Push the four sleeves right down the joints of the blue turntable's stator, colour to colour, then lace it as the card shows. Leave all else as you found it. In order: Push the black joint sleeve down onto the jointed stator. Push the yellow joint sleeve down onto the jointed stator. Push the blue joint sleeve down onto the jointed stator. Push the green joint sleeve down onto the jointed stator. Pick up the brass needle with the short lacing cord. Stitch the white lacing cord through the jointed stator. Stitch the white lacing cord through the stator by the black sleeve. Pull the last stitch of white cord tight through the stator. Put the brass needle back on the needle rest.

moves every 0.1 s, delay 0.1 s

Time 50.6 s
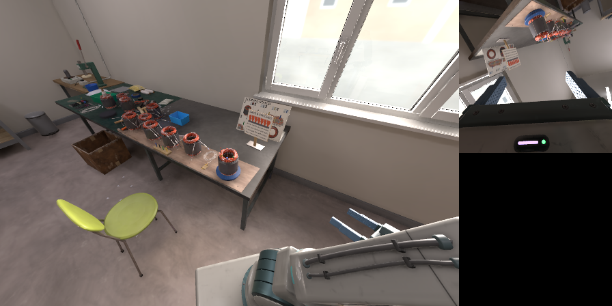C540 R586615308450523584416466459110e565529256

hold
B501500502
B503500507
B507500515
B511500524
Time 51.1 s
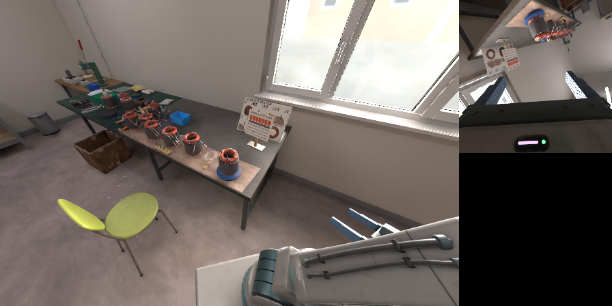C540 R586615308450523584416466459110e565529256

B514500531
B517501538
B520501545
R499500501 B524501551
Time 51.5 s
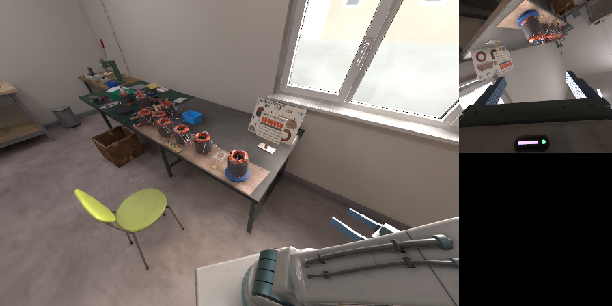C540 R586615308450523584416466459110e564529256

B527501556
B530502563
B532502570
B534502574
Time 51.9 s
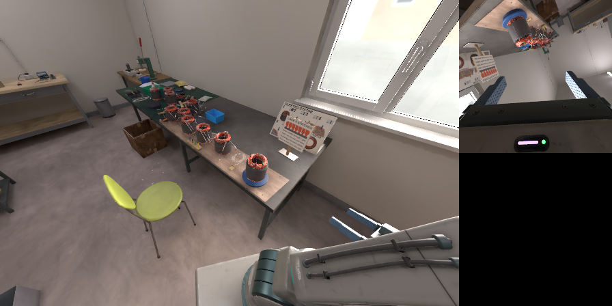C540 R586615308450523584416466459110e564529256

B536503576
B538503581
B539503584
B540503586
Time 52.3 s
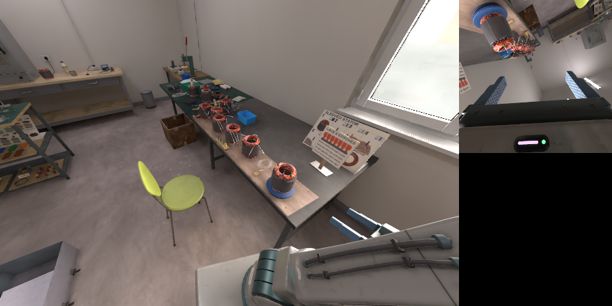C540 R586615308450523584416466459110e564529256

B541504589
B542504590
B542504590
B542504588
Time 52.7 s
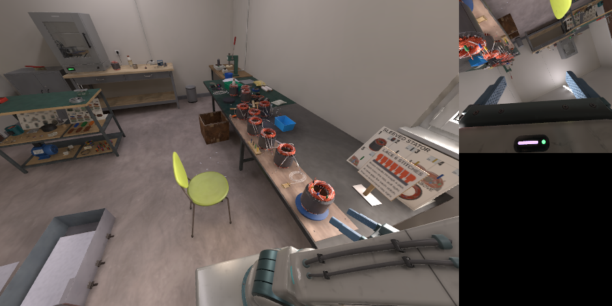C540 R586615308450523584416466459110e564529256

B542504588
B541504586
B540504584
B539504582
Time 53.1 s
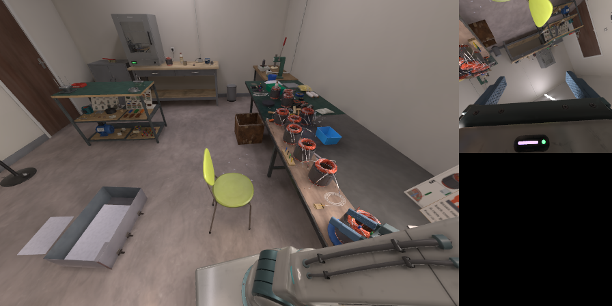C540 R586615308450523584416466459110e564529256

B537503578
B535503574
B533503569
B531503565
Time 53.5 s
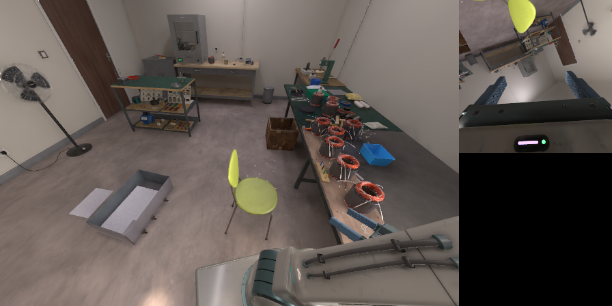C540 R586615308450523584416466459110e564529256

B528502559
B525502553
B522502547
B519502541
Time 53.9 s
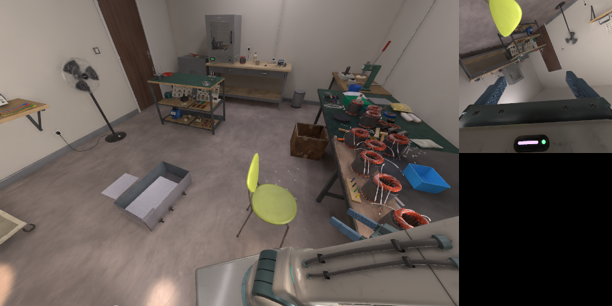C540 R586615308450523584416466459110e564529256

B516502533
B513501526
B509501520
B505501513
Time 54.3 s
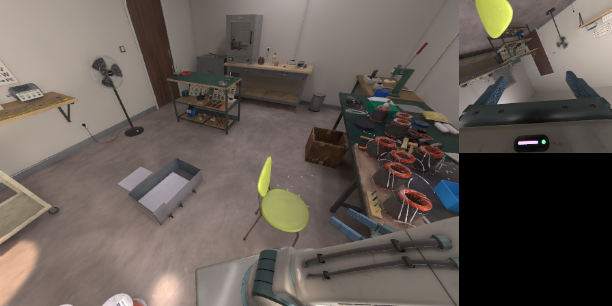C540 R586615308450523584416466459110e564529256

R501500499
B501501499
B501501491
B503501481
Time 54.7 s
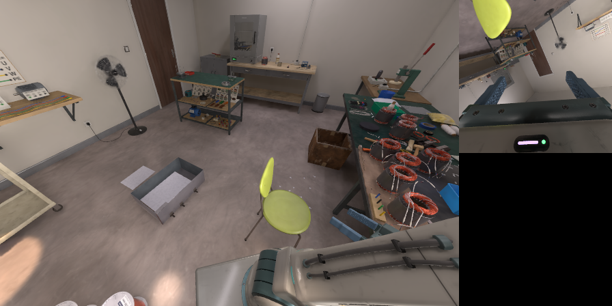C540 R586615308450523584416466459110e565529256

B504501471
B505501463
R500500500 B506501455
B507501448
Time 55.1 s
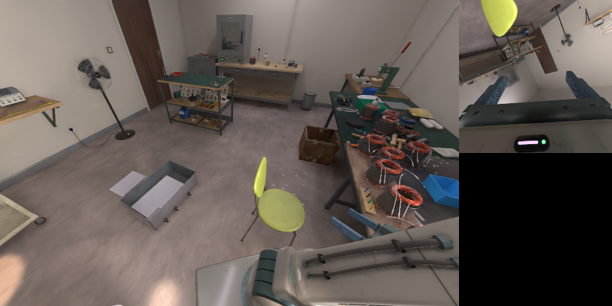C540 R586615308450523584416466459110e565529256

B508501441
B509501434
R501500499 B510500427
B510500421
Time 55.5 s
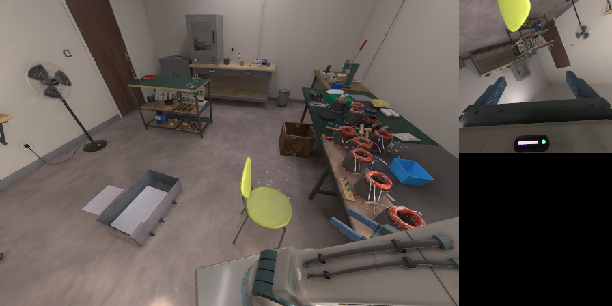C540 R586615308450523584416466459110e565530256

B511500416
B512500413
B513500409
B513500405
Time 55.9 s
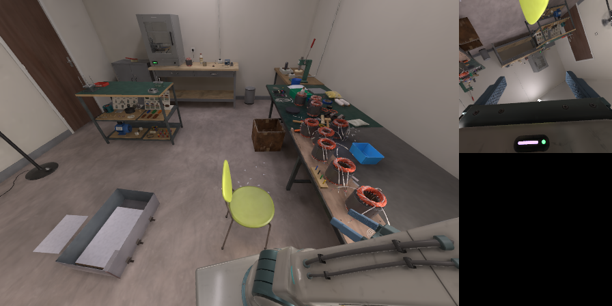C540 R587615308450523584416466459110e565530256

B513500403
B513500402
B514500402
B514500403
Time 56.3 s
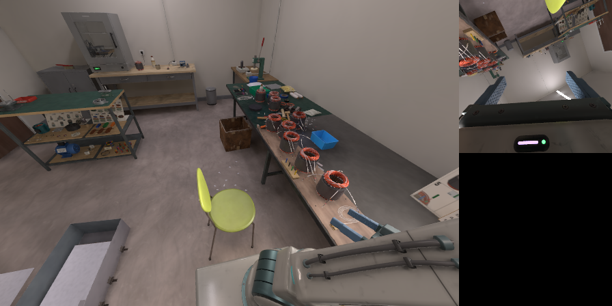C540 R587615308450523584416466459110e565530256

B514500404
B513500405
B512500409
B512500413
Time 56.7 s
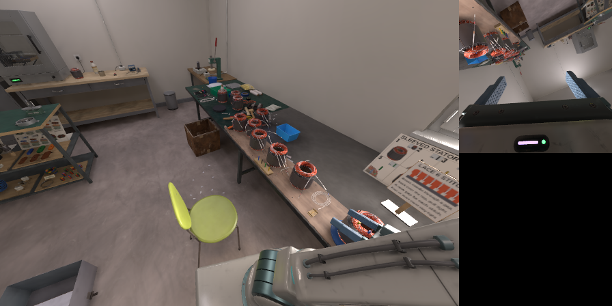C540 R587615308450523584416466459110e565530256

B512500418
B511500423
B510500428
B509500435
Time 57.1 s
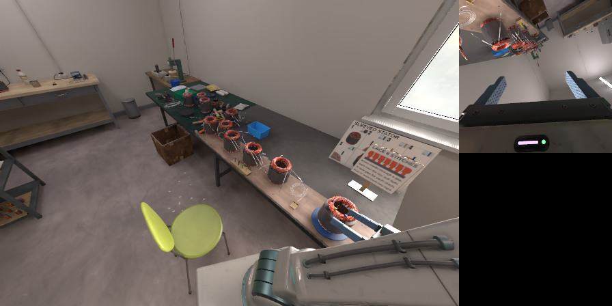C540 R587615308450523584416466459110e565530256

B508500442
B507500449
R499500500 B506501458
B505501466
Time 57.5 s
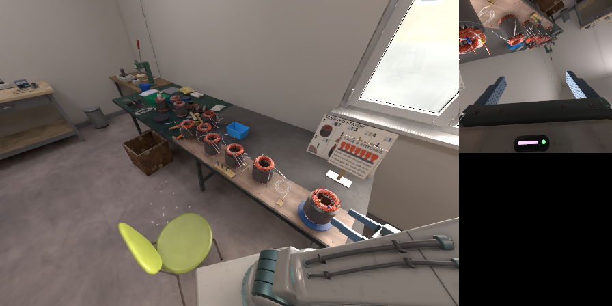C540 R586615308450523584416466459110e565530256

B504501475
B503501483
R500499501
hold
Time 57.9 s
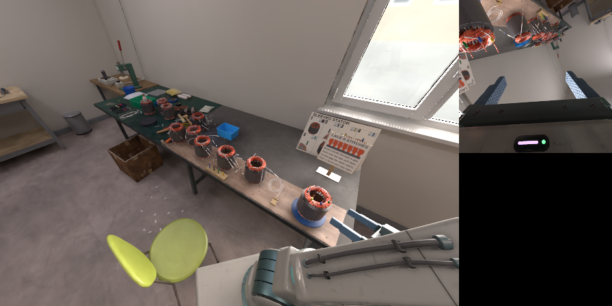C540 R586615308450523584416466459110e565529256

R500500500
hold
hold
hold
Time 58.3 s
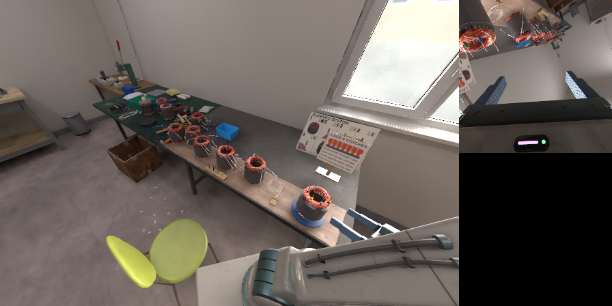C540 R586615308450523584416466459110e565529256

hold
hold
R497499510500496495460 B500500500
R493499521501491489460
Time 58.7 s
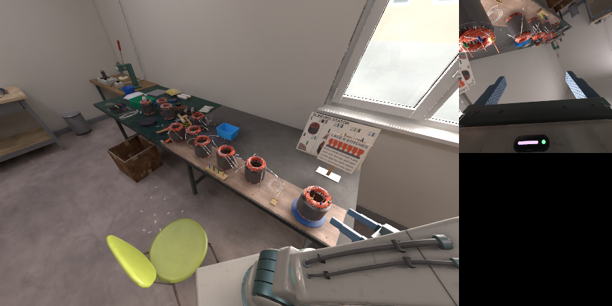C540 R586615309449524583415468457098e564529257

R489498534502485483460
R488498540502482479460
R487497545502480476460
R486497546502480475500
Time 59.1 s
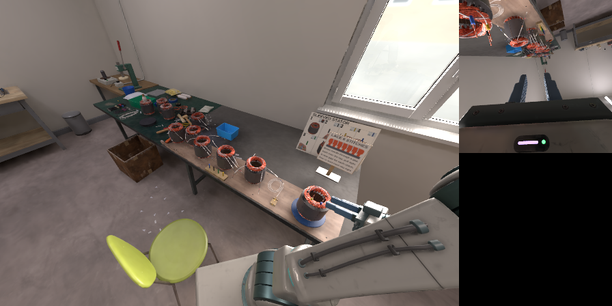C540 R581614325439538570423492437018e560527264

R487498546502480475500
R487498545502480476500
R485499545503480476500
R483499544503480476500
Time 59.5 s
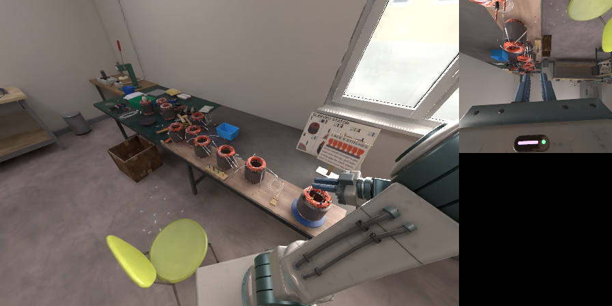C540 R576613343438557553445517418018e555526272

R480500542502480475500e489498511
R477501541502480475500
R472502541502481477500
R467503542502482478500
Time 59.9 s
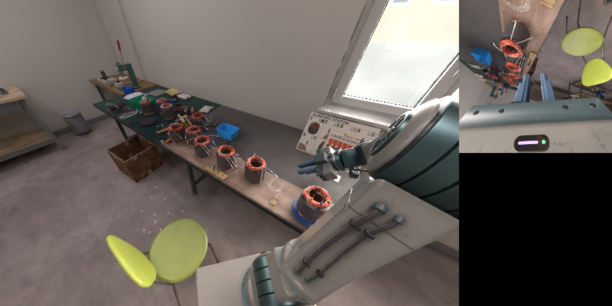C540 R566613361447576539479533408018e551525277

R461504543502483479500
R455504543503484480500
R451506541502485481500
R448507539502485482500
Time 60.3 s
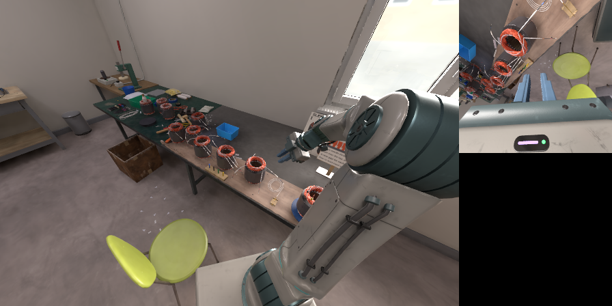C540 R549615378463588530511536407018e548525284

R446507537502486483500
R445507535502486483500
R445507534502486483500
R445508534502486483500
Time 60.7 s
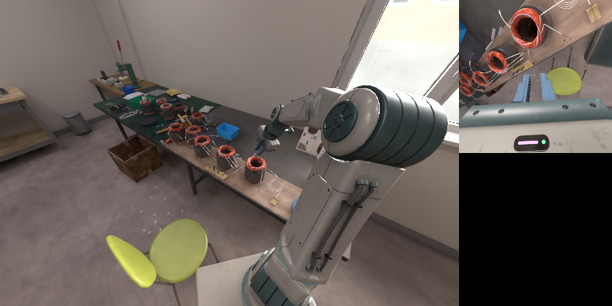C540 R526618392479594526538532413018e546528297

R445508534502487484500
R445507534502487484500e480517545
R445507535502486483500e475521546
R445507535502486483500e468524547
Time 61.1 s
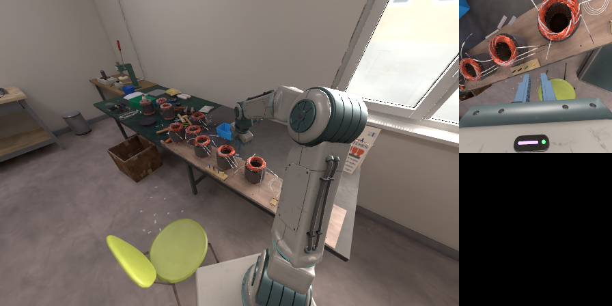C540 R504621406496597525560522424018e538535315

R444508535502486483500e461528545
R446511534502486482500e457532543
R451521532502485482500
R457532528502486484500
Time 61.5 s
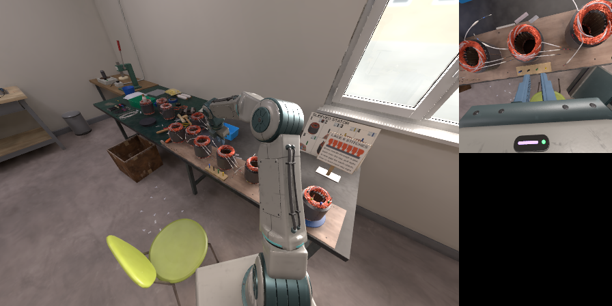C540 R482627420514595529578507438018e522548333

R468543520501491490500
R480551513
R492556507501500499500
R498558503e493524516
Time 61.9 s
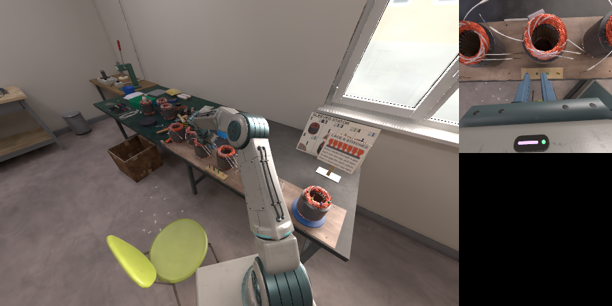C540 R472646426521593531583500444018e510561343

R500556500
R501552500
R500540500
R500528499
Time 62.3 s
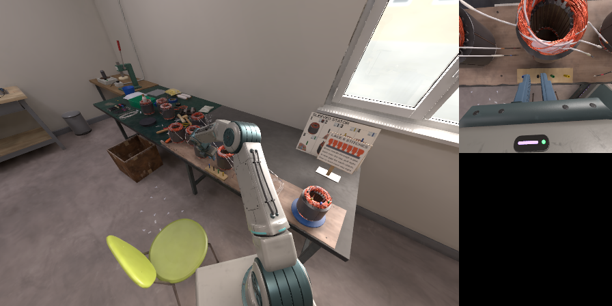C540 R472667426521593531583500444018e508570348

R501514500
hold
hold
hold
hold
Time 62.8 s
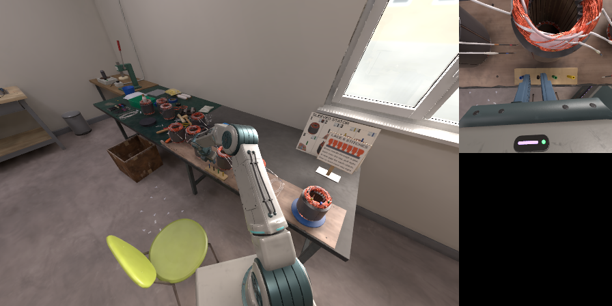C540 R472670427521593531583500444018e507571349

R501509498
R502518497
R502524498
R502523499
R501521499
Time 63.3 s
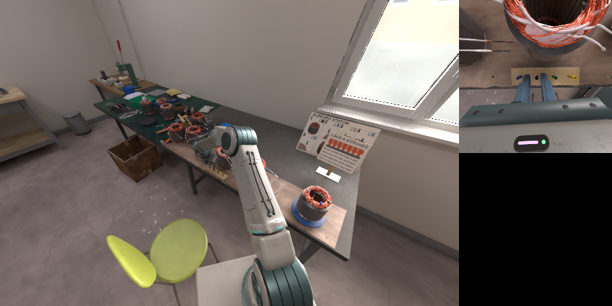C540 R473677426521593531583500444018e506575350

R500518499
R500510500
R500503500
Re504502502
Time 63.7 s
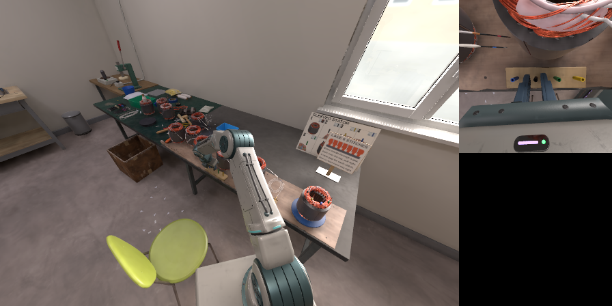C540 R473683426521593531583500444018e505577351

R500500500500499500482
hold
hold
hold
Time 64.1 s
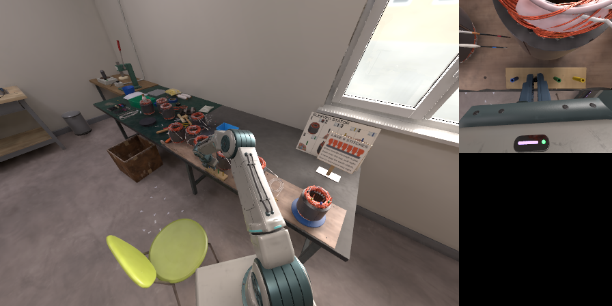C540 R473683426521593531583500445006e506578351

R500499499
R500496499
R500492500
R500490500
R500490500
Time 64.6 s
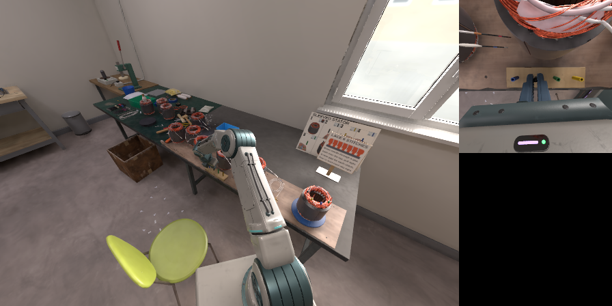C540 R473681426521593531583500445006e506576351

R500493500
hold
hold
hold
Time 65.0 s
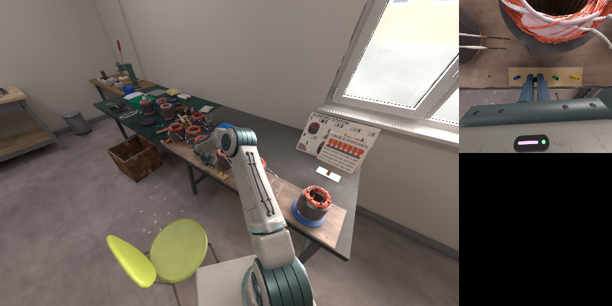C540 R472679426521593531583500445006e507575350

R501489500
R501477500
R500460500
R500451500
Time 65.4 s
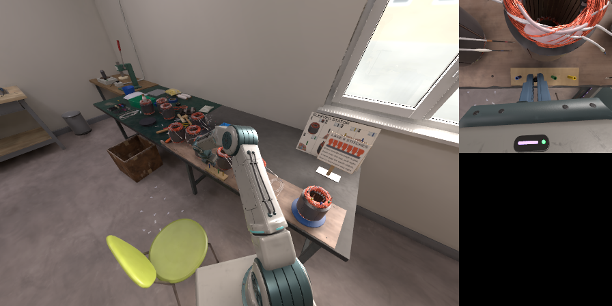C540 R473671425521593532583500445006e508570348

R500444500499501500500
R501443500e509478487
R500442500e509479487
R502443499e509479486
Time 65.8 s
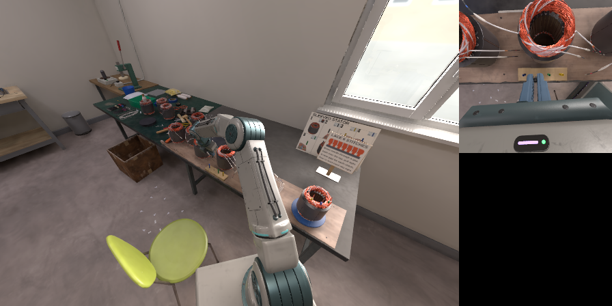C540 R473648426521593531583500444006e511561343

R512448492e513475482
R524456486e519470477
R536472478e526467473
R544487473500500500500e529467471
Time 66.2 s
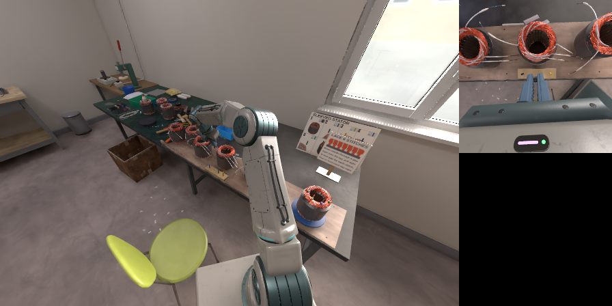C540 R481630420521593531583500445006e518549334

R549498470e529470469
R550499470
R550500469
R549500470
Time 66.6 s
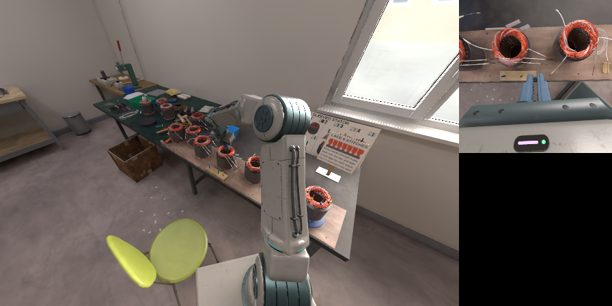C540 R501629408520593531583500445006e529538320

R549500470
R550500470
R550500469
R549500469
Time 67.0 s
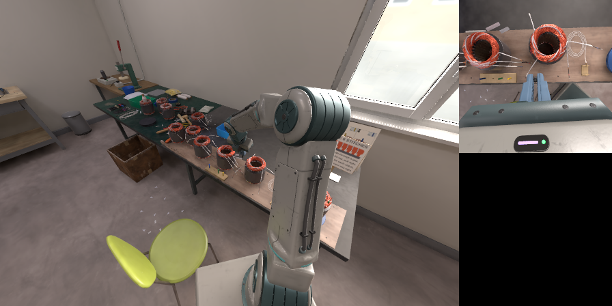C540 R521629396520593531583500445006e535530306

R549500470
R549500470
R550500470
R549499469
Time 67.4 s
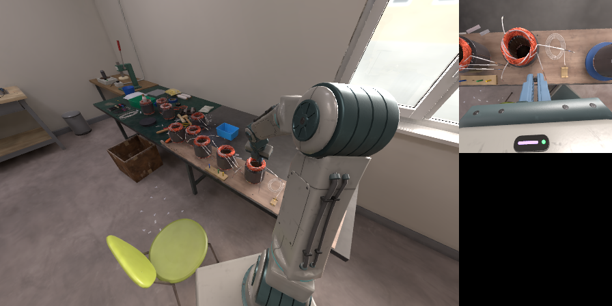C540 R541629384521593532583500445006e536525293

R549500469
R549500470
R550500470
R549500470
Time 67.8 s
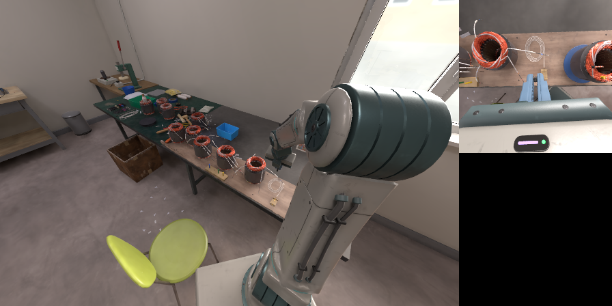C540 R561629371520593532583500445006e536523283

R549500469
R549500470
R548500471499500500500
R544501473
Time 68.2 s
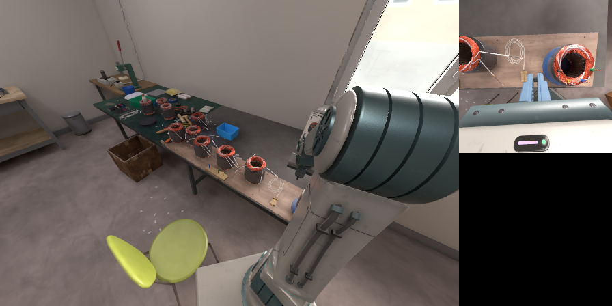C540 R581629359520593531583501444006e536522278

R532506481
R518512489
R507510496
hold
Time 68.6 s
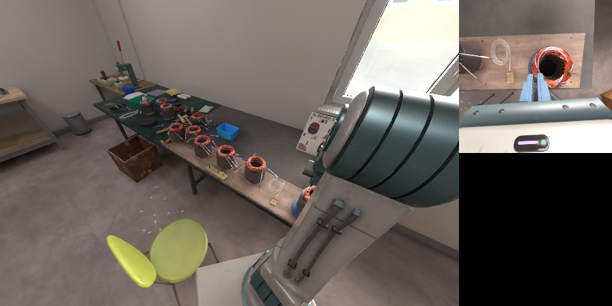C540 R590633354520593531583500444006e539523279

hold
R499500500
hold
R500502502
R501506505
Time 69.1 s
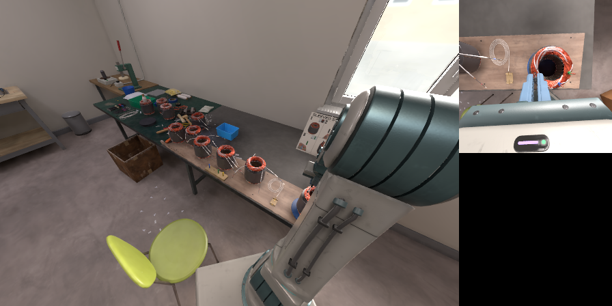C540 R590633354521593531583500445006e539523279

R501509507
R501510504
R500507501
hold
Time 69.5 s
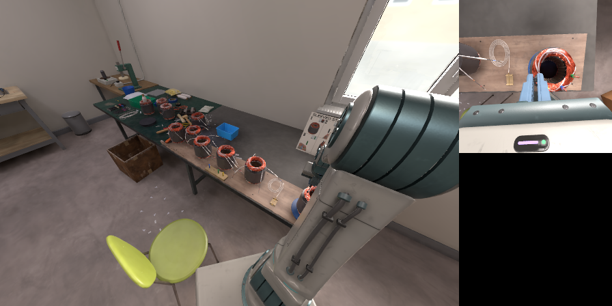C540 R590636356521593531583500444006e542524282

hold
hold
R500505500
R500510500
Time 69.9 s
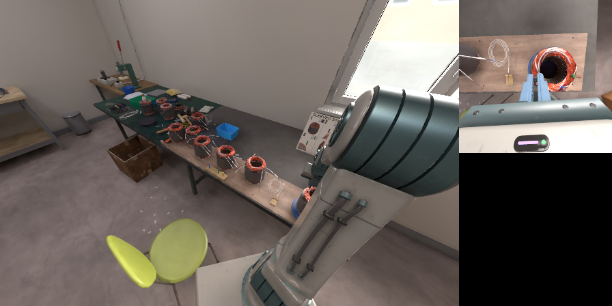C540 R590637356521593531583500444006e543524282

R500513501e510503504
R500512500e510503504
R500511500
R499510500
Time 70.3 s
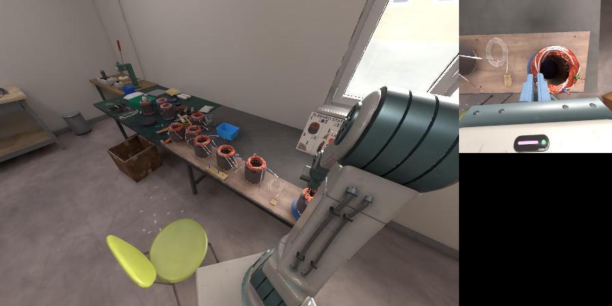C540 R590642356521593531583500444006e546525284

R499507500
R499507500
hold
hold
R499503500499500501512
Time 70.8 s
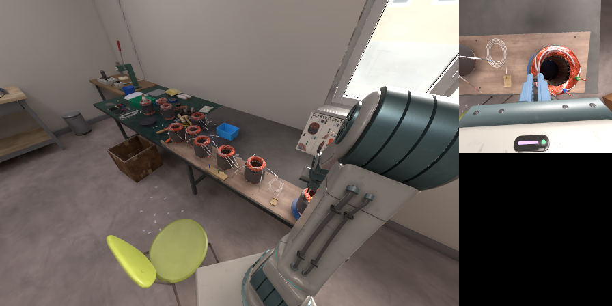C540 R591642356521592532583500444006e547525285

R499499500
R500486500
R498475500
R488475506
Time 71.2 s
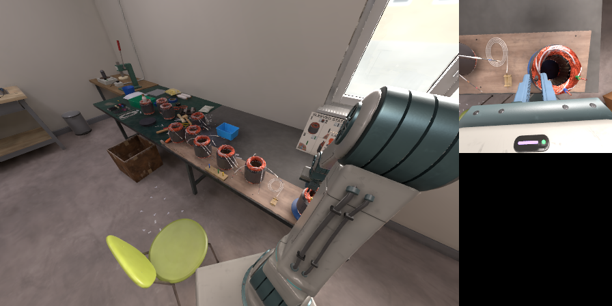C540 R590639356520593531583500444018e543524282

R475483515
R460492524
R450497529
R444500532
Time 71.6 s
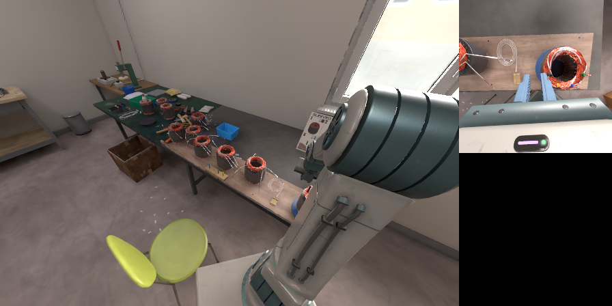C540 R578633362520593531583500444018e538523282

R443500533
R443500533
R443500533
R443500532499500501500
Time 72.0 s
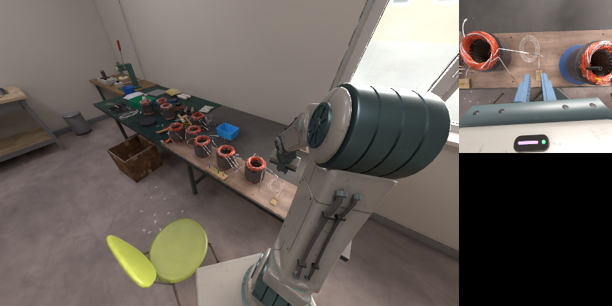C540 R555633376521593531583500444018e537525290

R443500532
R443500532e498510532
R443501533
R444500533
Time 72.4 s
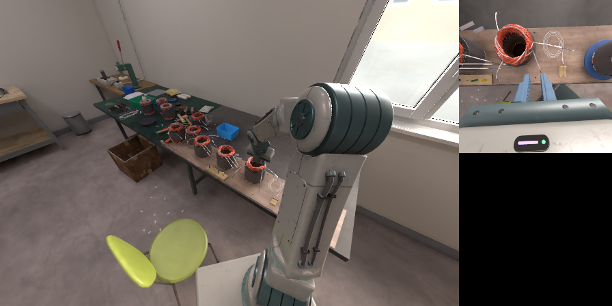C540 R532633389520593529583500444018e536529302

R443500533
R443500532
R443501532
R444506532500500501500
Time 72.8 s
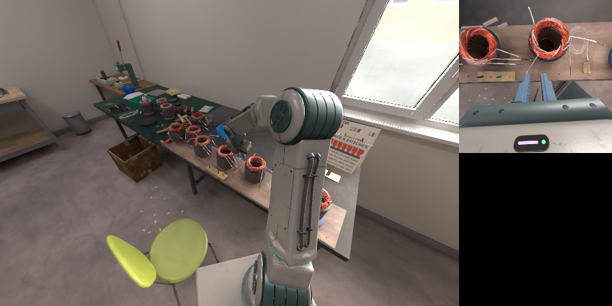C540 R509633402520594529583500444018e529536317

R447514530
R460530523
R475544515e485528531
R489554506
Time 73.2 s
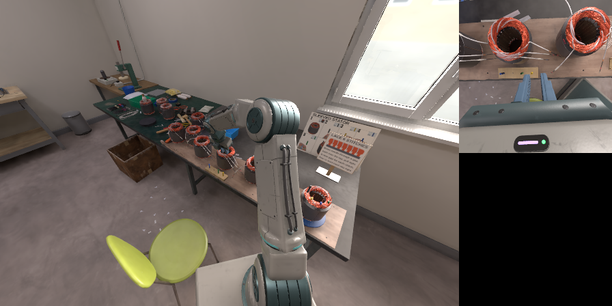C540 R490641413520594528583500444018e521547332

R497557502
R500555500
R500550499
R500538499
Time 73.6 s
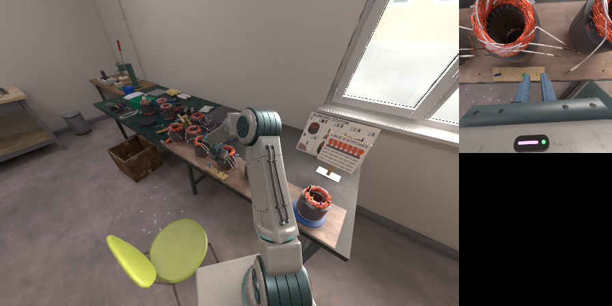C540 R488664414520594529583500444018e516556340

R501526500
R500513500
hold
hold
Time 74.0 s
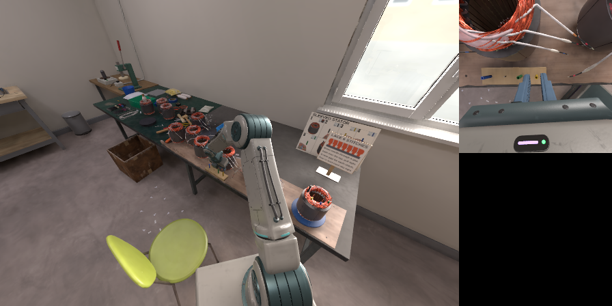C540 R488673414519594529583500444018e514560342

hold
hold
R501507499
R501514499e501508506
R501518499e500510508
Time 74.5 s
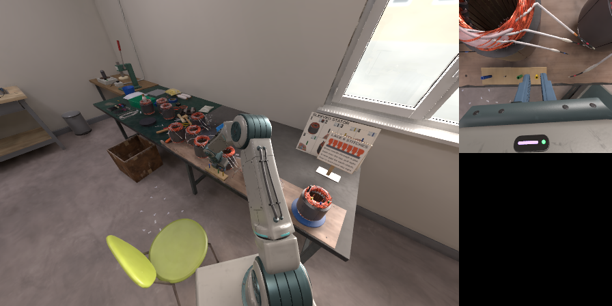C540 R488675414519594529583500444018e514561343

R501517500
R501515500
R500514500
R500508500
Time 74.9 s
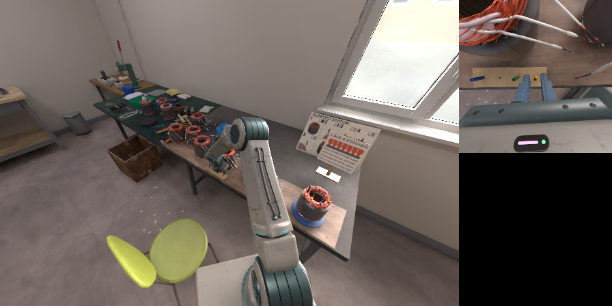C540 R489682413519594529583500444018e513565346

hold
hold
R500500500500499500482
hold
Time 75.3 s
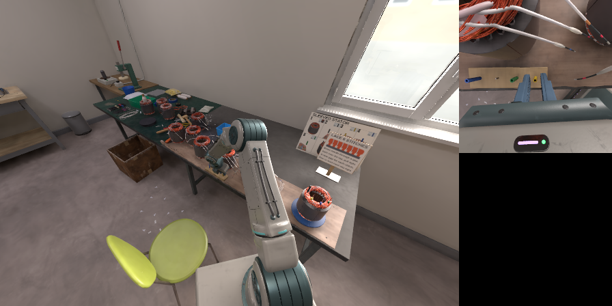C540 R488683413519594529583500444017e513565346

hold
hold
R500499500
R500496500
R500492500
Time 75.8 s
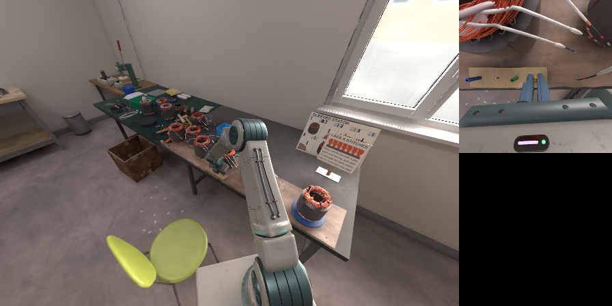C540 R488683413519594529583500445006e513565346

R500489500
R500490500
R500493500
hold
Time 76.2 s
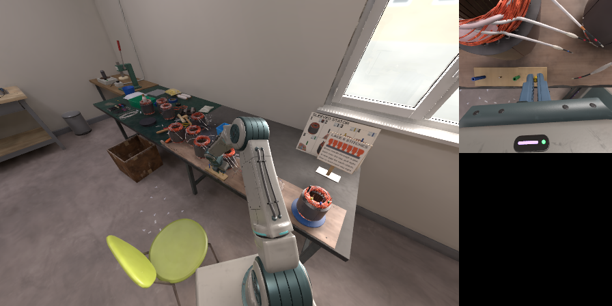C540 R488679413519594529583500445006e514563344

hold
hold
R500490500
R500478500
R500462499
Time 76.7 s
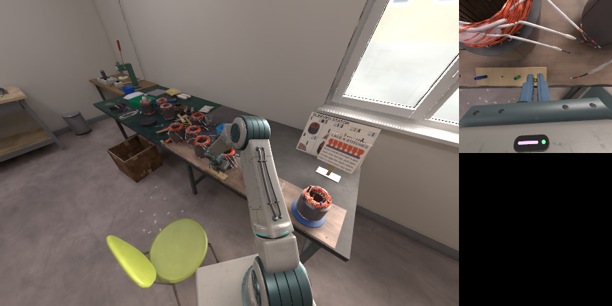C540 R488675413519594529583500445006e515560343

R501452499
R501445500499501500500e514476482
R500444500e513478482
R501444501e511480481
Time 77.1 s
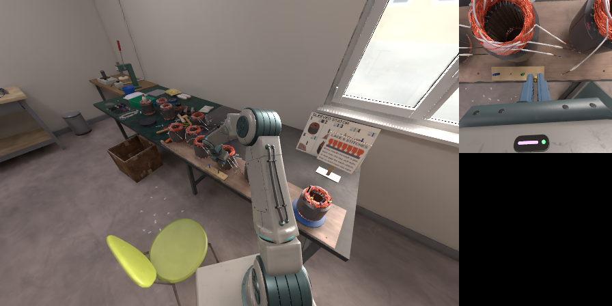C540 R488654413519594529583500444006e519551336

R502445499e509480479
R511449493e512478476
R522456486e516475471
R535472478
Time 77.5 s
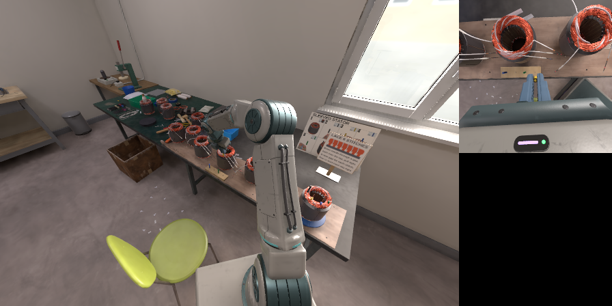C540 R493633411519594529583500445006e524541326

R543487472
R547497469
R547499468
R547500468
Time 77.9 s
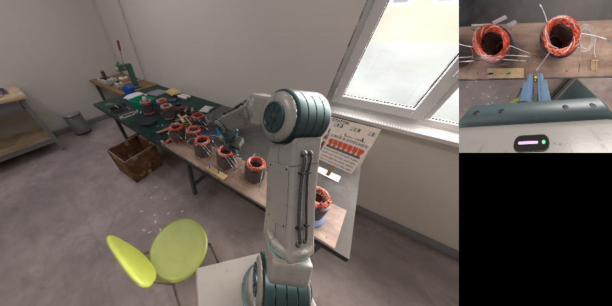C540 R511630399519594529583500445006e531532311

R547500469
R548500469
R548500469
R548500469
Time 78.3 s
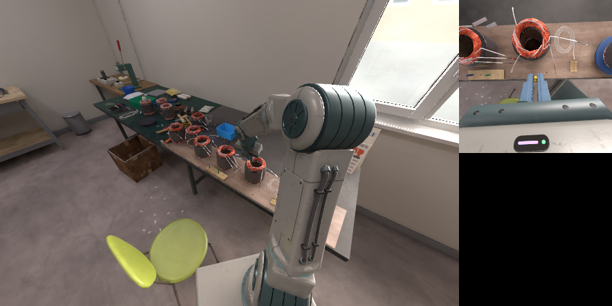C540 R530630386519594529583500445006e534526297

R547500469
R547500469
R547500468
R547500468
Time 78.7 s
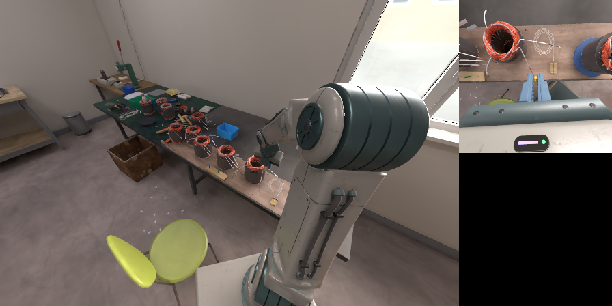C540 R549630373519594529583500445006e534523285

R547500469
R548500469
R548500469
R547500469
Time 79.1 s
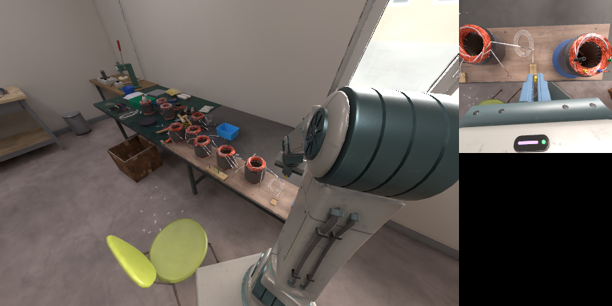C540 R569630361519594529583500444006e533522277

R546500469
R546500470
R542501472
R530507480
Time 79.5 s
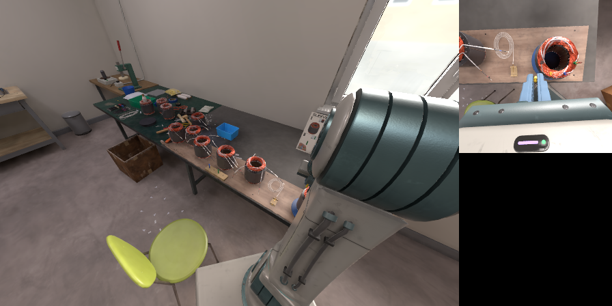C540 R587630349519594529583500444006e534522275

R516512489
R506510496
hold
hold
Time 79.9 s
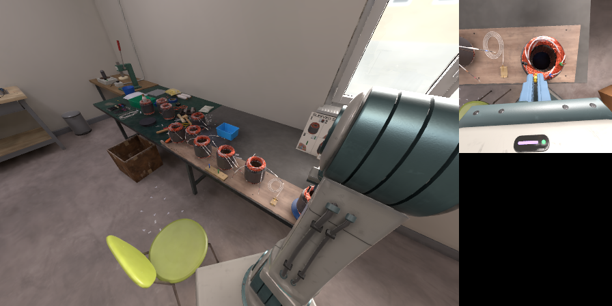C540 R591633346519594529583500444006e536522276

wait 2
R500503502
R500505503
R500507502
R500506500
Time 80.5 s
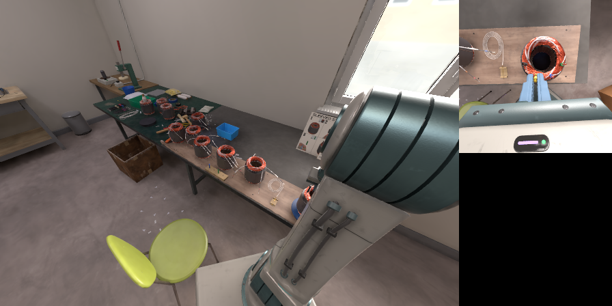C540 R591635346520594529583500444006e538523278

R499504500
R500502500
hold
R500500500
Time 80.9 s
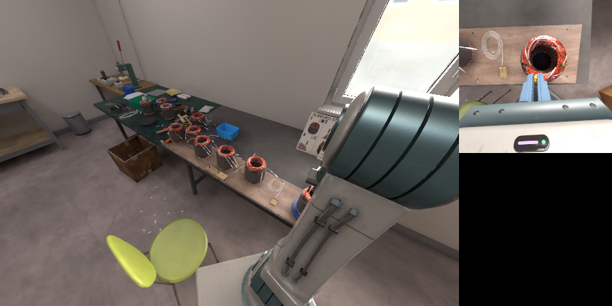C540 R591636346519594529583500444006e538523278

hold
R500502500
R500507500
R500511500
R500512500
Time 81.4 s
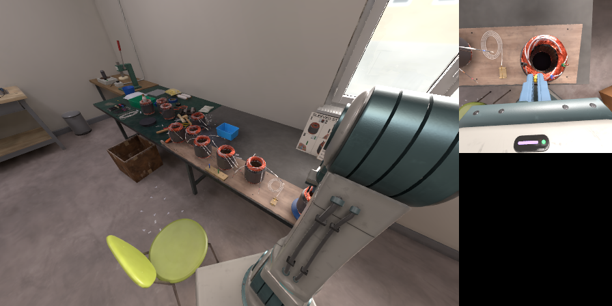C540 R591639346519594529583500444006e540523279

R500512500
R500512500
R500509500
R500506500
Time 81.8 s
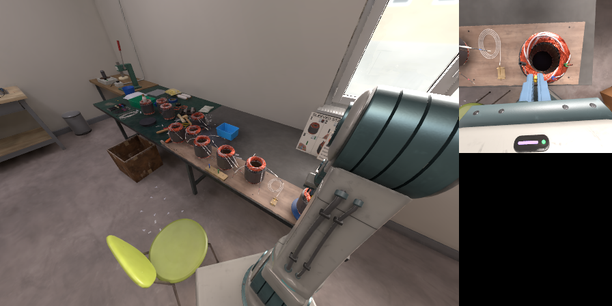C540 R591642347520594529583500444006e542524282

hold
hold
R500502500499500501512
R500497500
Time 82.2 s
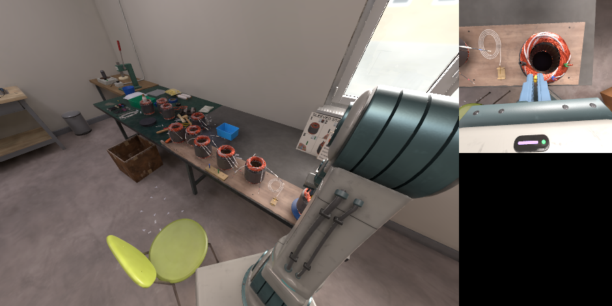C540 R591642346519594529583500444018e542524282

R501484501500500500500
R498474501
R485476510
R470485521
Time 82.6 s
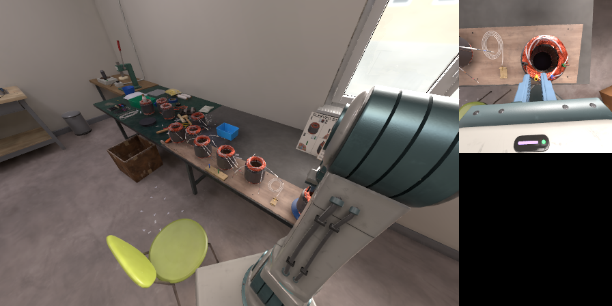C540 R589635348519594529583500444018e537523278

R456494531
R448498535501500499500
R444500537
R444500538
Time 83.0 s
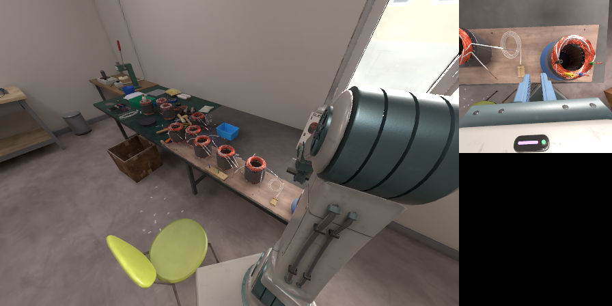C540 R569633361520593529583499444018e534523280

R444500539
R444500539501500500500e504505525
R443500538
R445500538
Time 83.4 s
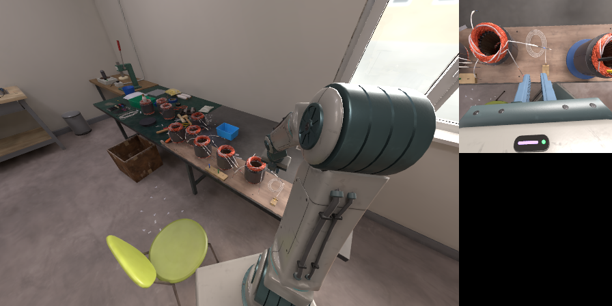C540 R547633377521593530583499444018e535524290

R444500538
R444500538501500500500
R444500538
R444500538
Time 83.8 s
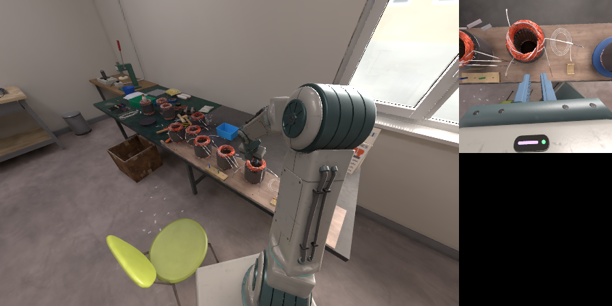C540 R524633392521593530583500444018e533529305

R444500539501500500500
R444500538
R444500538
R444500538501499500500e478528538
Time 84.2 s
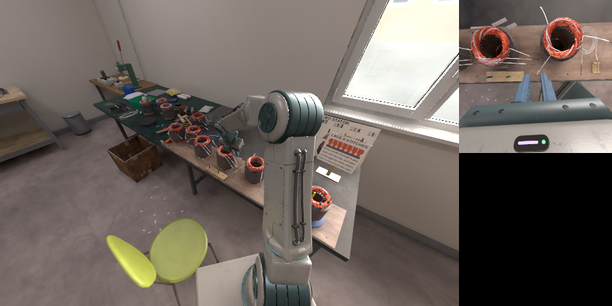C540 R501633408521593530583500444018e525538321

R444500539e475531538
R444501538502500499500e470535536
R444504537
R446511535
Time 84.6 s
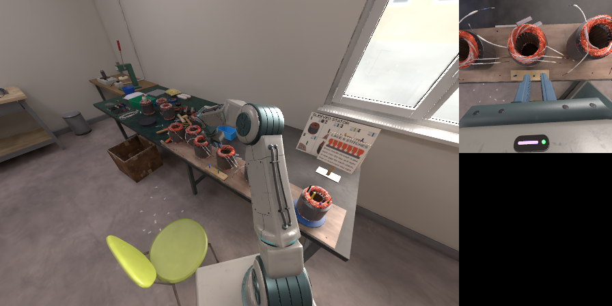C540 R478634423522592531583499444018e513552336

R458526529
R471542521
R486554511
R495558505
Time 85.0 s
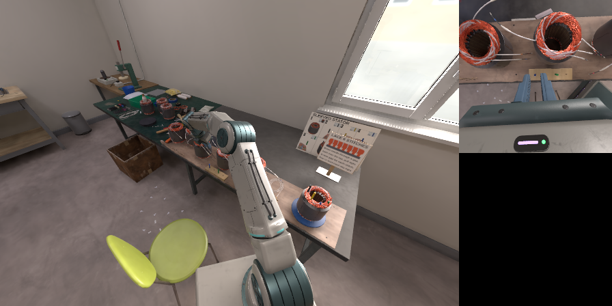C540 R465648432522592531583499444018e502569345

R500557501
R501552500e497522511
R501541499
R501528499
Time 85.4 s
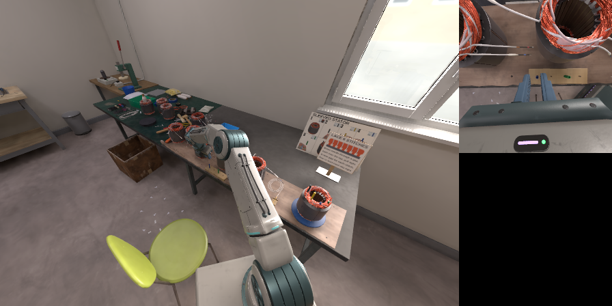C540 R465670432522592532583499444018e500578350

R500513500
hold
hold
hold
R500500500
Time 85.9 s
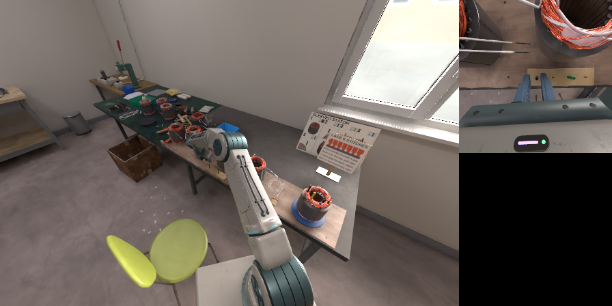C540 R465673432522592532583500444018e500580350

R500501500
R500507499
R500514498
R500519498
R501518499
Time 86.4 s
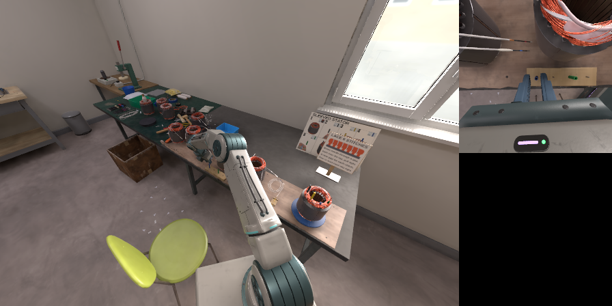C540 R465678432522592532583500444018e499582351

R501516500
R500514500
R499509500
hold
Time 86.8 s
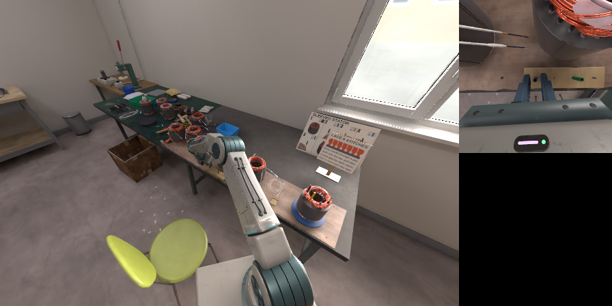C540 R465684432522592532583500444018e498585352

hold
R500499500500500500482
hold
hold
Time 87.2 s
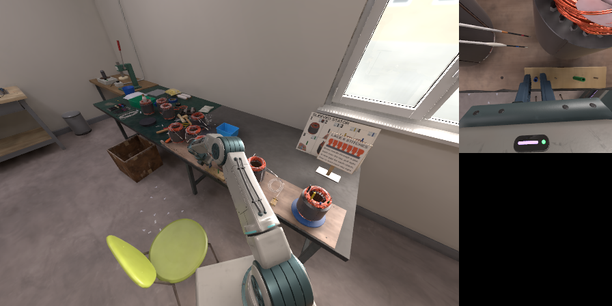C540 R465683432522592532583500444006e498585352

hold
hold
R500496500
R500492500
R501489500
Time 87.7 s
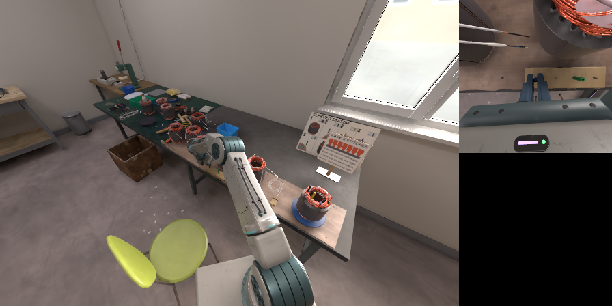C540 R465682432522592532583500444006e498584352

R501490499
R500494499
hold
R500500500
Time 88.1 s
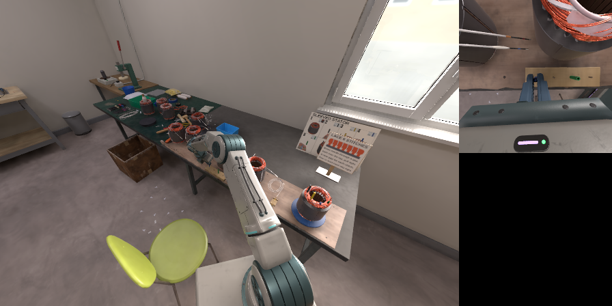C540 R465679432522592532583500444006e498582351

hold
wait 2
R500489500
R500476500
R500460500e509480494
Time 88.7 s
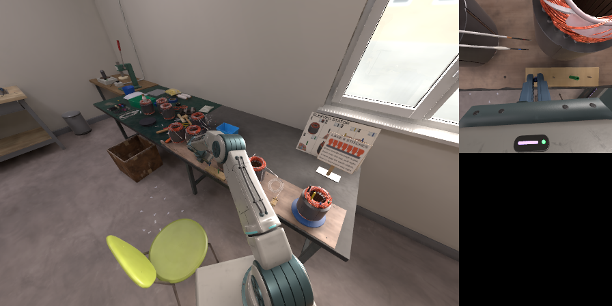C540 R465675432522592532583500444006e499580350

R500452500
R501445501
R500443500
R500442499
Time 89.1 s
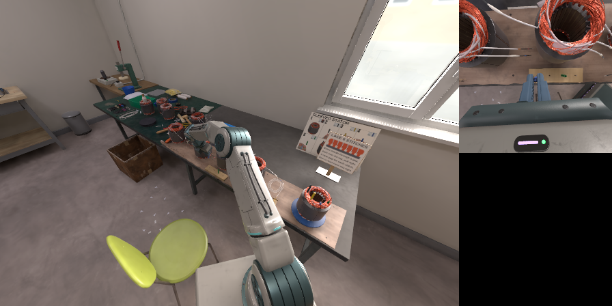C540 R465654432522592532583500444006e502570346

R503443498
R513449491
R525458484e524466481
R538474475
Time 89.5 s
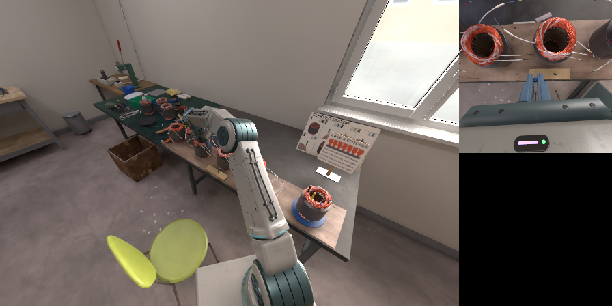C540 R469633428522592532583500444006e507558340

R545488470
R547497468
R547499467
R548500467
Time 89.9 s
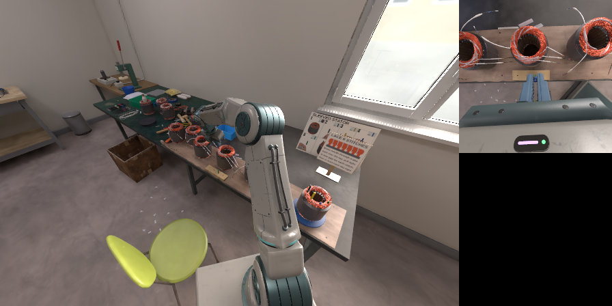C540 R488630416522592533583500444006e519543328

R549500467
R548500467
R548500468
R548500468
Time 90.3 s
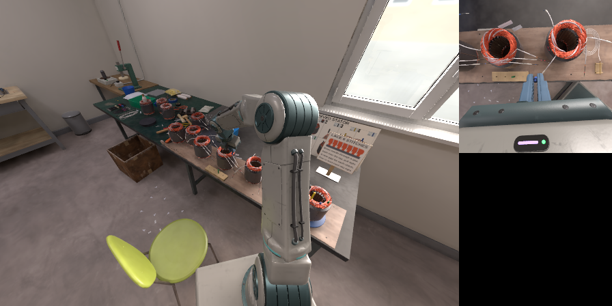C540 R507630403522592533583500444006e527533313

R548500467
R548500467
R548500467
R548500468
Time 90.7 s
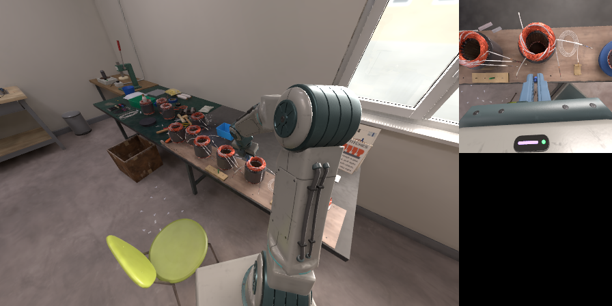C540 R527630389522592533583500444006e532527299

R548500468
R547500467
R547500467
R548500467
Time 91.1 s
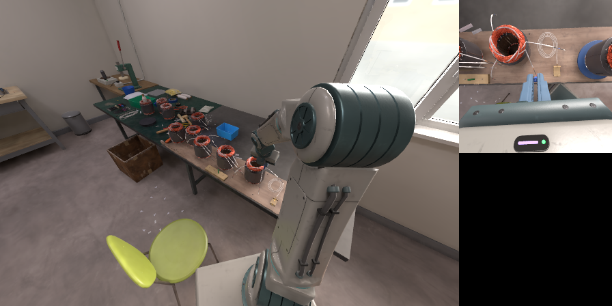C540 R546630376522592533583500444006e533524286

R548500468499500500500
R548500468
R547499468
R548500467
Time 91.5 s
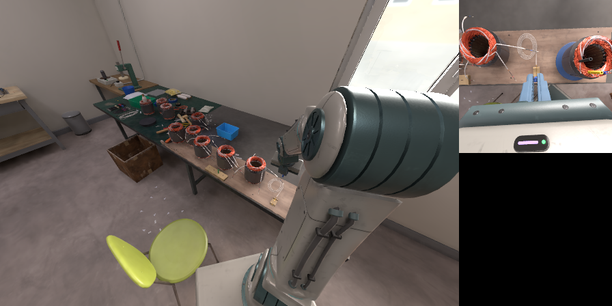C540 R566630363521592532583500444006e532522277

R548500467
R548500467
R547499467
R546500468
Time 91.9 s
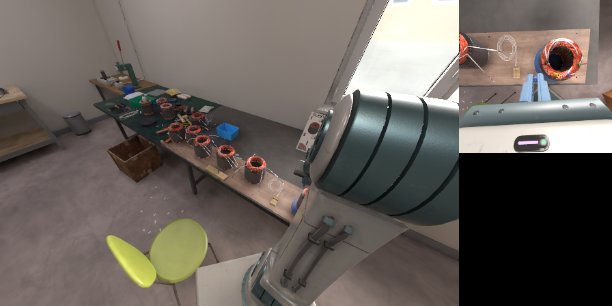C540 R585630350521592532583500444006e533522274

R543502471
R531507479
R518512488
R507510495
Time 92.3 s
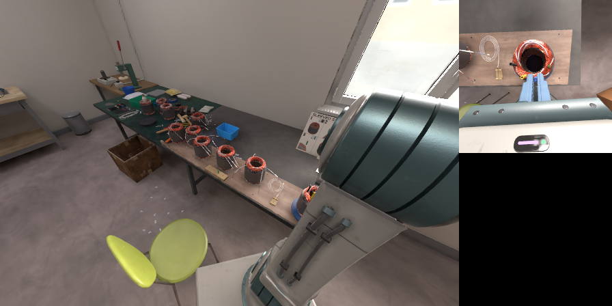C540 R598632341522592532583500444006e536522275

hold
hold
hold
hold
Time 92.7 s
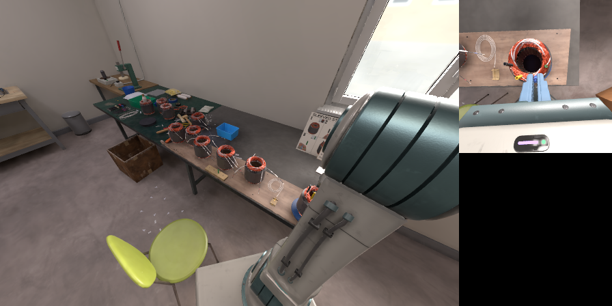C540 R599634340522592532583500444006e537522275

R499503501
R498505501
R498507501
R499506501
R500504500
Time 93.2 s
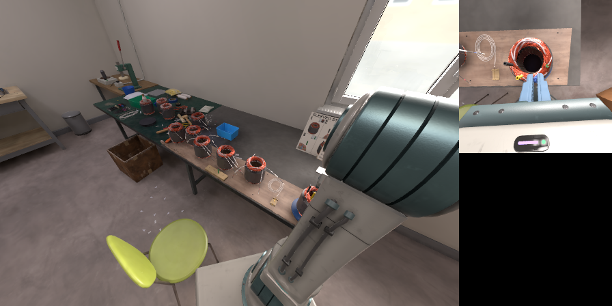C540 R598636341522592532583500444006e538523277

hold
hold
hold
R500505500
R500510500
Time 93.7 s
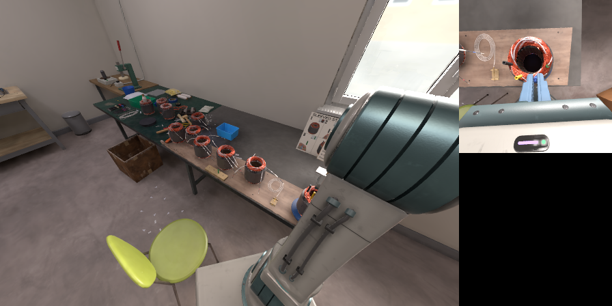C540 R598636341522592532583500444006e539523277

R500512500
R500512500
R500512500
R500511500
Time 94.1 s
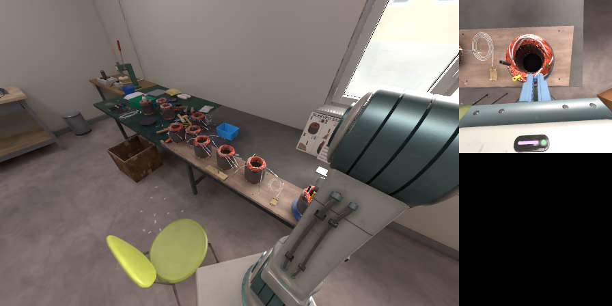C540 R598641341522592532583500444006e542523280

R500506500
R500506501
hold
hold
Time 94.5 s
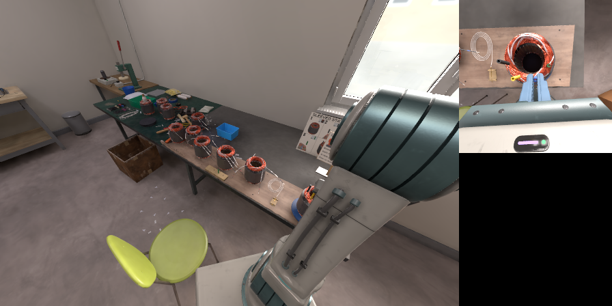C540 R598642341522592533583500444006e542523281

R500502501499500501512
R500498501
R501486501500500500500
R499475500
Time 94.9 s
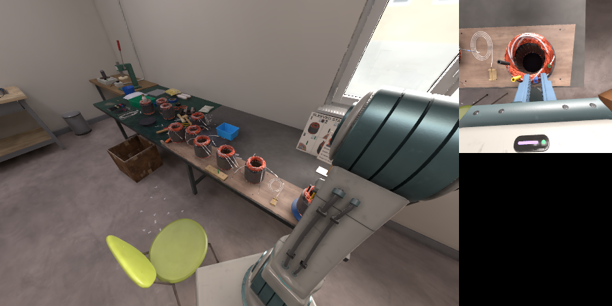C540 R598641341521592532583500444018e541523279

R489475507
R477482516
R463491526
R452497532
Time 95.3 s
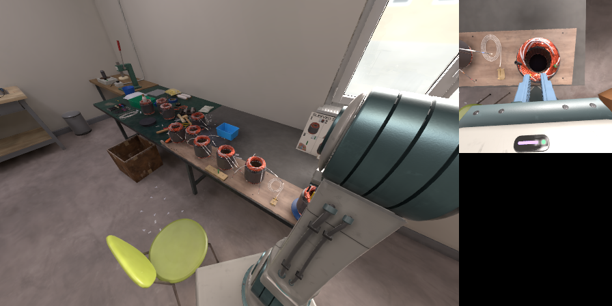C540 R590633346522592532583500444018e535522275

R447500536
R446500537
R446500536500500501500
R446500536
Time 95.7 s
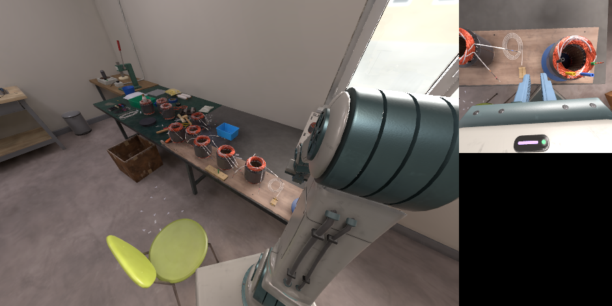C540 R568633361521592532583500445018e533522278

R446500536
R446500537e503504525
R446501536
R447501536
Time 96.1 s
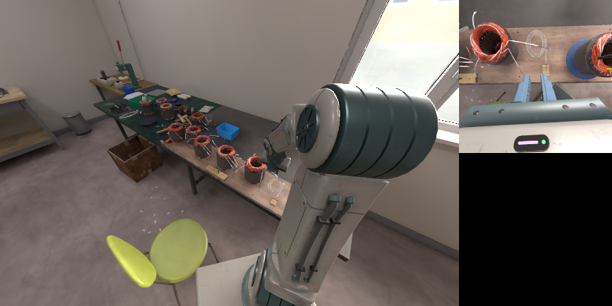C540 R546633376521593531583500444018e534524288

R446500536499500501500
R446500537
R446500537
R446500536
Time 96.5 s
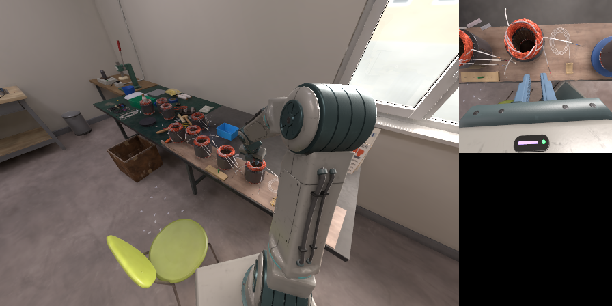C540 R524633390521593530583500444018e531528303

R446500536
R446500536
R446500536
R446501536e481526538
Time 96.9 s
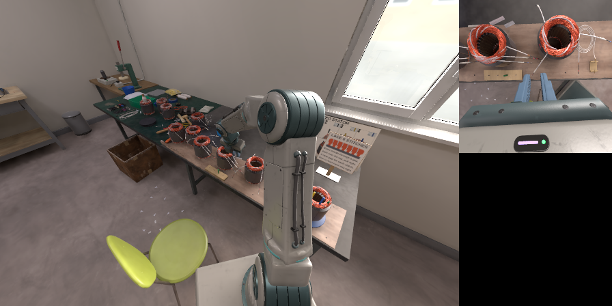C540 R502633405521593530583500444018e524536318

R448507535
R452516533
R463531525
R476545516
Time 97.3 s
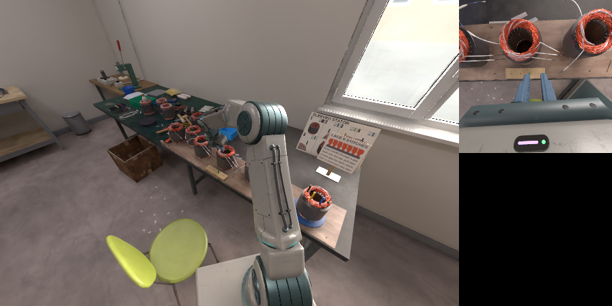C540 R483639418520593530583500444018e515549333

R490554508
R497556502
R501555499
R501550499500500501500e495522516
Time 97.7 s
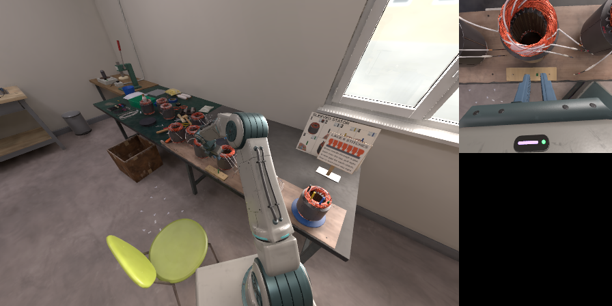C540 R480661420521593530583500444018e510559341

R500538500
R500525500
R501512500
hold
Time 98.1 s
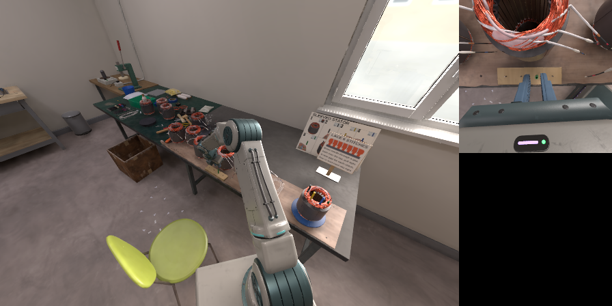C540 R480673420520593530583500444018e508564345

hold
hold
hold
R499507499
R499514498
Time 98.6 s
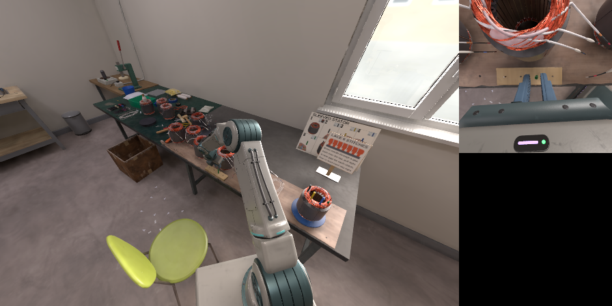C540 R480674420520593530583500444018e508565345

R500518498
R501516500
R501515500
R500514500
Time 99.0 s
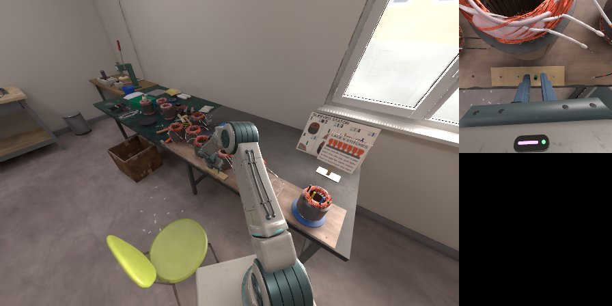C540 R480681419520593530583500444018e506568347

R499508500
hold
R500500500
R500500500500500500482
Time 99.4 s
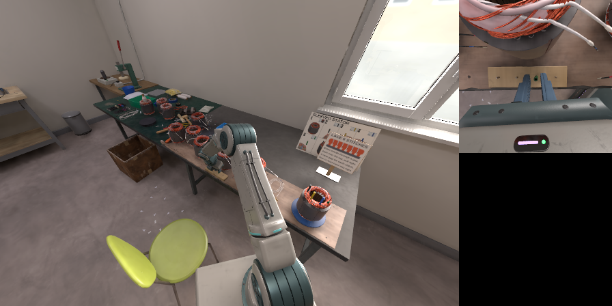C540 R480683419520593530583500444018e506570347

hold
hold
hold
hold
R501496500
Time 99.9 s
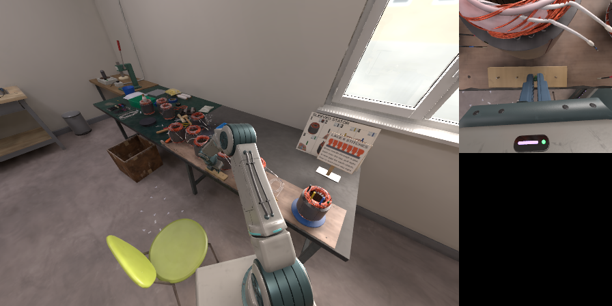C540 R480683419520593530583500444006e506570347

R501492500
R500489500
R500490500
R500493500
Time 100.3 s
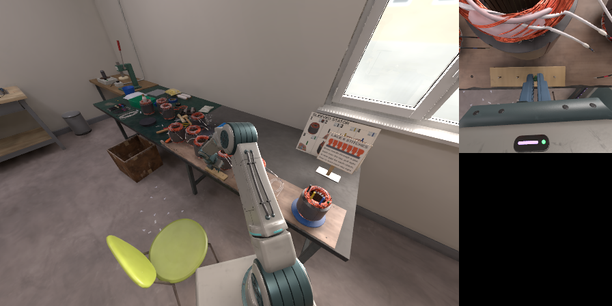C540 R480679419520593530583500444006e506567346

hold
hold
hold
R500490500
R500477500
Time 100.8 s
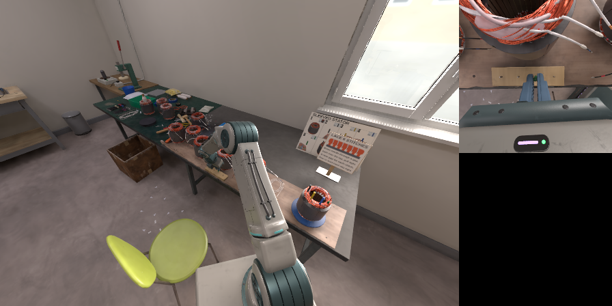C540 R480678419520593530583500444006e507566345

R500461500e511481490
R500451500e513477487
R501445500e512476484
R500443500e510477483
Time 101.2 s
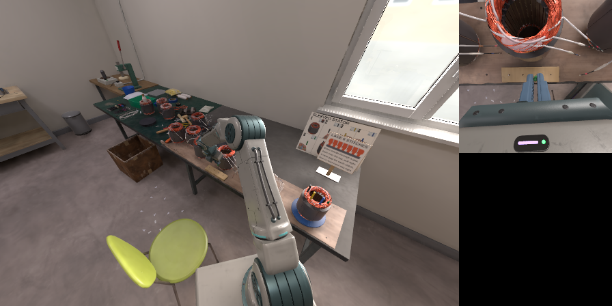C540 R480659419520593530583501444006e511558340

R500442500e509478483
R503443498e509479483
R513449492e513476479
R525458485e518474475
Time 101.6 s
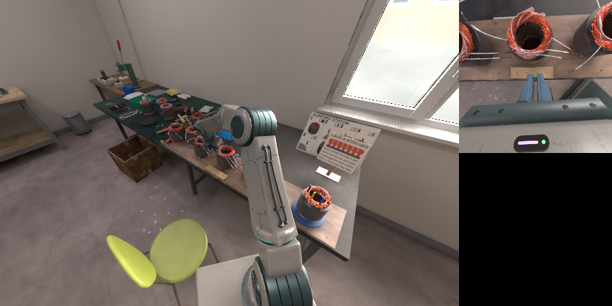C540 R482637418519593530583501444006e516548332

R538473478
R545488472
R549498470
R549500470
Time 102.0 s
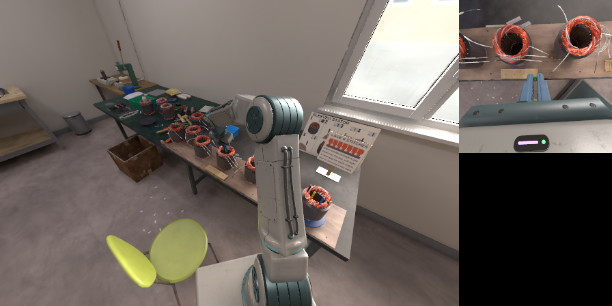C540 R499630408520593531583501445006e524537319

R549500470
R549500470
R549500469
R549500470
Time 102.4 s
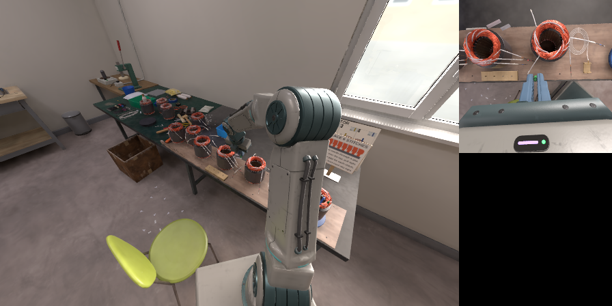C540 R519630396520593531583501445006e531530306

R549500470
R549500470
R549500469499500500500
R549500469
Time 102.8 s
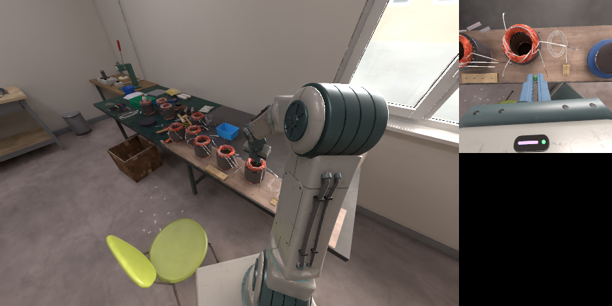C540 R539630383519593530583501445006e534525293

R549500470
R549500470
R549500470
R549500470
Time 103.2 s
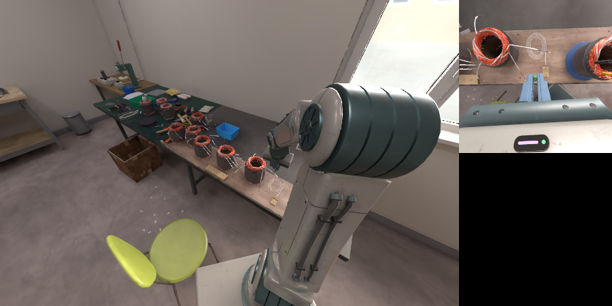C540 R559630371519593530583501445006e534523283

R549499470
R549499470
R549500470
R549500470
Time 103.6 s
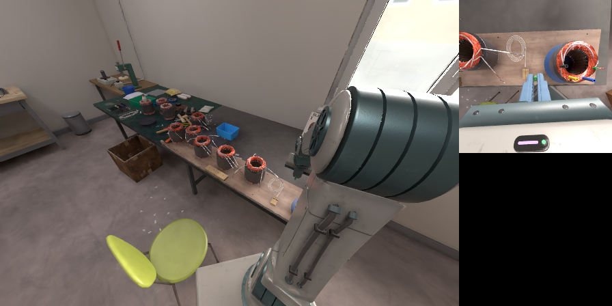C540 R579630359519593530583501444006e535522278

R550500470
R549500470
R548500471
R544501473
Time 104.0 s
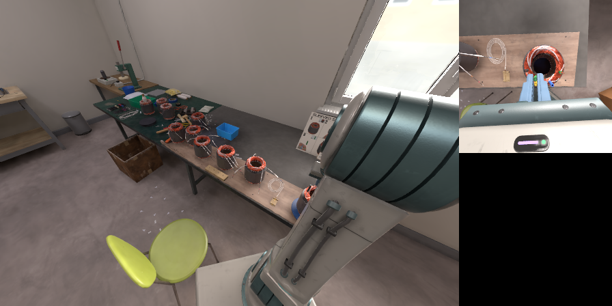C540 R598630347520593530583501444006e538523277

R531507480
R518512489
R507510496
hold
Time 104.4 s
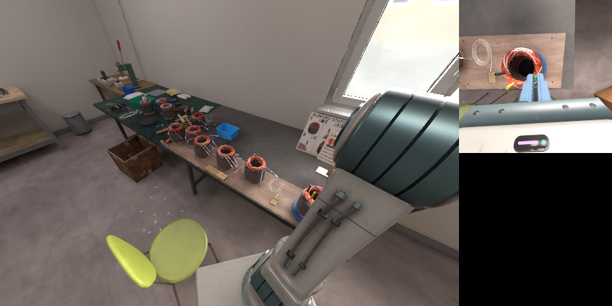C540 R607633341520593530583500445006e543523279

hold
hold
hold
R499503500
R499506500
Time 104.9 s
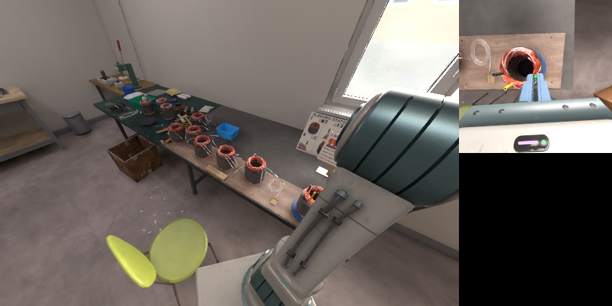C540 R607633341520593530583500444006e543523279

R499508501
R500507501
R500504500
hold
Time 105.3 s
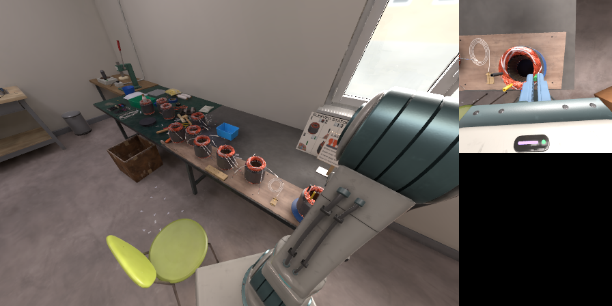C540 R607636341520593530583500444006e545524280

hold
R499505500
R500509500
R500512500e510502502
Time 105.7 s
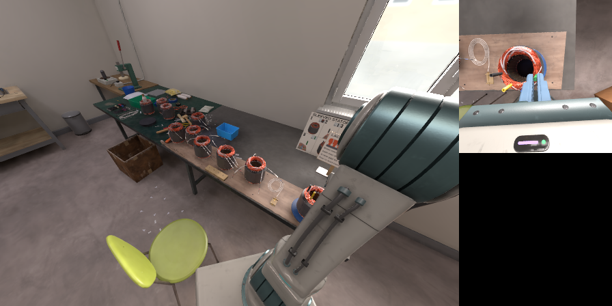C540 R607637341520593530583500444006e546524281

R500512500
R500512500
R499511501
R499507500
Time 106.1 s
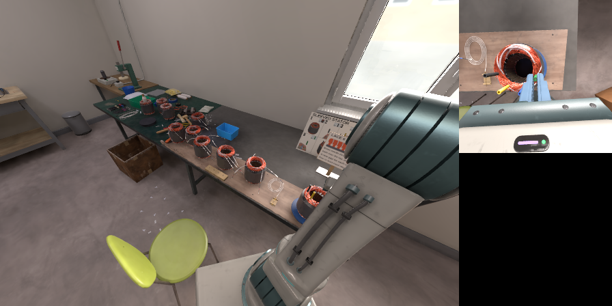C540 R607642341520593530583500444006e549525282

hold
hold
R499502500499500501512
R499497501
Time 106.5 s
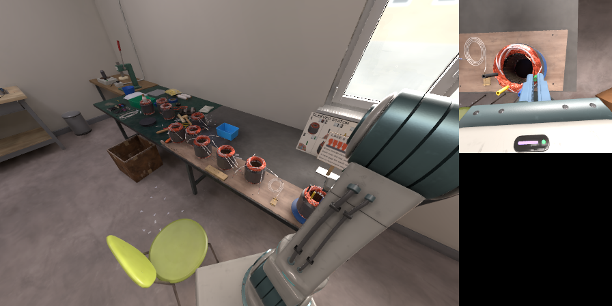C540 R607642341520593531583500444006e549525282

R500486501
R498475502
R487476509499500500500
R473485519497500502500
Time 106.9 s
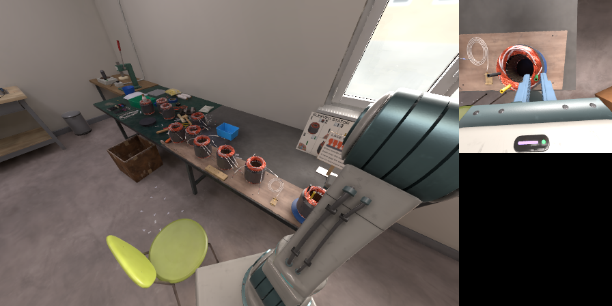C540 R607635342520593530583500444018e544524280

R459494530495501503500
R451498537494502504500
R446500540494502504500
R445501540494501504500
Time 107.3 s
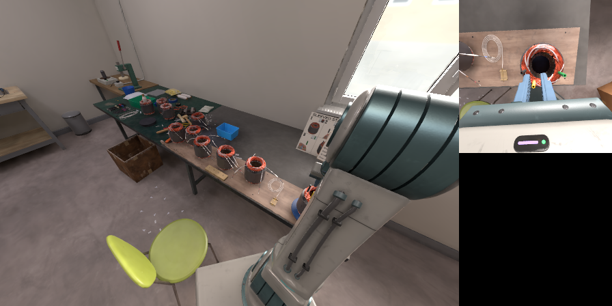C540 R589633354516596523582500443018e541524283

R446502539494501505500
R447505538494501505496
R455519534495502504500
R465535528496501503500
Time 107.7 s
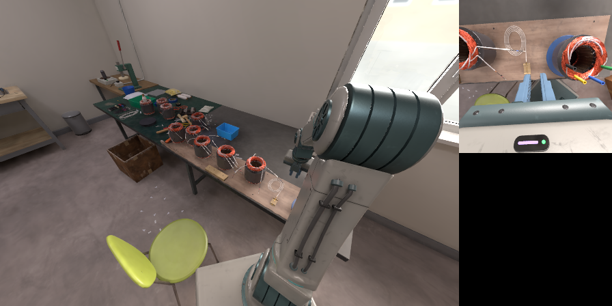C540 R568635370510598514581500442014e541526295

R482549517
R496556508
R505559501
R507559500e517524538
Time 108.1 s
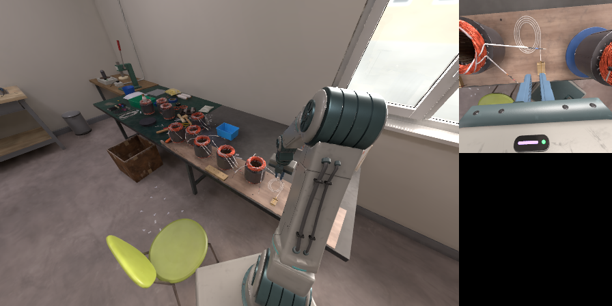C540 R561655376509599511581500441014e546534312

R507556500e515526537
R506551499
R504539499
R503526500
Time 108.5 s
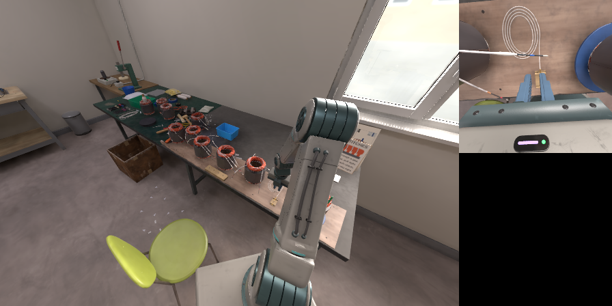C540 R564677376508599511581500441014e551545325

R502512500
R501504500
hold
hold
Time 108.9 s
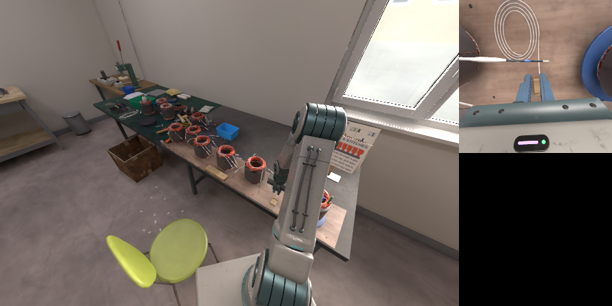C540 R565682376509599511581500441014e551546328

R502506498
R504513496
R504517496
R503515498
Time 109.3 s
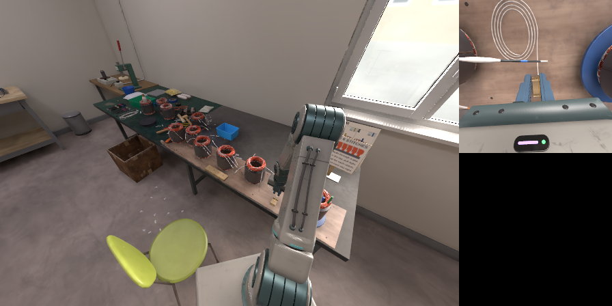C540 R566685375509599511581500441014e552549330

R502514499
R501512500
R500507500
hold
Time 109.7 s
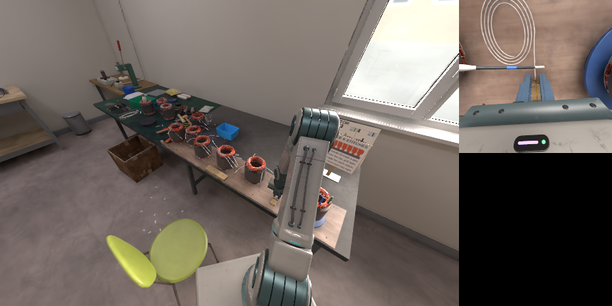C540 R566691375509599511581500441014e552552333

hold
R500500500500501500486
hold
hold
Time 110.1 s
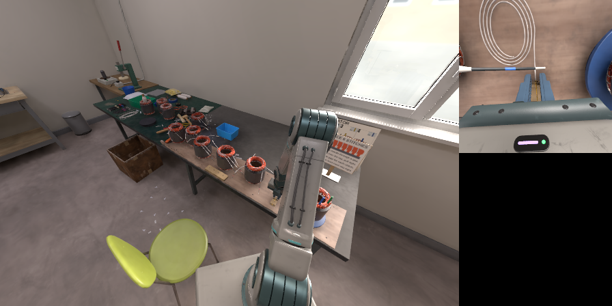C540 R566691375509599511580500440002e552552333

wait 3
R500498500
R500492500e502492499
R500483499e502483499
R500475500e501476498
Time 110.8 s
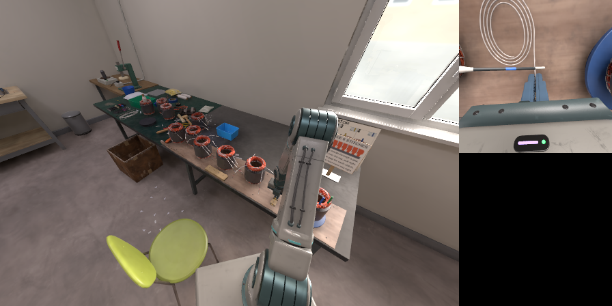C540 R566690375509599511580500440002e552551333

R500473500e500474497
R500475500e500476498
R500478500e500478500
R500479500e500479501
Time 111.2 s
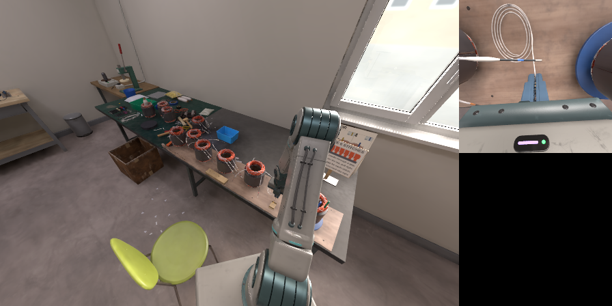C540 R566689375509599511580500440002e552550332

R500480500e500479501
R500484499e501482504
R500492500e500490504
Re500497502
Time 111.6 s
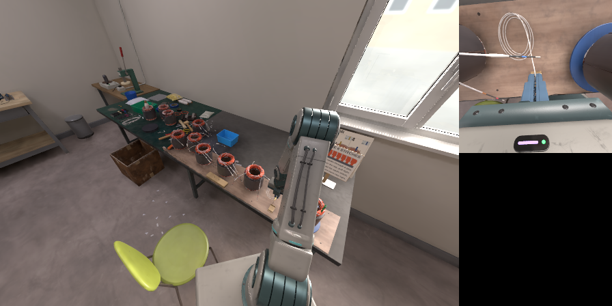C540 R566690375509599511580500440002e552552333

hold
hold
hold
R500499500
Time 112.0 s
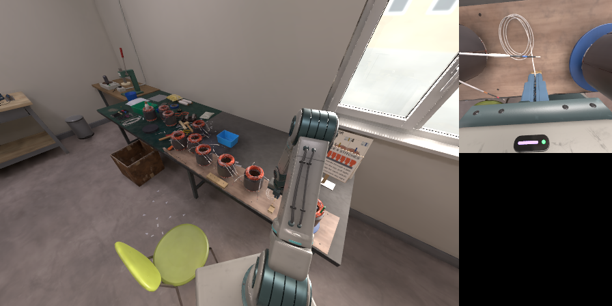C540 R566691375509599511580500440002e552552333

hold
hold
R501489500
R502477500
R503462500
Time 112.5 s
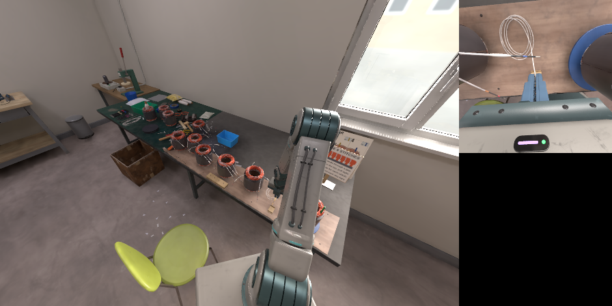C540 R567686375509599511580500440002e553549330

R503455500
R504450502
R505449503
R508447508502501500500
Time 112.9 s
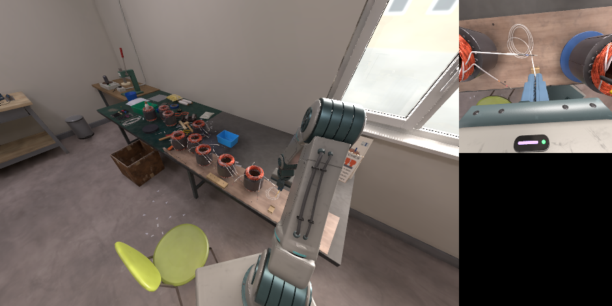C540 R568667376509599512580500440002e552539316

R510446514505502500500
R514444521508504500500
R518443525510505499500
R526444525511505499500
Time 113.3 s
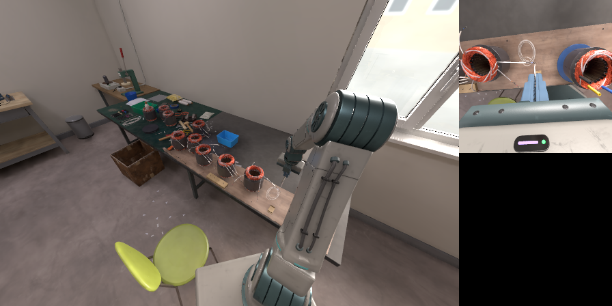C540 R574644383510597521577506437002e550532304

R534448521511505499500
R545456513508505498500
R553464505504505497500
R560472498501505497500
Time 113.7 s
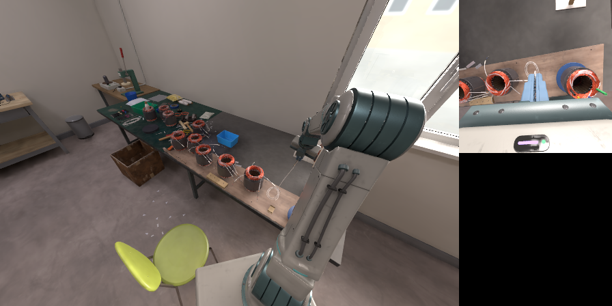C540 R590625389514594531573511433002e551530299

R563479493500505497500
R565484489499504496500
R564486488499504496500
R564487487499504497500
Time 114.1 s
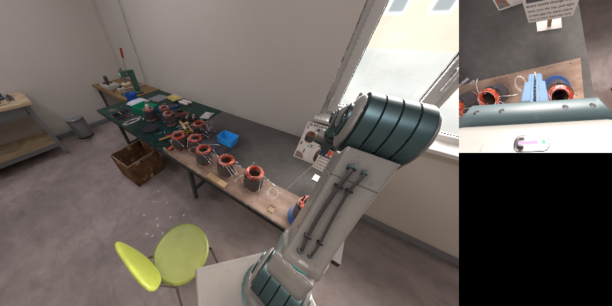C540 R616618385520594529569507428002e559532299

R565488487499504497500e528511503
R565492487499504496500e530514504
R563498488499504496500
R550518490497504499500
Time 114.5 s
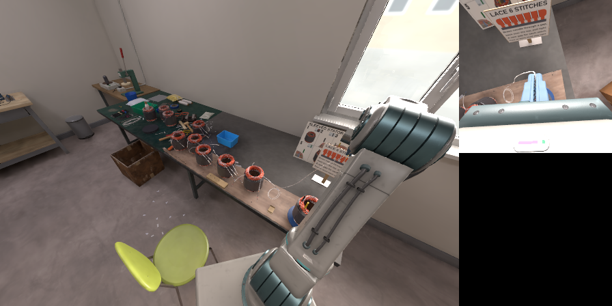C540 R642615380526593526565503424002e570538301

R534537493495503502500
R511553497494502504500
R492557501494501505500
R480558502495500506500
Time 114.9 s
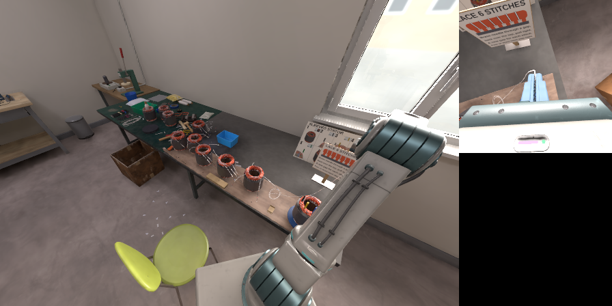C540 R649633378522596518563500422002e579547308

R478557503495500506500
R478557503495500506500
R477557503495500505500
R478554501496500504500
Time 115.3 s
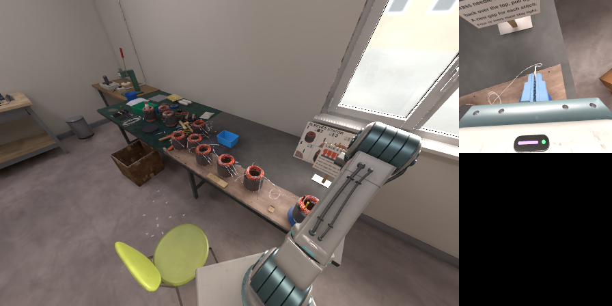C540 R640657379514598511563500422002e582554315

R480549498497500503500
R482540494499500502500
R483531489
R483518487e500497497
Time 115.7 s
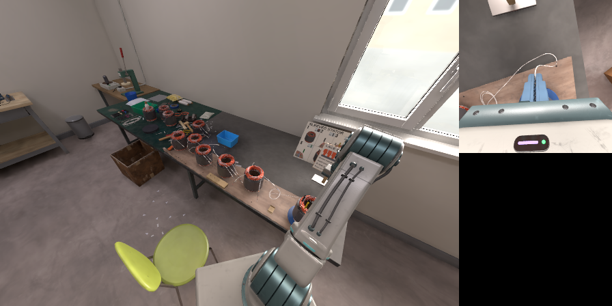C540 R633674377511599509563500422002e583559320

R484509487
R490502492
hold
hold
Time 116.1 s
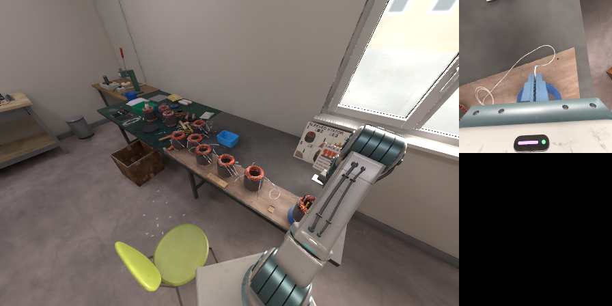C540 R629676374511599509563500422002e583557318

R500500500
hold
hold
hold
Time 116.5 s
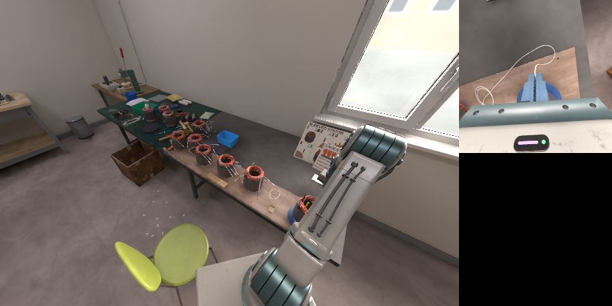C540 R629676374511599509563500422002e583557318

hold
hold
hold
hold
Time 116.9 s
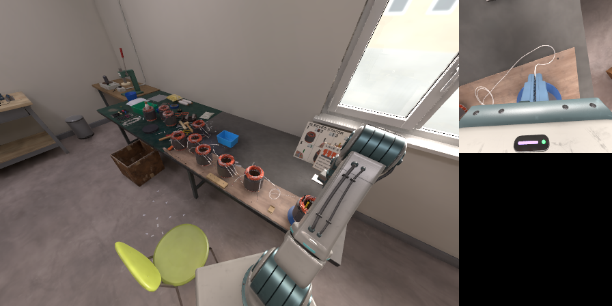C540 R629676374511599509563500422002e583557318

hold
hold
hold
hold
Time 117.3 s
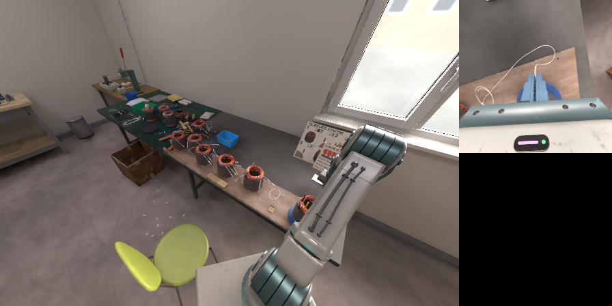C540 R629676374511599509563500422002e583557318

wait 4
R499501499
R497502498
R496503497
R496502496
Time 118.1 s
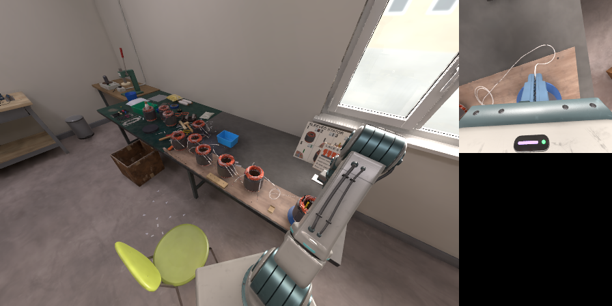C540 R628677373511599509563500422002e582557318

R496502496
R496502496
R496503497
R496503497
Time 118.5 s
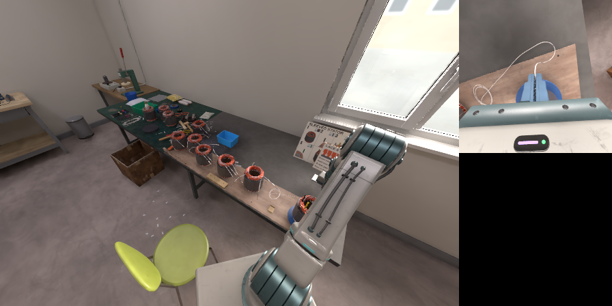C540 R626678372511599509563500422002e582556318

R495502496
R495501496
R495500497
R496500496
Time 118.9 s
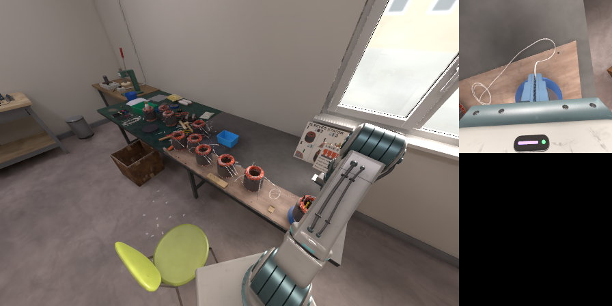C540 R625679370511599509563500422002e581556318

R496500496
R495500496
R495500497
R495500496
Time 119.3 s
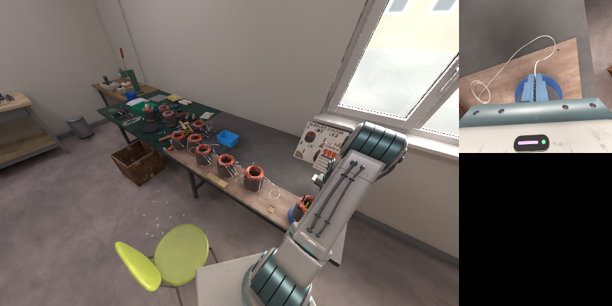C540 R623679369511599509563500422002e580554317

R496500496
R495500496
R495500496
R495499496
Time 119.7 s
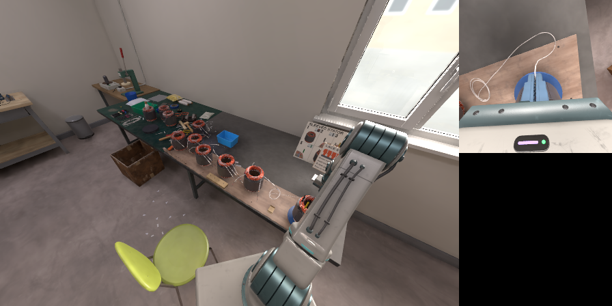C540 R621679367511599509563500422002e579553317

R496499496
R495500496
R495500497
R496500497
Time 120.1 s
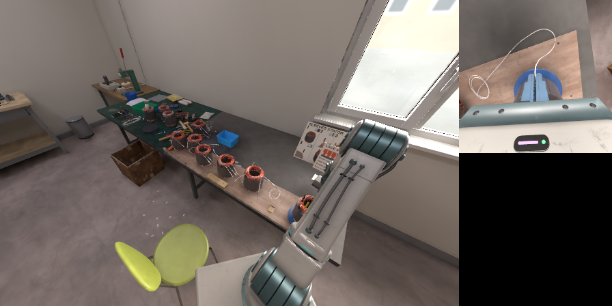C540 R619679366511599509563500422002e578552316

R496499496
R495500496
R496500497
hold
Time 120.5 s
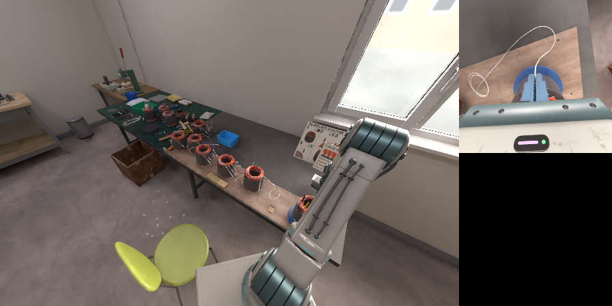C540 R617679364511599509563500422002e577551316

hold
hold
R500500500500500500510
R500500500500500500507
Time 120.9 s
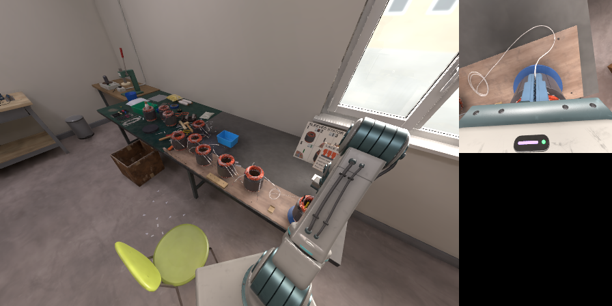C540 R617679364511599509563500422004e577551316

hold
hold
hold
R500493500
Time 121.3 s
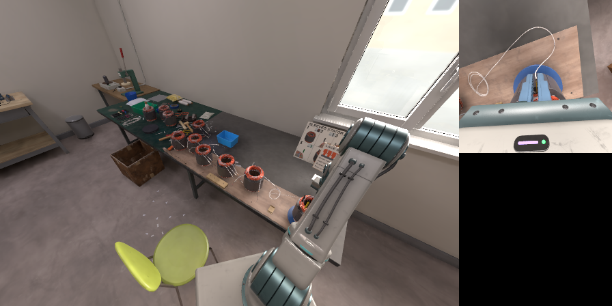C540 R617679364511599509563500422007e577551316

R501482501
R500475500500497500500
R499474499499493500500
R497481497498483501500
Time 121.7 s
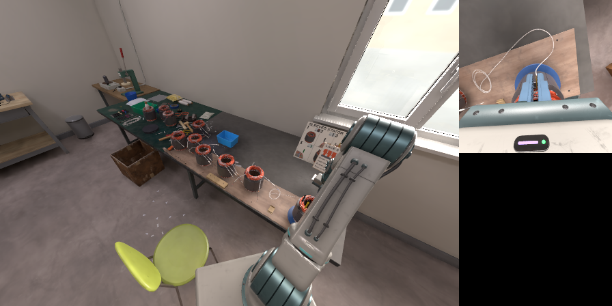C540 R617670364511599509566500425007e575547312

R497488498496470501500
R496494496495459501500
R495496495495452501500
R494496494495450502500
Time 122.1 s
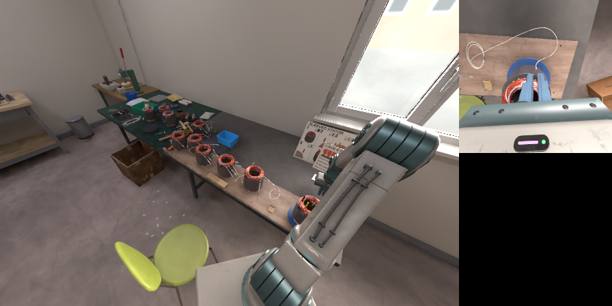C540 R615667362505600507595497468007e579546305

R494497494495450502500e517504484
R493498494495450501500e516505486
R493499493495449501500
R493499494496449501500
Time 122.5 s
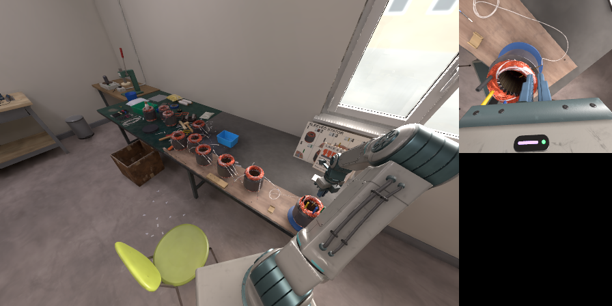C540 R612666360500600502593499538007e585547300

R494500495498450500500
R493501495499450500500
R493502495500449500500
R493502496500449501500
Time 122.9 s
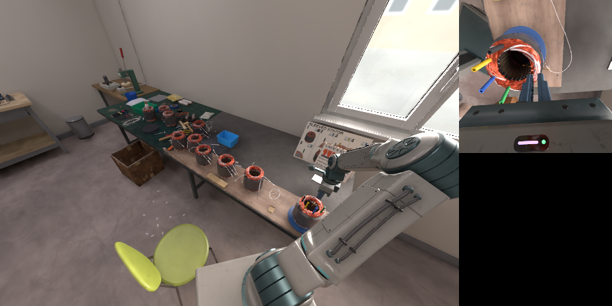C540 R610666358500600500545500589007e589549295

R493503496500450501500e514508485
R493503496500450500500e514508485
R493503495500451500500
R494502496500456500500
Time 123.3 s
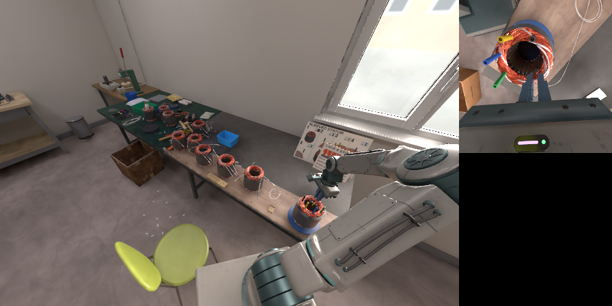C540 R607667356500600500476500597007e594552289

R495502497500464500500
R496502498500473500500
R497501498500482501500
R499501499500490501500
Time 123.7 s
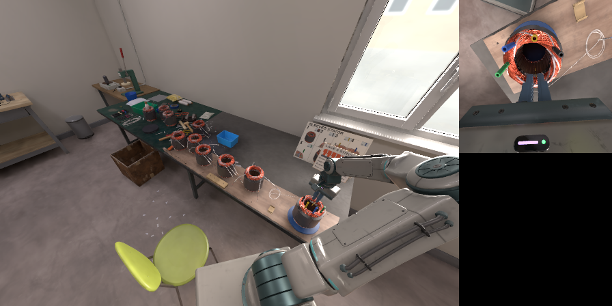C540 R605668355500600500439500580007e597554287

hold
hold
R499501500
R499508500500501500500
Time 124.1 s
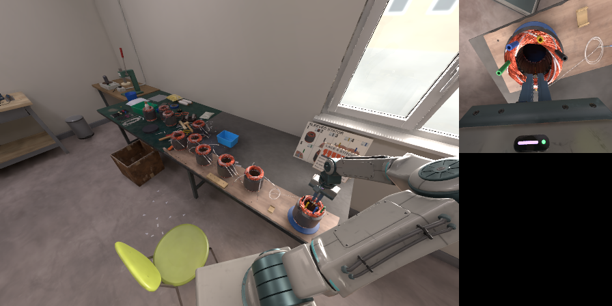C540 R605668355499600500437500578007e598554286

R499515499
R499519499500501500500
R499520499
R498518500
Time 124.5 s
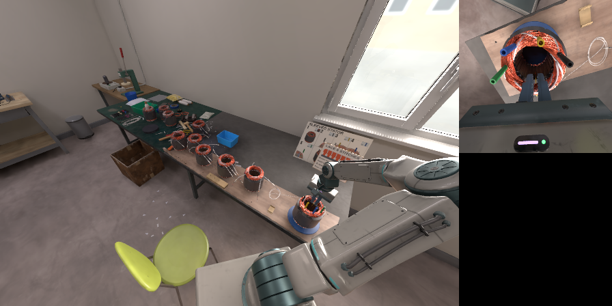C540 R605675355499600500438500578007e599557289

R499515500
R500509500
hold
hold
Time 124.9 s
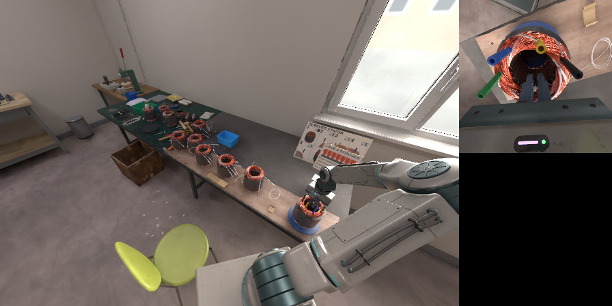C540 R605679355499600500438500578007e601559291

R500499500500501499493
hold
hold
R499500500
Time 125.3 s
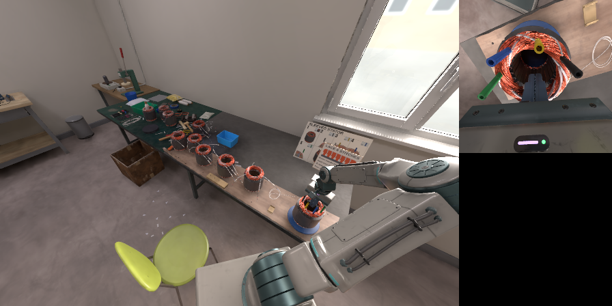C540 R605679355500600500439500579000e600559291

R499500499
R494500495
R489499491500500501500e499496494
R487498489499500502500
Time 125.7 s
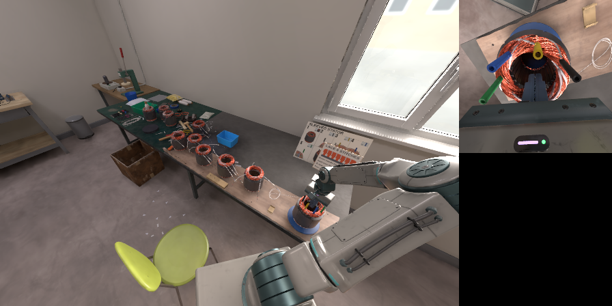C540 R603679353500600500439500579000e600558290

R488497489497500504500
R492494493493500509500
R495491496489500514500
R497489497487500517500
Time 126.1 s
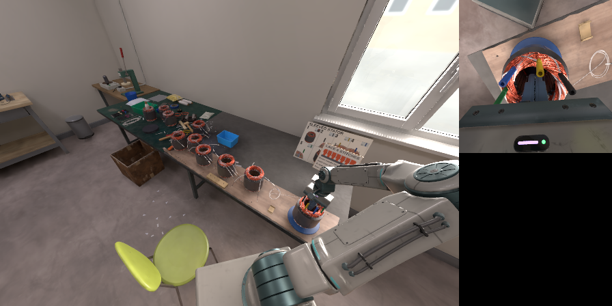C540 R599676350489599491439500579000e603561288

R496489497487500517500
R496489497487500516500
R497490498487500516500
R497489498487500516500
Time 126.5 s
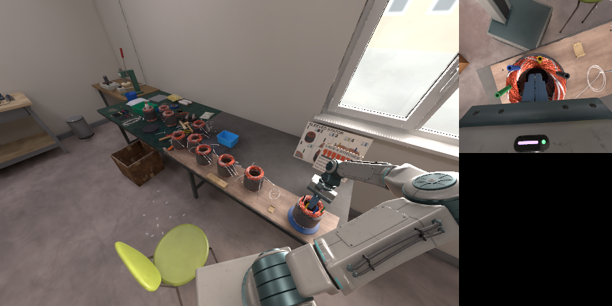C540 R598672349466590474438500579000e608570291

R497486498489500514500
R498478498493500509500
R498472498
R498470498
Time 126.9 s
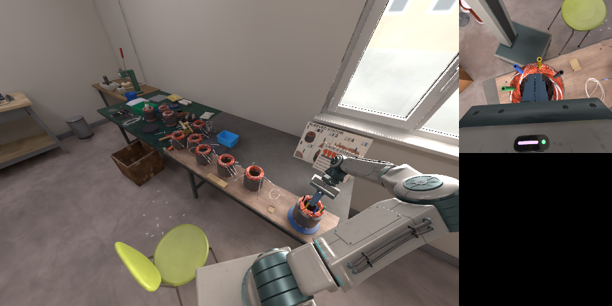C540 R597664348454582465438500579000e608572293

R498475499e495488493
R499485500
hold
hold
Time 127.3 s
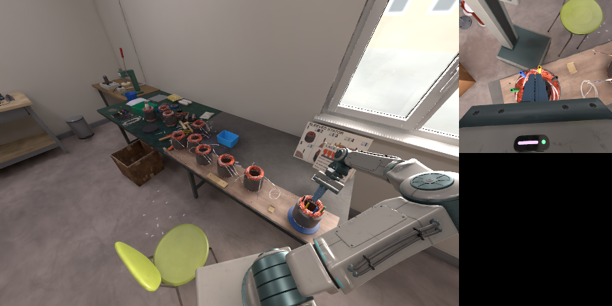C540 R596657348455582465438500579000e607569291

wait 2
R500496503500507500500
R499492507500515499500
R500486512500526498500
R500482516500535498500
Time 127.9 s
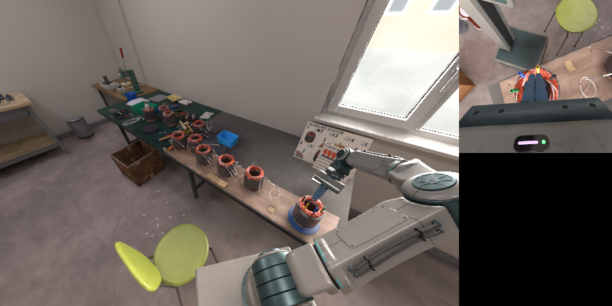C540 R596655350451582471450500586000e606566289

R501478520500542499500
R502477521500545499500
R504477522500546498500
R506477522500547498500
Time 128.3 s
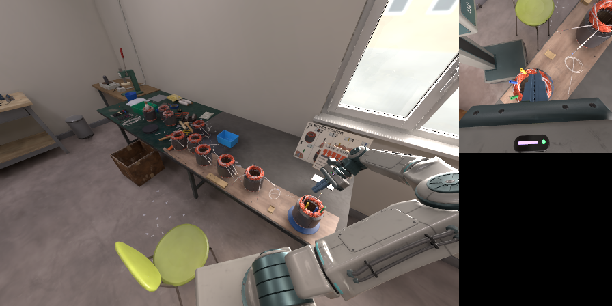C540 R597646358445583502506501600000e601556281

R509478521500547498500
R513480521500546498500
R520482521500546498500
R528482522499546499500
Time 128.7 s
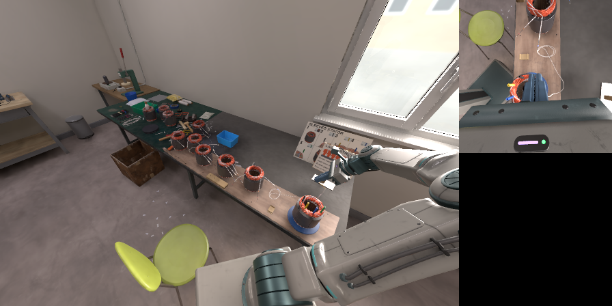C540 R601637366460585534566501575000e590544276

R536484522498546500500
R540486521498546500500
R542488520498546499500
R542488518498547499500
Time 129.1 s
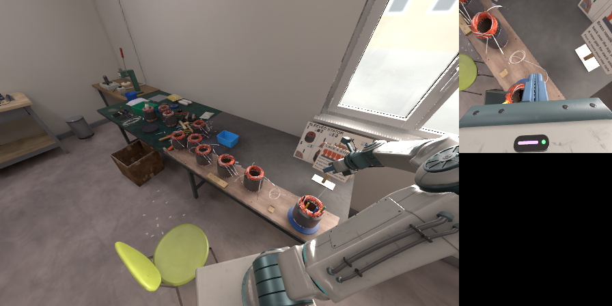C540 R616631375488586549598502520000e579538282

R542488517498547499500
R542489516498546499500
R539492514498546499500
R535499512497544500500
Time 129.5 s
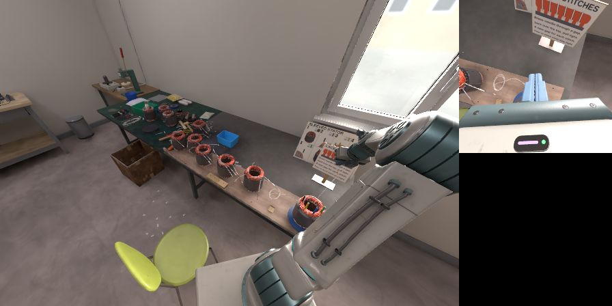C540 R633627381520588544590502456000e570536297

R528513510493532502500
R522528508489516506500
R514546504487502509500e530535529
R506557501486493511500
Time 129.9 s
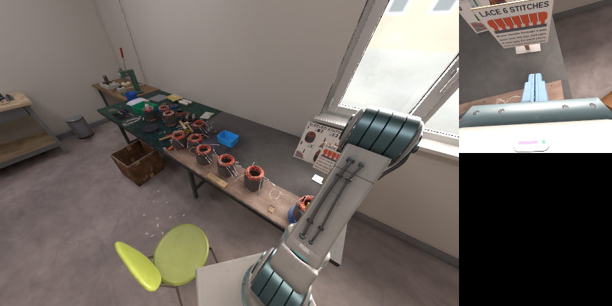C540 R644634385528593525568500426000e573546313

R499562498486489513500
R495560499487488513500
R487555498490491510500
R477547498492494508500
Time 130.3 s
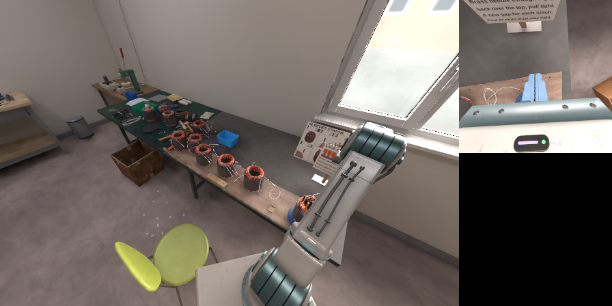C540 R643658385509599510578500437000e585562321

R466537497494497505500
R462530497495499504500
R465524494496500502500
R470518490497500502500
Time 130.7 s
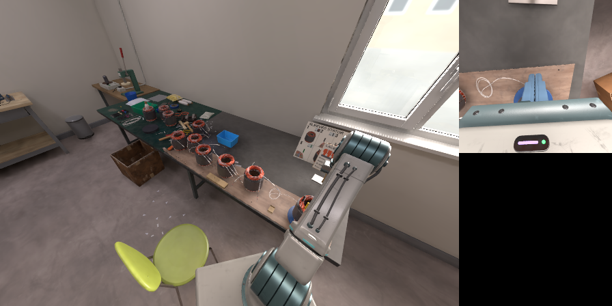C540 R630673384501600502580500440000e583565326

R477512486
R483506485
R491502489
hold
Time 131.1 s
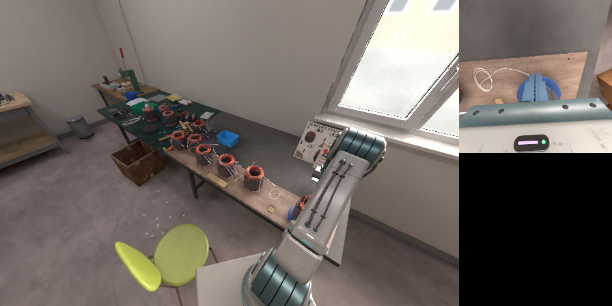C540 R621677379500600500580500440000e581561325

hold
hold
hold
hold
R499500499500499500500
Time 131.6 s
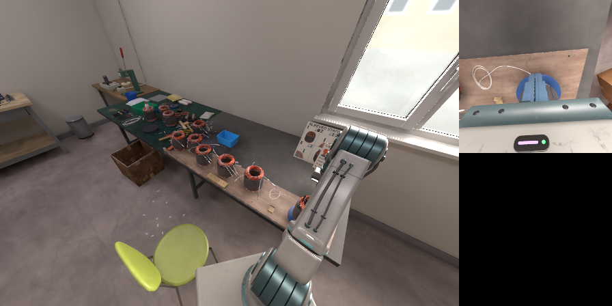C540 R621677378500600500580500440000e581561325

R497501498
R495501498500498500500
R494502498500497500500
R495502497
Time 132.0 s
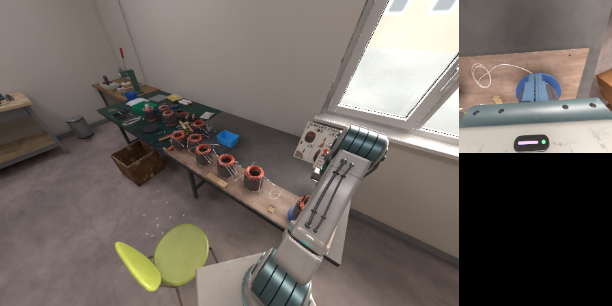C540 R619678377500600500582500442000e580561324

R496502496
R496501496
R496501496
R496501495
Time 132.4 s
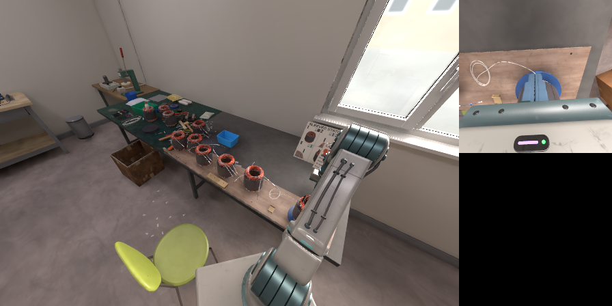C540 R618678376500600500582500443000e580560324

R497501495
R497500495
R497500495
R496500495
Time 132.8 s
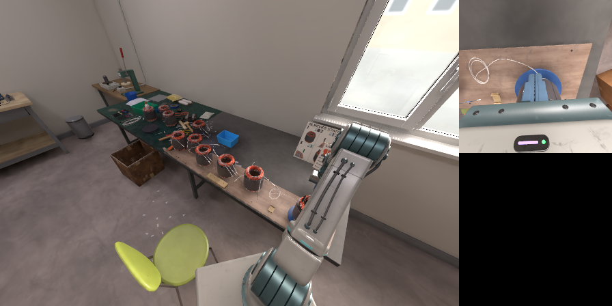C540 R616679374500600500582500443000e579558323

R496500495
R496500495
R496500495
R497499495
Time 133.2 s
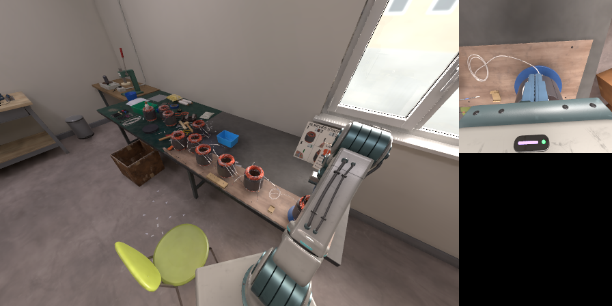C540 R615679372500600500582500443000e578557322

R497499495
R496500495
R496500495
R497500495
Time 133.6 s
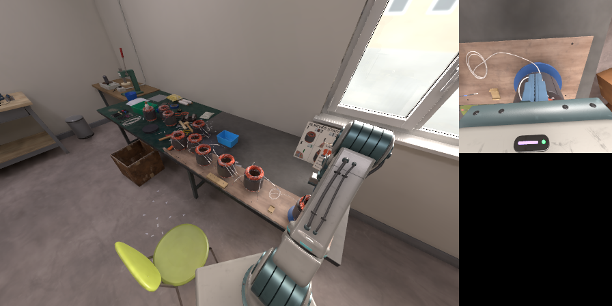C540 R614679370500600500582500443000e578556321

R497499495
R496500495
R496500495
R497500496
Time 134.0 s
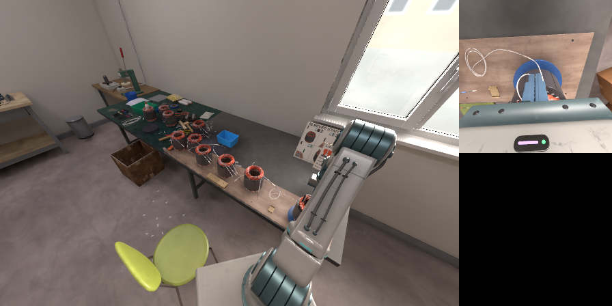C540 R612679368500600500582500443000e577554320

hold
hold
hold
hold
R500500500500499500510
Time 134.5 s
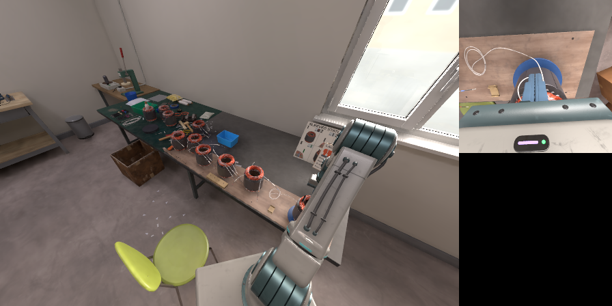C540 R612679367500600500582500443000e577554320

R500500500500499500509
hold
hold
R500496500
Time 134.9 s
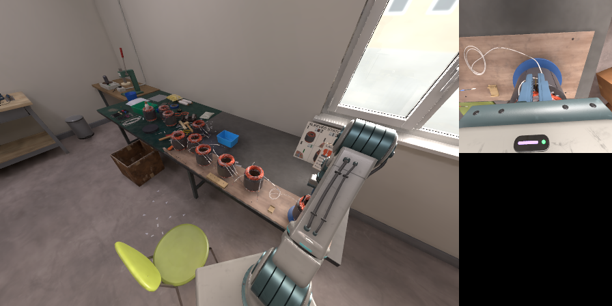C540 R612679367500600500582500443009e577554320

R500486501
R500477500500502500500
R500474499500506500500
R499478497500514500500
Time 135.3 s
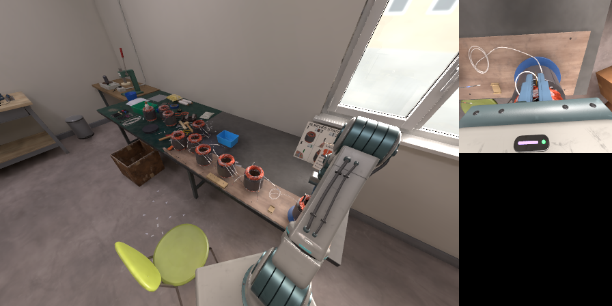C540 R612671367500600500580500441009e574550317

R499486497500527500500
R498492496500538500500
R498495495500546500500
R497495494500549500500e487495505
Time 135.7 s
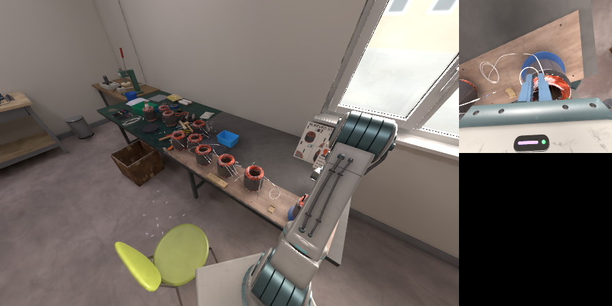C540 R611667366500600500544500410009e569547318

R497496493500551500500e487496505
R496497493500551500500e486497506
R496498493500551500500e485498507
R495499493500550500500e485498507
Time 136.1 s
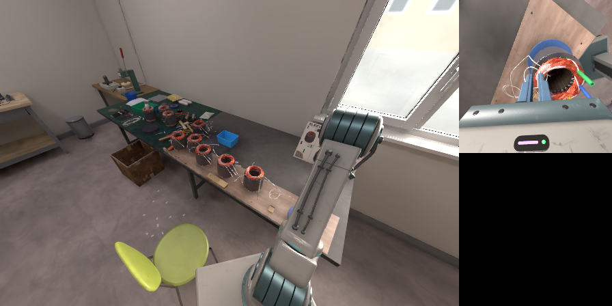C540 R610666363500600500474500403009e563546320

R496500494500550500500e485499508
R495501494500550500500e485500509
R495501494499551500500e484501509
R495501494499551499500
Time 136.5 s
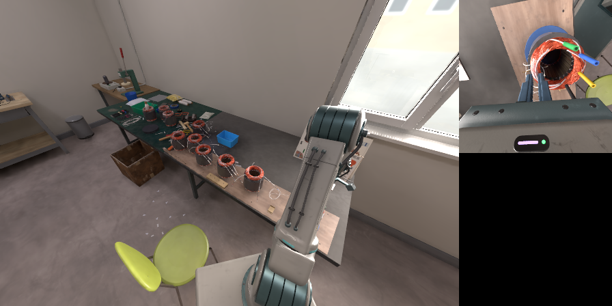C540 R608666360499600500417499444009e557546324

R495502494500551499500
R494503493500550500500
R494503493500549500500
R495503494500545500500
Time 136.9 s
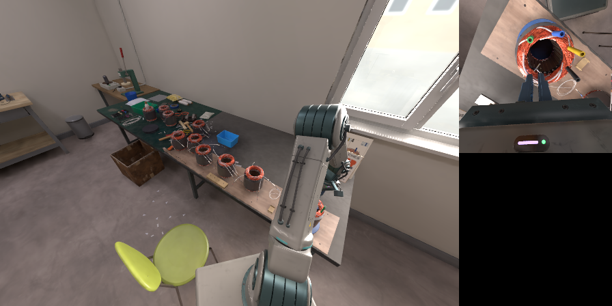C540 R606667358499600500401499511009e551547328

R495502496500538500500
R497502496500530500500
R498502497499521500500
R499501498499512500500
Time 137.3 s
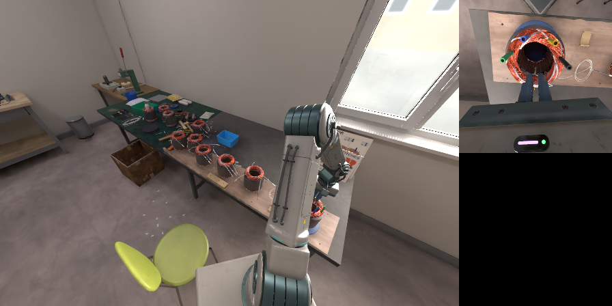C540 R604668356499600500415500553009e547548331

R499500500500505500500
hold
hold
R500508499
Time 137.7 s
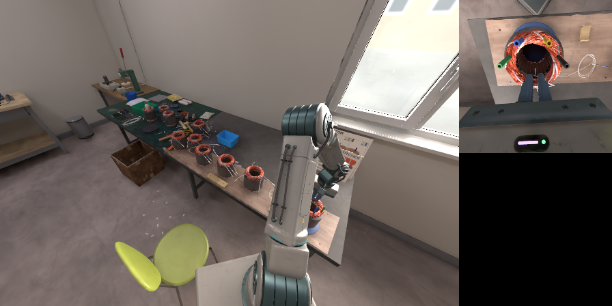C540 R604668356499600500418499557009e546548331

R500516499500499500500
R500521498
R500520499
R499518499
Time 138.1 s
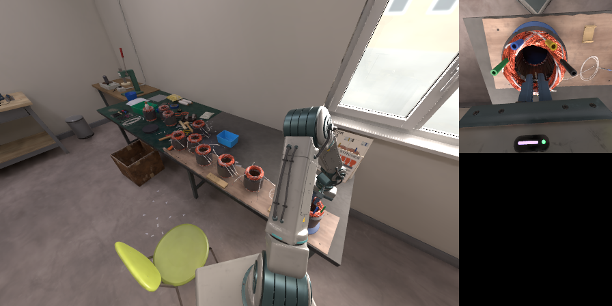C540 R604675355499600500418500557009e549552334

R499515500
R500509500
R500504500
hold
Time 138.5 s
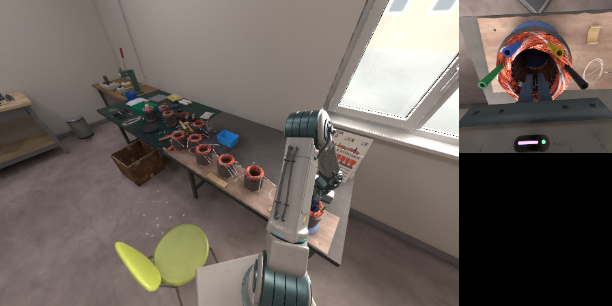C540 R604679355499600500417499556009e550554335

R500500500500500500491
hold
hold
hold
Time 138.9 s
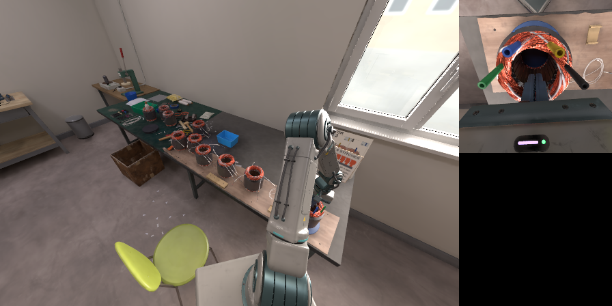C540 R604679355499600500417499556002e551554335

R499500499
R496500494
R492499489
R490498486
R490498486499500500500
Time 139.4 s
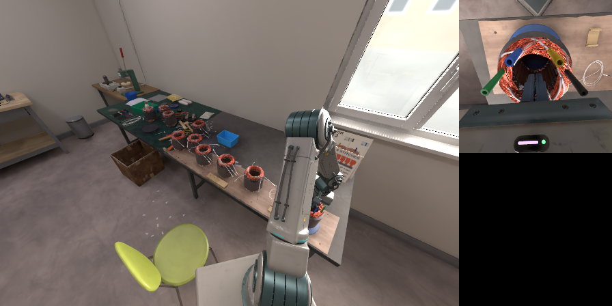C540 R602679353499600500418499557002e550552333

R493496490494500504500e497500501
R496493494489500508500
R498491497485500510500
R498490496484500510500
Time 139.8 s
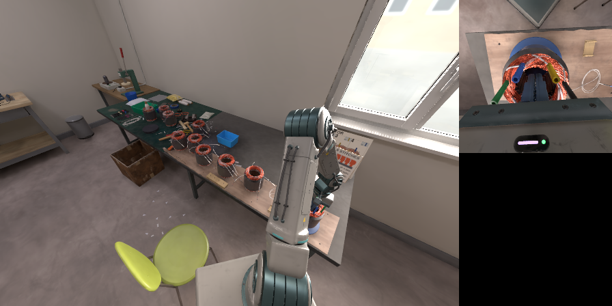C540 R599677349493599490417499556002e548554336

R498489496484500510500
R498489497484500511500
R499490497484500511500
R499490497485500510500
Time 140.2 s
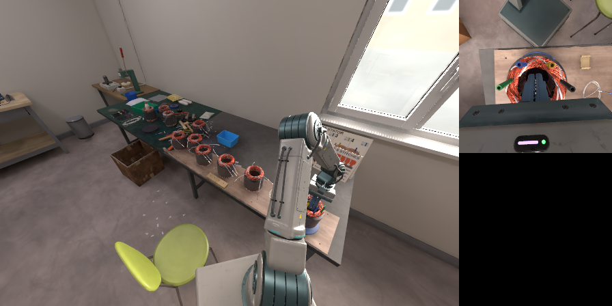C540 R598672348478592469417500556002e550562342

R499487497486500509500
R498484498489500508500
R498478499493500505500
R498473498
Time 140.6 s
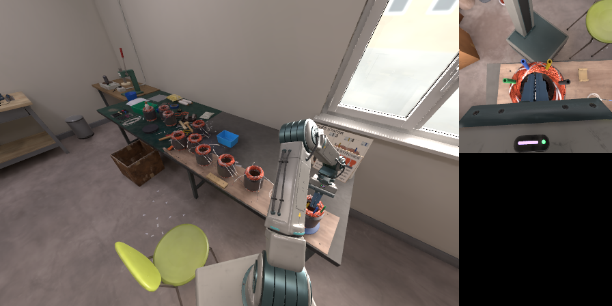C540 R598667347468582453417500556002e552566344

R499473498
R499478498
R500487499
hold
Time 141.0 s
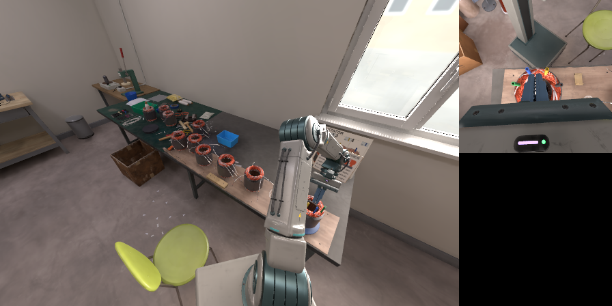C540 R598657346468582452417500556002e550561342

hold
hold
hold
hold
R503497500501493500500
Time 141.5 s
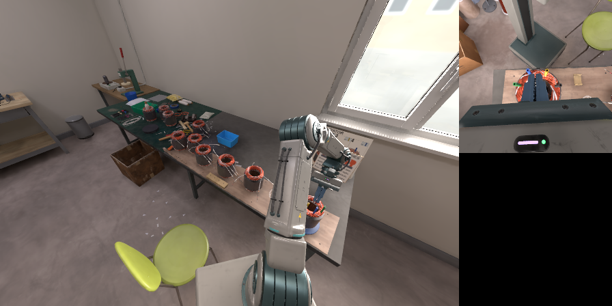C540 R598656346467582452417500556002e550561342

R507492500501485500500
R511486501501475500500
R515483502501467500500
R519480504502460500500
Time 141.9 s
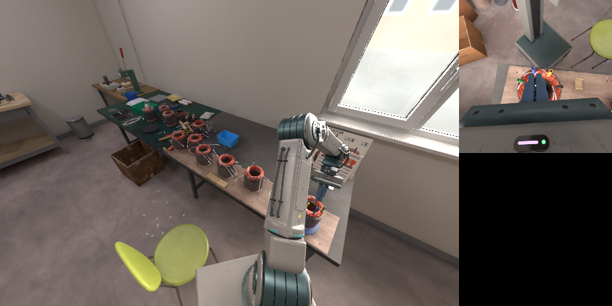C540 R601653346480582447406499534002e546558340

R521478504502457500500
R522477505502456500500
R522477507501455500500e487474477
R521479509501455500500
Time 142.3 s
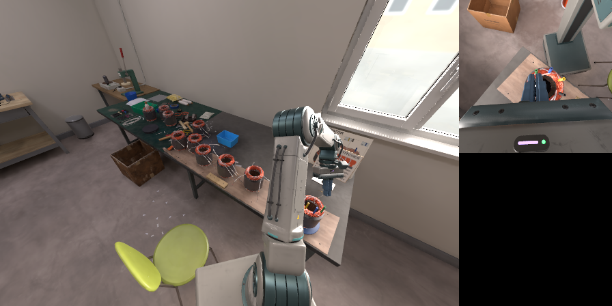C540 R610644348513584447403499475002e540549333

R520481513502455500500
R519482520502455501500
R519482527501455502500
R519484534500456502500
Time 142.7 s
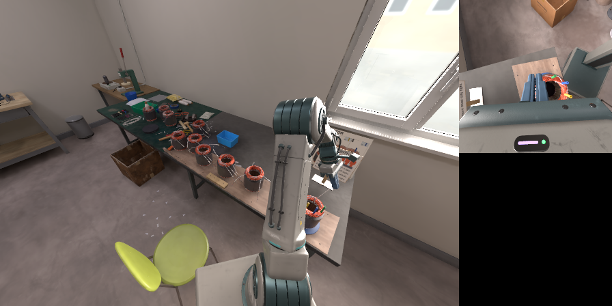C540 R618636355540585467438499422002e538540323

R518487539500456502500
R516488542500455502500
R515489542500455502500
R514488542501455502500
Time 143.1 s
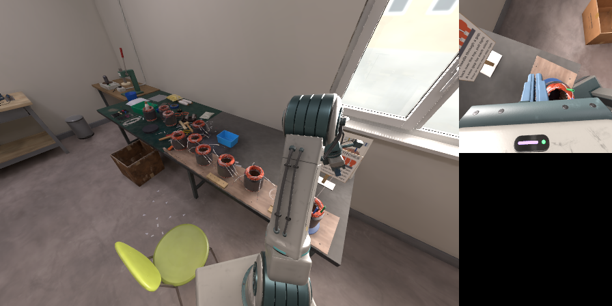C540 R625631370550586496495497400002e544536316

R513488543501455502500
R512487542500455502500
R511486539500456502500
R510481535502460502500
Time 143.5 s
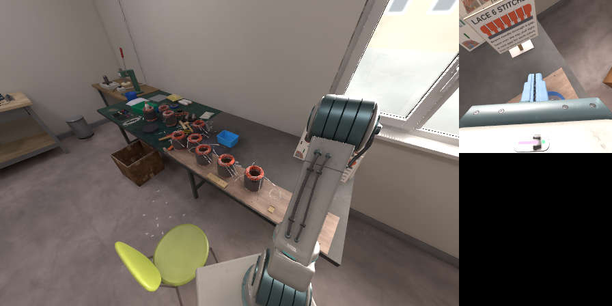C540 R630626387541588525555498417002e557537310

R510472532504467500500
R510460527507480496500
R510450523511492493500
R509442518513499492500
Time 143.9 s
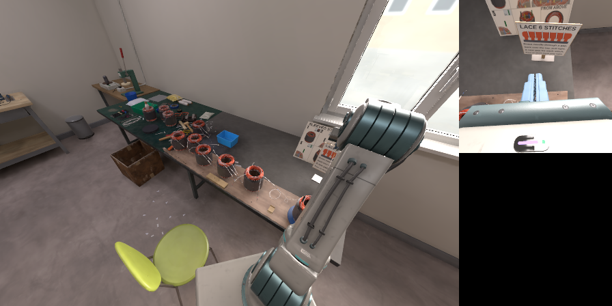C540 R634613399531584544583500444002e565537305

R510440514513500492500
R511439513513500492500
R510441513512500492500
R508440514512500492500
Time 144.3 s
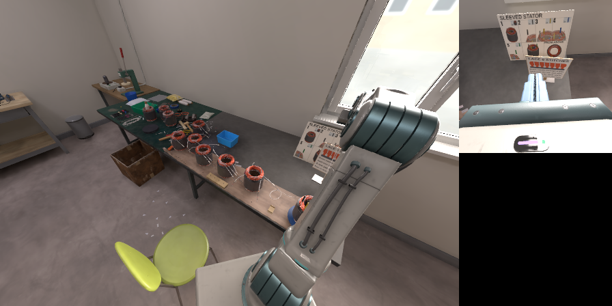C540 R638589405539571558583500444002e562534301

R508440514512500492500e499497494
R509440514513500492500
R509442512512500492500
R507449511511500493500
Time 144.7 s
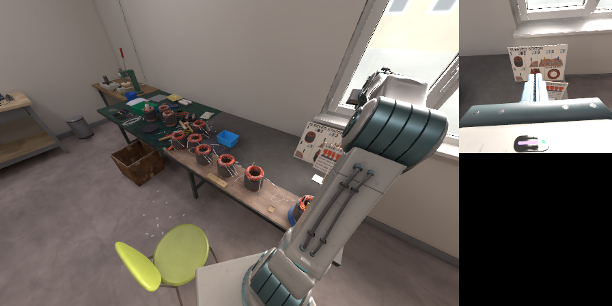C540 R641564411546556569583501444002e562534300

R506459509508500494500
R506471508505500496500
R505481506
R502491504
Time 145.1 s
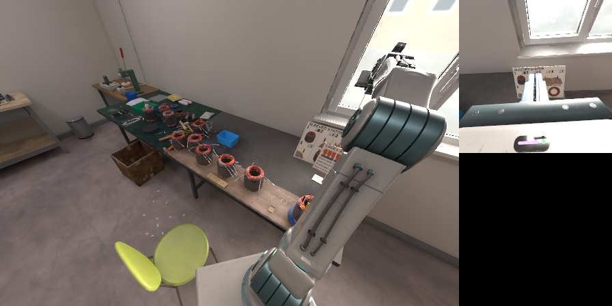C540 R644549414550545574583500444002e563535301

hold
hold
hold
hold
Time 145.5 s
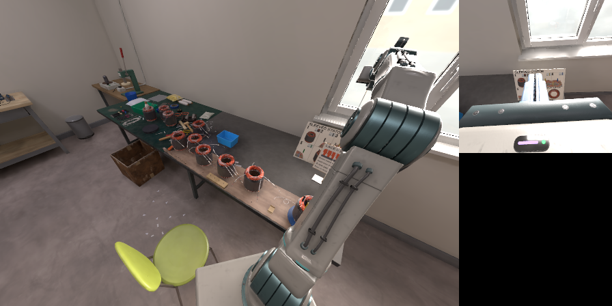C540 R644548415550545574583500444002e563535302

R502510500498501502500
R504522499496501503500
R506539499493502505500
R507551499490503507500
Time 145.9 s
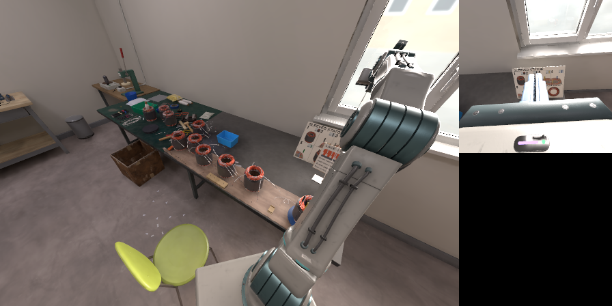C540 R645553415549549572582500443002e564536303

R508561499488503509500
R509565498488503510500
R509567496487503510500
R508567496487503509500
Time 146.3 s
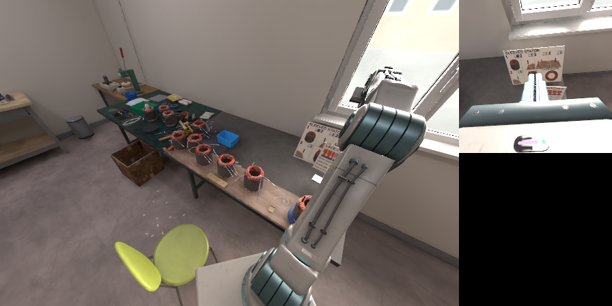C540 R649578414545566560580501439002e569542310

R504567496487503509500
R502567494487503510500
R497564491487499509500
R492561489487495508500e516517509
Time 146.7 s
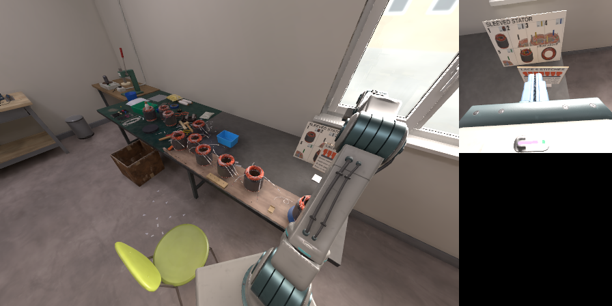C540 R650605412537581545577500437002e575550317

R486558487486492508500e515515505
R484557486486490508500
R481556486487489508500
R480555485487490508500
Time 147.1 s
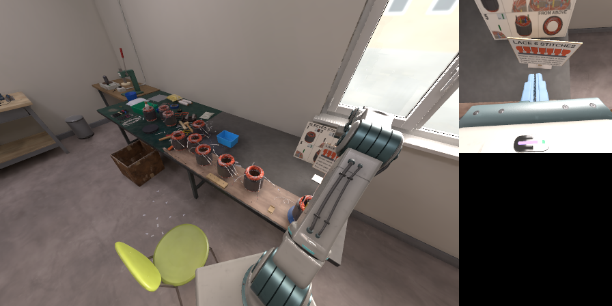C540 R645629407523592532585498447002e580556319

R479553484487490507500
R479554484487490507500
R477553484487490508500
R476550483487490508500
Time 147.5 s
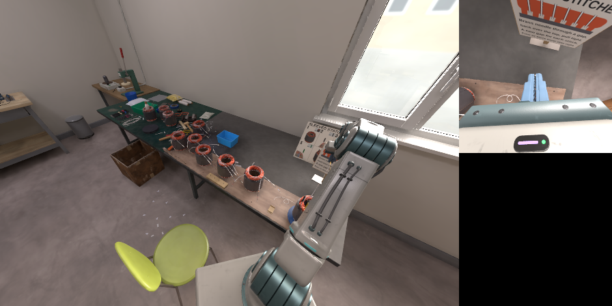C540 R636651400510598518591498459002e584563324

R473543484490493505500
R470536485493497503500
R467530486494499502500
R466527486495500502500
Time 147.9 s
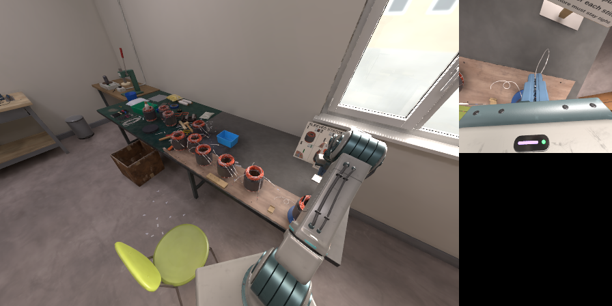C540 R625668394502600505594500467002e582566327

R470522484496500501500
R476516482497500501500
R484510480
R490506481
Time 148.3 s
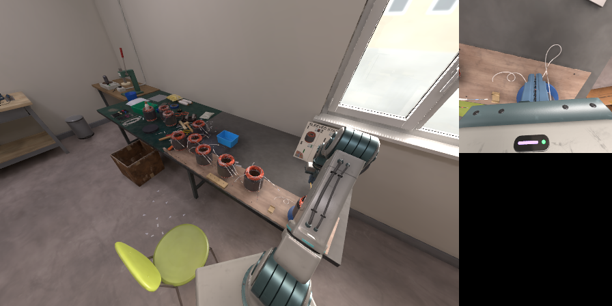C540 R614677388500600500595500467002e579563327

R495502487
hold
hold
hold
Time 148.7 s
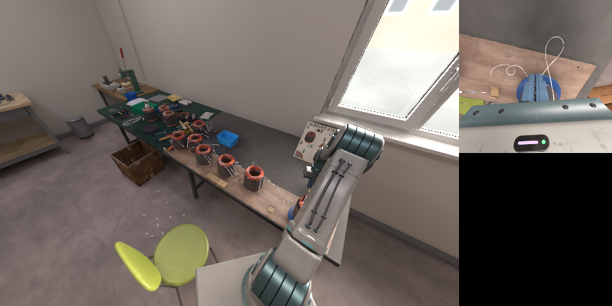C540 R612678383500600500594500467002e579561326

hold
hold
hold
hold
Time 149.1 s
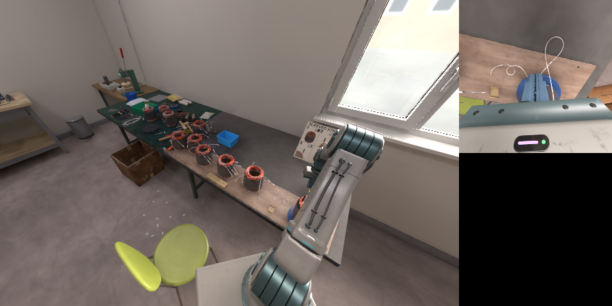C540 R612678383500600500594500467002e579561326

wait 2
R500501497
R499501495
R499501494
R498501495
R498502495
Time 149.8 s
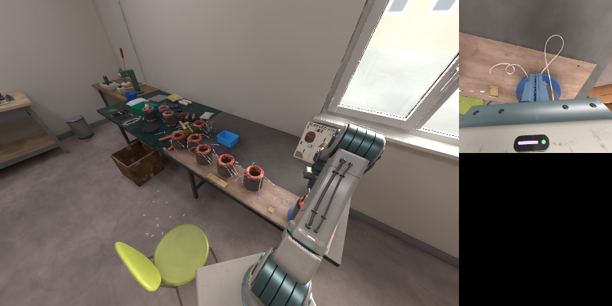C540 R612678382500600500594500467002e579560325

R498502494
R498502494
R498501494
R498500495
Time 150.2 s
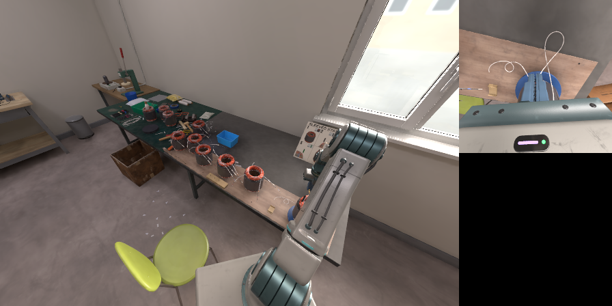C540 R611679379500600500594500467002e579559324

R498500494
R498500494
R499500494
R498500495
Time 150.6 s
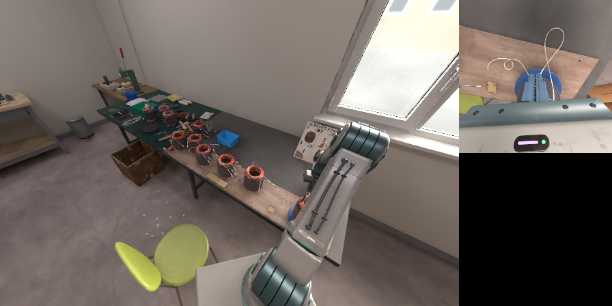C540 R610679377500600500594500467002e578558323

R498500495
R498500495
R498500494
R498500494
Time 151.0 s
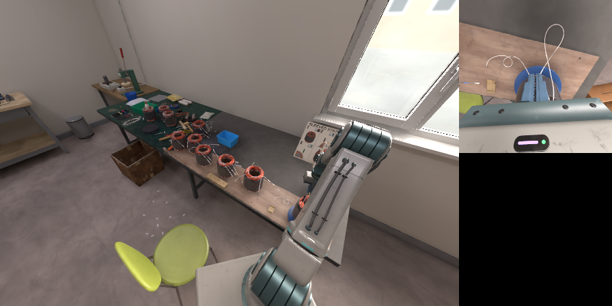C540 R609679375500600500594500467002e578557322

R498499494
R498499495
R498499494
R498500494
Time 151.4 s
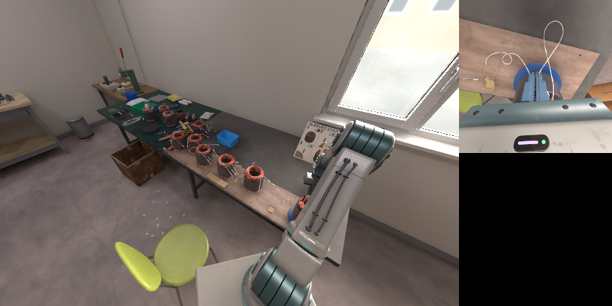C540 R609679373500600500594500467002e578555321

R498500494
R498500495
R498500495
hold
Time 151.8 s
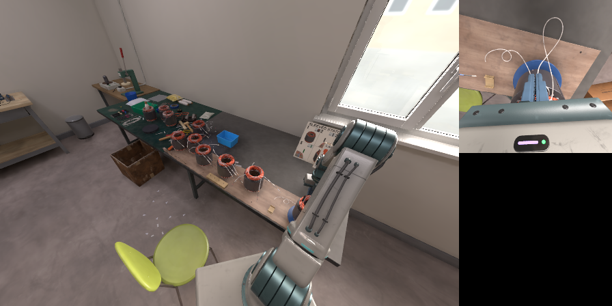C540 R608679370500600500594500467002e577554320

hold
hold
hold
R500500500500500500510
R500500500500500500507
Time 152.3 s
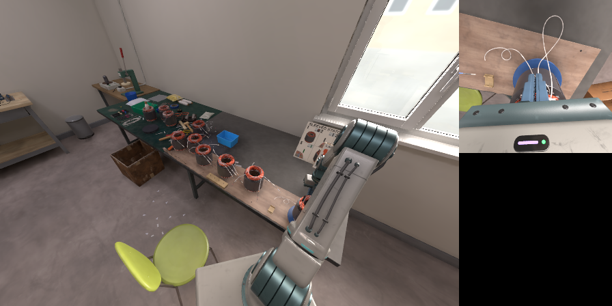C540 R608679370500600500594500467002e577554320

hold
hold
R500496500
R500487500
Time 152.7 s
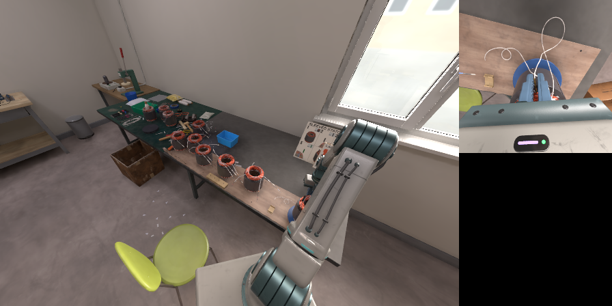C540 R608679370500600500594500467007e577554320

R500478500500501500500
R500475499500505500500
R500477498500513500500
R499485497500525500500e491491495
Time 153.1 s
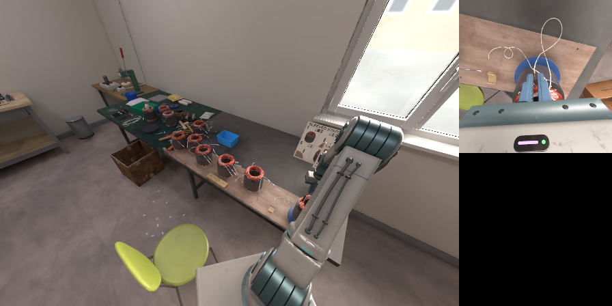C540 R608670370500600500593500463007e574549317

R499492496500537500500
R499496494500546500500
R498495494500549500500
R497496493500550500500
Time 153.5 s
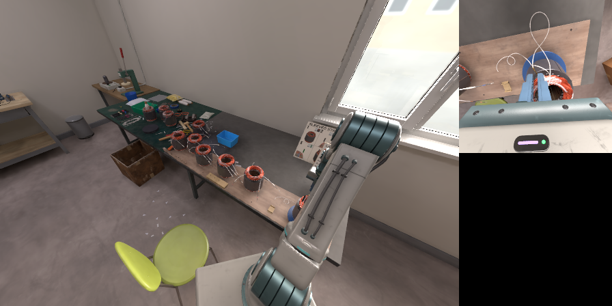C540 R607667368500600500561500420007e569546317

R498497492500550500500
R498498492500551500500
R498499492500551500500
R497500492500551500500
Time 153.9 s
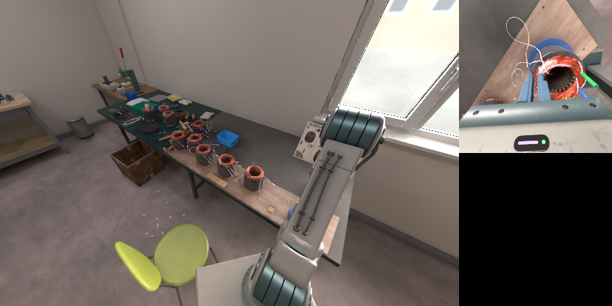C540 R606666365499600500494500400007e562545320

R497501492500550500500
R497501493499550500500
R497501493499551500500
R496502492500551499500e487500507
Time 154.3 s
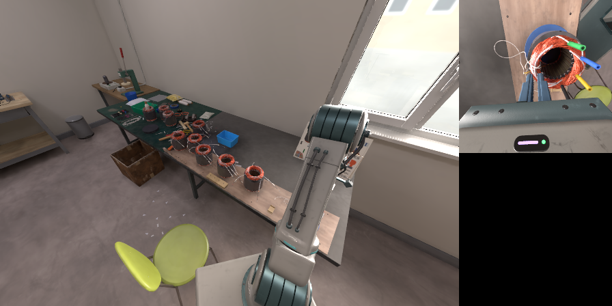C540 R605666362499600500430499428007e556545324

R496503492500550499500
R496503492500549500500
R497503493500546500500
R497502495500539500500
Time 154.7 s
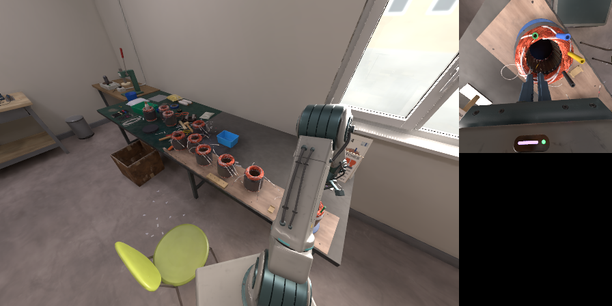C540 R604667358499600500400499491007e551546327

R498502495500531500500
R498502496499521500500
R499501498499513500500
hold
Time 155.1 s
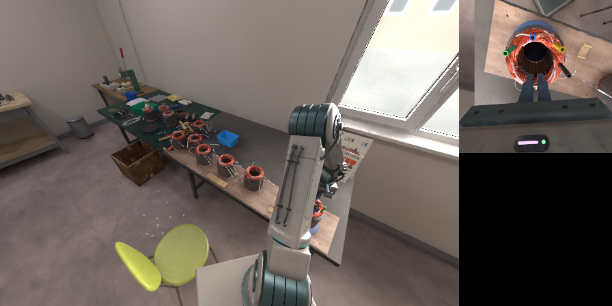C540 R603668357499600500404499530007e548547329

hold
R500507497
R499515494
R499520493500500500500
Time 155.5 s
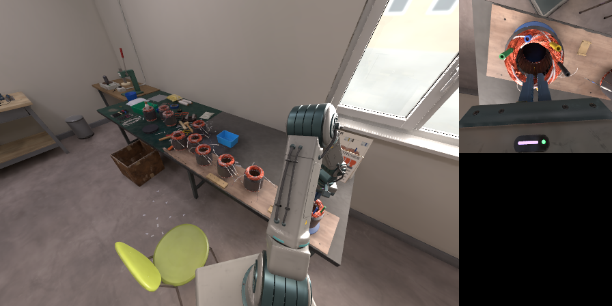C540 R603670356499600500405500532007e549548330

R500520495
R499518498
R500515499
R500509500
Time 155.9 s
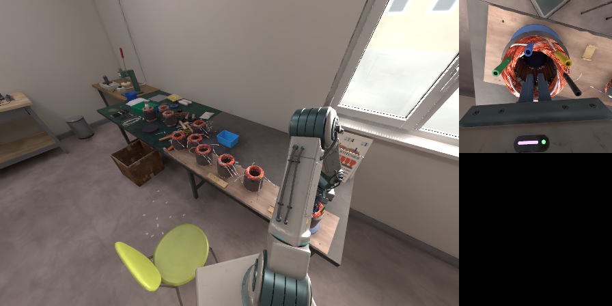C540 R602678354499600500405499533007e552551332

hold
R500500500
R500500500500500500493
R500500500
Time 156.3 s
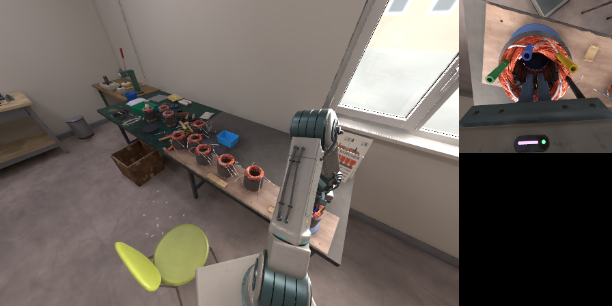C540 R603679354499600500405500533007e553552333

hold
hold
R499500499
R497500493
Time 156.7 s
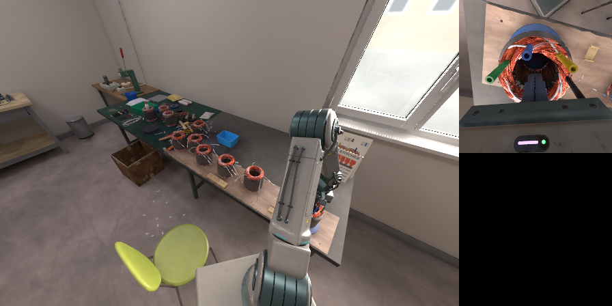C540 R603679354499600500405500533000e553552333

R495499488
R495497486496500501500
R496494489491500503500
R497492493485500505500
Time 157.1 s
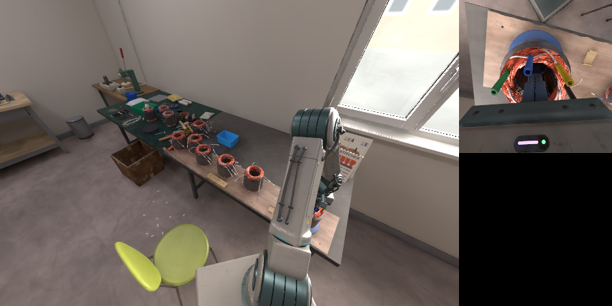C540 R601678350498600496405500533000e551551333

R498490496482500506500
R499490496481500506500
R499489496481500506500e498520517
R499489496481500506500
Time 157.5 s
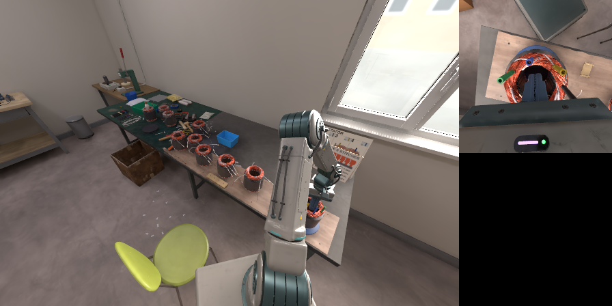C540 R600674348490596473405500532000e547558340

R500489497481500506500
R499488497483500506500
R499485497486500505500
R499478497491500503500
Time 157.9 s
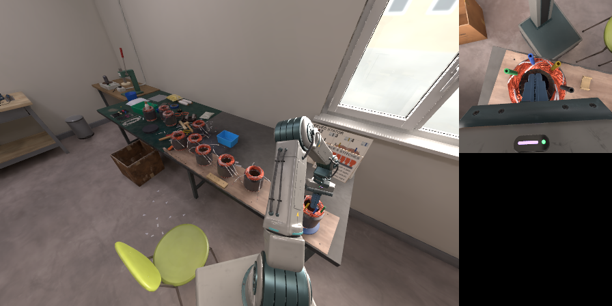C540 R600669347483585450405500532000e548566345

R499473497
R499472498
R499476498
R500486499
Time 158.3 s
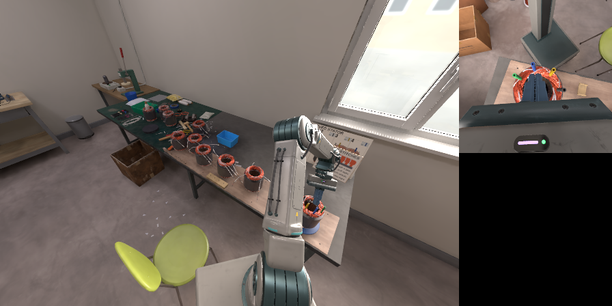C540 R599659346481582446405500532000e546561343

hold
hold
hold
hold
hold
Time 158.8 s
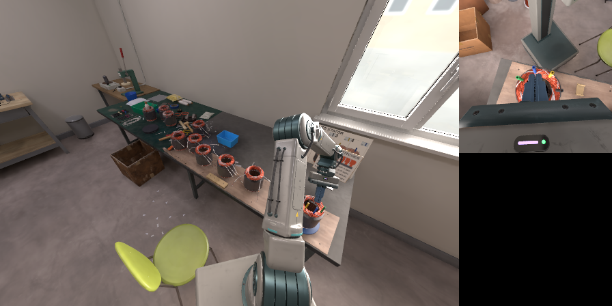C540 R599657346481582446405500532000e546561343

R503496501500494500500
R507492502501485501500
R511486504501474501500
R515482506501465501500
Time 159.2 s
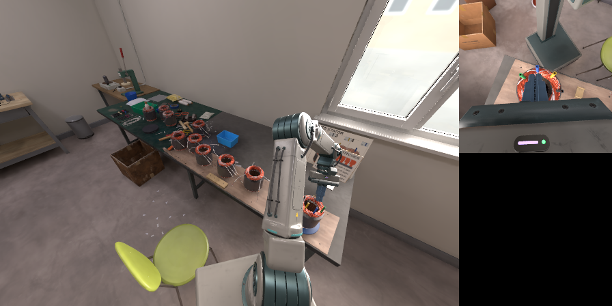C540 R602654346491582444401499514000e544558341

R517479508502459500500
R519478509502456500500
R519477511502454501500
R519477513501454501500
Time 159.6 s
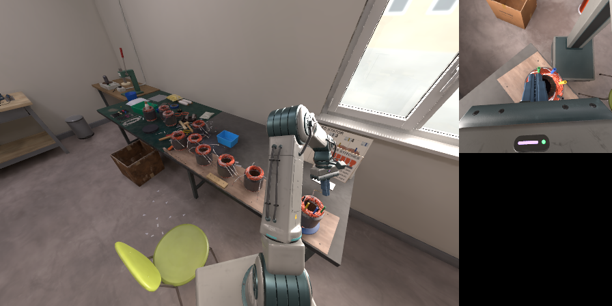C540 R609645350524584451411499455000e537549334

R517479515502454501500e494471468
R515481519502454501500e498473466
R513481526501454501500e502477469
R511482533500454501500
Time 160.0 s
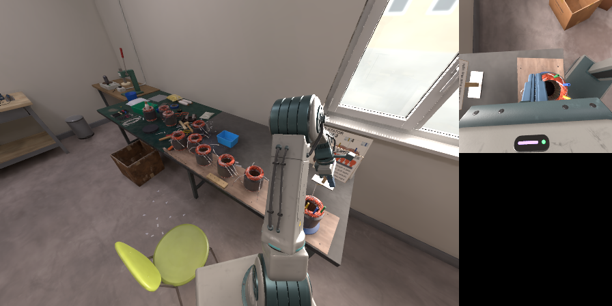C540 R616637358547585476456499410000e535538321

R509484540500455502500
R506487543500455502500
R505488545500454502500
R503489546499454502500
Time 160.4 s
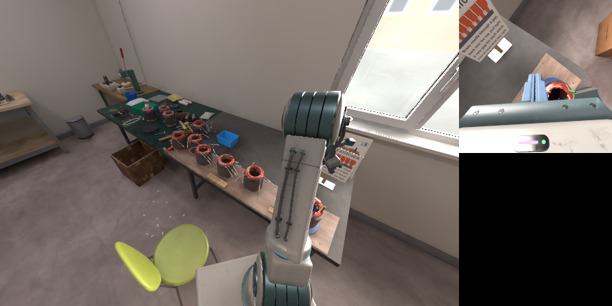C540 R618631375550586508519498402000e541534313

R503488545499454502500
R502489545500454503500
R502487542500454503500
R501484539500456502500
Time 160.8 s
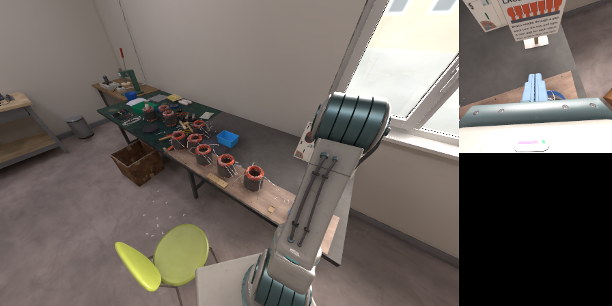C540 R619626393533588534574498433000e556535308

R502476537503464501500
R503466535507474499500
R504455530511486497500
R505447526513494496500
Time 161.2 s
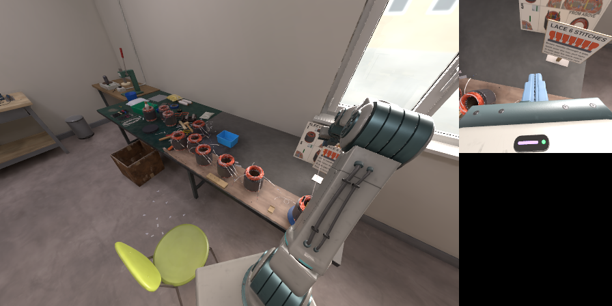C540 R621613407519584551594500466000e566538304

R506441523514499496500
R508440521514500496500
R508441521515500495500
R507440520515500495500
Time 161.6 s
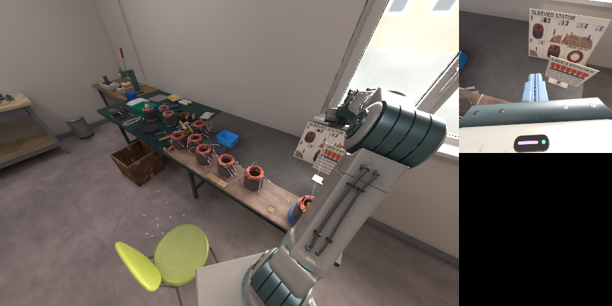C540 R624589416523571567595500468000e565536301

R507440520515500495500
R507441520514500495500
R506449518512500496500
R504457515510500497500
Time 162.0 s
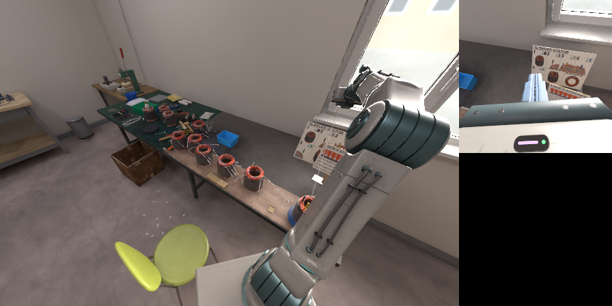C540 R626566423527555579595500468000e565536301

R504469512507500498500
R504477510
R504483509
R502486508
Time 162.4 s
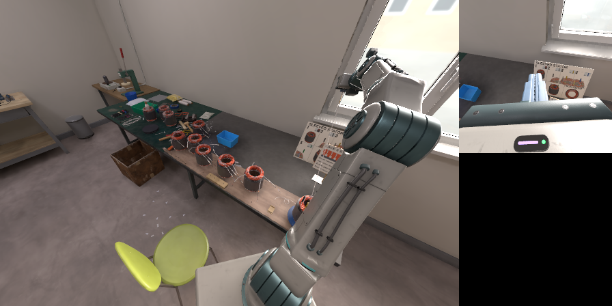C540 R628555428528550582595500468000e567538305

R501491505
hold
hold
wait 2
R502510500498501501500
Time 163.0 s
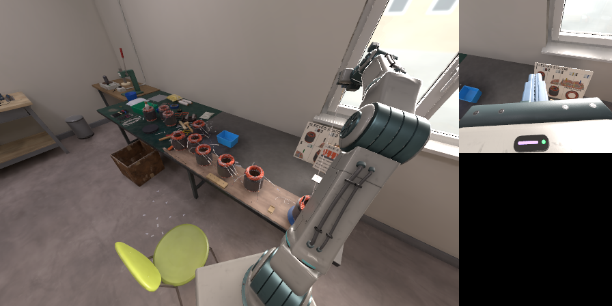C540 R628553429528550582595500468000e567539306

R503524499495502502500e505504502
R505542498491502503500e506506505
R508555496489503504500
R508564495487503506500
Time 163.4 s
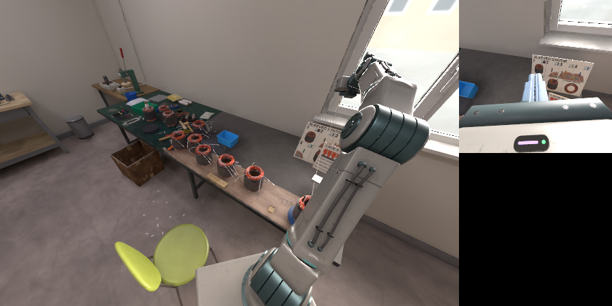C540 R630568428528560575594500465000e569541309

R508570495485503506500
R508571494484503506500
R506571493484504506500
R503569490485503506500
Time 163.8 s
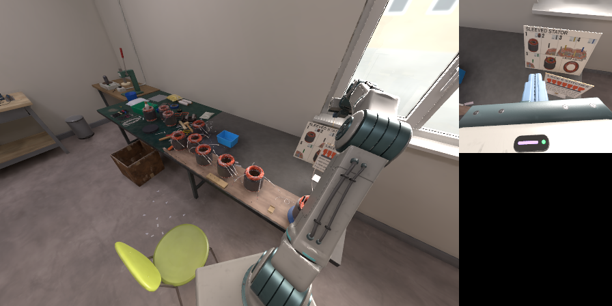C540 R633596426525576559592500460000e572547316

R499567487485501506500
R495564484484496505500
R489561482484491504500
R485559479484489504500
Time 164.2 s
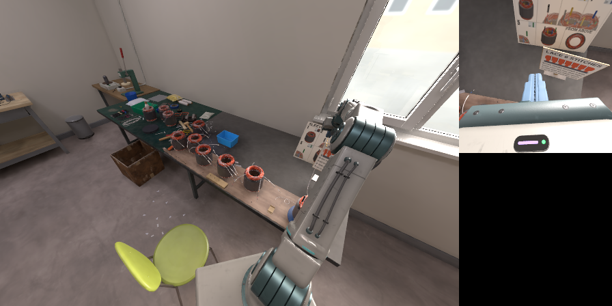C540 R631623420517589542594499465000e576554321

R484557477485489504500
R483556476485489504500
R482556476485488504500
R481555476485488504500e509517509
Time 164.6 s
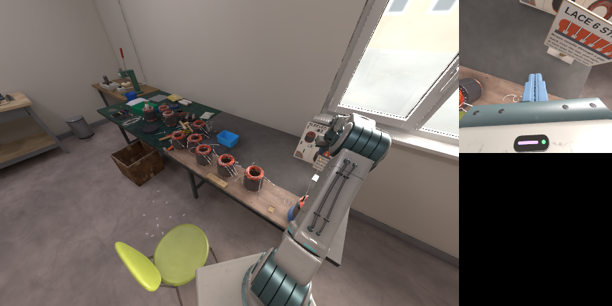C540 R625646410507597524598498481000e579559324

R480553475485489504500e507517510
R477547475487493503500e502511508
R474540475490496502500
R471533476493498501500
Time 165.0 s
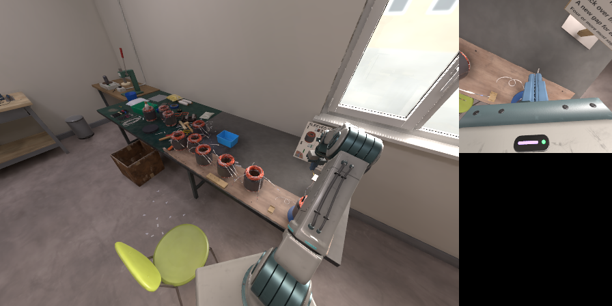C540 R615666400500600507600500492000e580564327

R470529476494499501500
R474523476496500500500
R479518475497500500500
R488512475498500500500
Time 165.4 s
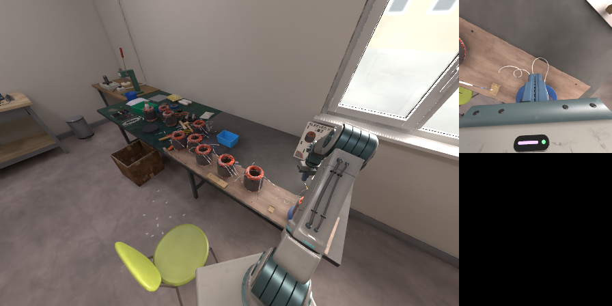C540 R605676390500600501600500493000e577561328

R494507478
R498502486
hold
hold
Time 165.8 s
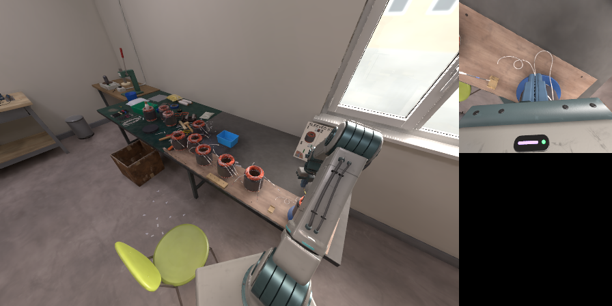C540 R603678384500600500600500493000e577559326

hold
R500500500
hold
hold
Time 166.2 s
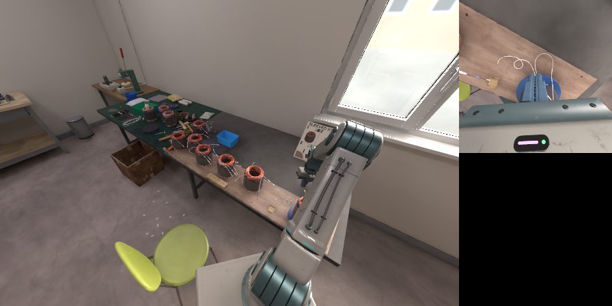C540 R603678384500600500600500493000e577559326

hold
hold
R500501498
R500503496
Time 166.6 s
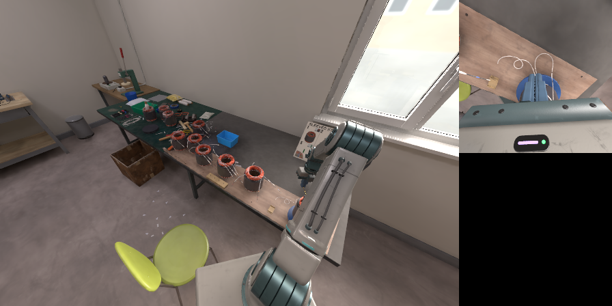C540 R603678384500600500600500493000e577559326

R500503495
R500502495
R500501495
R500501494
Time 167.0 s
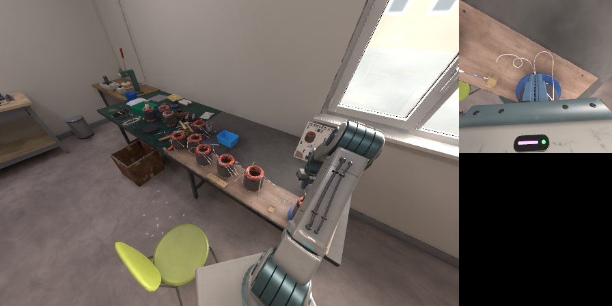C540 R603679382500600500600500493000e577558325

R499501494
R499500494
R500500494
R500500494
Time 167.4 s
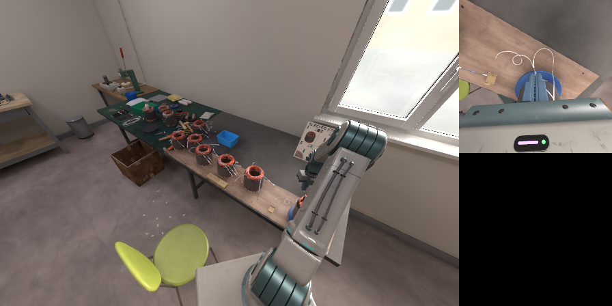C540 R603679380500600500600500493000e577557324

R500500494
R499499494
R500499494
R500500494
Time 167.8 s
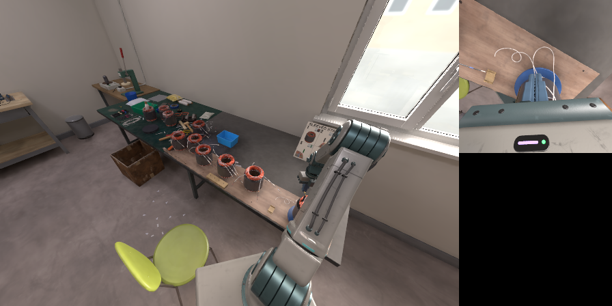C540 R603679377500600500600500493000e577556323

R500500494
R499500494
R499500495
R499500494
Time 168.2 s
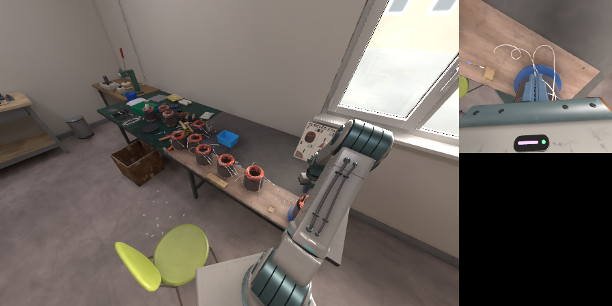C540 R603679375500600500600500493000e577555322

R500500494
R500499494
R500499494
R499500494
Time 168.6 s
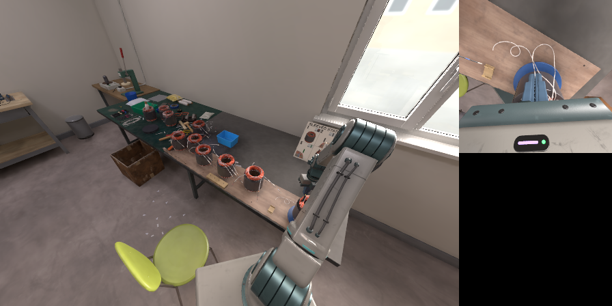C540 R603679373500600500600500493000e577554320

hold
R500500499
hold
hold
hold
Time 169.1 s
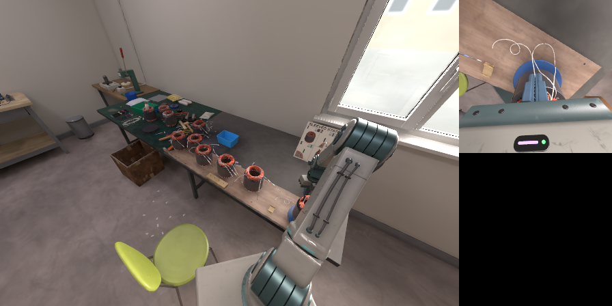C540 R603679372500600500600500493000e577554320

R500500500500500500510
R500500500500500500509
hold
hold
R500495500
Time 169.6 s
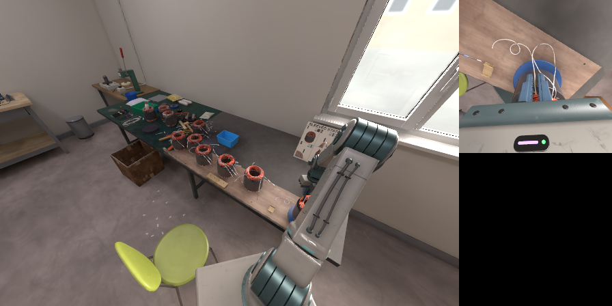C540 R603679372500600500600500493009e577554320

R500485501
R500476500500502500500
R500474498500506500500
R500479497500515500500
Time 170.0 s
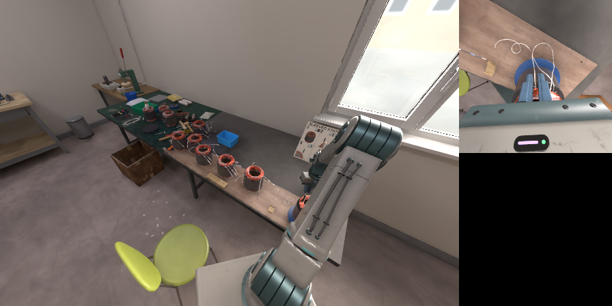C540 R603671372500600500599500489009e574549317

R500487496500528500500
R500493495500539500500
R500495493500546500500
R500496491500550500500
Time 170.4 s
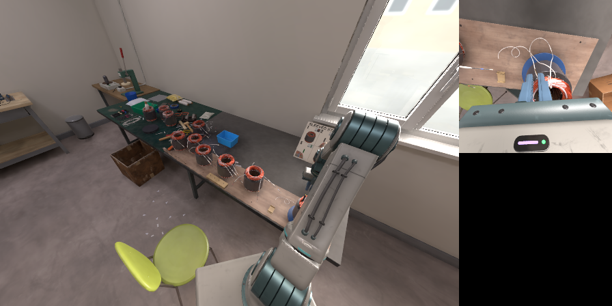C540 R603667370500600500583500444009e569546317

R500497491500551500500
R500497492500550500500
R500498491500550500500
R500499490500551500500e489498503
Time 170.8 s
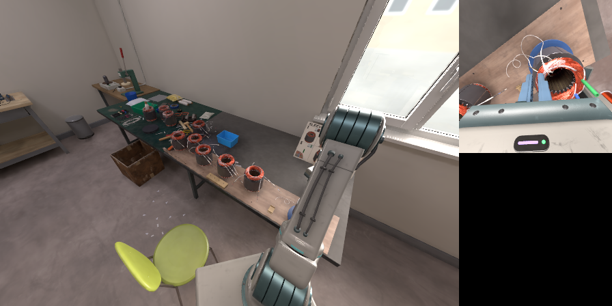C540 R603666366500600500526500403009e562544319

R500500491500551500500
R499500492500550500500
R498501493500550500500
R498502492500551500500
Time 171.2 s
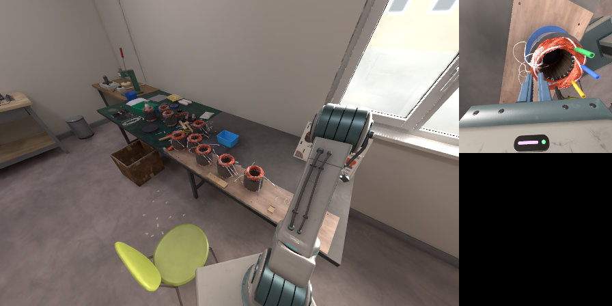C540 R602666363500600500456500410009e557544321

R499503491500551500500
R499503491500550500500
R498503492500548500500
R498503493499545500500
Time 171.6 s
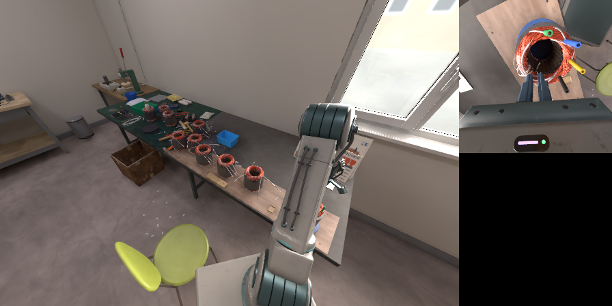C540 R602667359500600500408500460009e552544325

R499502494499538500500
R500501496500529499500
R499501497500519499500
R499501497500511500500
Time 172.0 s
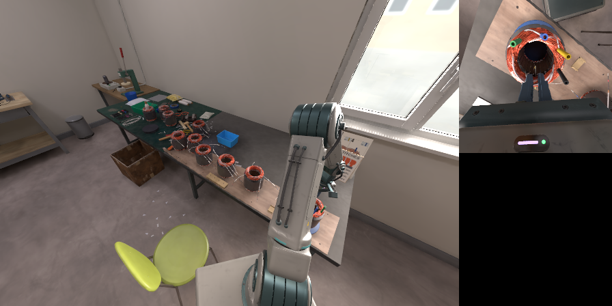C540 R602668357500600500400500503009e548545327

hold
hold
R501500500500500500500
hold
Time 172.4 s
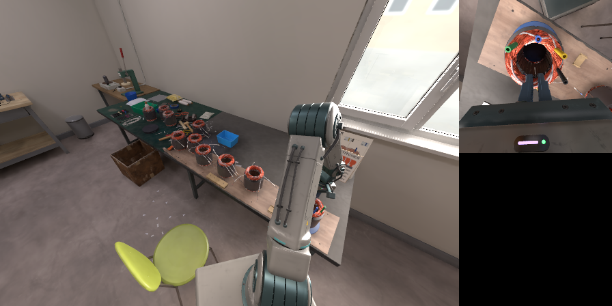C540 R602668357500600500400500507009e548546328

R500501500
R500507498
R500514497
R500519497
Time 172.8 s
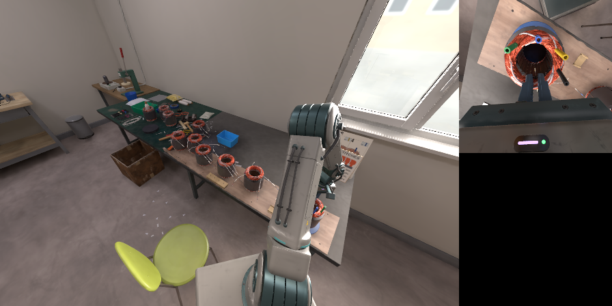C540 R602670356500600500400500507009e550547329

R500520498e511508506
R500518499e511508505
R500516499
R500510500
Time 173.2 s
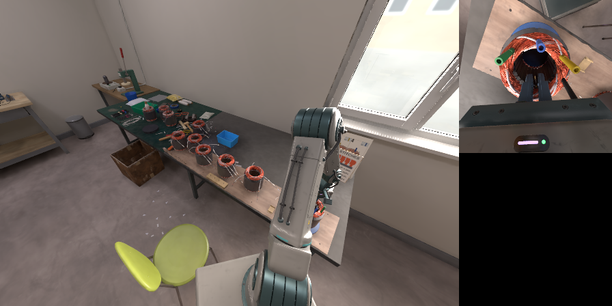C540 R602678356500600500400500507009e553550331

hold
hold
R500499500500500500491
hold
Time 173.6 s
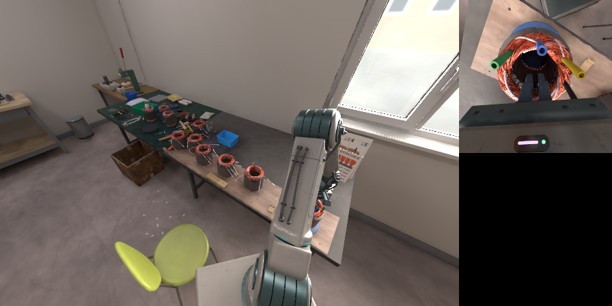C540 R602679356500600500400500507003e554551331

hold
hold
R500500499
R500500494
R499500488
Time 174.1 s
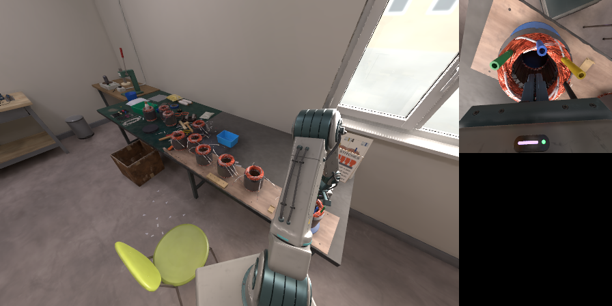C540 R602679355500600500400500507002e554551331

R498499484
R498498484498500500500
R499495488493500501500
R499493492486500501500
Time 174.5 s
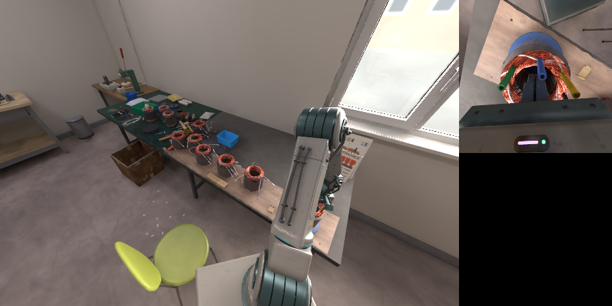C540 R601678349499600497400499507002e553549330

R499491496482500501500
R500490497481500501500
R500489496481500501500
R500489496481500501500
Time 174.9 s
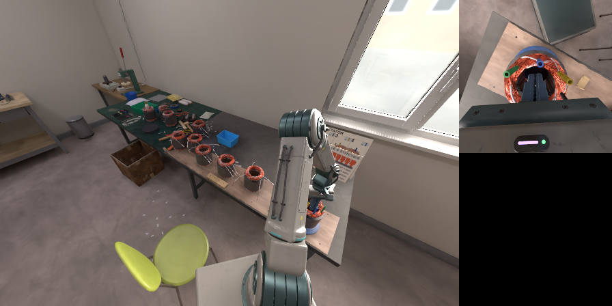C540 R601674347497596472400499507002e545556339

R500489497481500501500
R500489497481500501500
R500488497484500501500
R500485497487500501500
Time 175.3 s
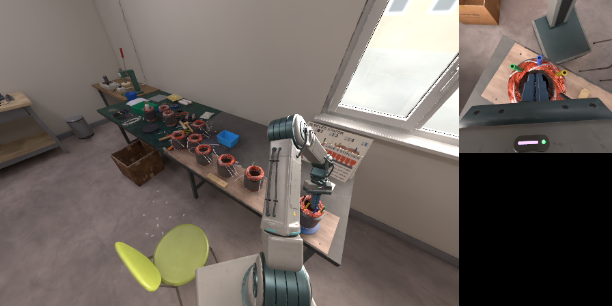C540 R601670346496586449400500507002e542564346

R500478497492500501500
R500473497
R500473498
R500478498
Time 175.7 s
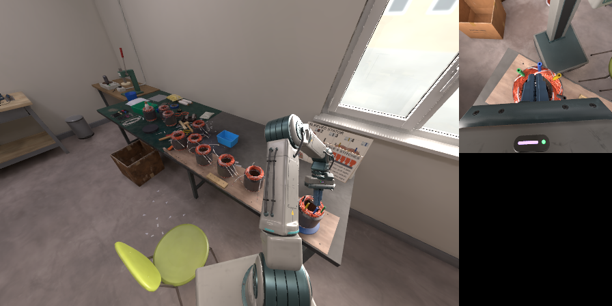C540 R601660345495582443400499507002e540562344

R500487499
hold
hold
R500500500
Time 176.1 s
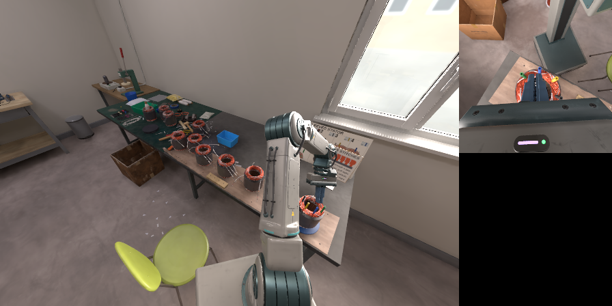C540 R601656345495582443400499507002e539560343

hold
hold
R503496502500493500500
R506492504500485500500
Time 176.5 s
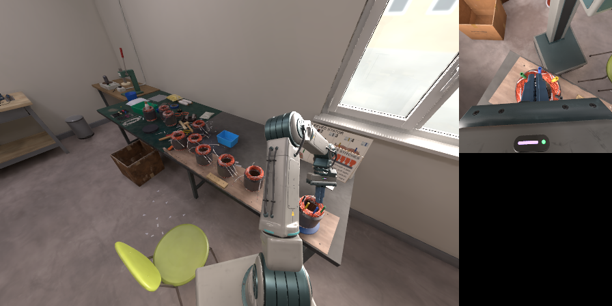C540 R601656345497582443400499504002e539560343

R509487507501475500500
R513483509502467501500
R516479512502460501500
R517478514501456501500e489472474
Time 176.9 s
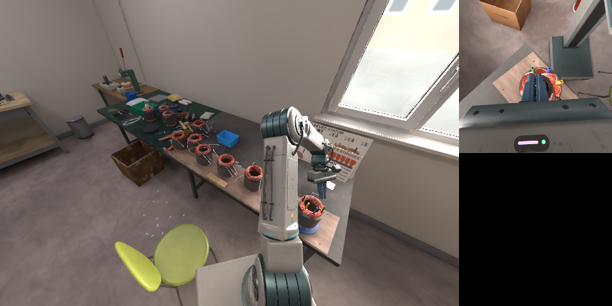C540 R606650349520583448408499462002e534552337

R516478516501455501500
R515478517502455501500
R513479519502455501500
R510480522502455501500
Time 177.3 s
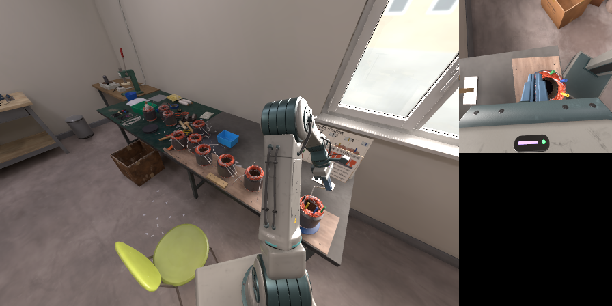C540 R612641355545585472449499414002e531541325

R507482527501455501500
R504483533500455502500
R499485539499455502500
R495486543499455502500
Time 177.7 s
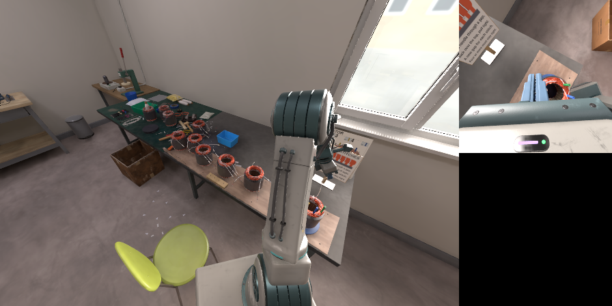C540 R614634369551586504510499400002e535533313

R492488544499455502500
R492488544499455502500
R491489544499455502500
R490489544500455502500
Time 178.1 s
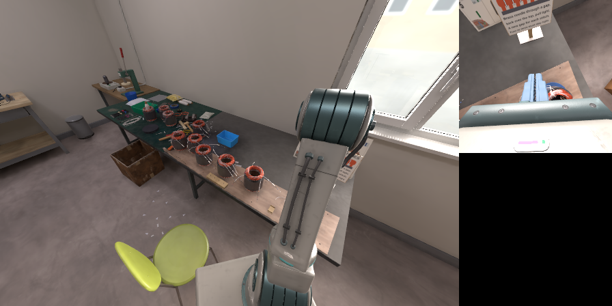C540 R611629386538587531567497426002e546531306

R490489543499455503500
R490488542499456503500
R491485543501461502500
R493481544505468501500
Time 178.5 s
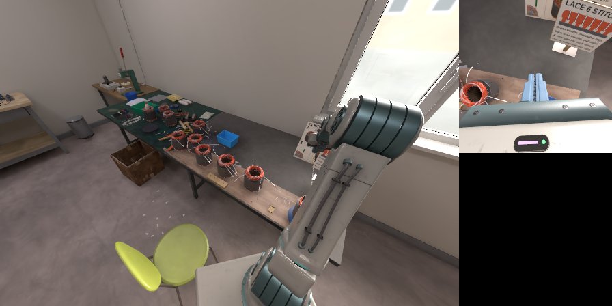C540 R607623404512588546597499476002e562536305

R496475548509481500500e529517508
R500470550513492500500e518515511
R502467550515499500500e510512513
R502468545514500499500
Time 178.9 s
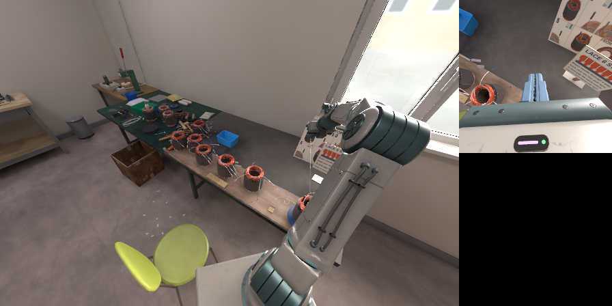C540 R606612423504580560600500493002e571542309

R502475535511500499500
R501483524508500500500
R501491512
hold
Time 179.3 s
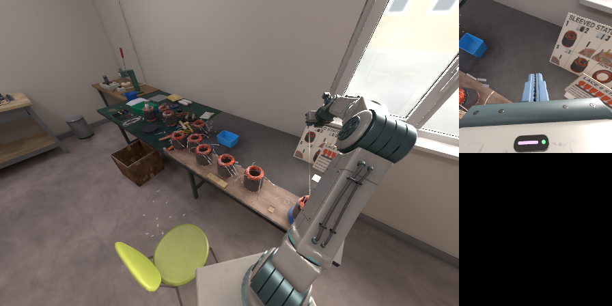C540 R607604434504572569600501493002e572545313

R500499500501500500500
hold
hold
R500500501
R500498502
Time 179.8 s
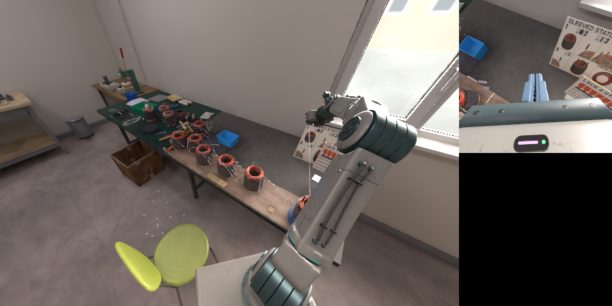C540 R607604434504572570600501493002e572545313

R500497504
R500496504
R500496504
R500495504
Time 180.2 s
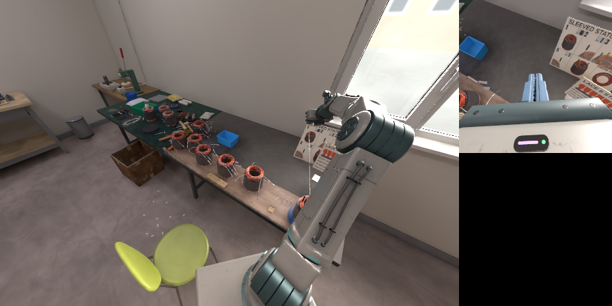C540 R607603435504572570600501493002e572546314

R500495505
R500495505
R500496505
R500496505
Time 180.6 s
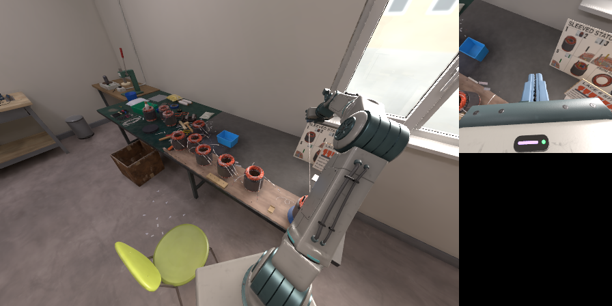C540 R607601437504572569600501493002e572547315

R500500499
hold
hold
hold
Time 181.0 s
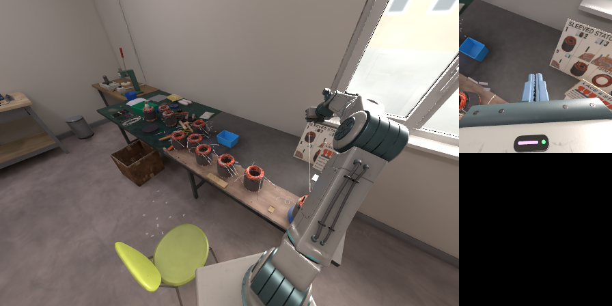C540 R607601437504572570600501493002e572547315

hold
hold
R502510496497501500500
R504522492494502500500
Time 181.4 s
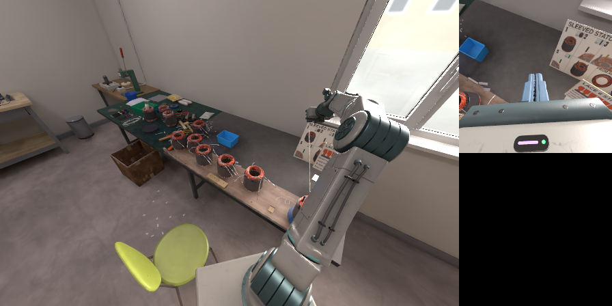C540 R607601437504572570600501493002e572547315

R506538486490503501500
R509549480487504501500
R509557476484505502500
R507561474482505502500
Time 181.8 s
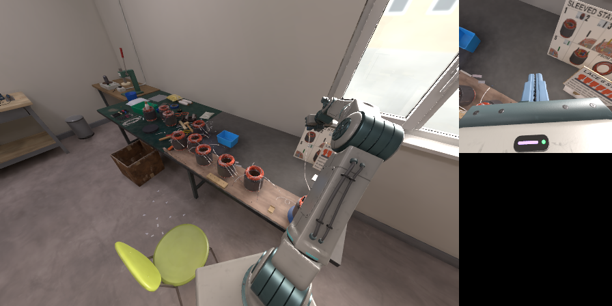C540 R610618430506581558599500489002e572549319

R504560473481501501500
R499558472481496500500
R493555471481489500500
R488552470481483500500
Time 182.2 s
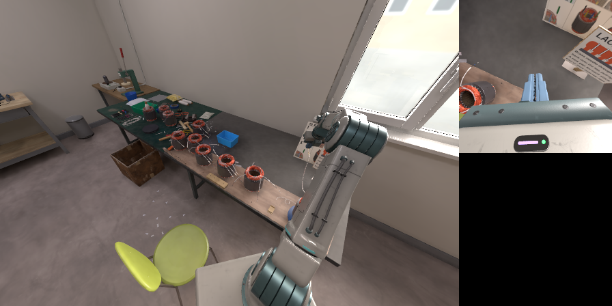C540 R611642419505594535599499490002e574556325

R485549469481480500500
R483546468482481500500
R481541469486487499500
R479534470491494499500
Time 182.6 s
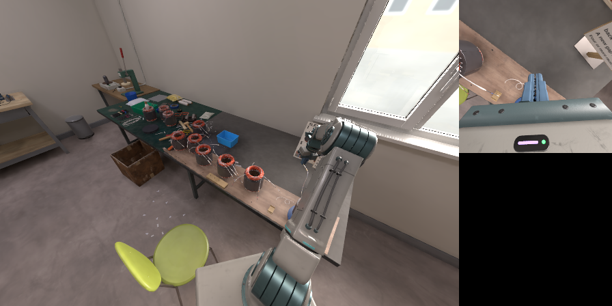C540 R605662407499599511599499516002e575561329

R478529470494499499500
R477526470495500499500
R482522472496500499500
R489517473497500500500
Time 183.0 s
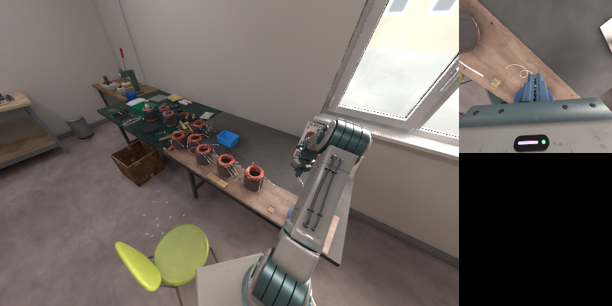C540 R596674395500600502598499519002e571559329

R496510475498500500500
R501506478
R502502487
hold
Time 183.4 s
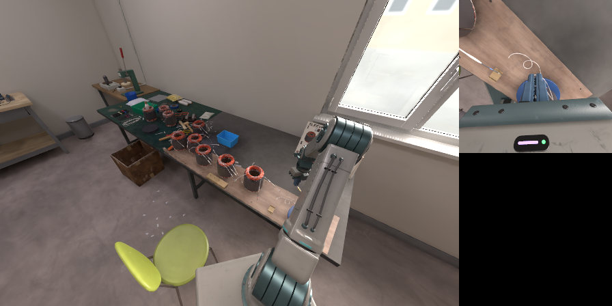C540 R594678385501600500598499519002e572556327

hold
hold
hold
hold
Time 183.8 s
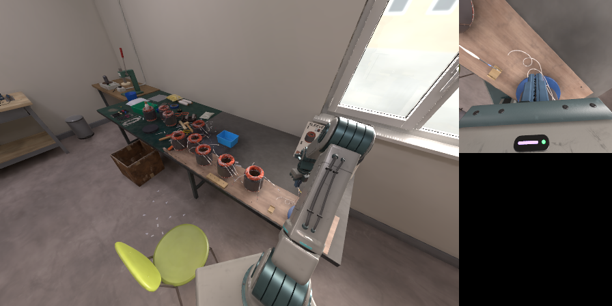C540 R595678385501600500598499519002e572556327

hold
hold
hold
hold
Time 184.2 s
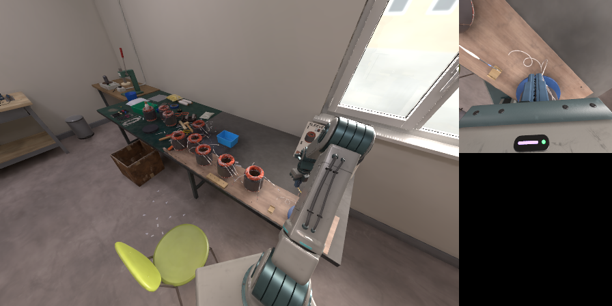C540 R595678385501600500598499519002e572556327

hold
hold
hold
hold
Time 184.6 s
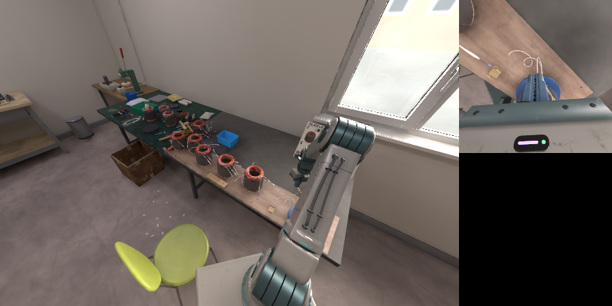C540 R595678385501600500598499519002e572556327

hold
hold
hold
hold
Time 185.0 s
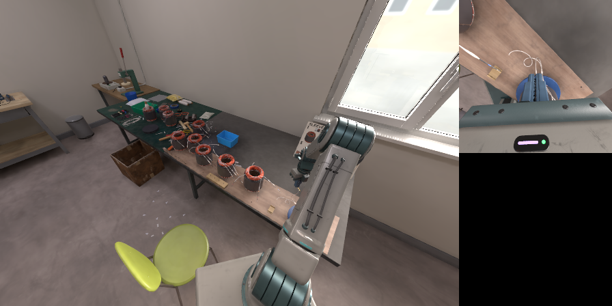C540 R595678385501600500598499519002e572556327

hold
hold
hold
hold
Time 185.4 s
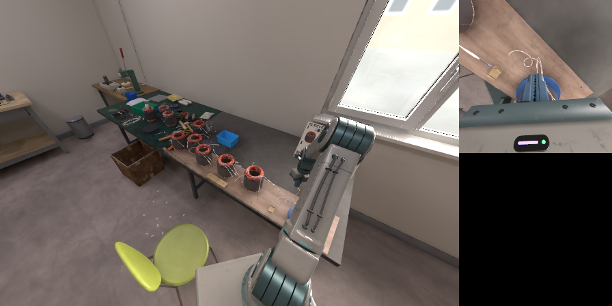C540 R595678385501600500598499519002e572556327

hold
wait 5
R500500498
R501501496
R501501494
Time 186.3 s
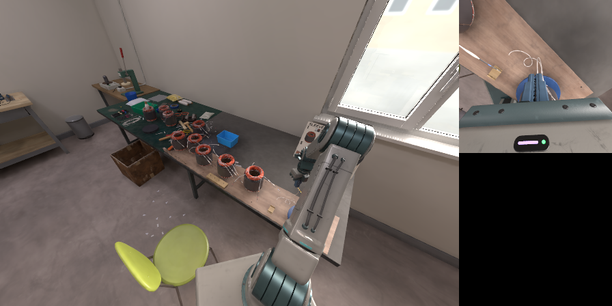C540 R595678384501600500598499519002e572556327

R501501494
R501501494
R501502494
R501502494
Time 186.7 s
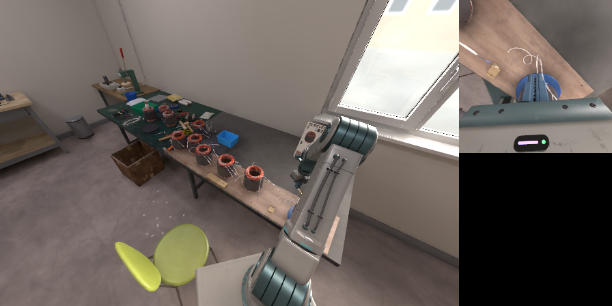C540 R595678382501600500598499519002e572555326

R501502494
R501501494
R501500494
R501500494
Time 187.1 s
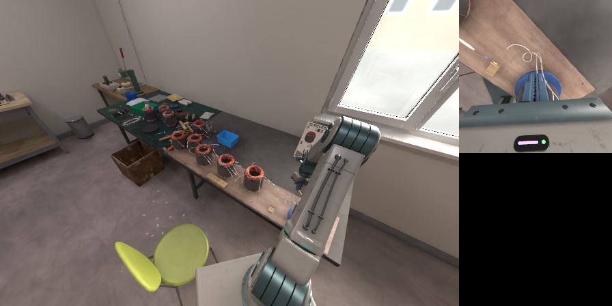C540 R596679380501600500598499519002e572555325

R501500494
R501500494
R501499494
R501500494
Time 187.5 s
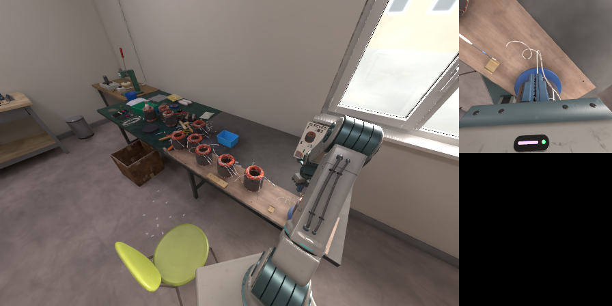C540 R596679377501600500598499519002e573554324

R501500494
R501500494
R501499494
R501500494
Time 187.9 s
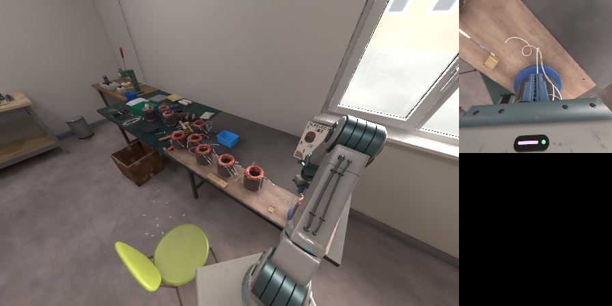C540 R596679375501600500598499519002e573553322

R501500494
R501500494
R501499494
R501499494
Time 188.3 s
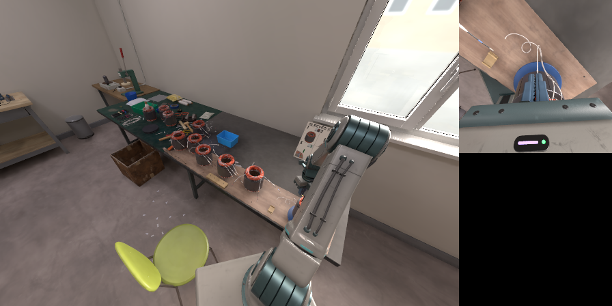C540 R597679372501600500598499519002e573552321

R501500494
R501500496
hold
hold
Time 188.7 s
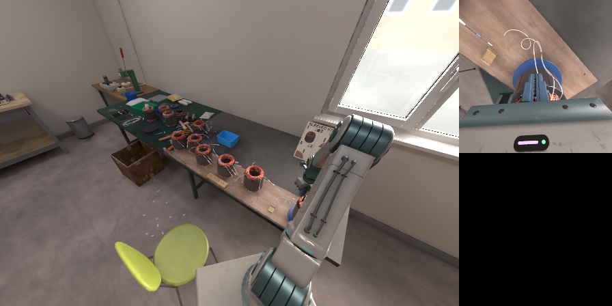C540 R597679370501600500598499519002e573551320

hold
R500500500500500500510
R500500500500500500507
hold
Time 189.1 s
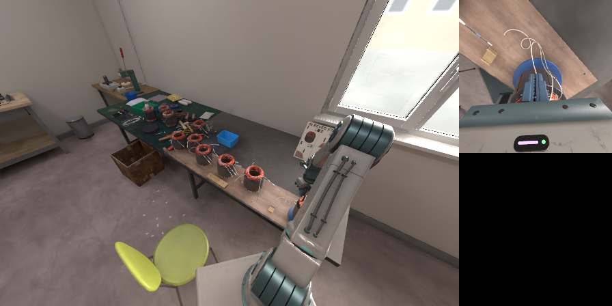C540 R597679370501600500598499519012e573551320

R500492500
R500482501
R500475500500504500500
R500475498500508500500e495487487
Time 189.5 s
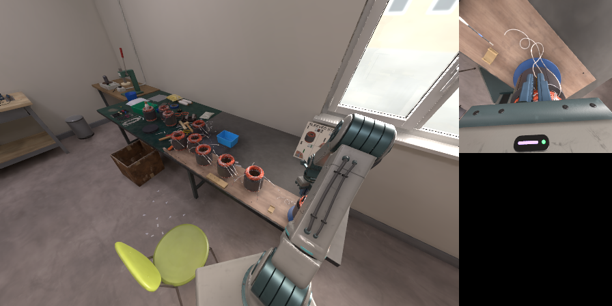C540 R597674371501600500598499519007e571548318

R501482497500519500500e493490491
R502489496500532500500
R501494496500542500500
R502495495500548500500
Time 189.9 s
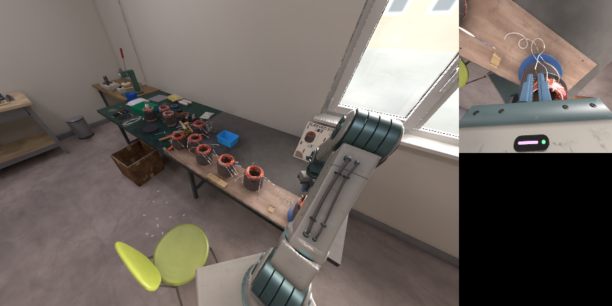C540 R598667369501600500599499486007e567545316

R503496493501550500500
R503497492501551500500
R502498492500550500500
R502499492500550500500
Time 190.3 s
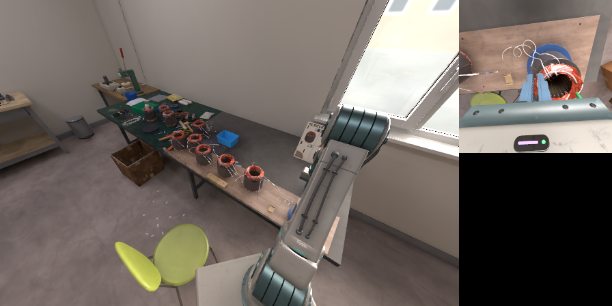C540 R599666367500600500566500425007e562543318

R502500493500550500500
R502500493500551500500
R501501492500551500500
R500502492500551500500
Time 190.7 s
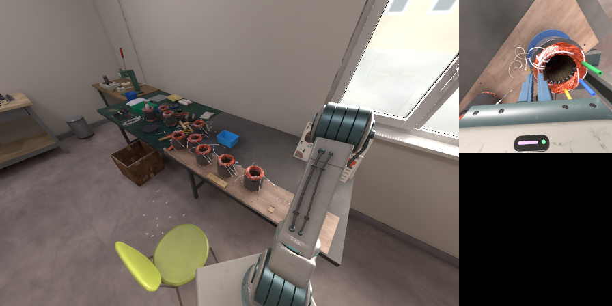C540 R600666364500600500501500400007e557543321

R500502492500550500500
R501502492500550499500
R501503491500550499500
R500503491501549500500
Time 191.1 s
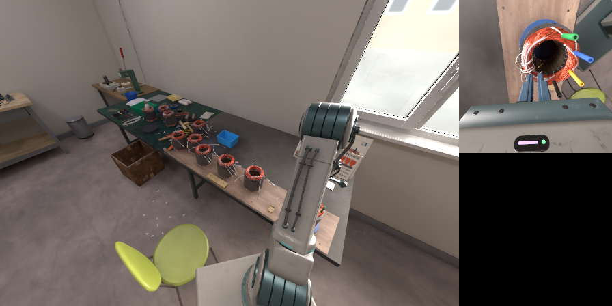C540 R600667360500600500435500424007e551544324

R500502493501543500500
R501502494500535500500e494502505
R500502496500525500500e496501504
R500501497500517500500e497501502
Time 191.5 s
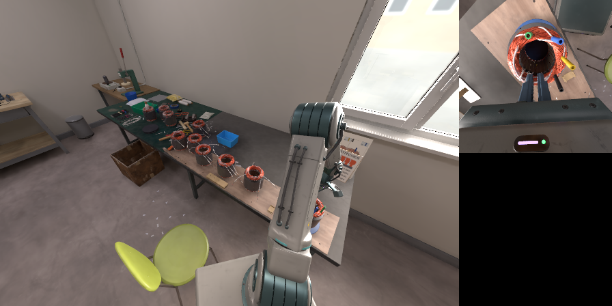C540 R600668357500600500404500471007e549545327

R500500498500509500500
hold
hold
R500508499
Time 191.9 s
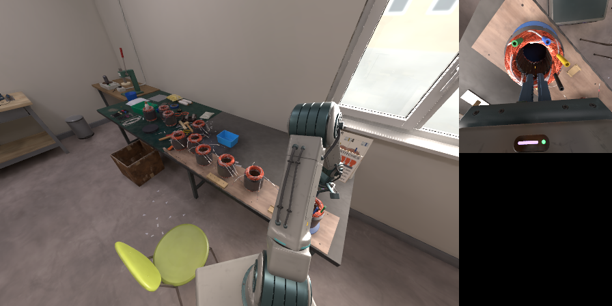C540 R600668357500600500402500482007e548545327

R501516497
R501520497
R501519498
R500517499500499500500
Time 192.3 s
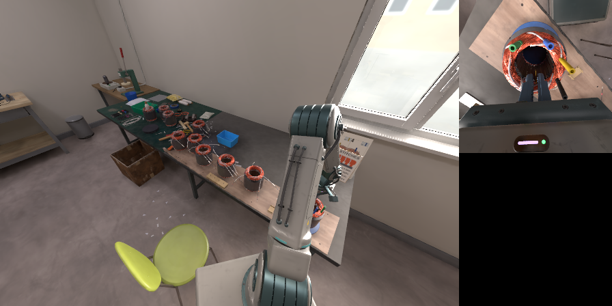C540 R600674356500600500402500481007e551548330

R500515499
R500509500
hold
hold
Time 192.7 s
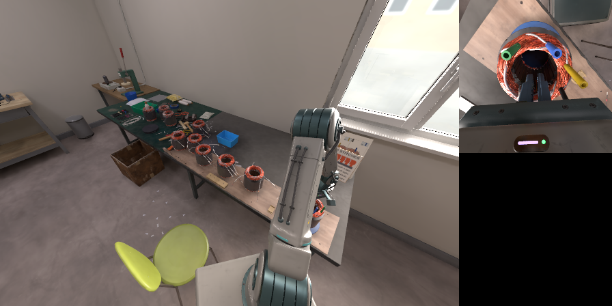C540 R600679356500600500402500481007e553550331

R500500499500500500493
hold
hold
hold
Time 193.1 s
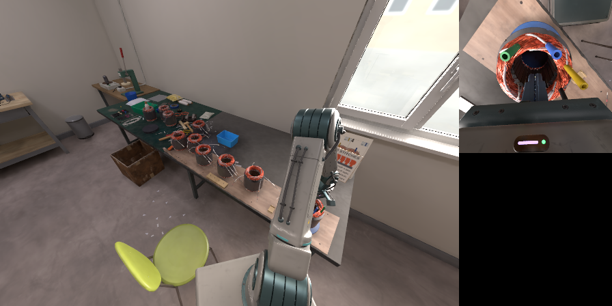C540 R600679356500600500402500481000e553550331

R500500499
R501500493
R503499487
R503498484497500499500
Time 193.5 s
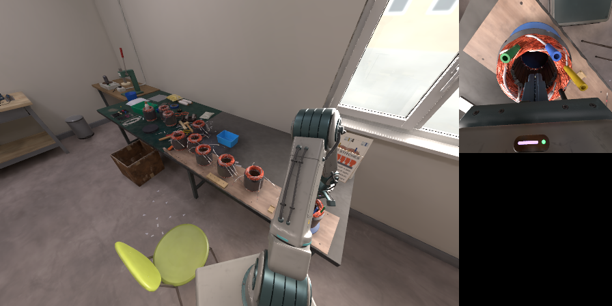C540 R601679354500600500402500481000e554550330

R503496486493500498500
R501494491487500497500
R502491494483500497500
R501489496480500496500
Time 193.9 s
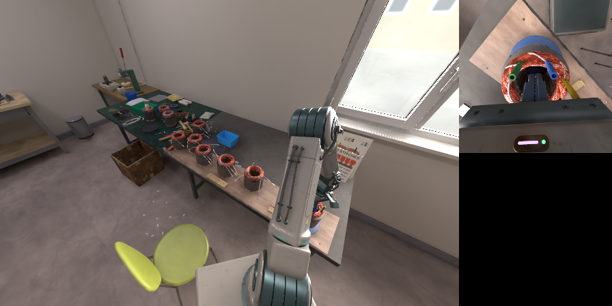C540 R602677349503599488402500481000e547552335

R501488496479501495500
R501488497479500495500
R501489497480500496500
R501488497481500496500
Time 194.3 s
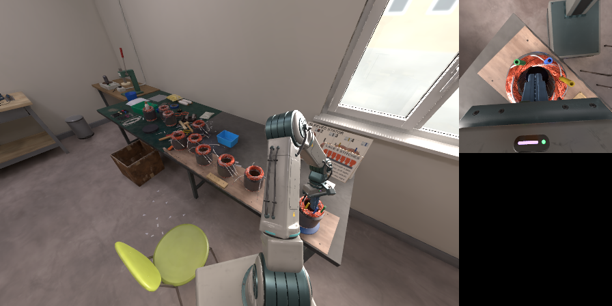C540 R602672347508592461402500481000e536562345

R501486497483500497500
R500478497489500498500
R501472496
R501470497
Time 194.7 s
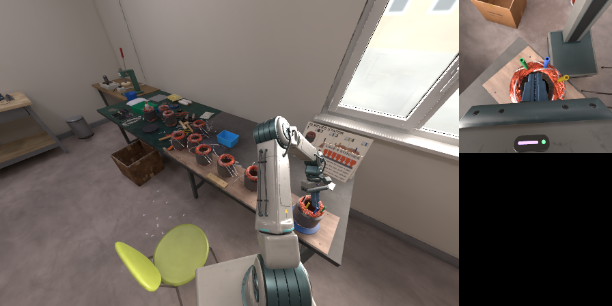C540 R602665346511582444402500481000e532564347

R500476497e499484489
R500486499
hold
hold
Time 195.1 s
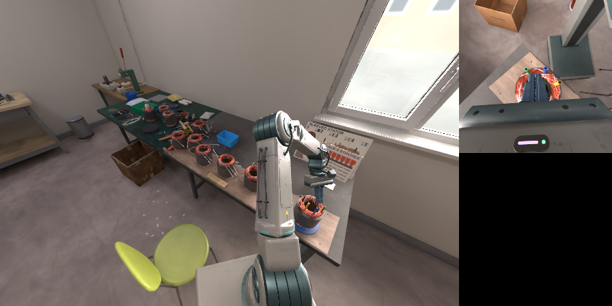C540 R602657345511582444402500481000e531560344

hold
hold
hold
hold
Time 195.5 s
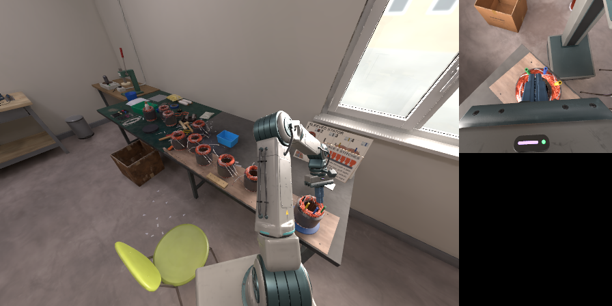C540 R602657345511582444402500481000e531560344

R502496503500494500500
R504492505500486500500
R507487508501476501500
R509484511501468501500
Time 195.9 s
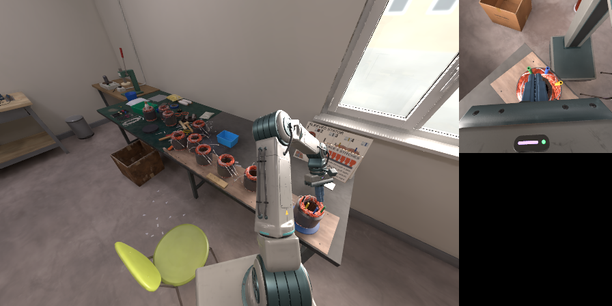C540 R603655347518582446405500469000e529557342

R511480515501461501500
R511479517500457501500
R510478518501456502500
R509478518501456502500
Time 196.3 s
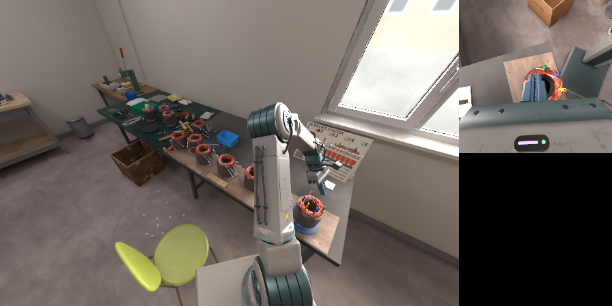C540 R608647353542583464436499423000e525546331

R507479520501457501500
R504481522501457501500
R500483527500456502500
R497483530500456502500
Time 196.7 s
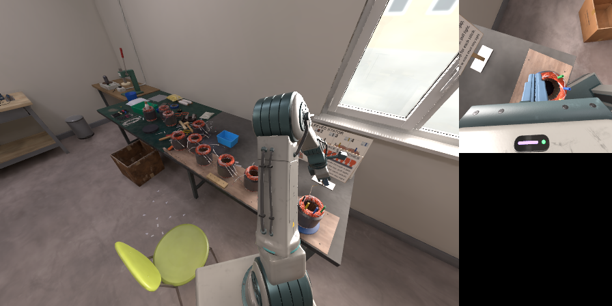C540 R610639361553585495492499400000e528535316

R492484534499456501500
R486486537499456501500
R483488538498457501500
R483489538498458501500
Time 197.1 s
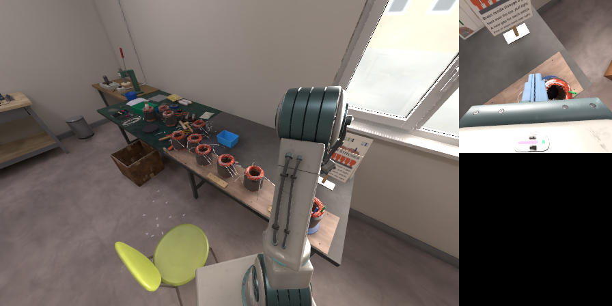C540 R606633376545586525551498414000e538529304

R482490537498458502500
R481490537499458502500
R481489536499457502500
R480489537498457502500
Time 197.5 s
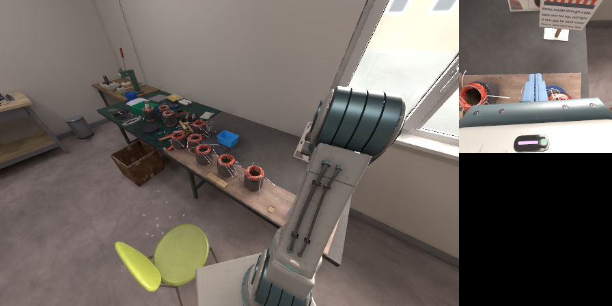C540 R599628391523587544590497457000e551530300

R480489537498457503500
R481488537499459503500
R484482541505471503500e534518511
R485477547511487503500e522515511
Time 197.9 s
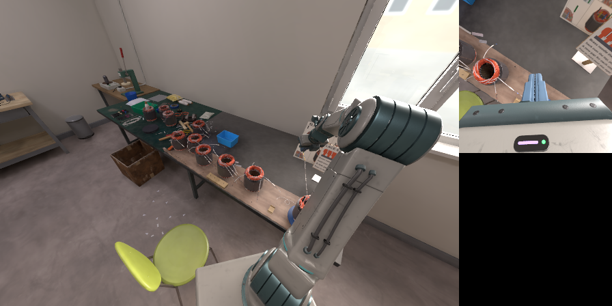C540 R591623405495588547599499514000e566537303

R487474550515497503500e512511511
R488474548515500503500
R492478538512500503500
R495485527508500502500
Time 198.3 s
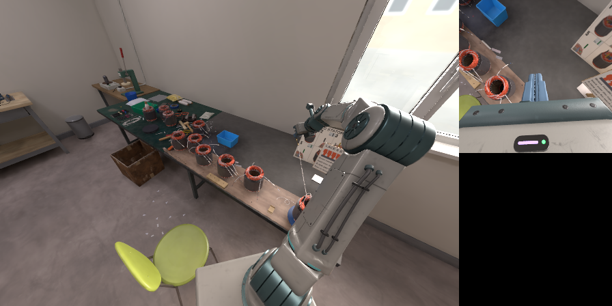C540 R586613425488577562598499519000e570541308

R497491514505500501500
R498496506
hold
hold
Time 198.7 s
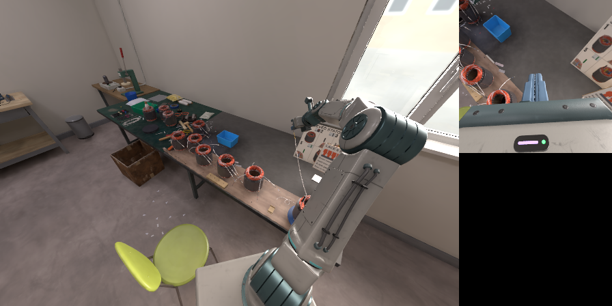C540 R585609430487573567598499519000e570542309

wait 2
R500500500
R500499502
R499497503
R499496504
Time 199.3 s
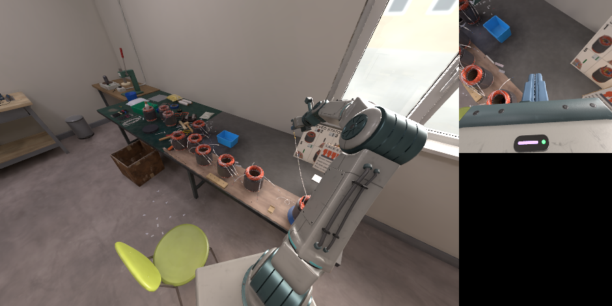C540 R585609430487573567598500519000e570542309

R499496504
R499496504
R499496504
R499495504
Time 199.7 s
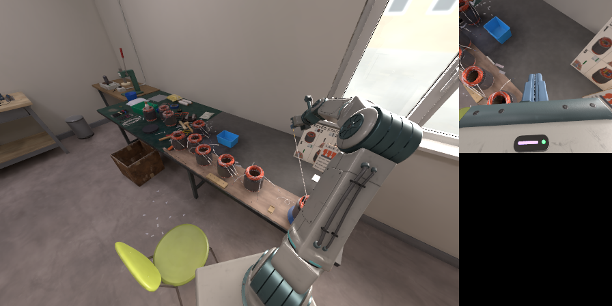C540 R585608432487573567598500519000e570543310

R499495505
R499495505
R499495505
R500501499
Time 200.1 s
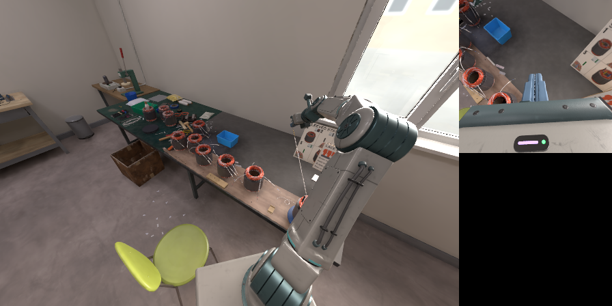C540 R585606433487574566598500520000e569543312

hold
hold
hold
hold
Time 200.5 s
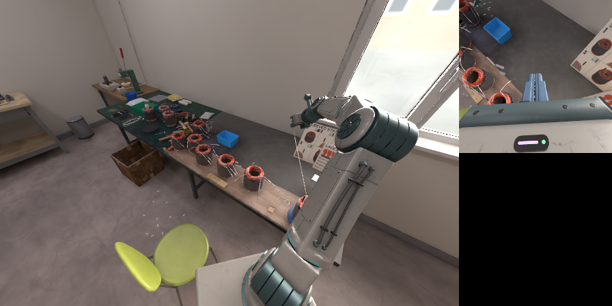C540 R585607433487573567598500519000e570543311

hold
R502509497498501500500
R506520493495502499500
R510536487490503499500
R513546482487504499500
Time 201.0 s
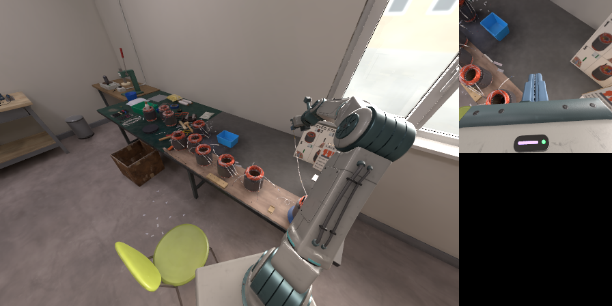C540 R587614430489578562599500517000e569544313

R514554479484505498500
R514557477482505497500
R510557475482500496500
R506555473482494496500
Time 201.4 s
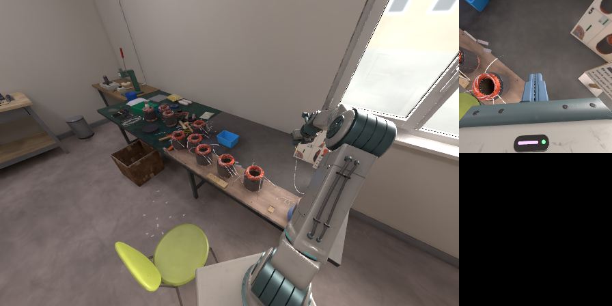C540 R592637421495590542599500512000e569548320

R501550471482487495500
R496547470482482495500
R493544469483480495500
R491541467484482495500
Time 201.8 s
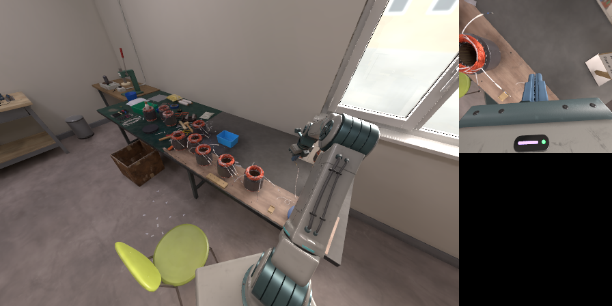C540 R591657409494598518594499534000e571555326

R489535467488488496500
R487531467492495497500
R487527467495499498500
R487525467495500498500
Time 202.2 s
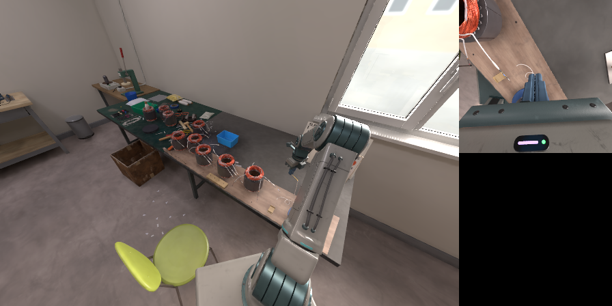C540 R586670396498600505590500545000e568555328

R491521468496501498500
R496516471
R503510476
R506505481499500500500
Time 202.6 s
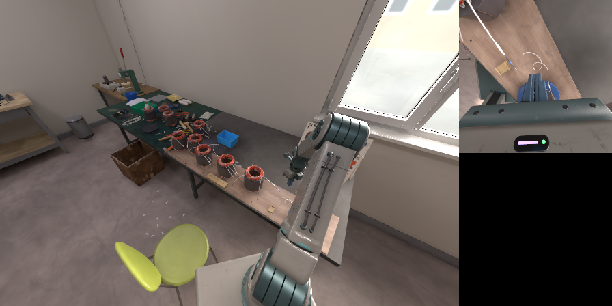C540 R585677384500600501590500544000e567553327

R505502489
hold
hold
R500500500
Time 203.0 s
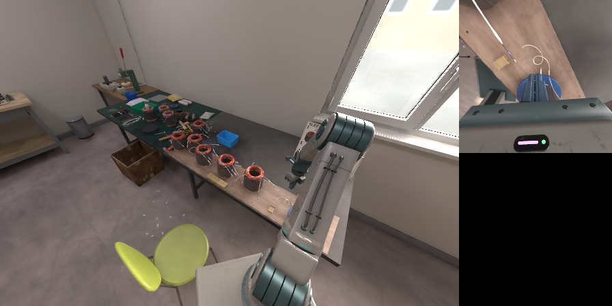C540 R586678381500600500590500544000e568553326

hold
hold
R501500499
R502501497
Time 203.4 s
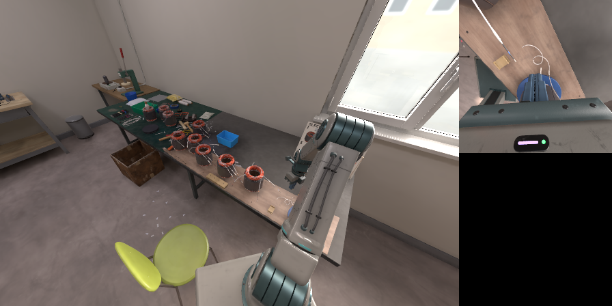C540 R586678381500600500590500544000e568553326

R503501496
R503501495
R503501495
R503502495
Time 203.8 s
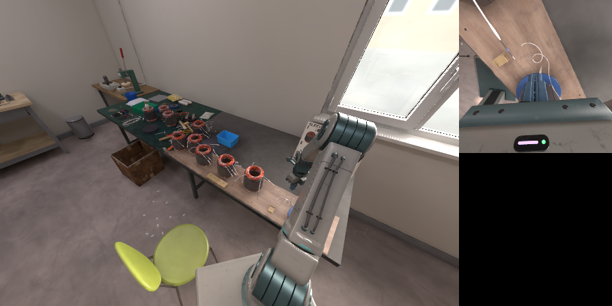C540 R587678379500600500590500544000e569552325

R503502495
R503502495
R503501494
R503500494
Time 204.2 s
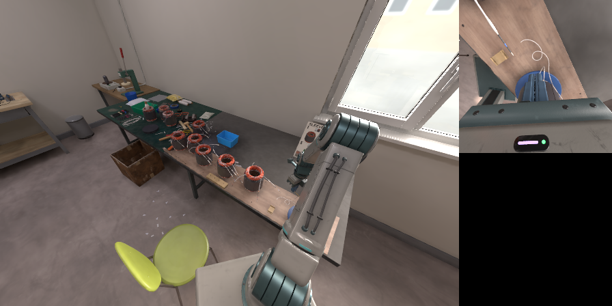C540 R588679377500600500590500544000e570552324

R503500495
R502500495
R502500495
R503500494
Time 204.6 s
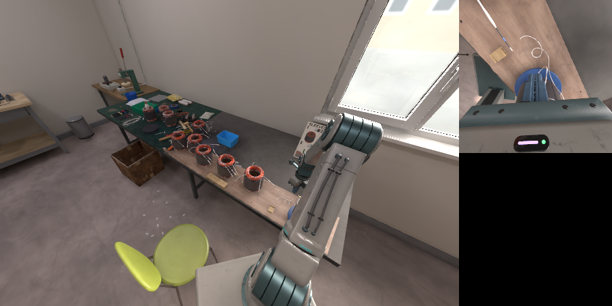C540 R589679375500600500590500544000e570552323

R503500494
R503500495
R502500495
R502500494
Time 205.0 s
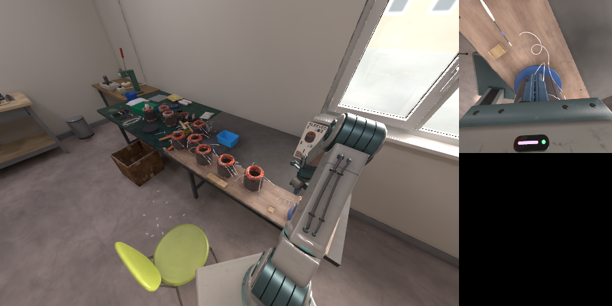C540 R591679373500600500590500544000e571551322

R502500494
R503499495
R503499495
R503500495
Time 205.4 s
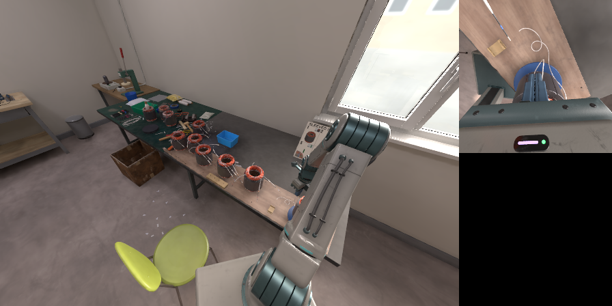C540 R592679371500600500590500544000e571550320

R503500494
R503500494
hold
R500500498
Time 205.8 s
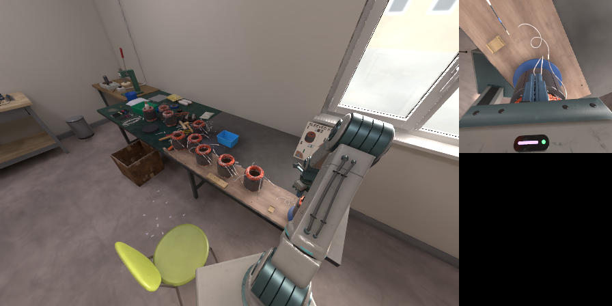C540 R593679369500600500590500544000e572550319

hold
hold
hold
hold
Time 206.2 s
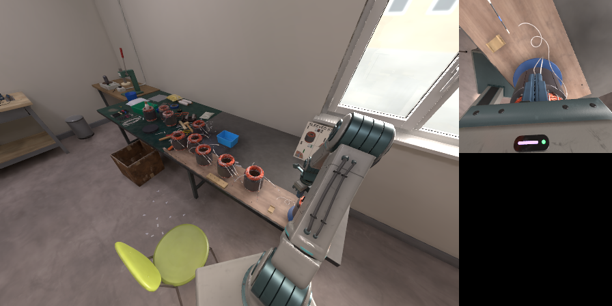C540 R593679368500600500590500544000e572550319

R500500500500500500510
R500500500500500500509
hold
hold
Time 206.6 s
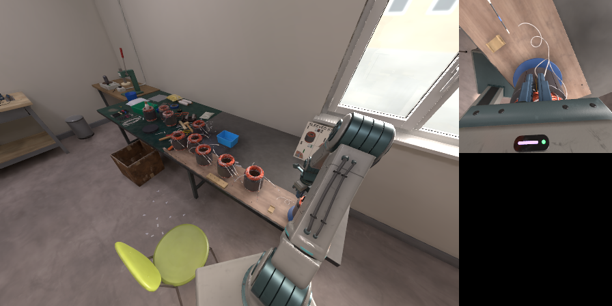C540 R593679368500600500590500544009e572550319

R500495500
R500485501
R500476500500502500500
R501474499500506500500
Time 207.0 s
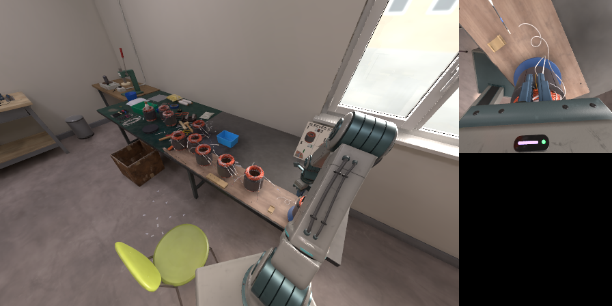C540 R593674369500600500590500543009e570547317

R501479498500515500500
R502487498500528500500
R502493497500539500500
R503495496500546500500
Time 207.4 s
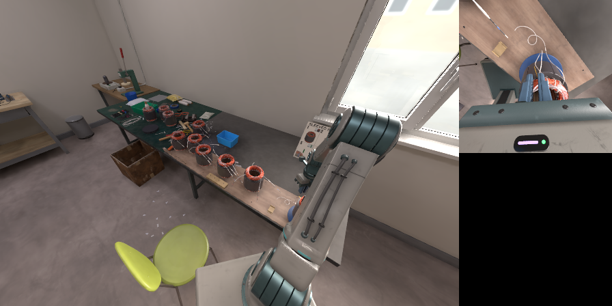C540 R593668368500600500600500509009e566543315

R503496495500550500500
R503497494500551500500
R504498494500551500500
R504498494500550500500e491498503
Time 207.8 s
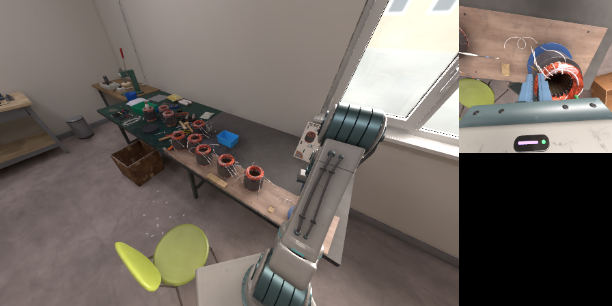C540 R595666365500600500582500442009e560542317

R503499493500550500500
R503500493500550500500
R503500493500551500500
R503501493500551500500
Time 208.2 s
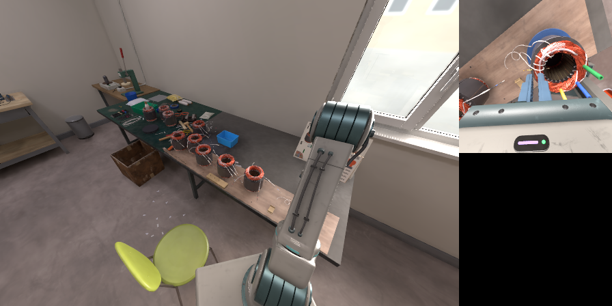C540 R596666363500600500524500403009e556542319

R503502492500551500500
R503503492500550500500
R502503492500550500500
R502503492500549500500
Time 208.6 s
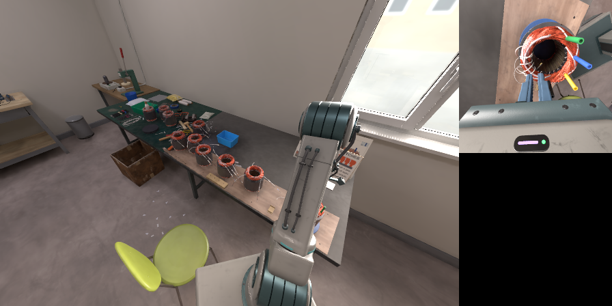C540 R597667360500600500455500411009e551543323

R502502493500545500500
R502502495500538500500
R502502496500529500500
R501502497500519500500
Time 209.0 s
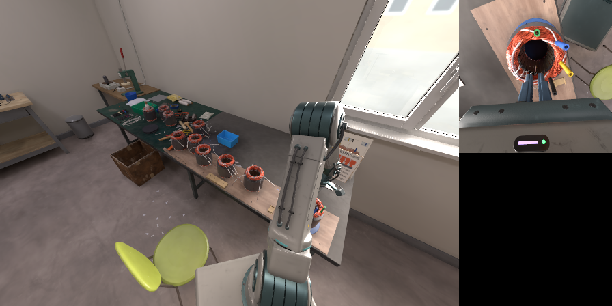C540 R598668357500600500415500448009e548544326

R500501498500511500500
hold
hold
hold
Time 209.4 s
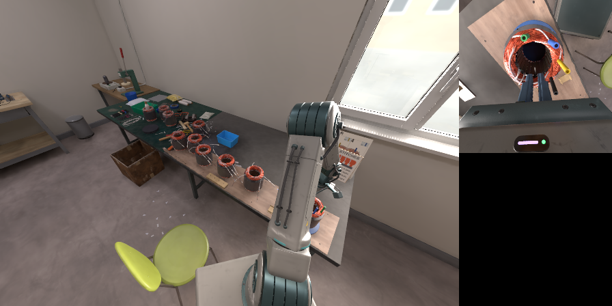C540 R598668357500600500410500456009e547545327

R501507499
R502515497
R502520497
R501520498
R500518500
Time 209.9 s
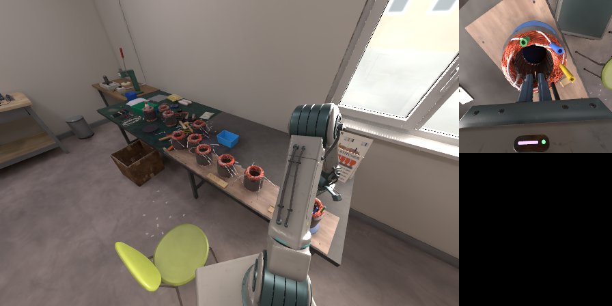C540 R599674356500600500410500456009e550548329

R500515499
R500509500
hold
hold
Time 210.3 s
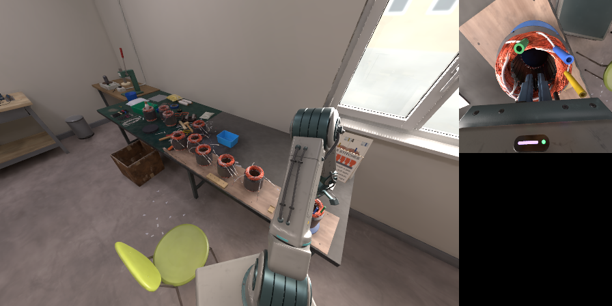C540 R599679356500600500410500456009e552550331

R500499500500500500491
hold
hold
hold
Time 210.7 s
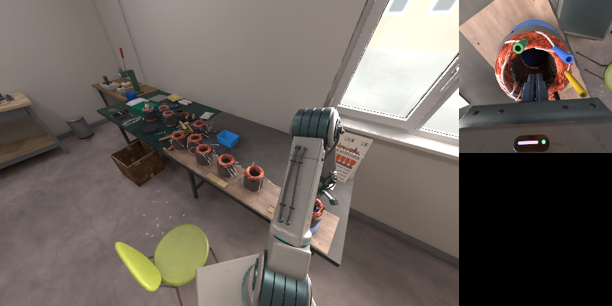C540 R599679356500600500410500456002e552550331

R501500499
R503500494
R506500488
R508499485
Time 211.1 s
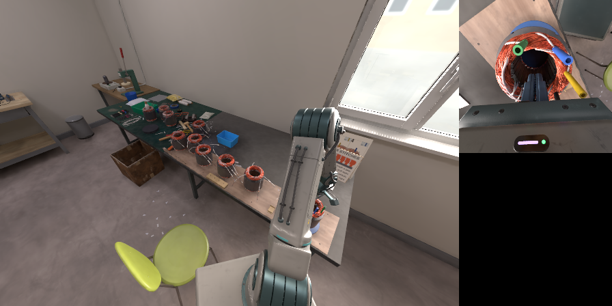C540 R599679354500600500410500456002e553550330

R508498485499500499500
R506496488494500497500
R504494493488500494500
R502491497484500492500
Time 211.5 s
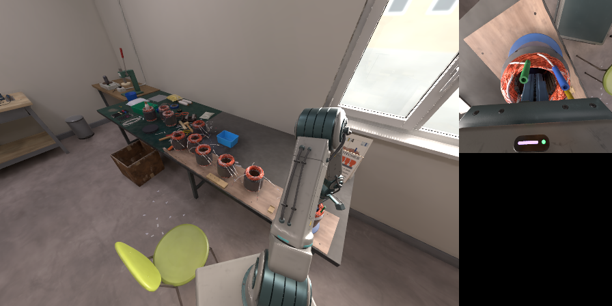C540 R602678349502600495410500456002e550550332

R501490497483500492500
R502489496483500491500
R502489496483500491500
R501489497482500491500
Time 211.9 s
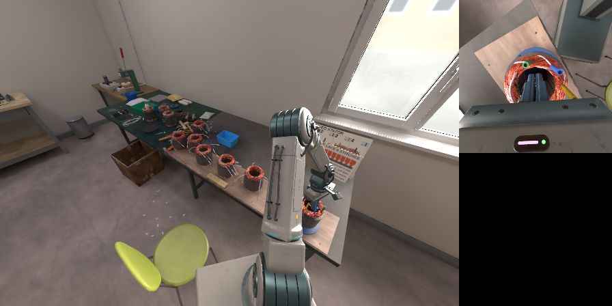C540 R603674347513595473410500456002e536557342

R502489498483500492500
R502487498485500492500
R501484498488500494500
R501478498492500496500
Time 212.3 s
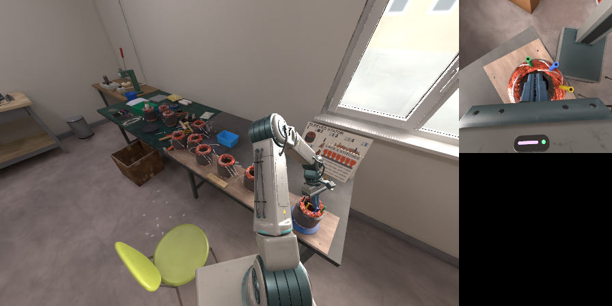C540 R604669346523585453410500456002e526565347

R502473497e496488491
R502473497e499482488
R501477497e499485489
R500487499e498493495
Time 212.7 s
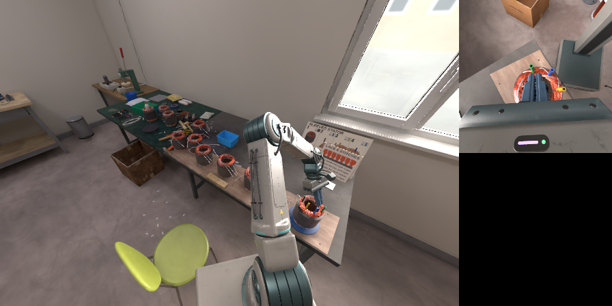C540 R604659346525582449410500456002e524560344

hold
R500500500
hold
hold
hold
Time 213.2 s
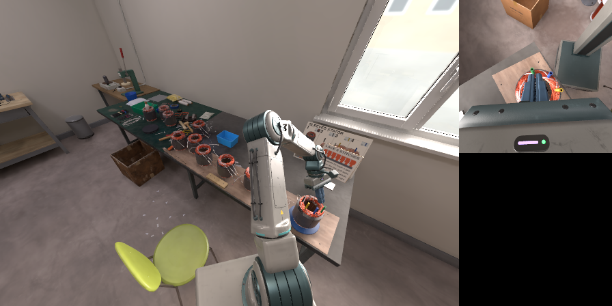C540 R604657345525582448410500456002e524560344

R502497503500493501500
R503493506501486501500
R504487511501476501500
R506483514501468501500
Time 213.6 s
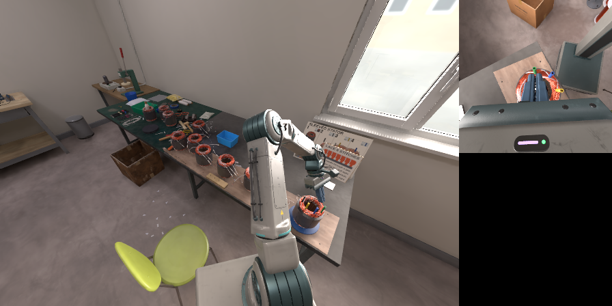C540 R605655347531583453416500445002e522556340

R507480518501462501500
R507479519501458501500
R506478521501457501500
R504478522501456501500
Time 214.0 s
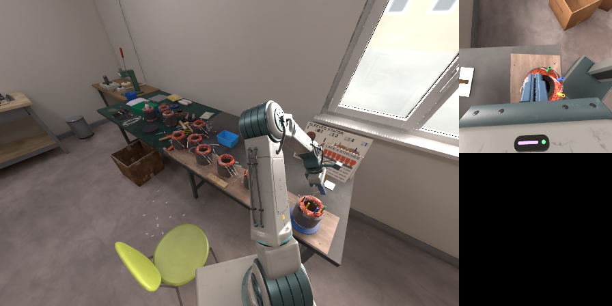C540 R608647354549584476457499410002e520544328

R502480522501456502500
R499482523500456502500
R495482525500457501500
R489483529500457501500
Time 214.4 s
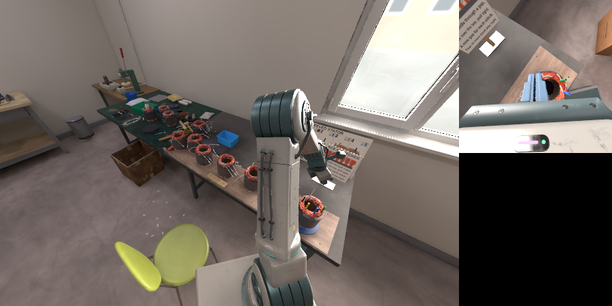C540 R608639364552585509518500402002e528532311

R483485530499459501500
R480487530499461501500
R477489530499462501500
R476490528499463501500
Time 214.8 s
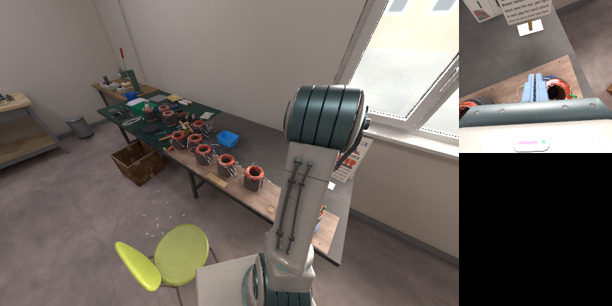C540 R601633376539585535568499427002e539527299

R475490528498462501500
R472490530498460502500
R470490531498457502500
R470491531498456502500
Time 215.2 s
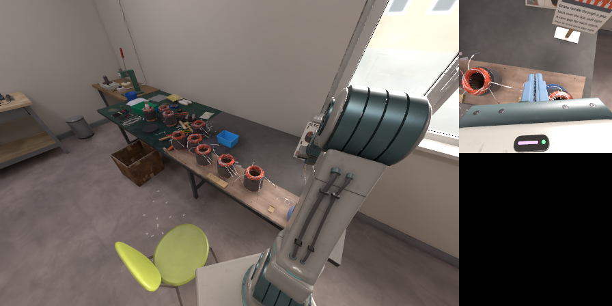C540 R591628387515587547596498473002e551528294

R471493529498456502500
R474498525498456502500
R478507521501463502500
R483522518506478504500
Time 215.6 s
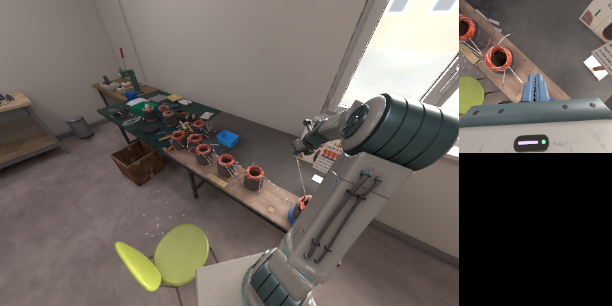C540 R580626398485588545594499533002e564534299

R487531516510492505500
R492531510509499505500
R497522504506501503500
R499511501
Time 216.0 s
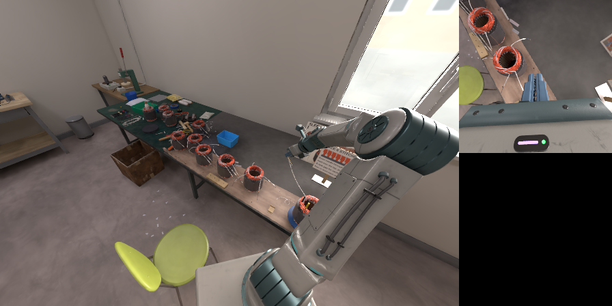C540 R575637403474582552590500544002e575541301

hold
hold
hold
hold
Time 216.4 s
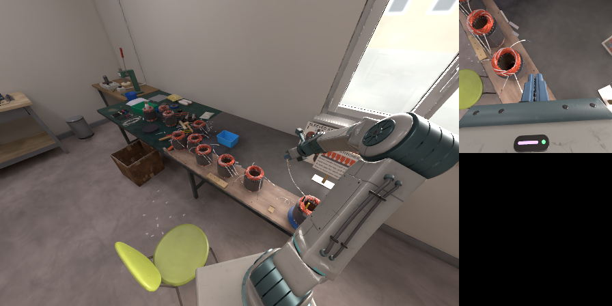C540 R575639404474581553590500544002e576541301

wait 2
R499499502
R498497503
R498496504
R498496504
R498497505
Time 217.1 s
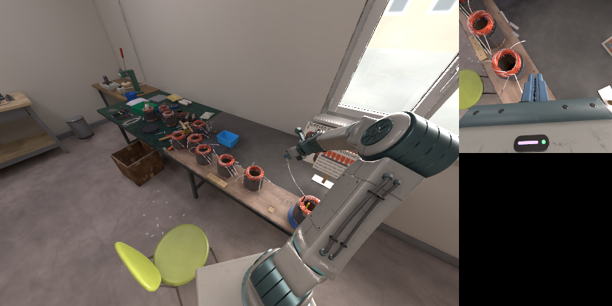C540 R575638405474581553590500544002e575541302

R498497505
R498497504
R498496504
R497496505
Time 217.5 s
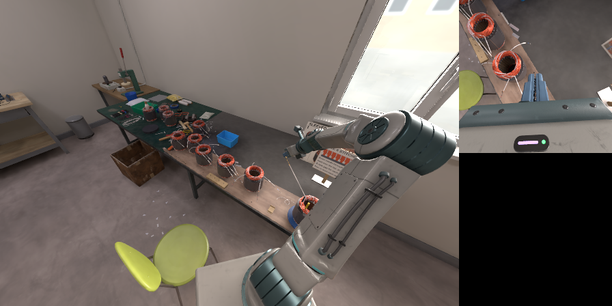C540 R574637406474581553590500544002e574541303

R497496505
R500501499
hold
hold
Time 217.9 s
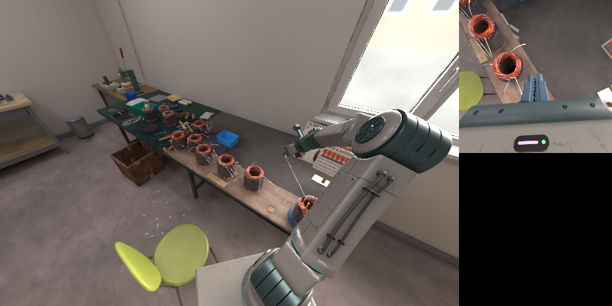C540 R574637407475581553590500544002e574541303

hold
hold
hold
R498507494497506501500
R495515487494514501500
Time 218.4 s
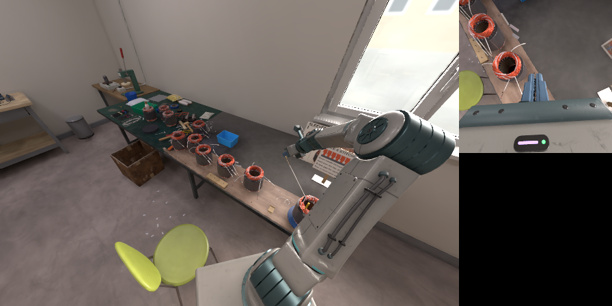C540 R574637407475581553590500543002e573541303

R491524478490522501500
R490530473488528501500
R490533470486531501500
R490533469486531500500
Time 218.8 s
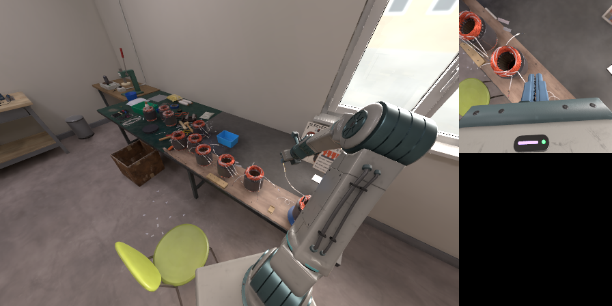C540 R570647398489588547599506512002e560536307

R489533468485531500500
R489533468485531501500
R490534470486532501500
R492536472486530501500
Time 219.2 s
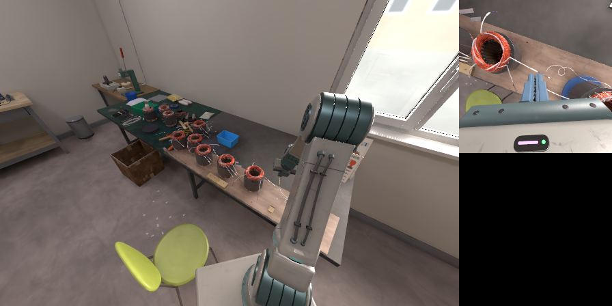C540 R566661385504595530594506467002e542537317

R493540477489523501500
R495545483492515501500
R499550489495507501500
R501552495497502501500
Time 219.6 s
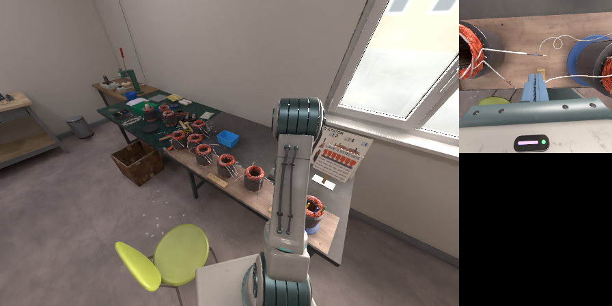C540 R564678376509599514581501441002e537546330

R503552498498500502500
R503549499
R503539499499500501500
R501527500499500501500
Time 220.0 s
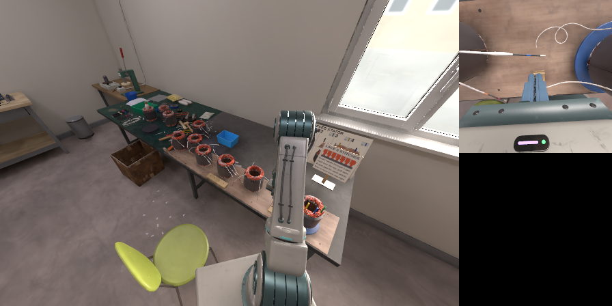C540 R564699375507599511580501440002e545559342

R500514500
R500505500
hold
hold
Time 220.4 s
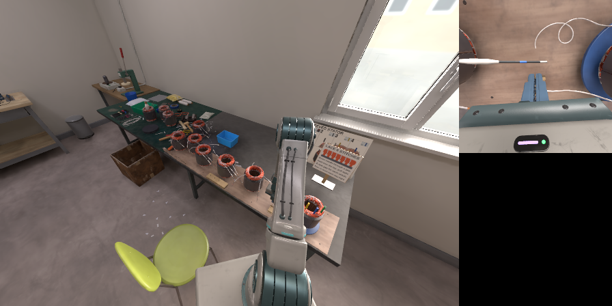C540 R565704375507599510580501440002e547562343

hold
hold
R502508499498500501500
R504515498496500503500
R504517498
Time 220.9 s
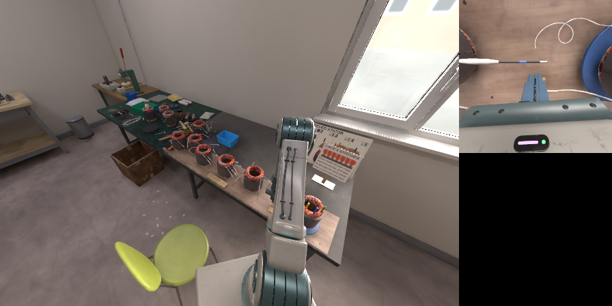C540 R565706375506599508580500440002e549565345

R502512499
R500506500500499500500
hold
R500501500500500500500
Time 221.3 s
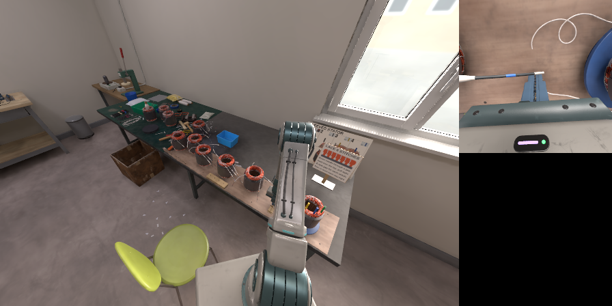C540 R566710375504600506581501441002e551568346

R500501500
hold
hold
hold
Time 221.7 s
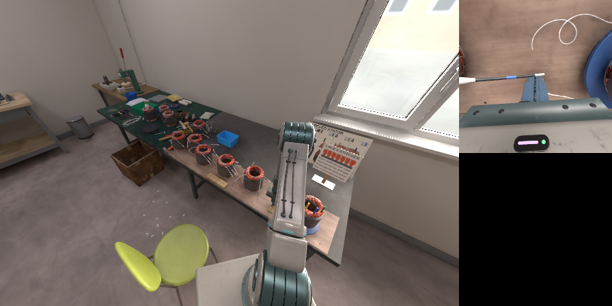C540 R566710375504600506581501441002e550568346

R500500500500500500512
hold
hold
hold
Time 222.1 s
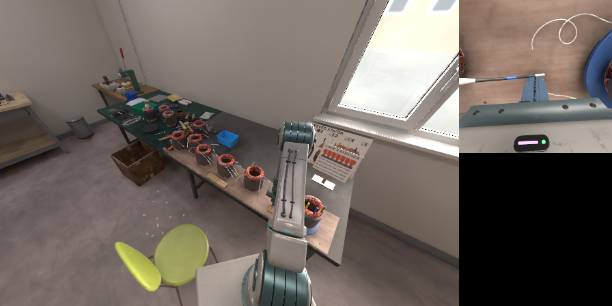C540 R566710375504600506581501441002e550568346

hold
hold
R500496500
R500487499
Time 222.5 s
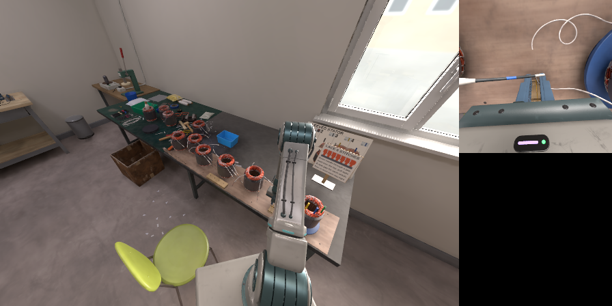C540 R566710375504600506581501441014e550568346

R499477499500500500526
R498470499501499499500
R495464500502498498500
R492455502504497497500
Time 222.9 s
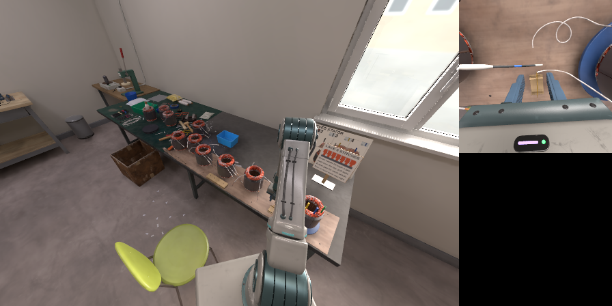C540 R566700374504600507581500442040e546558341

R490447504506496497500
R489442504506495497500
R489440504506494496500
R488440504506494496500
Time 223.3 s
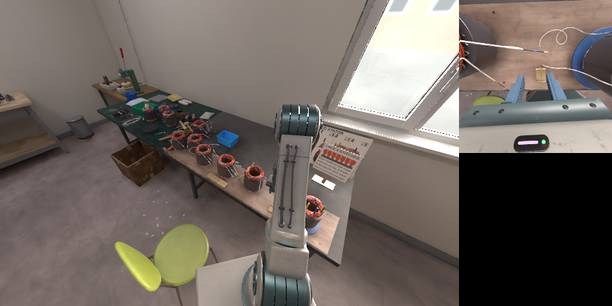C540 R562678376508599515585501447040e536542326

R488441504507495496500
R489445504506495496500
R491452504505495496500
R493465503504497497500
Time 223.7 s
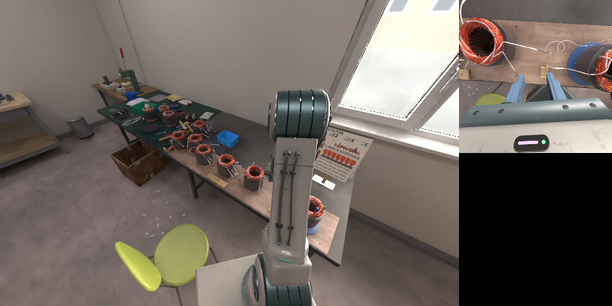C540 R557655378512596525589501454040e528531308

R496478502502498499500
hold
R500498501500500500500
hold
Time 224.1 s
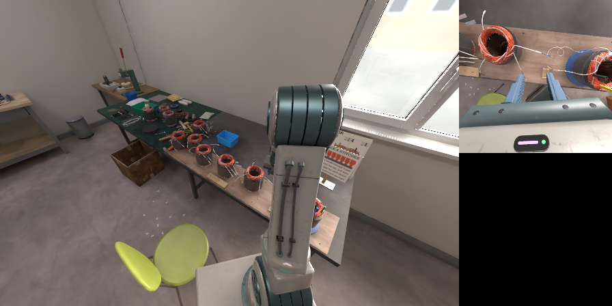C540 R555647378513595528590501456040e527529304

hold
hold
R500500500
hold
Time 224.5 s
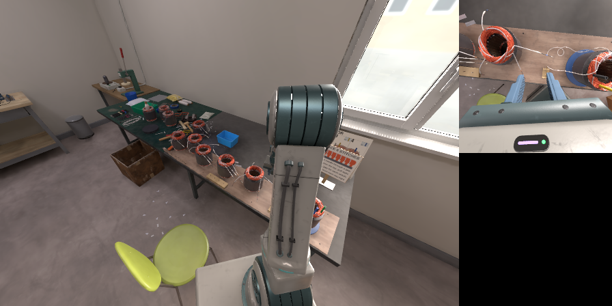C540 R555647378513595528590501455040e527529304

hold
hold
hold
hold
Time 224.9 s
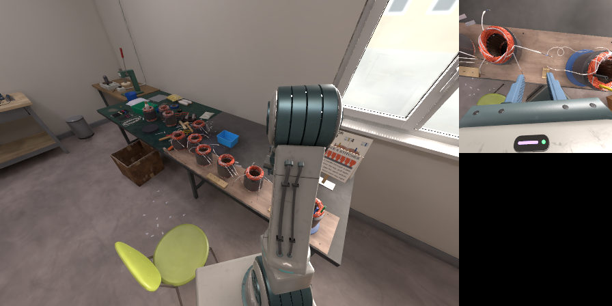C540 R555647378513595528590501455040e527529303

hold
hold
hold
hold
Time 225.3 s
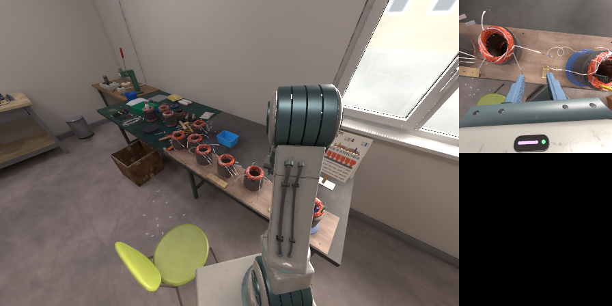C540 R555647378513595528590501455040e527529303

hold
hold
hold
hold
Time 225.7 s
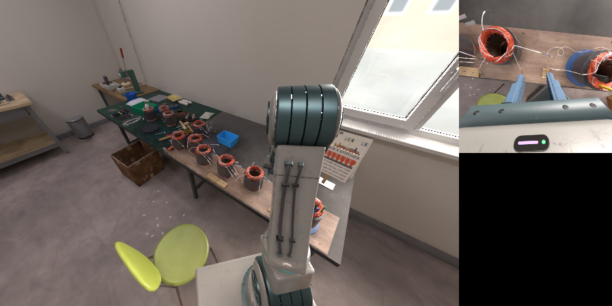C540 R555647378513595528590501455040e527529303

done
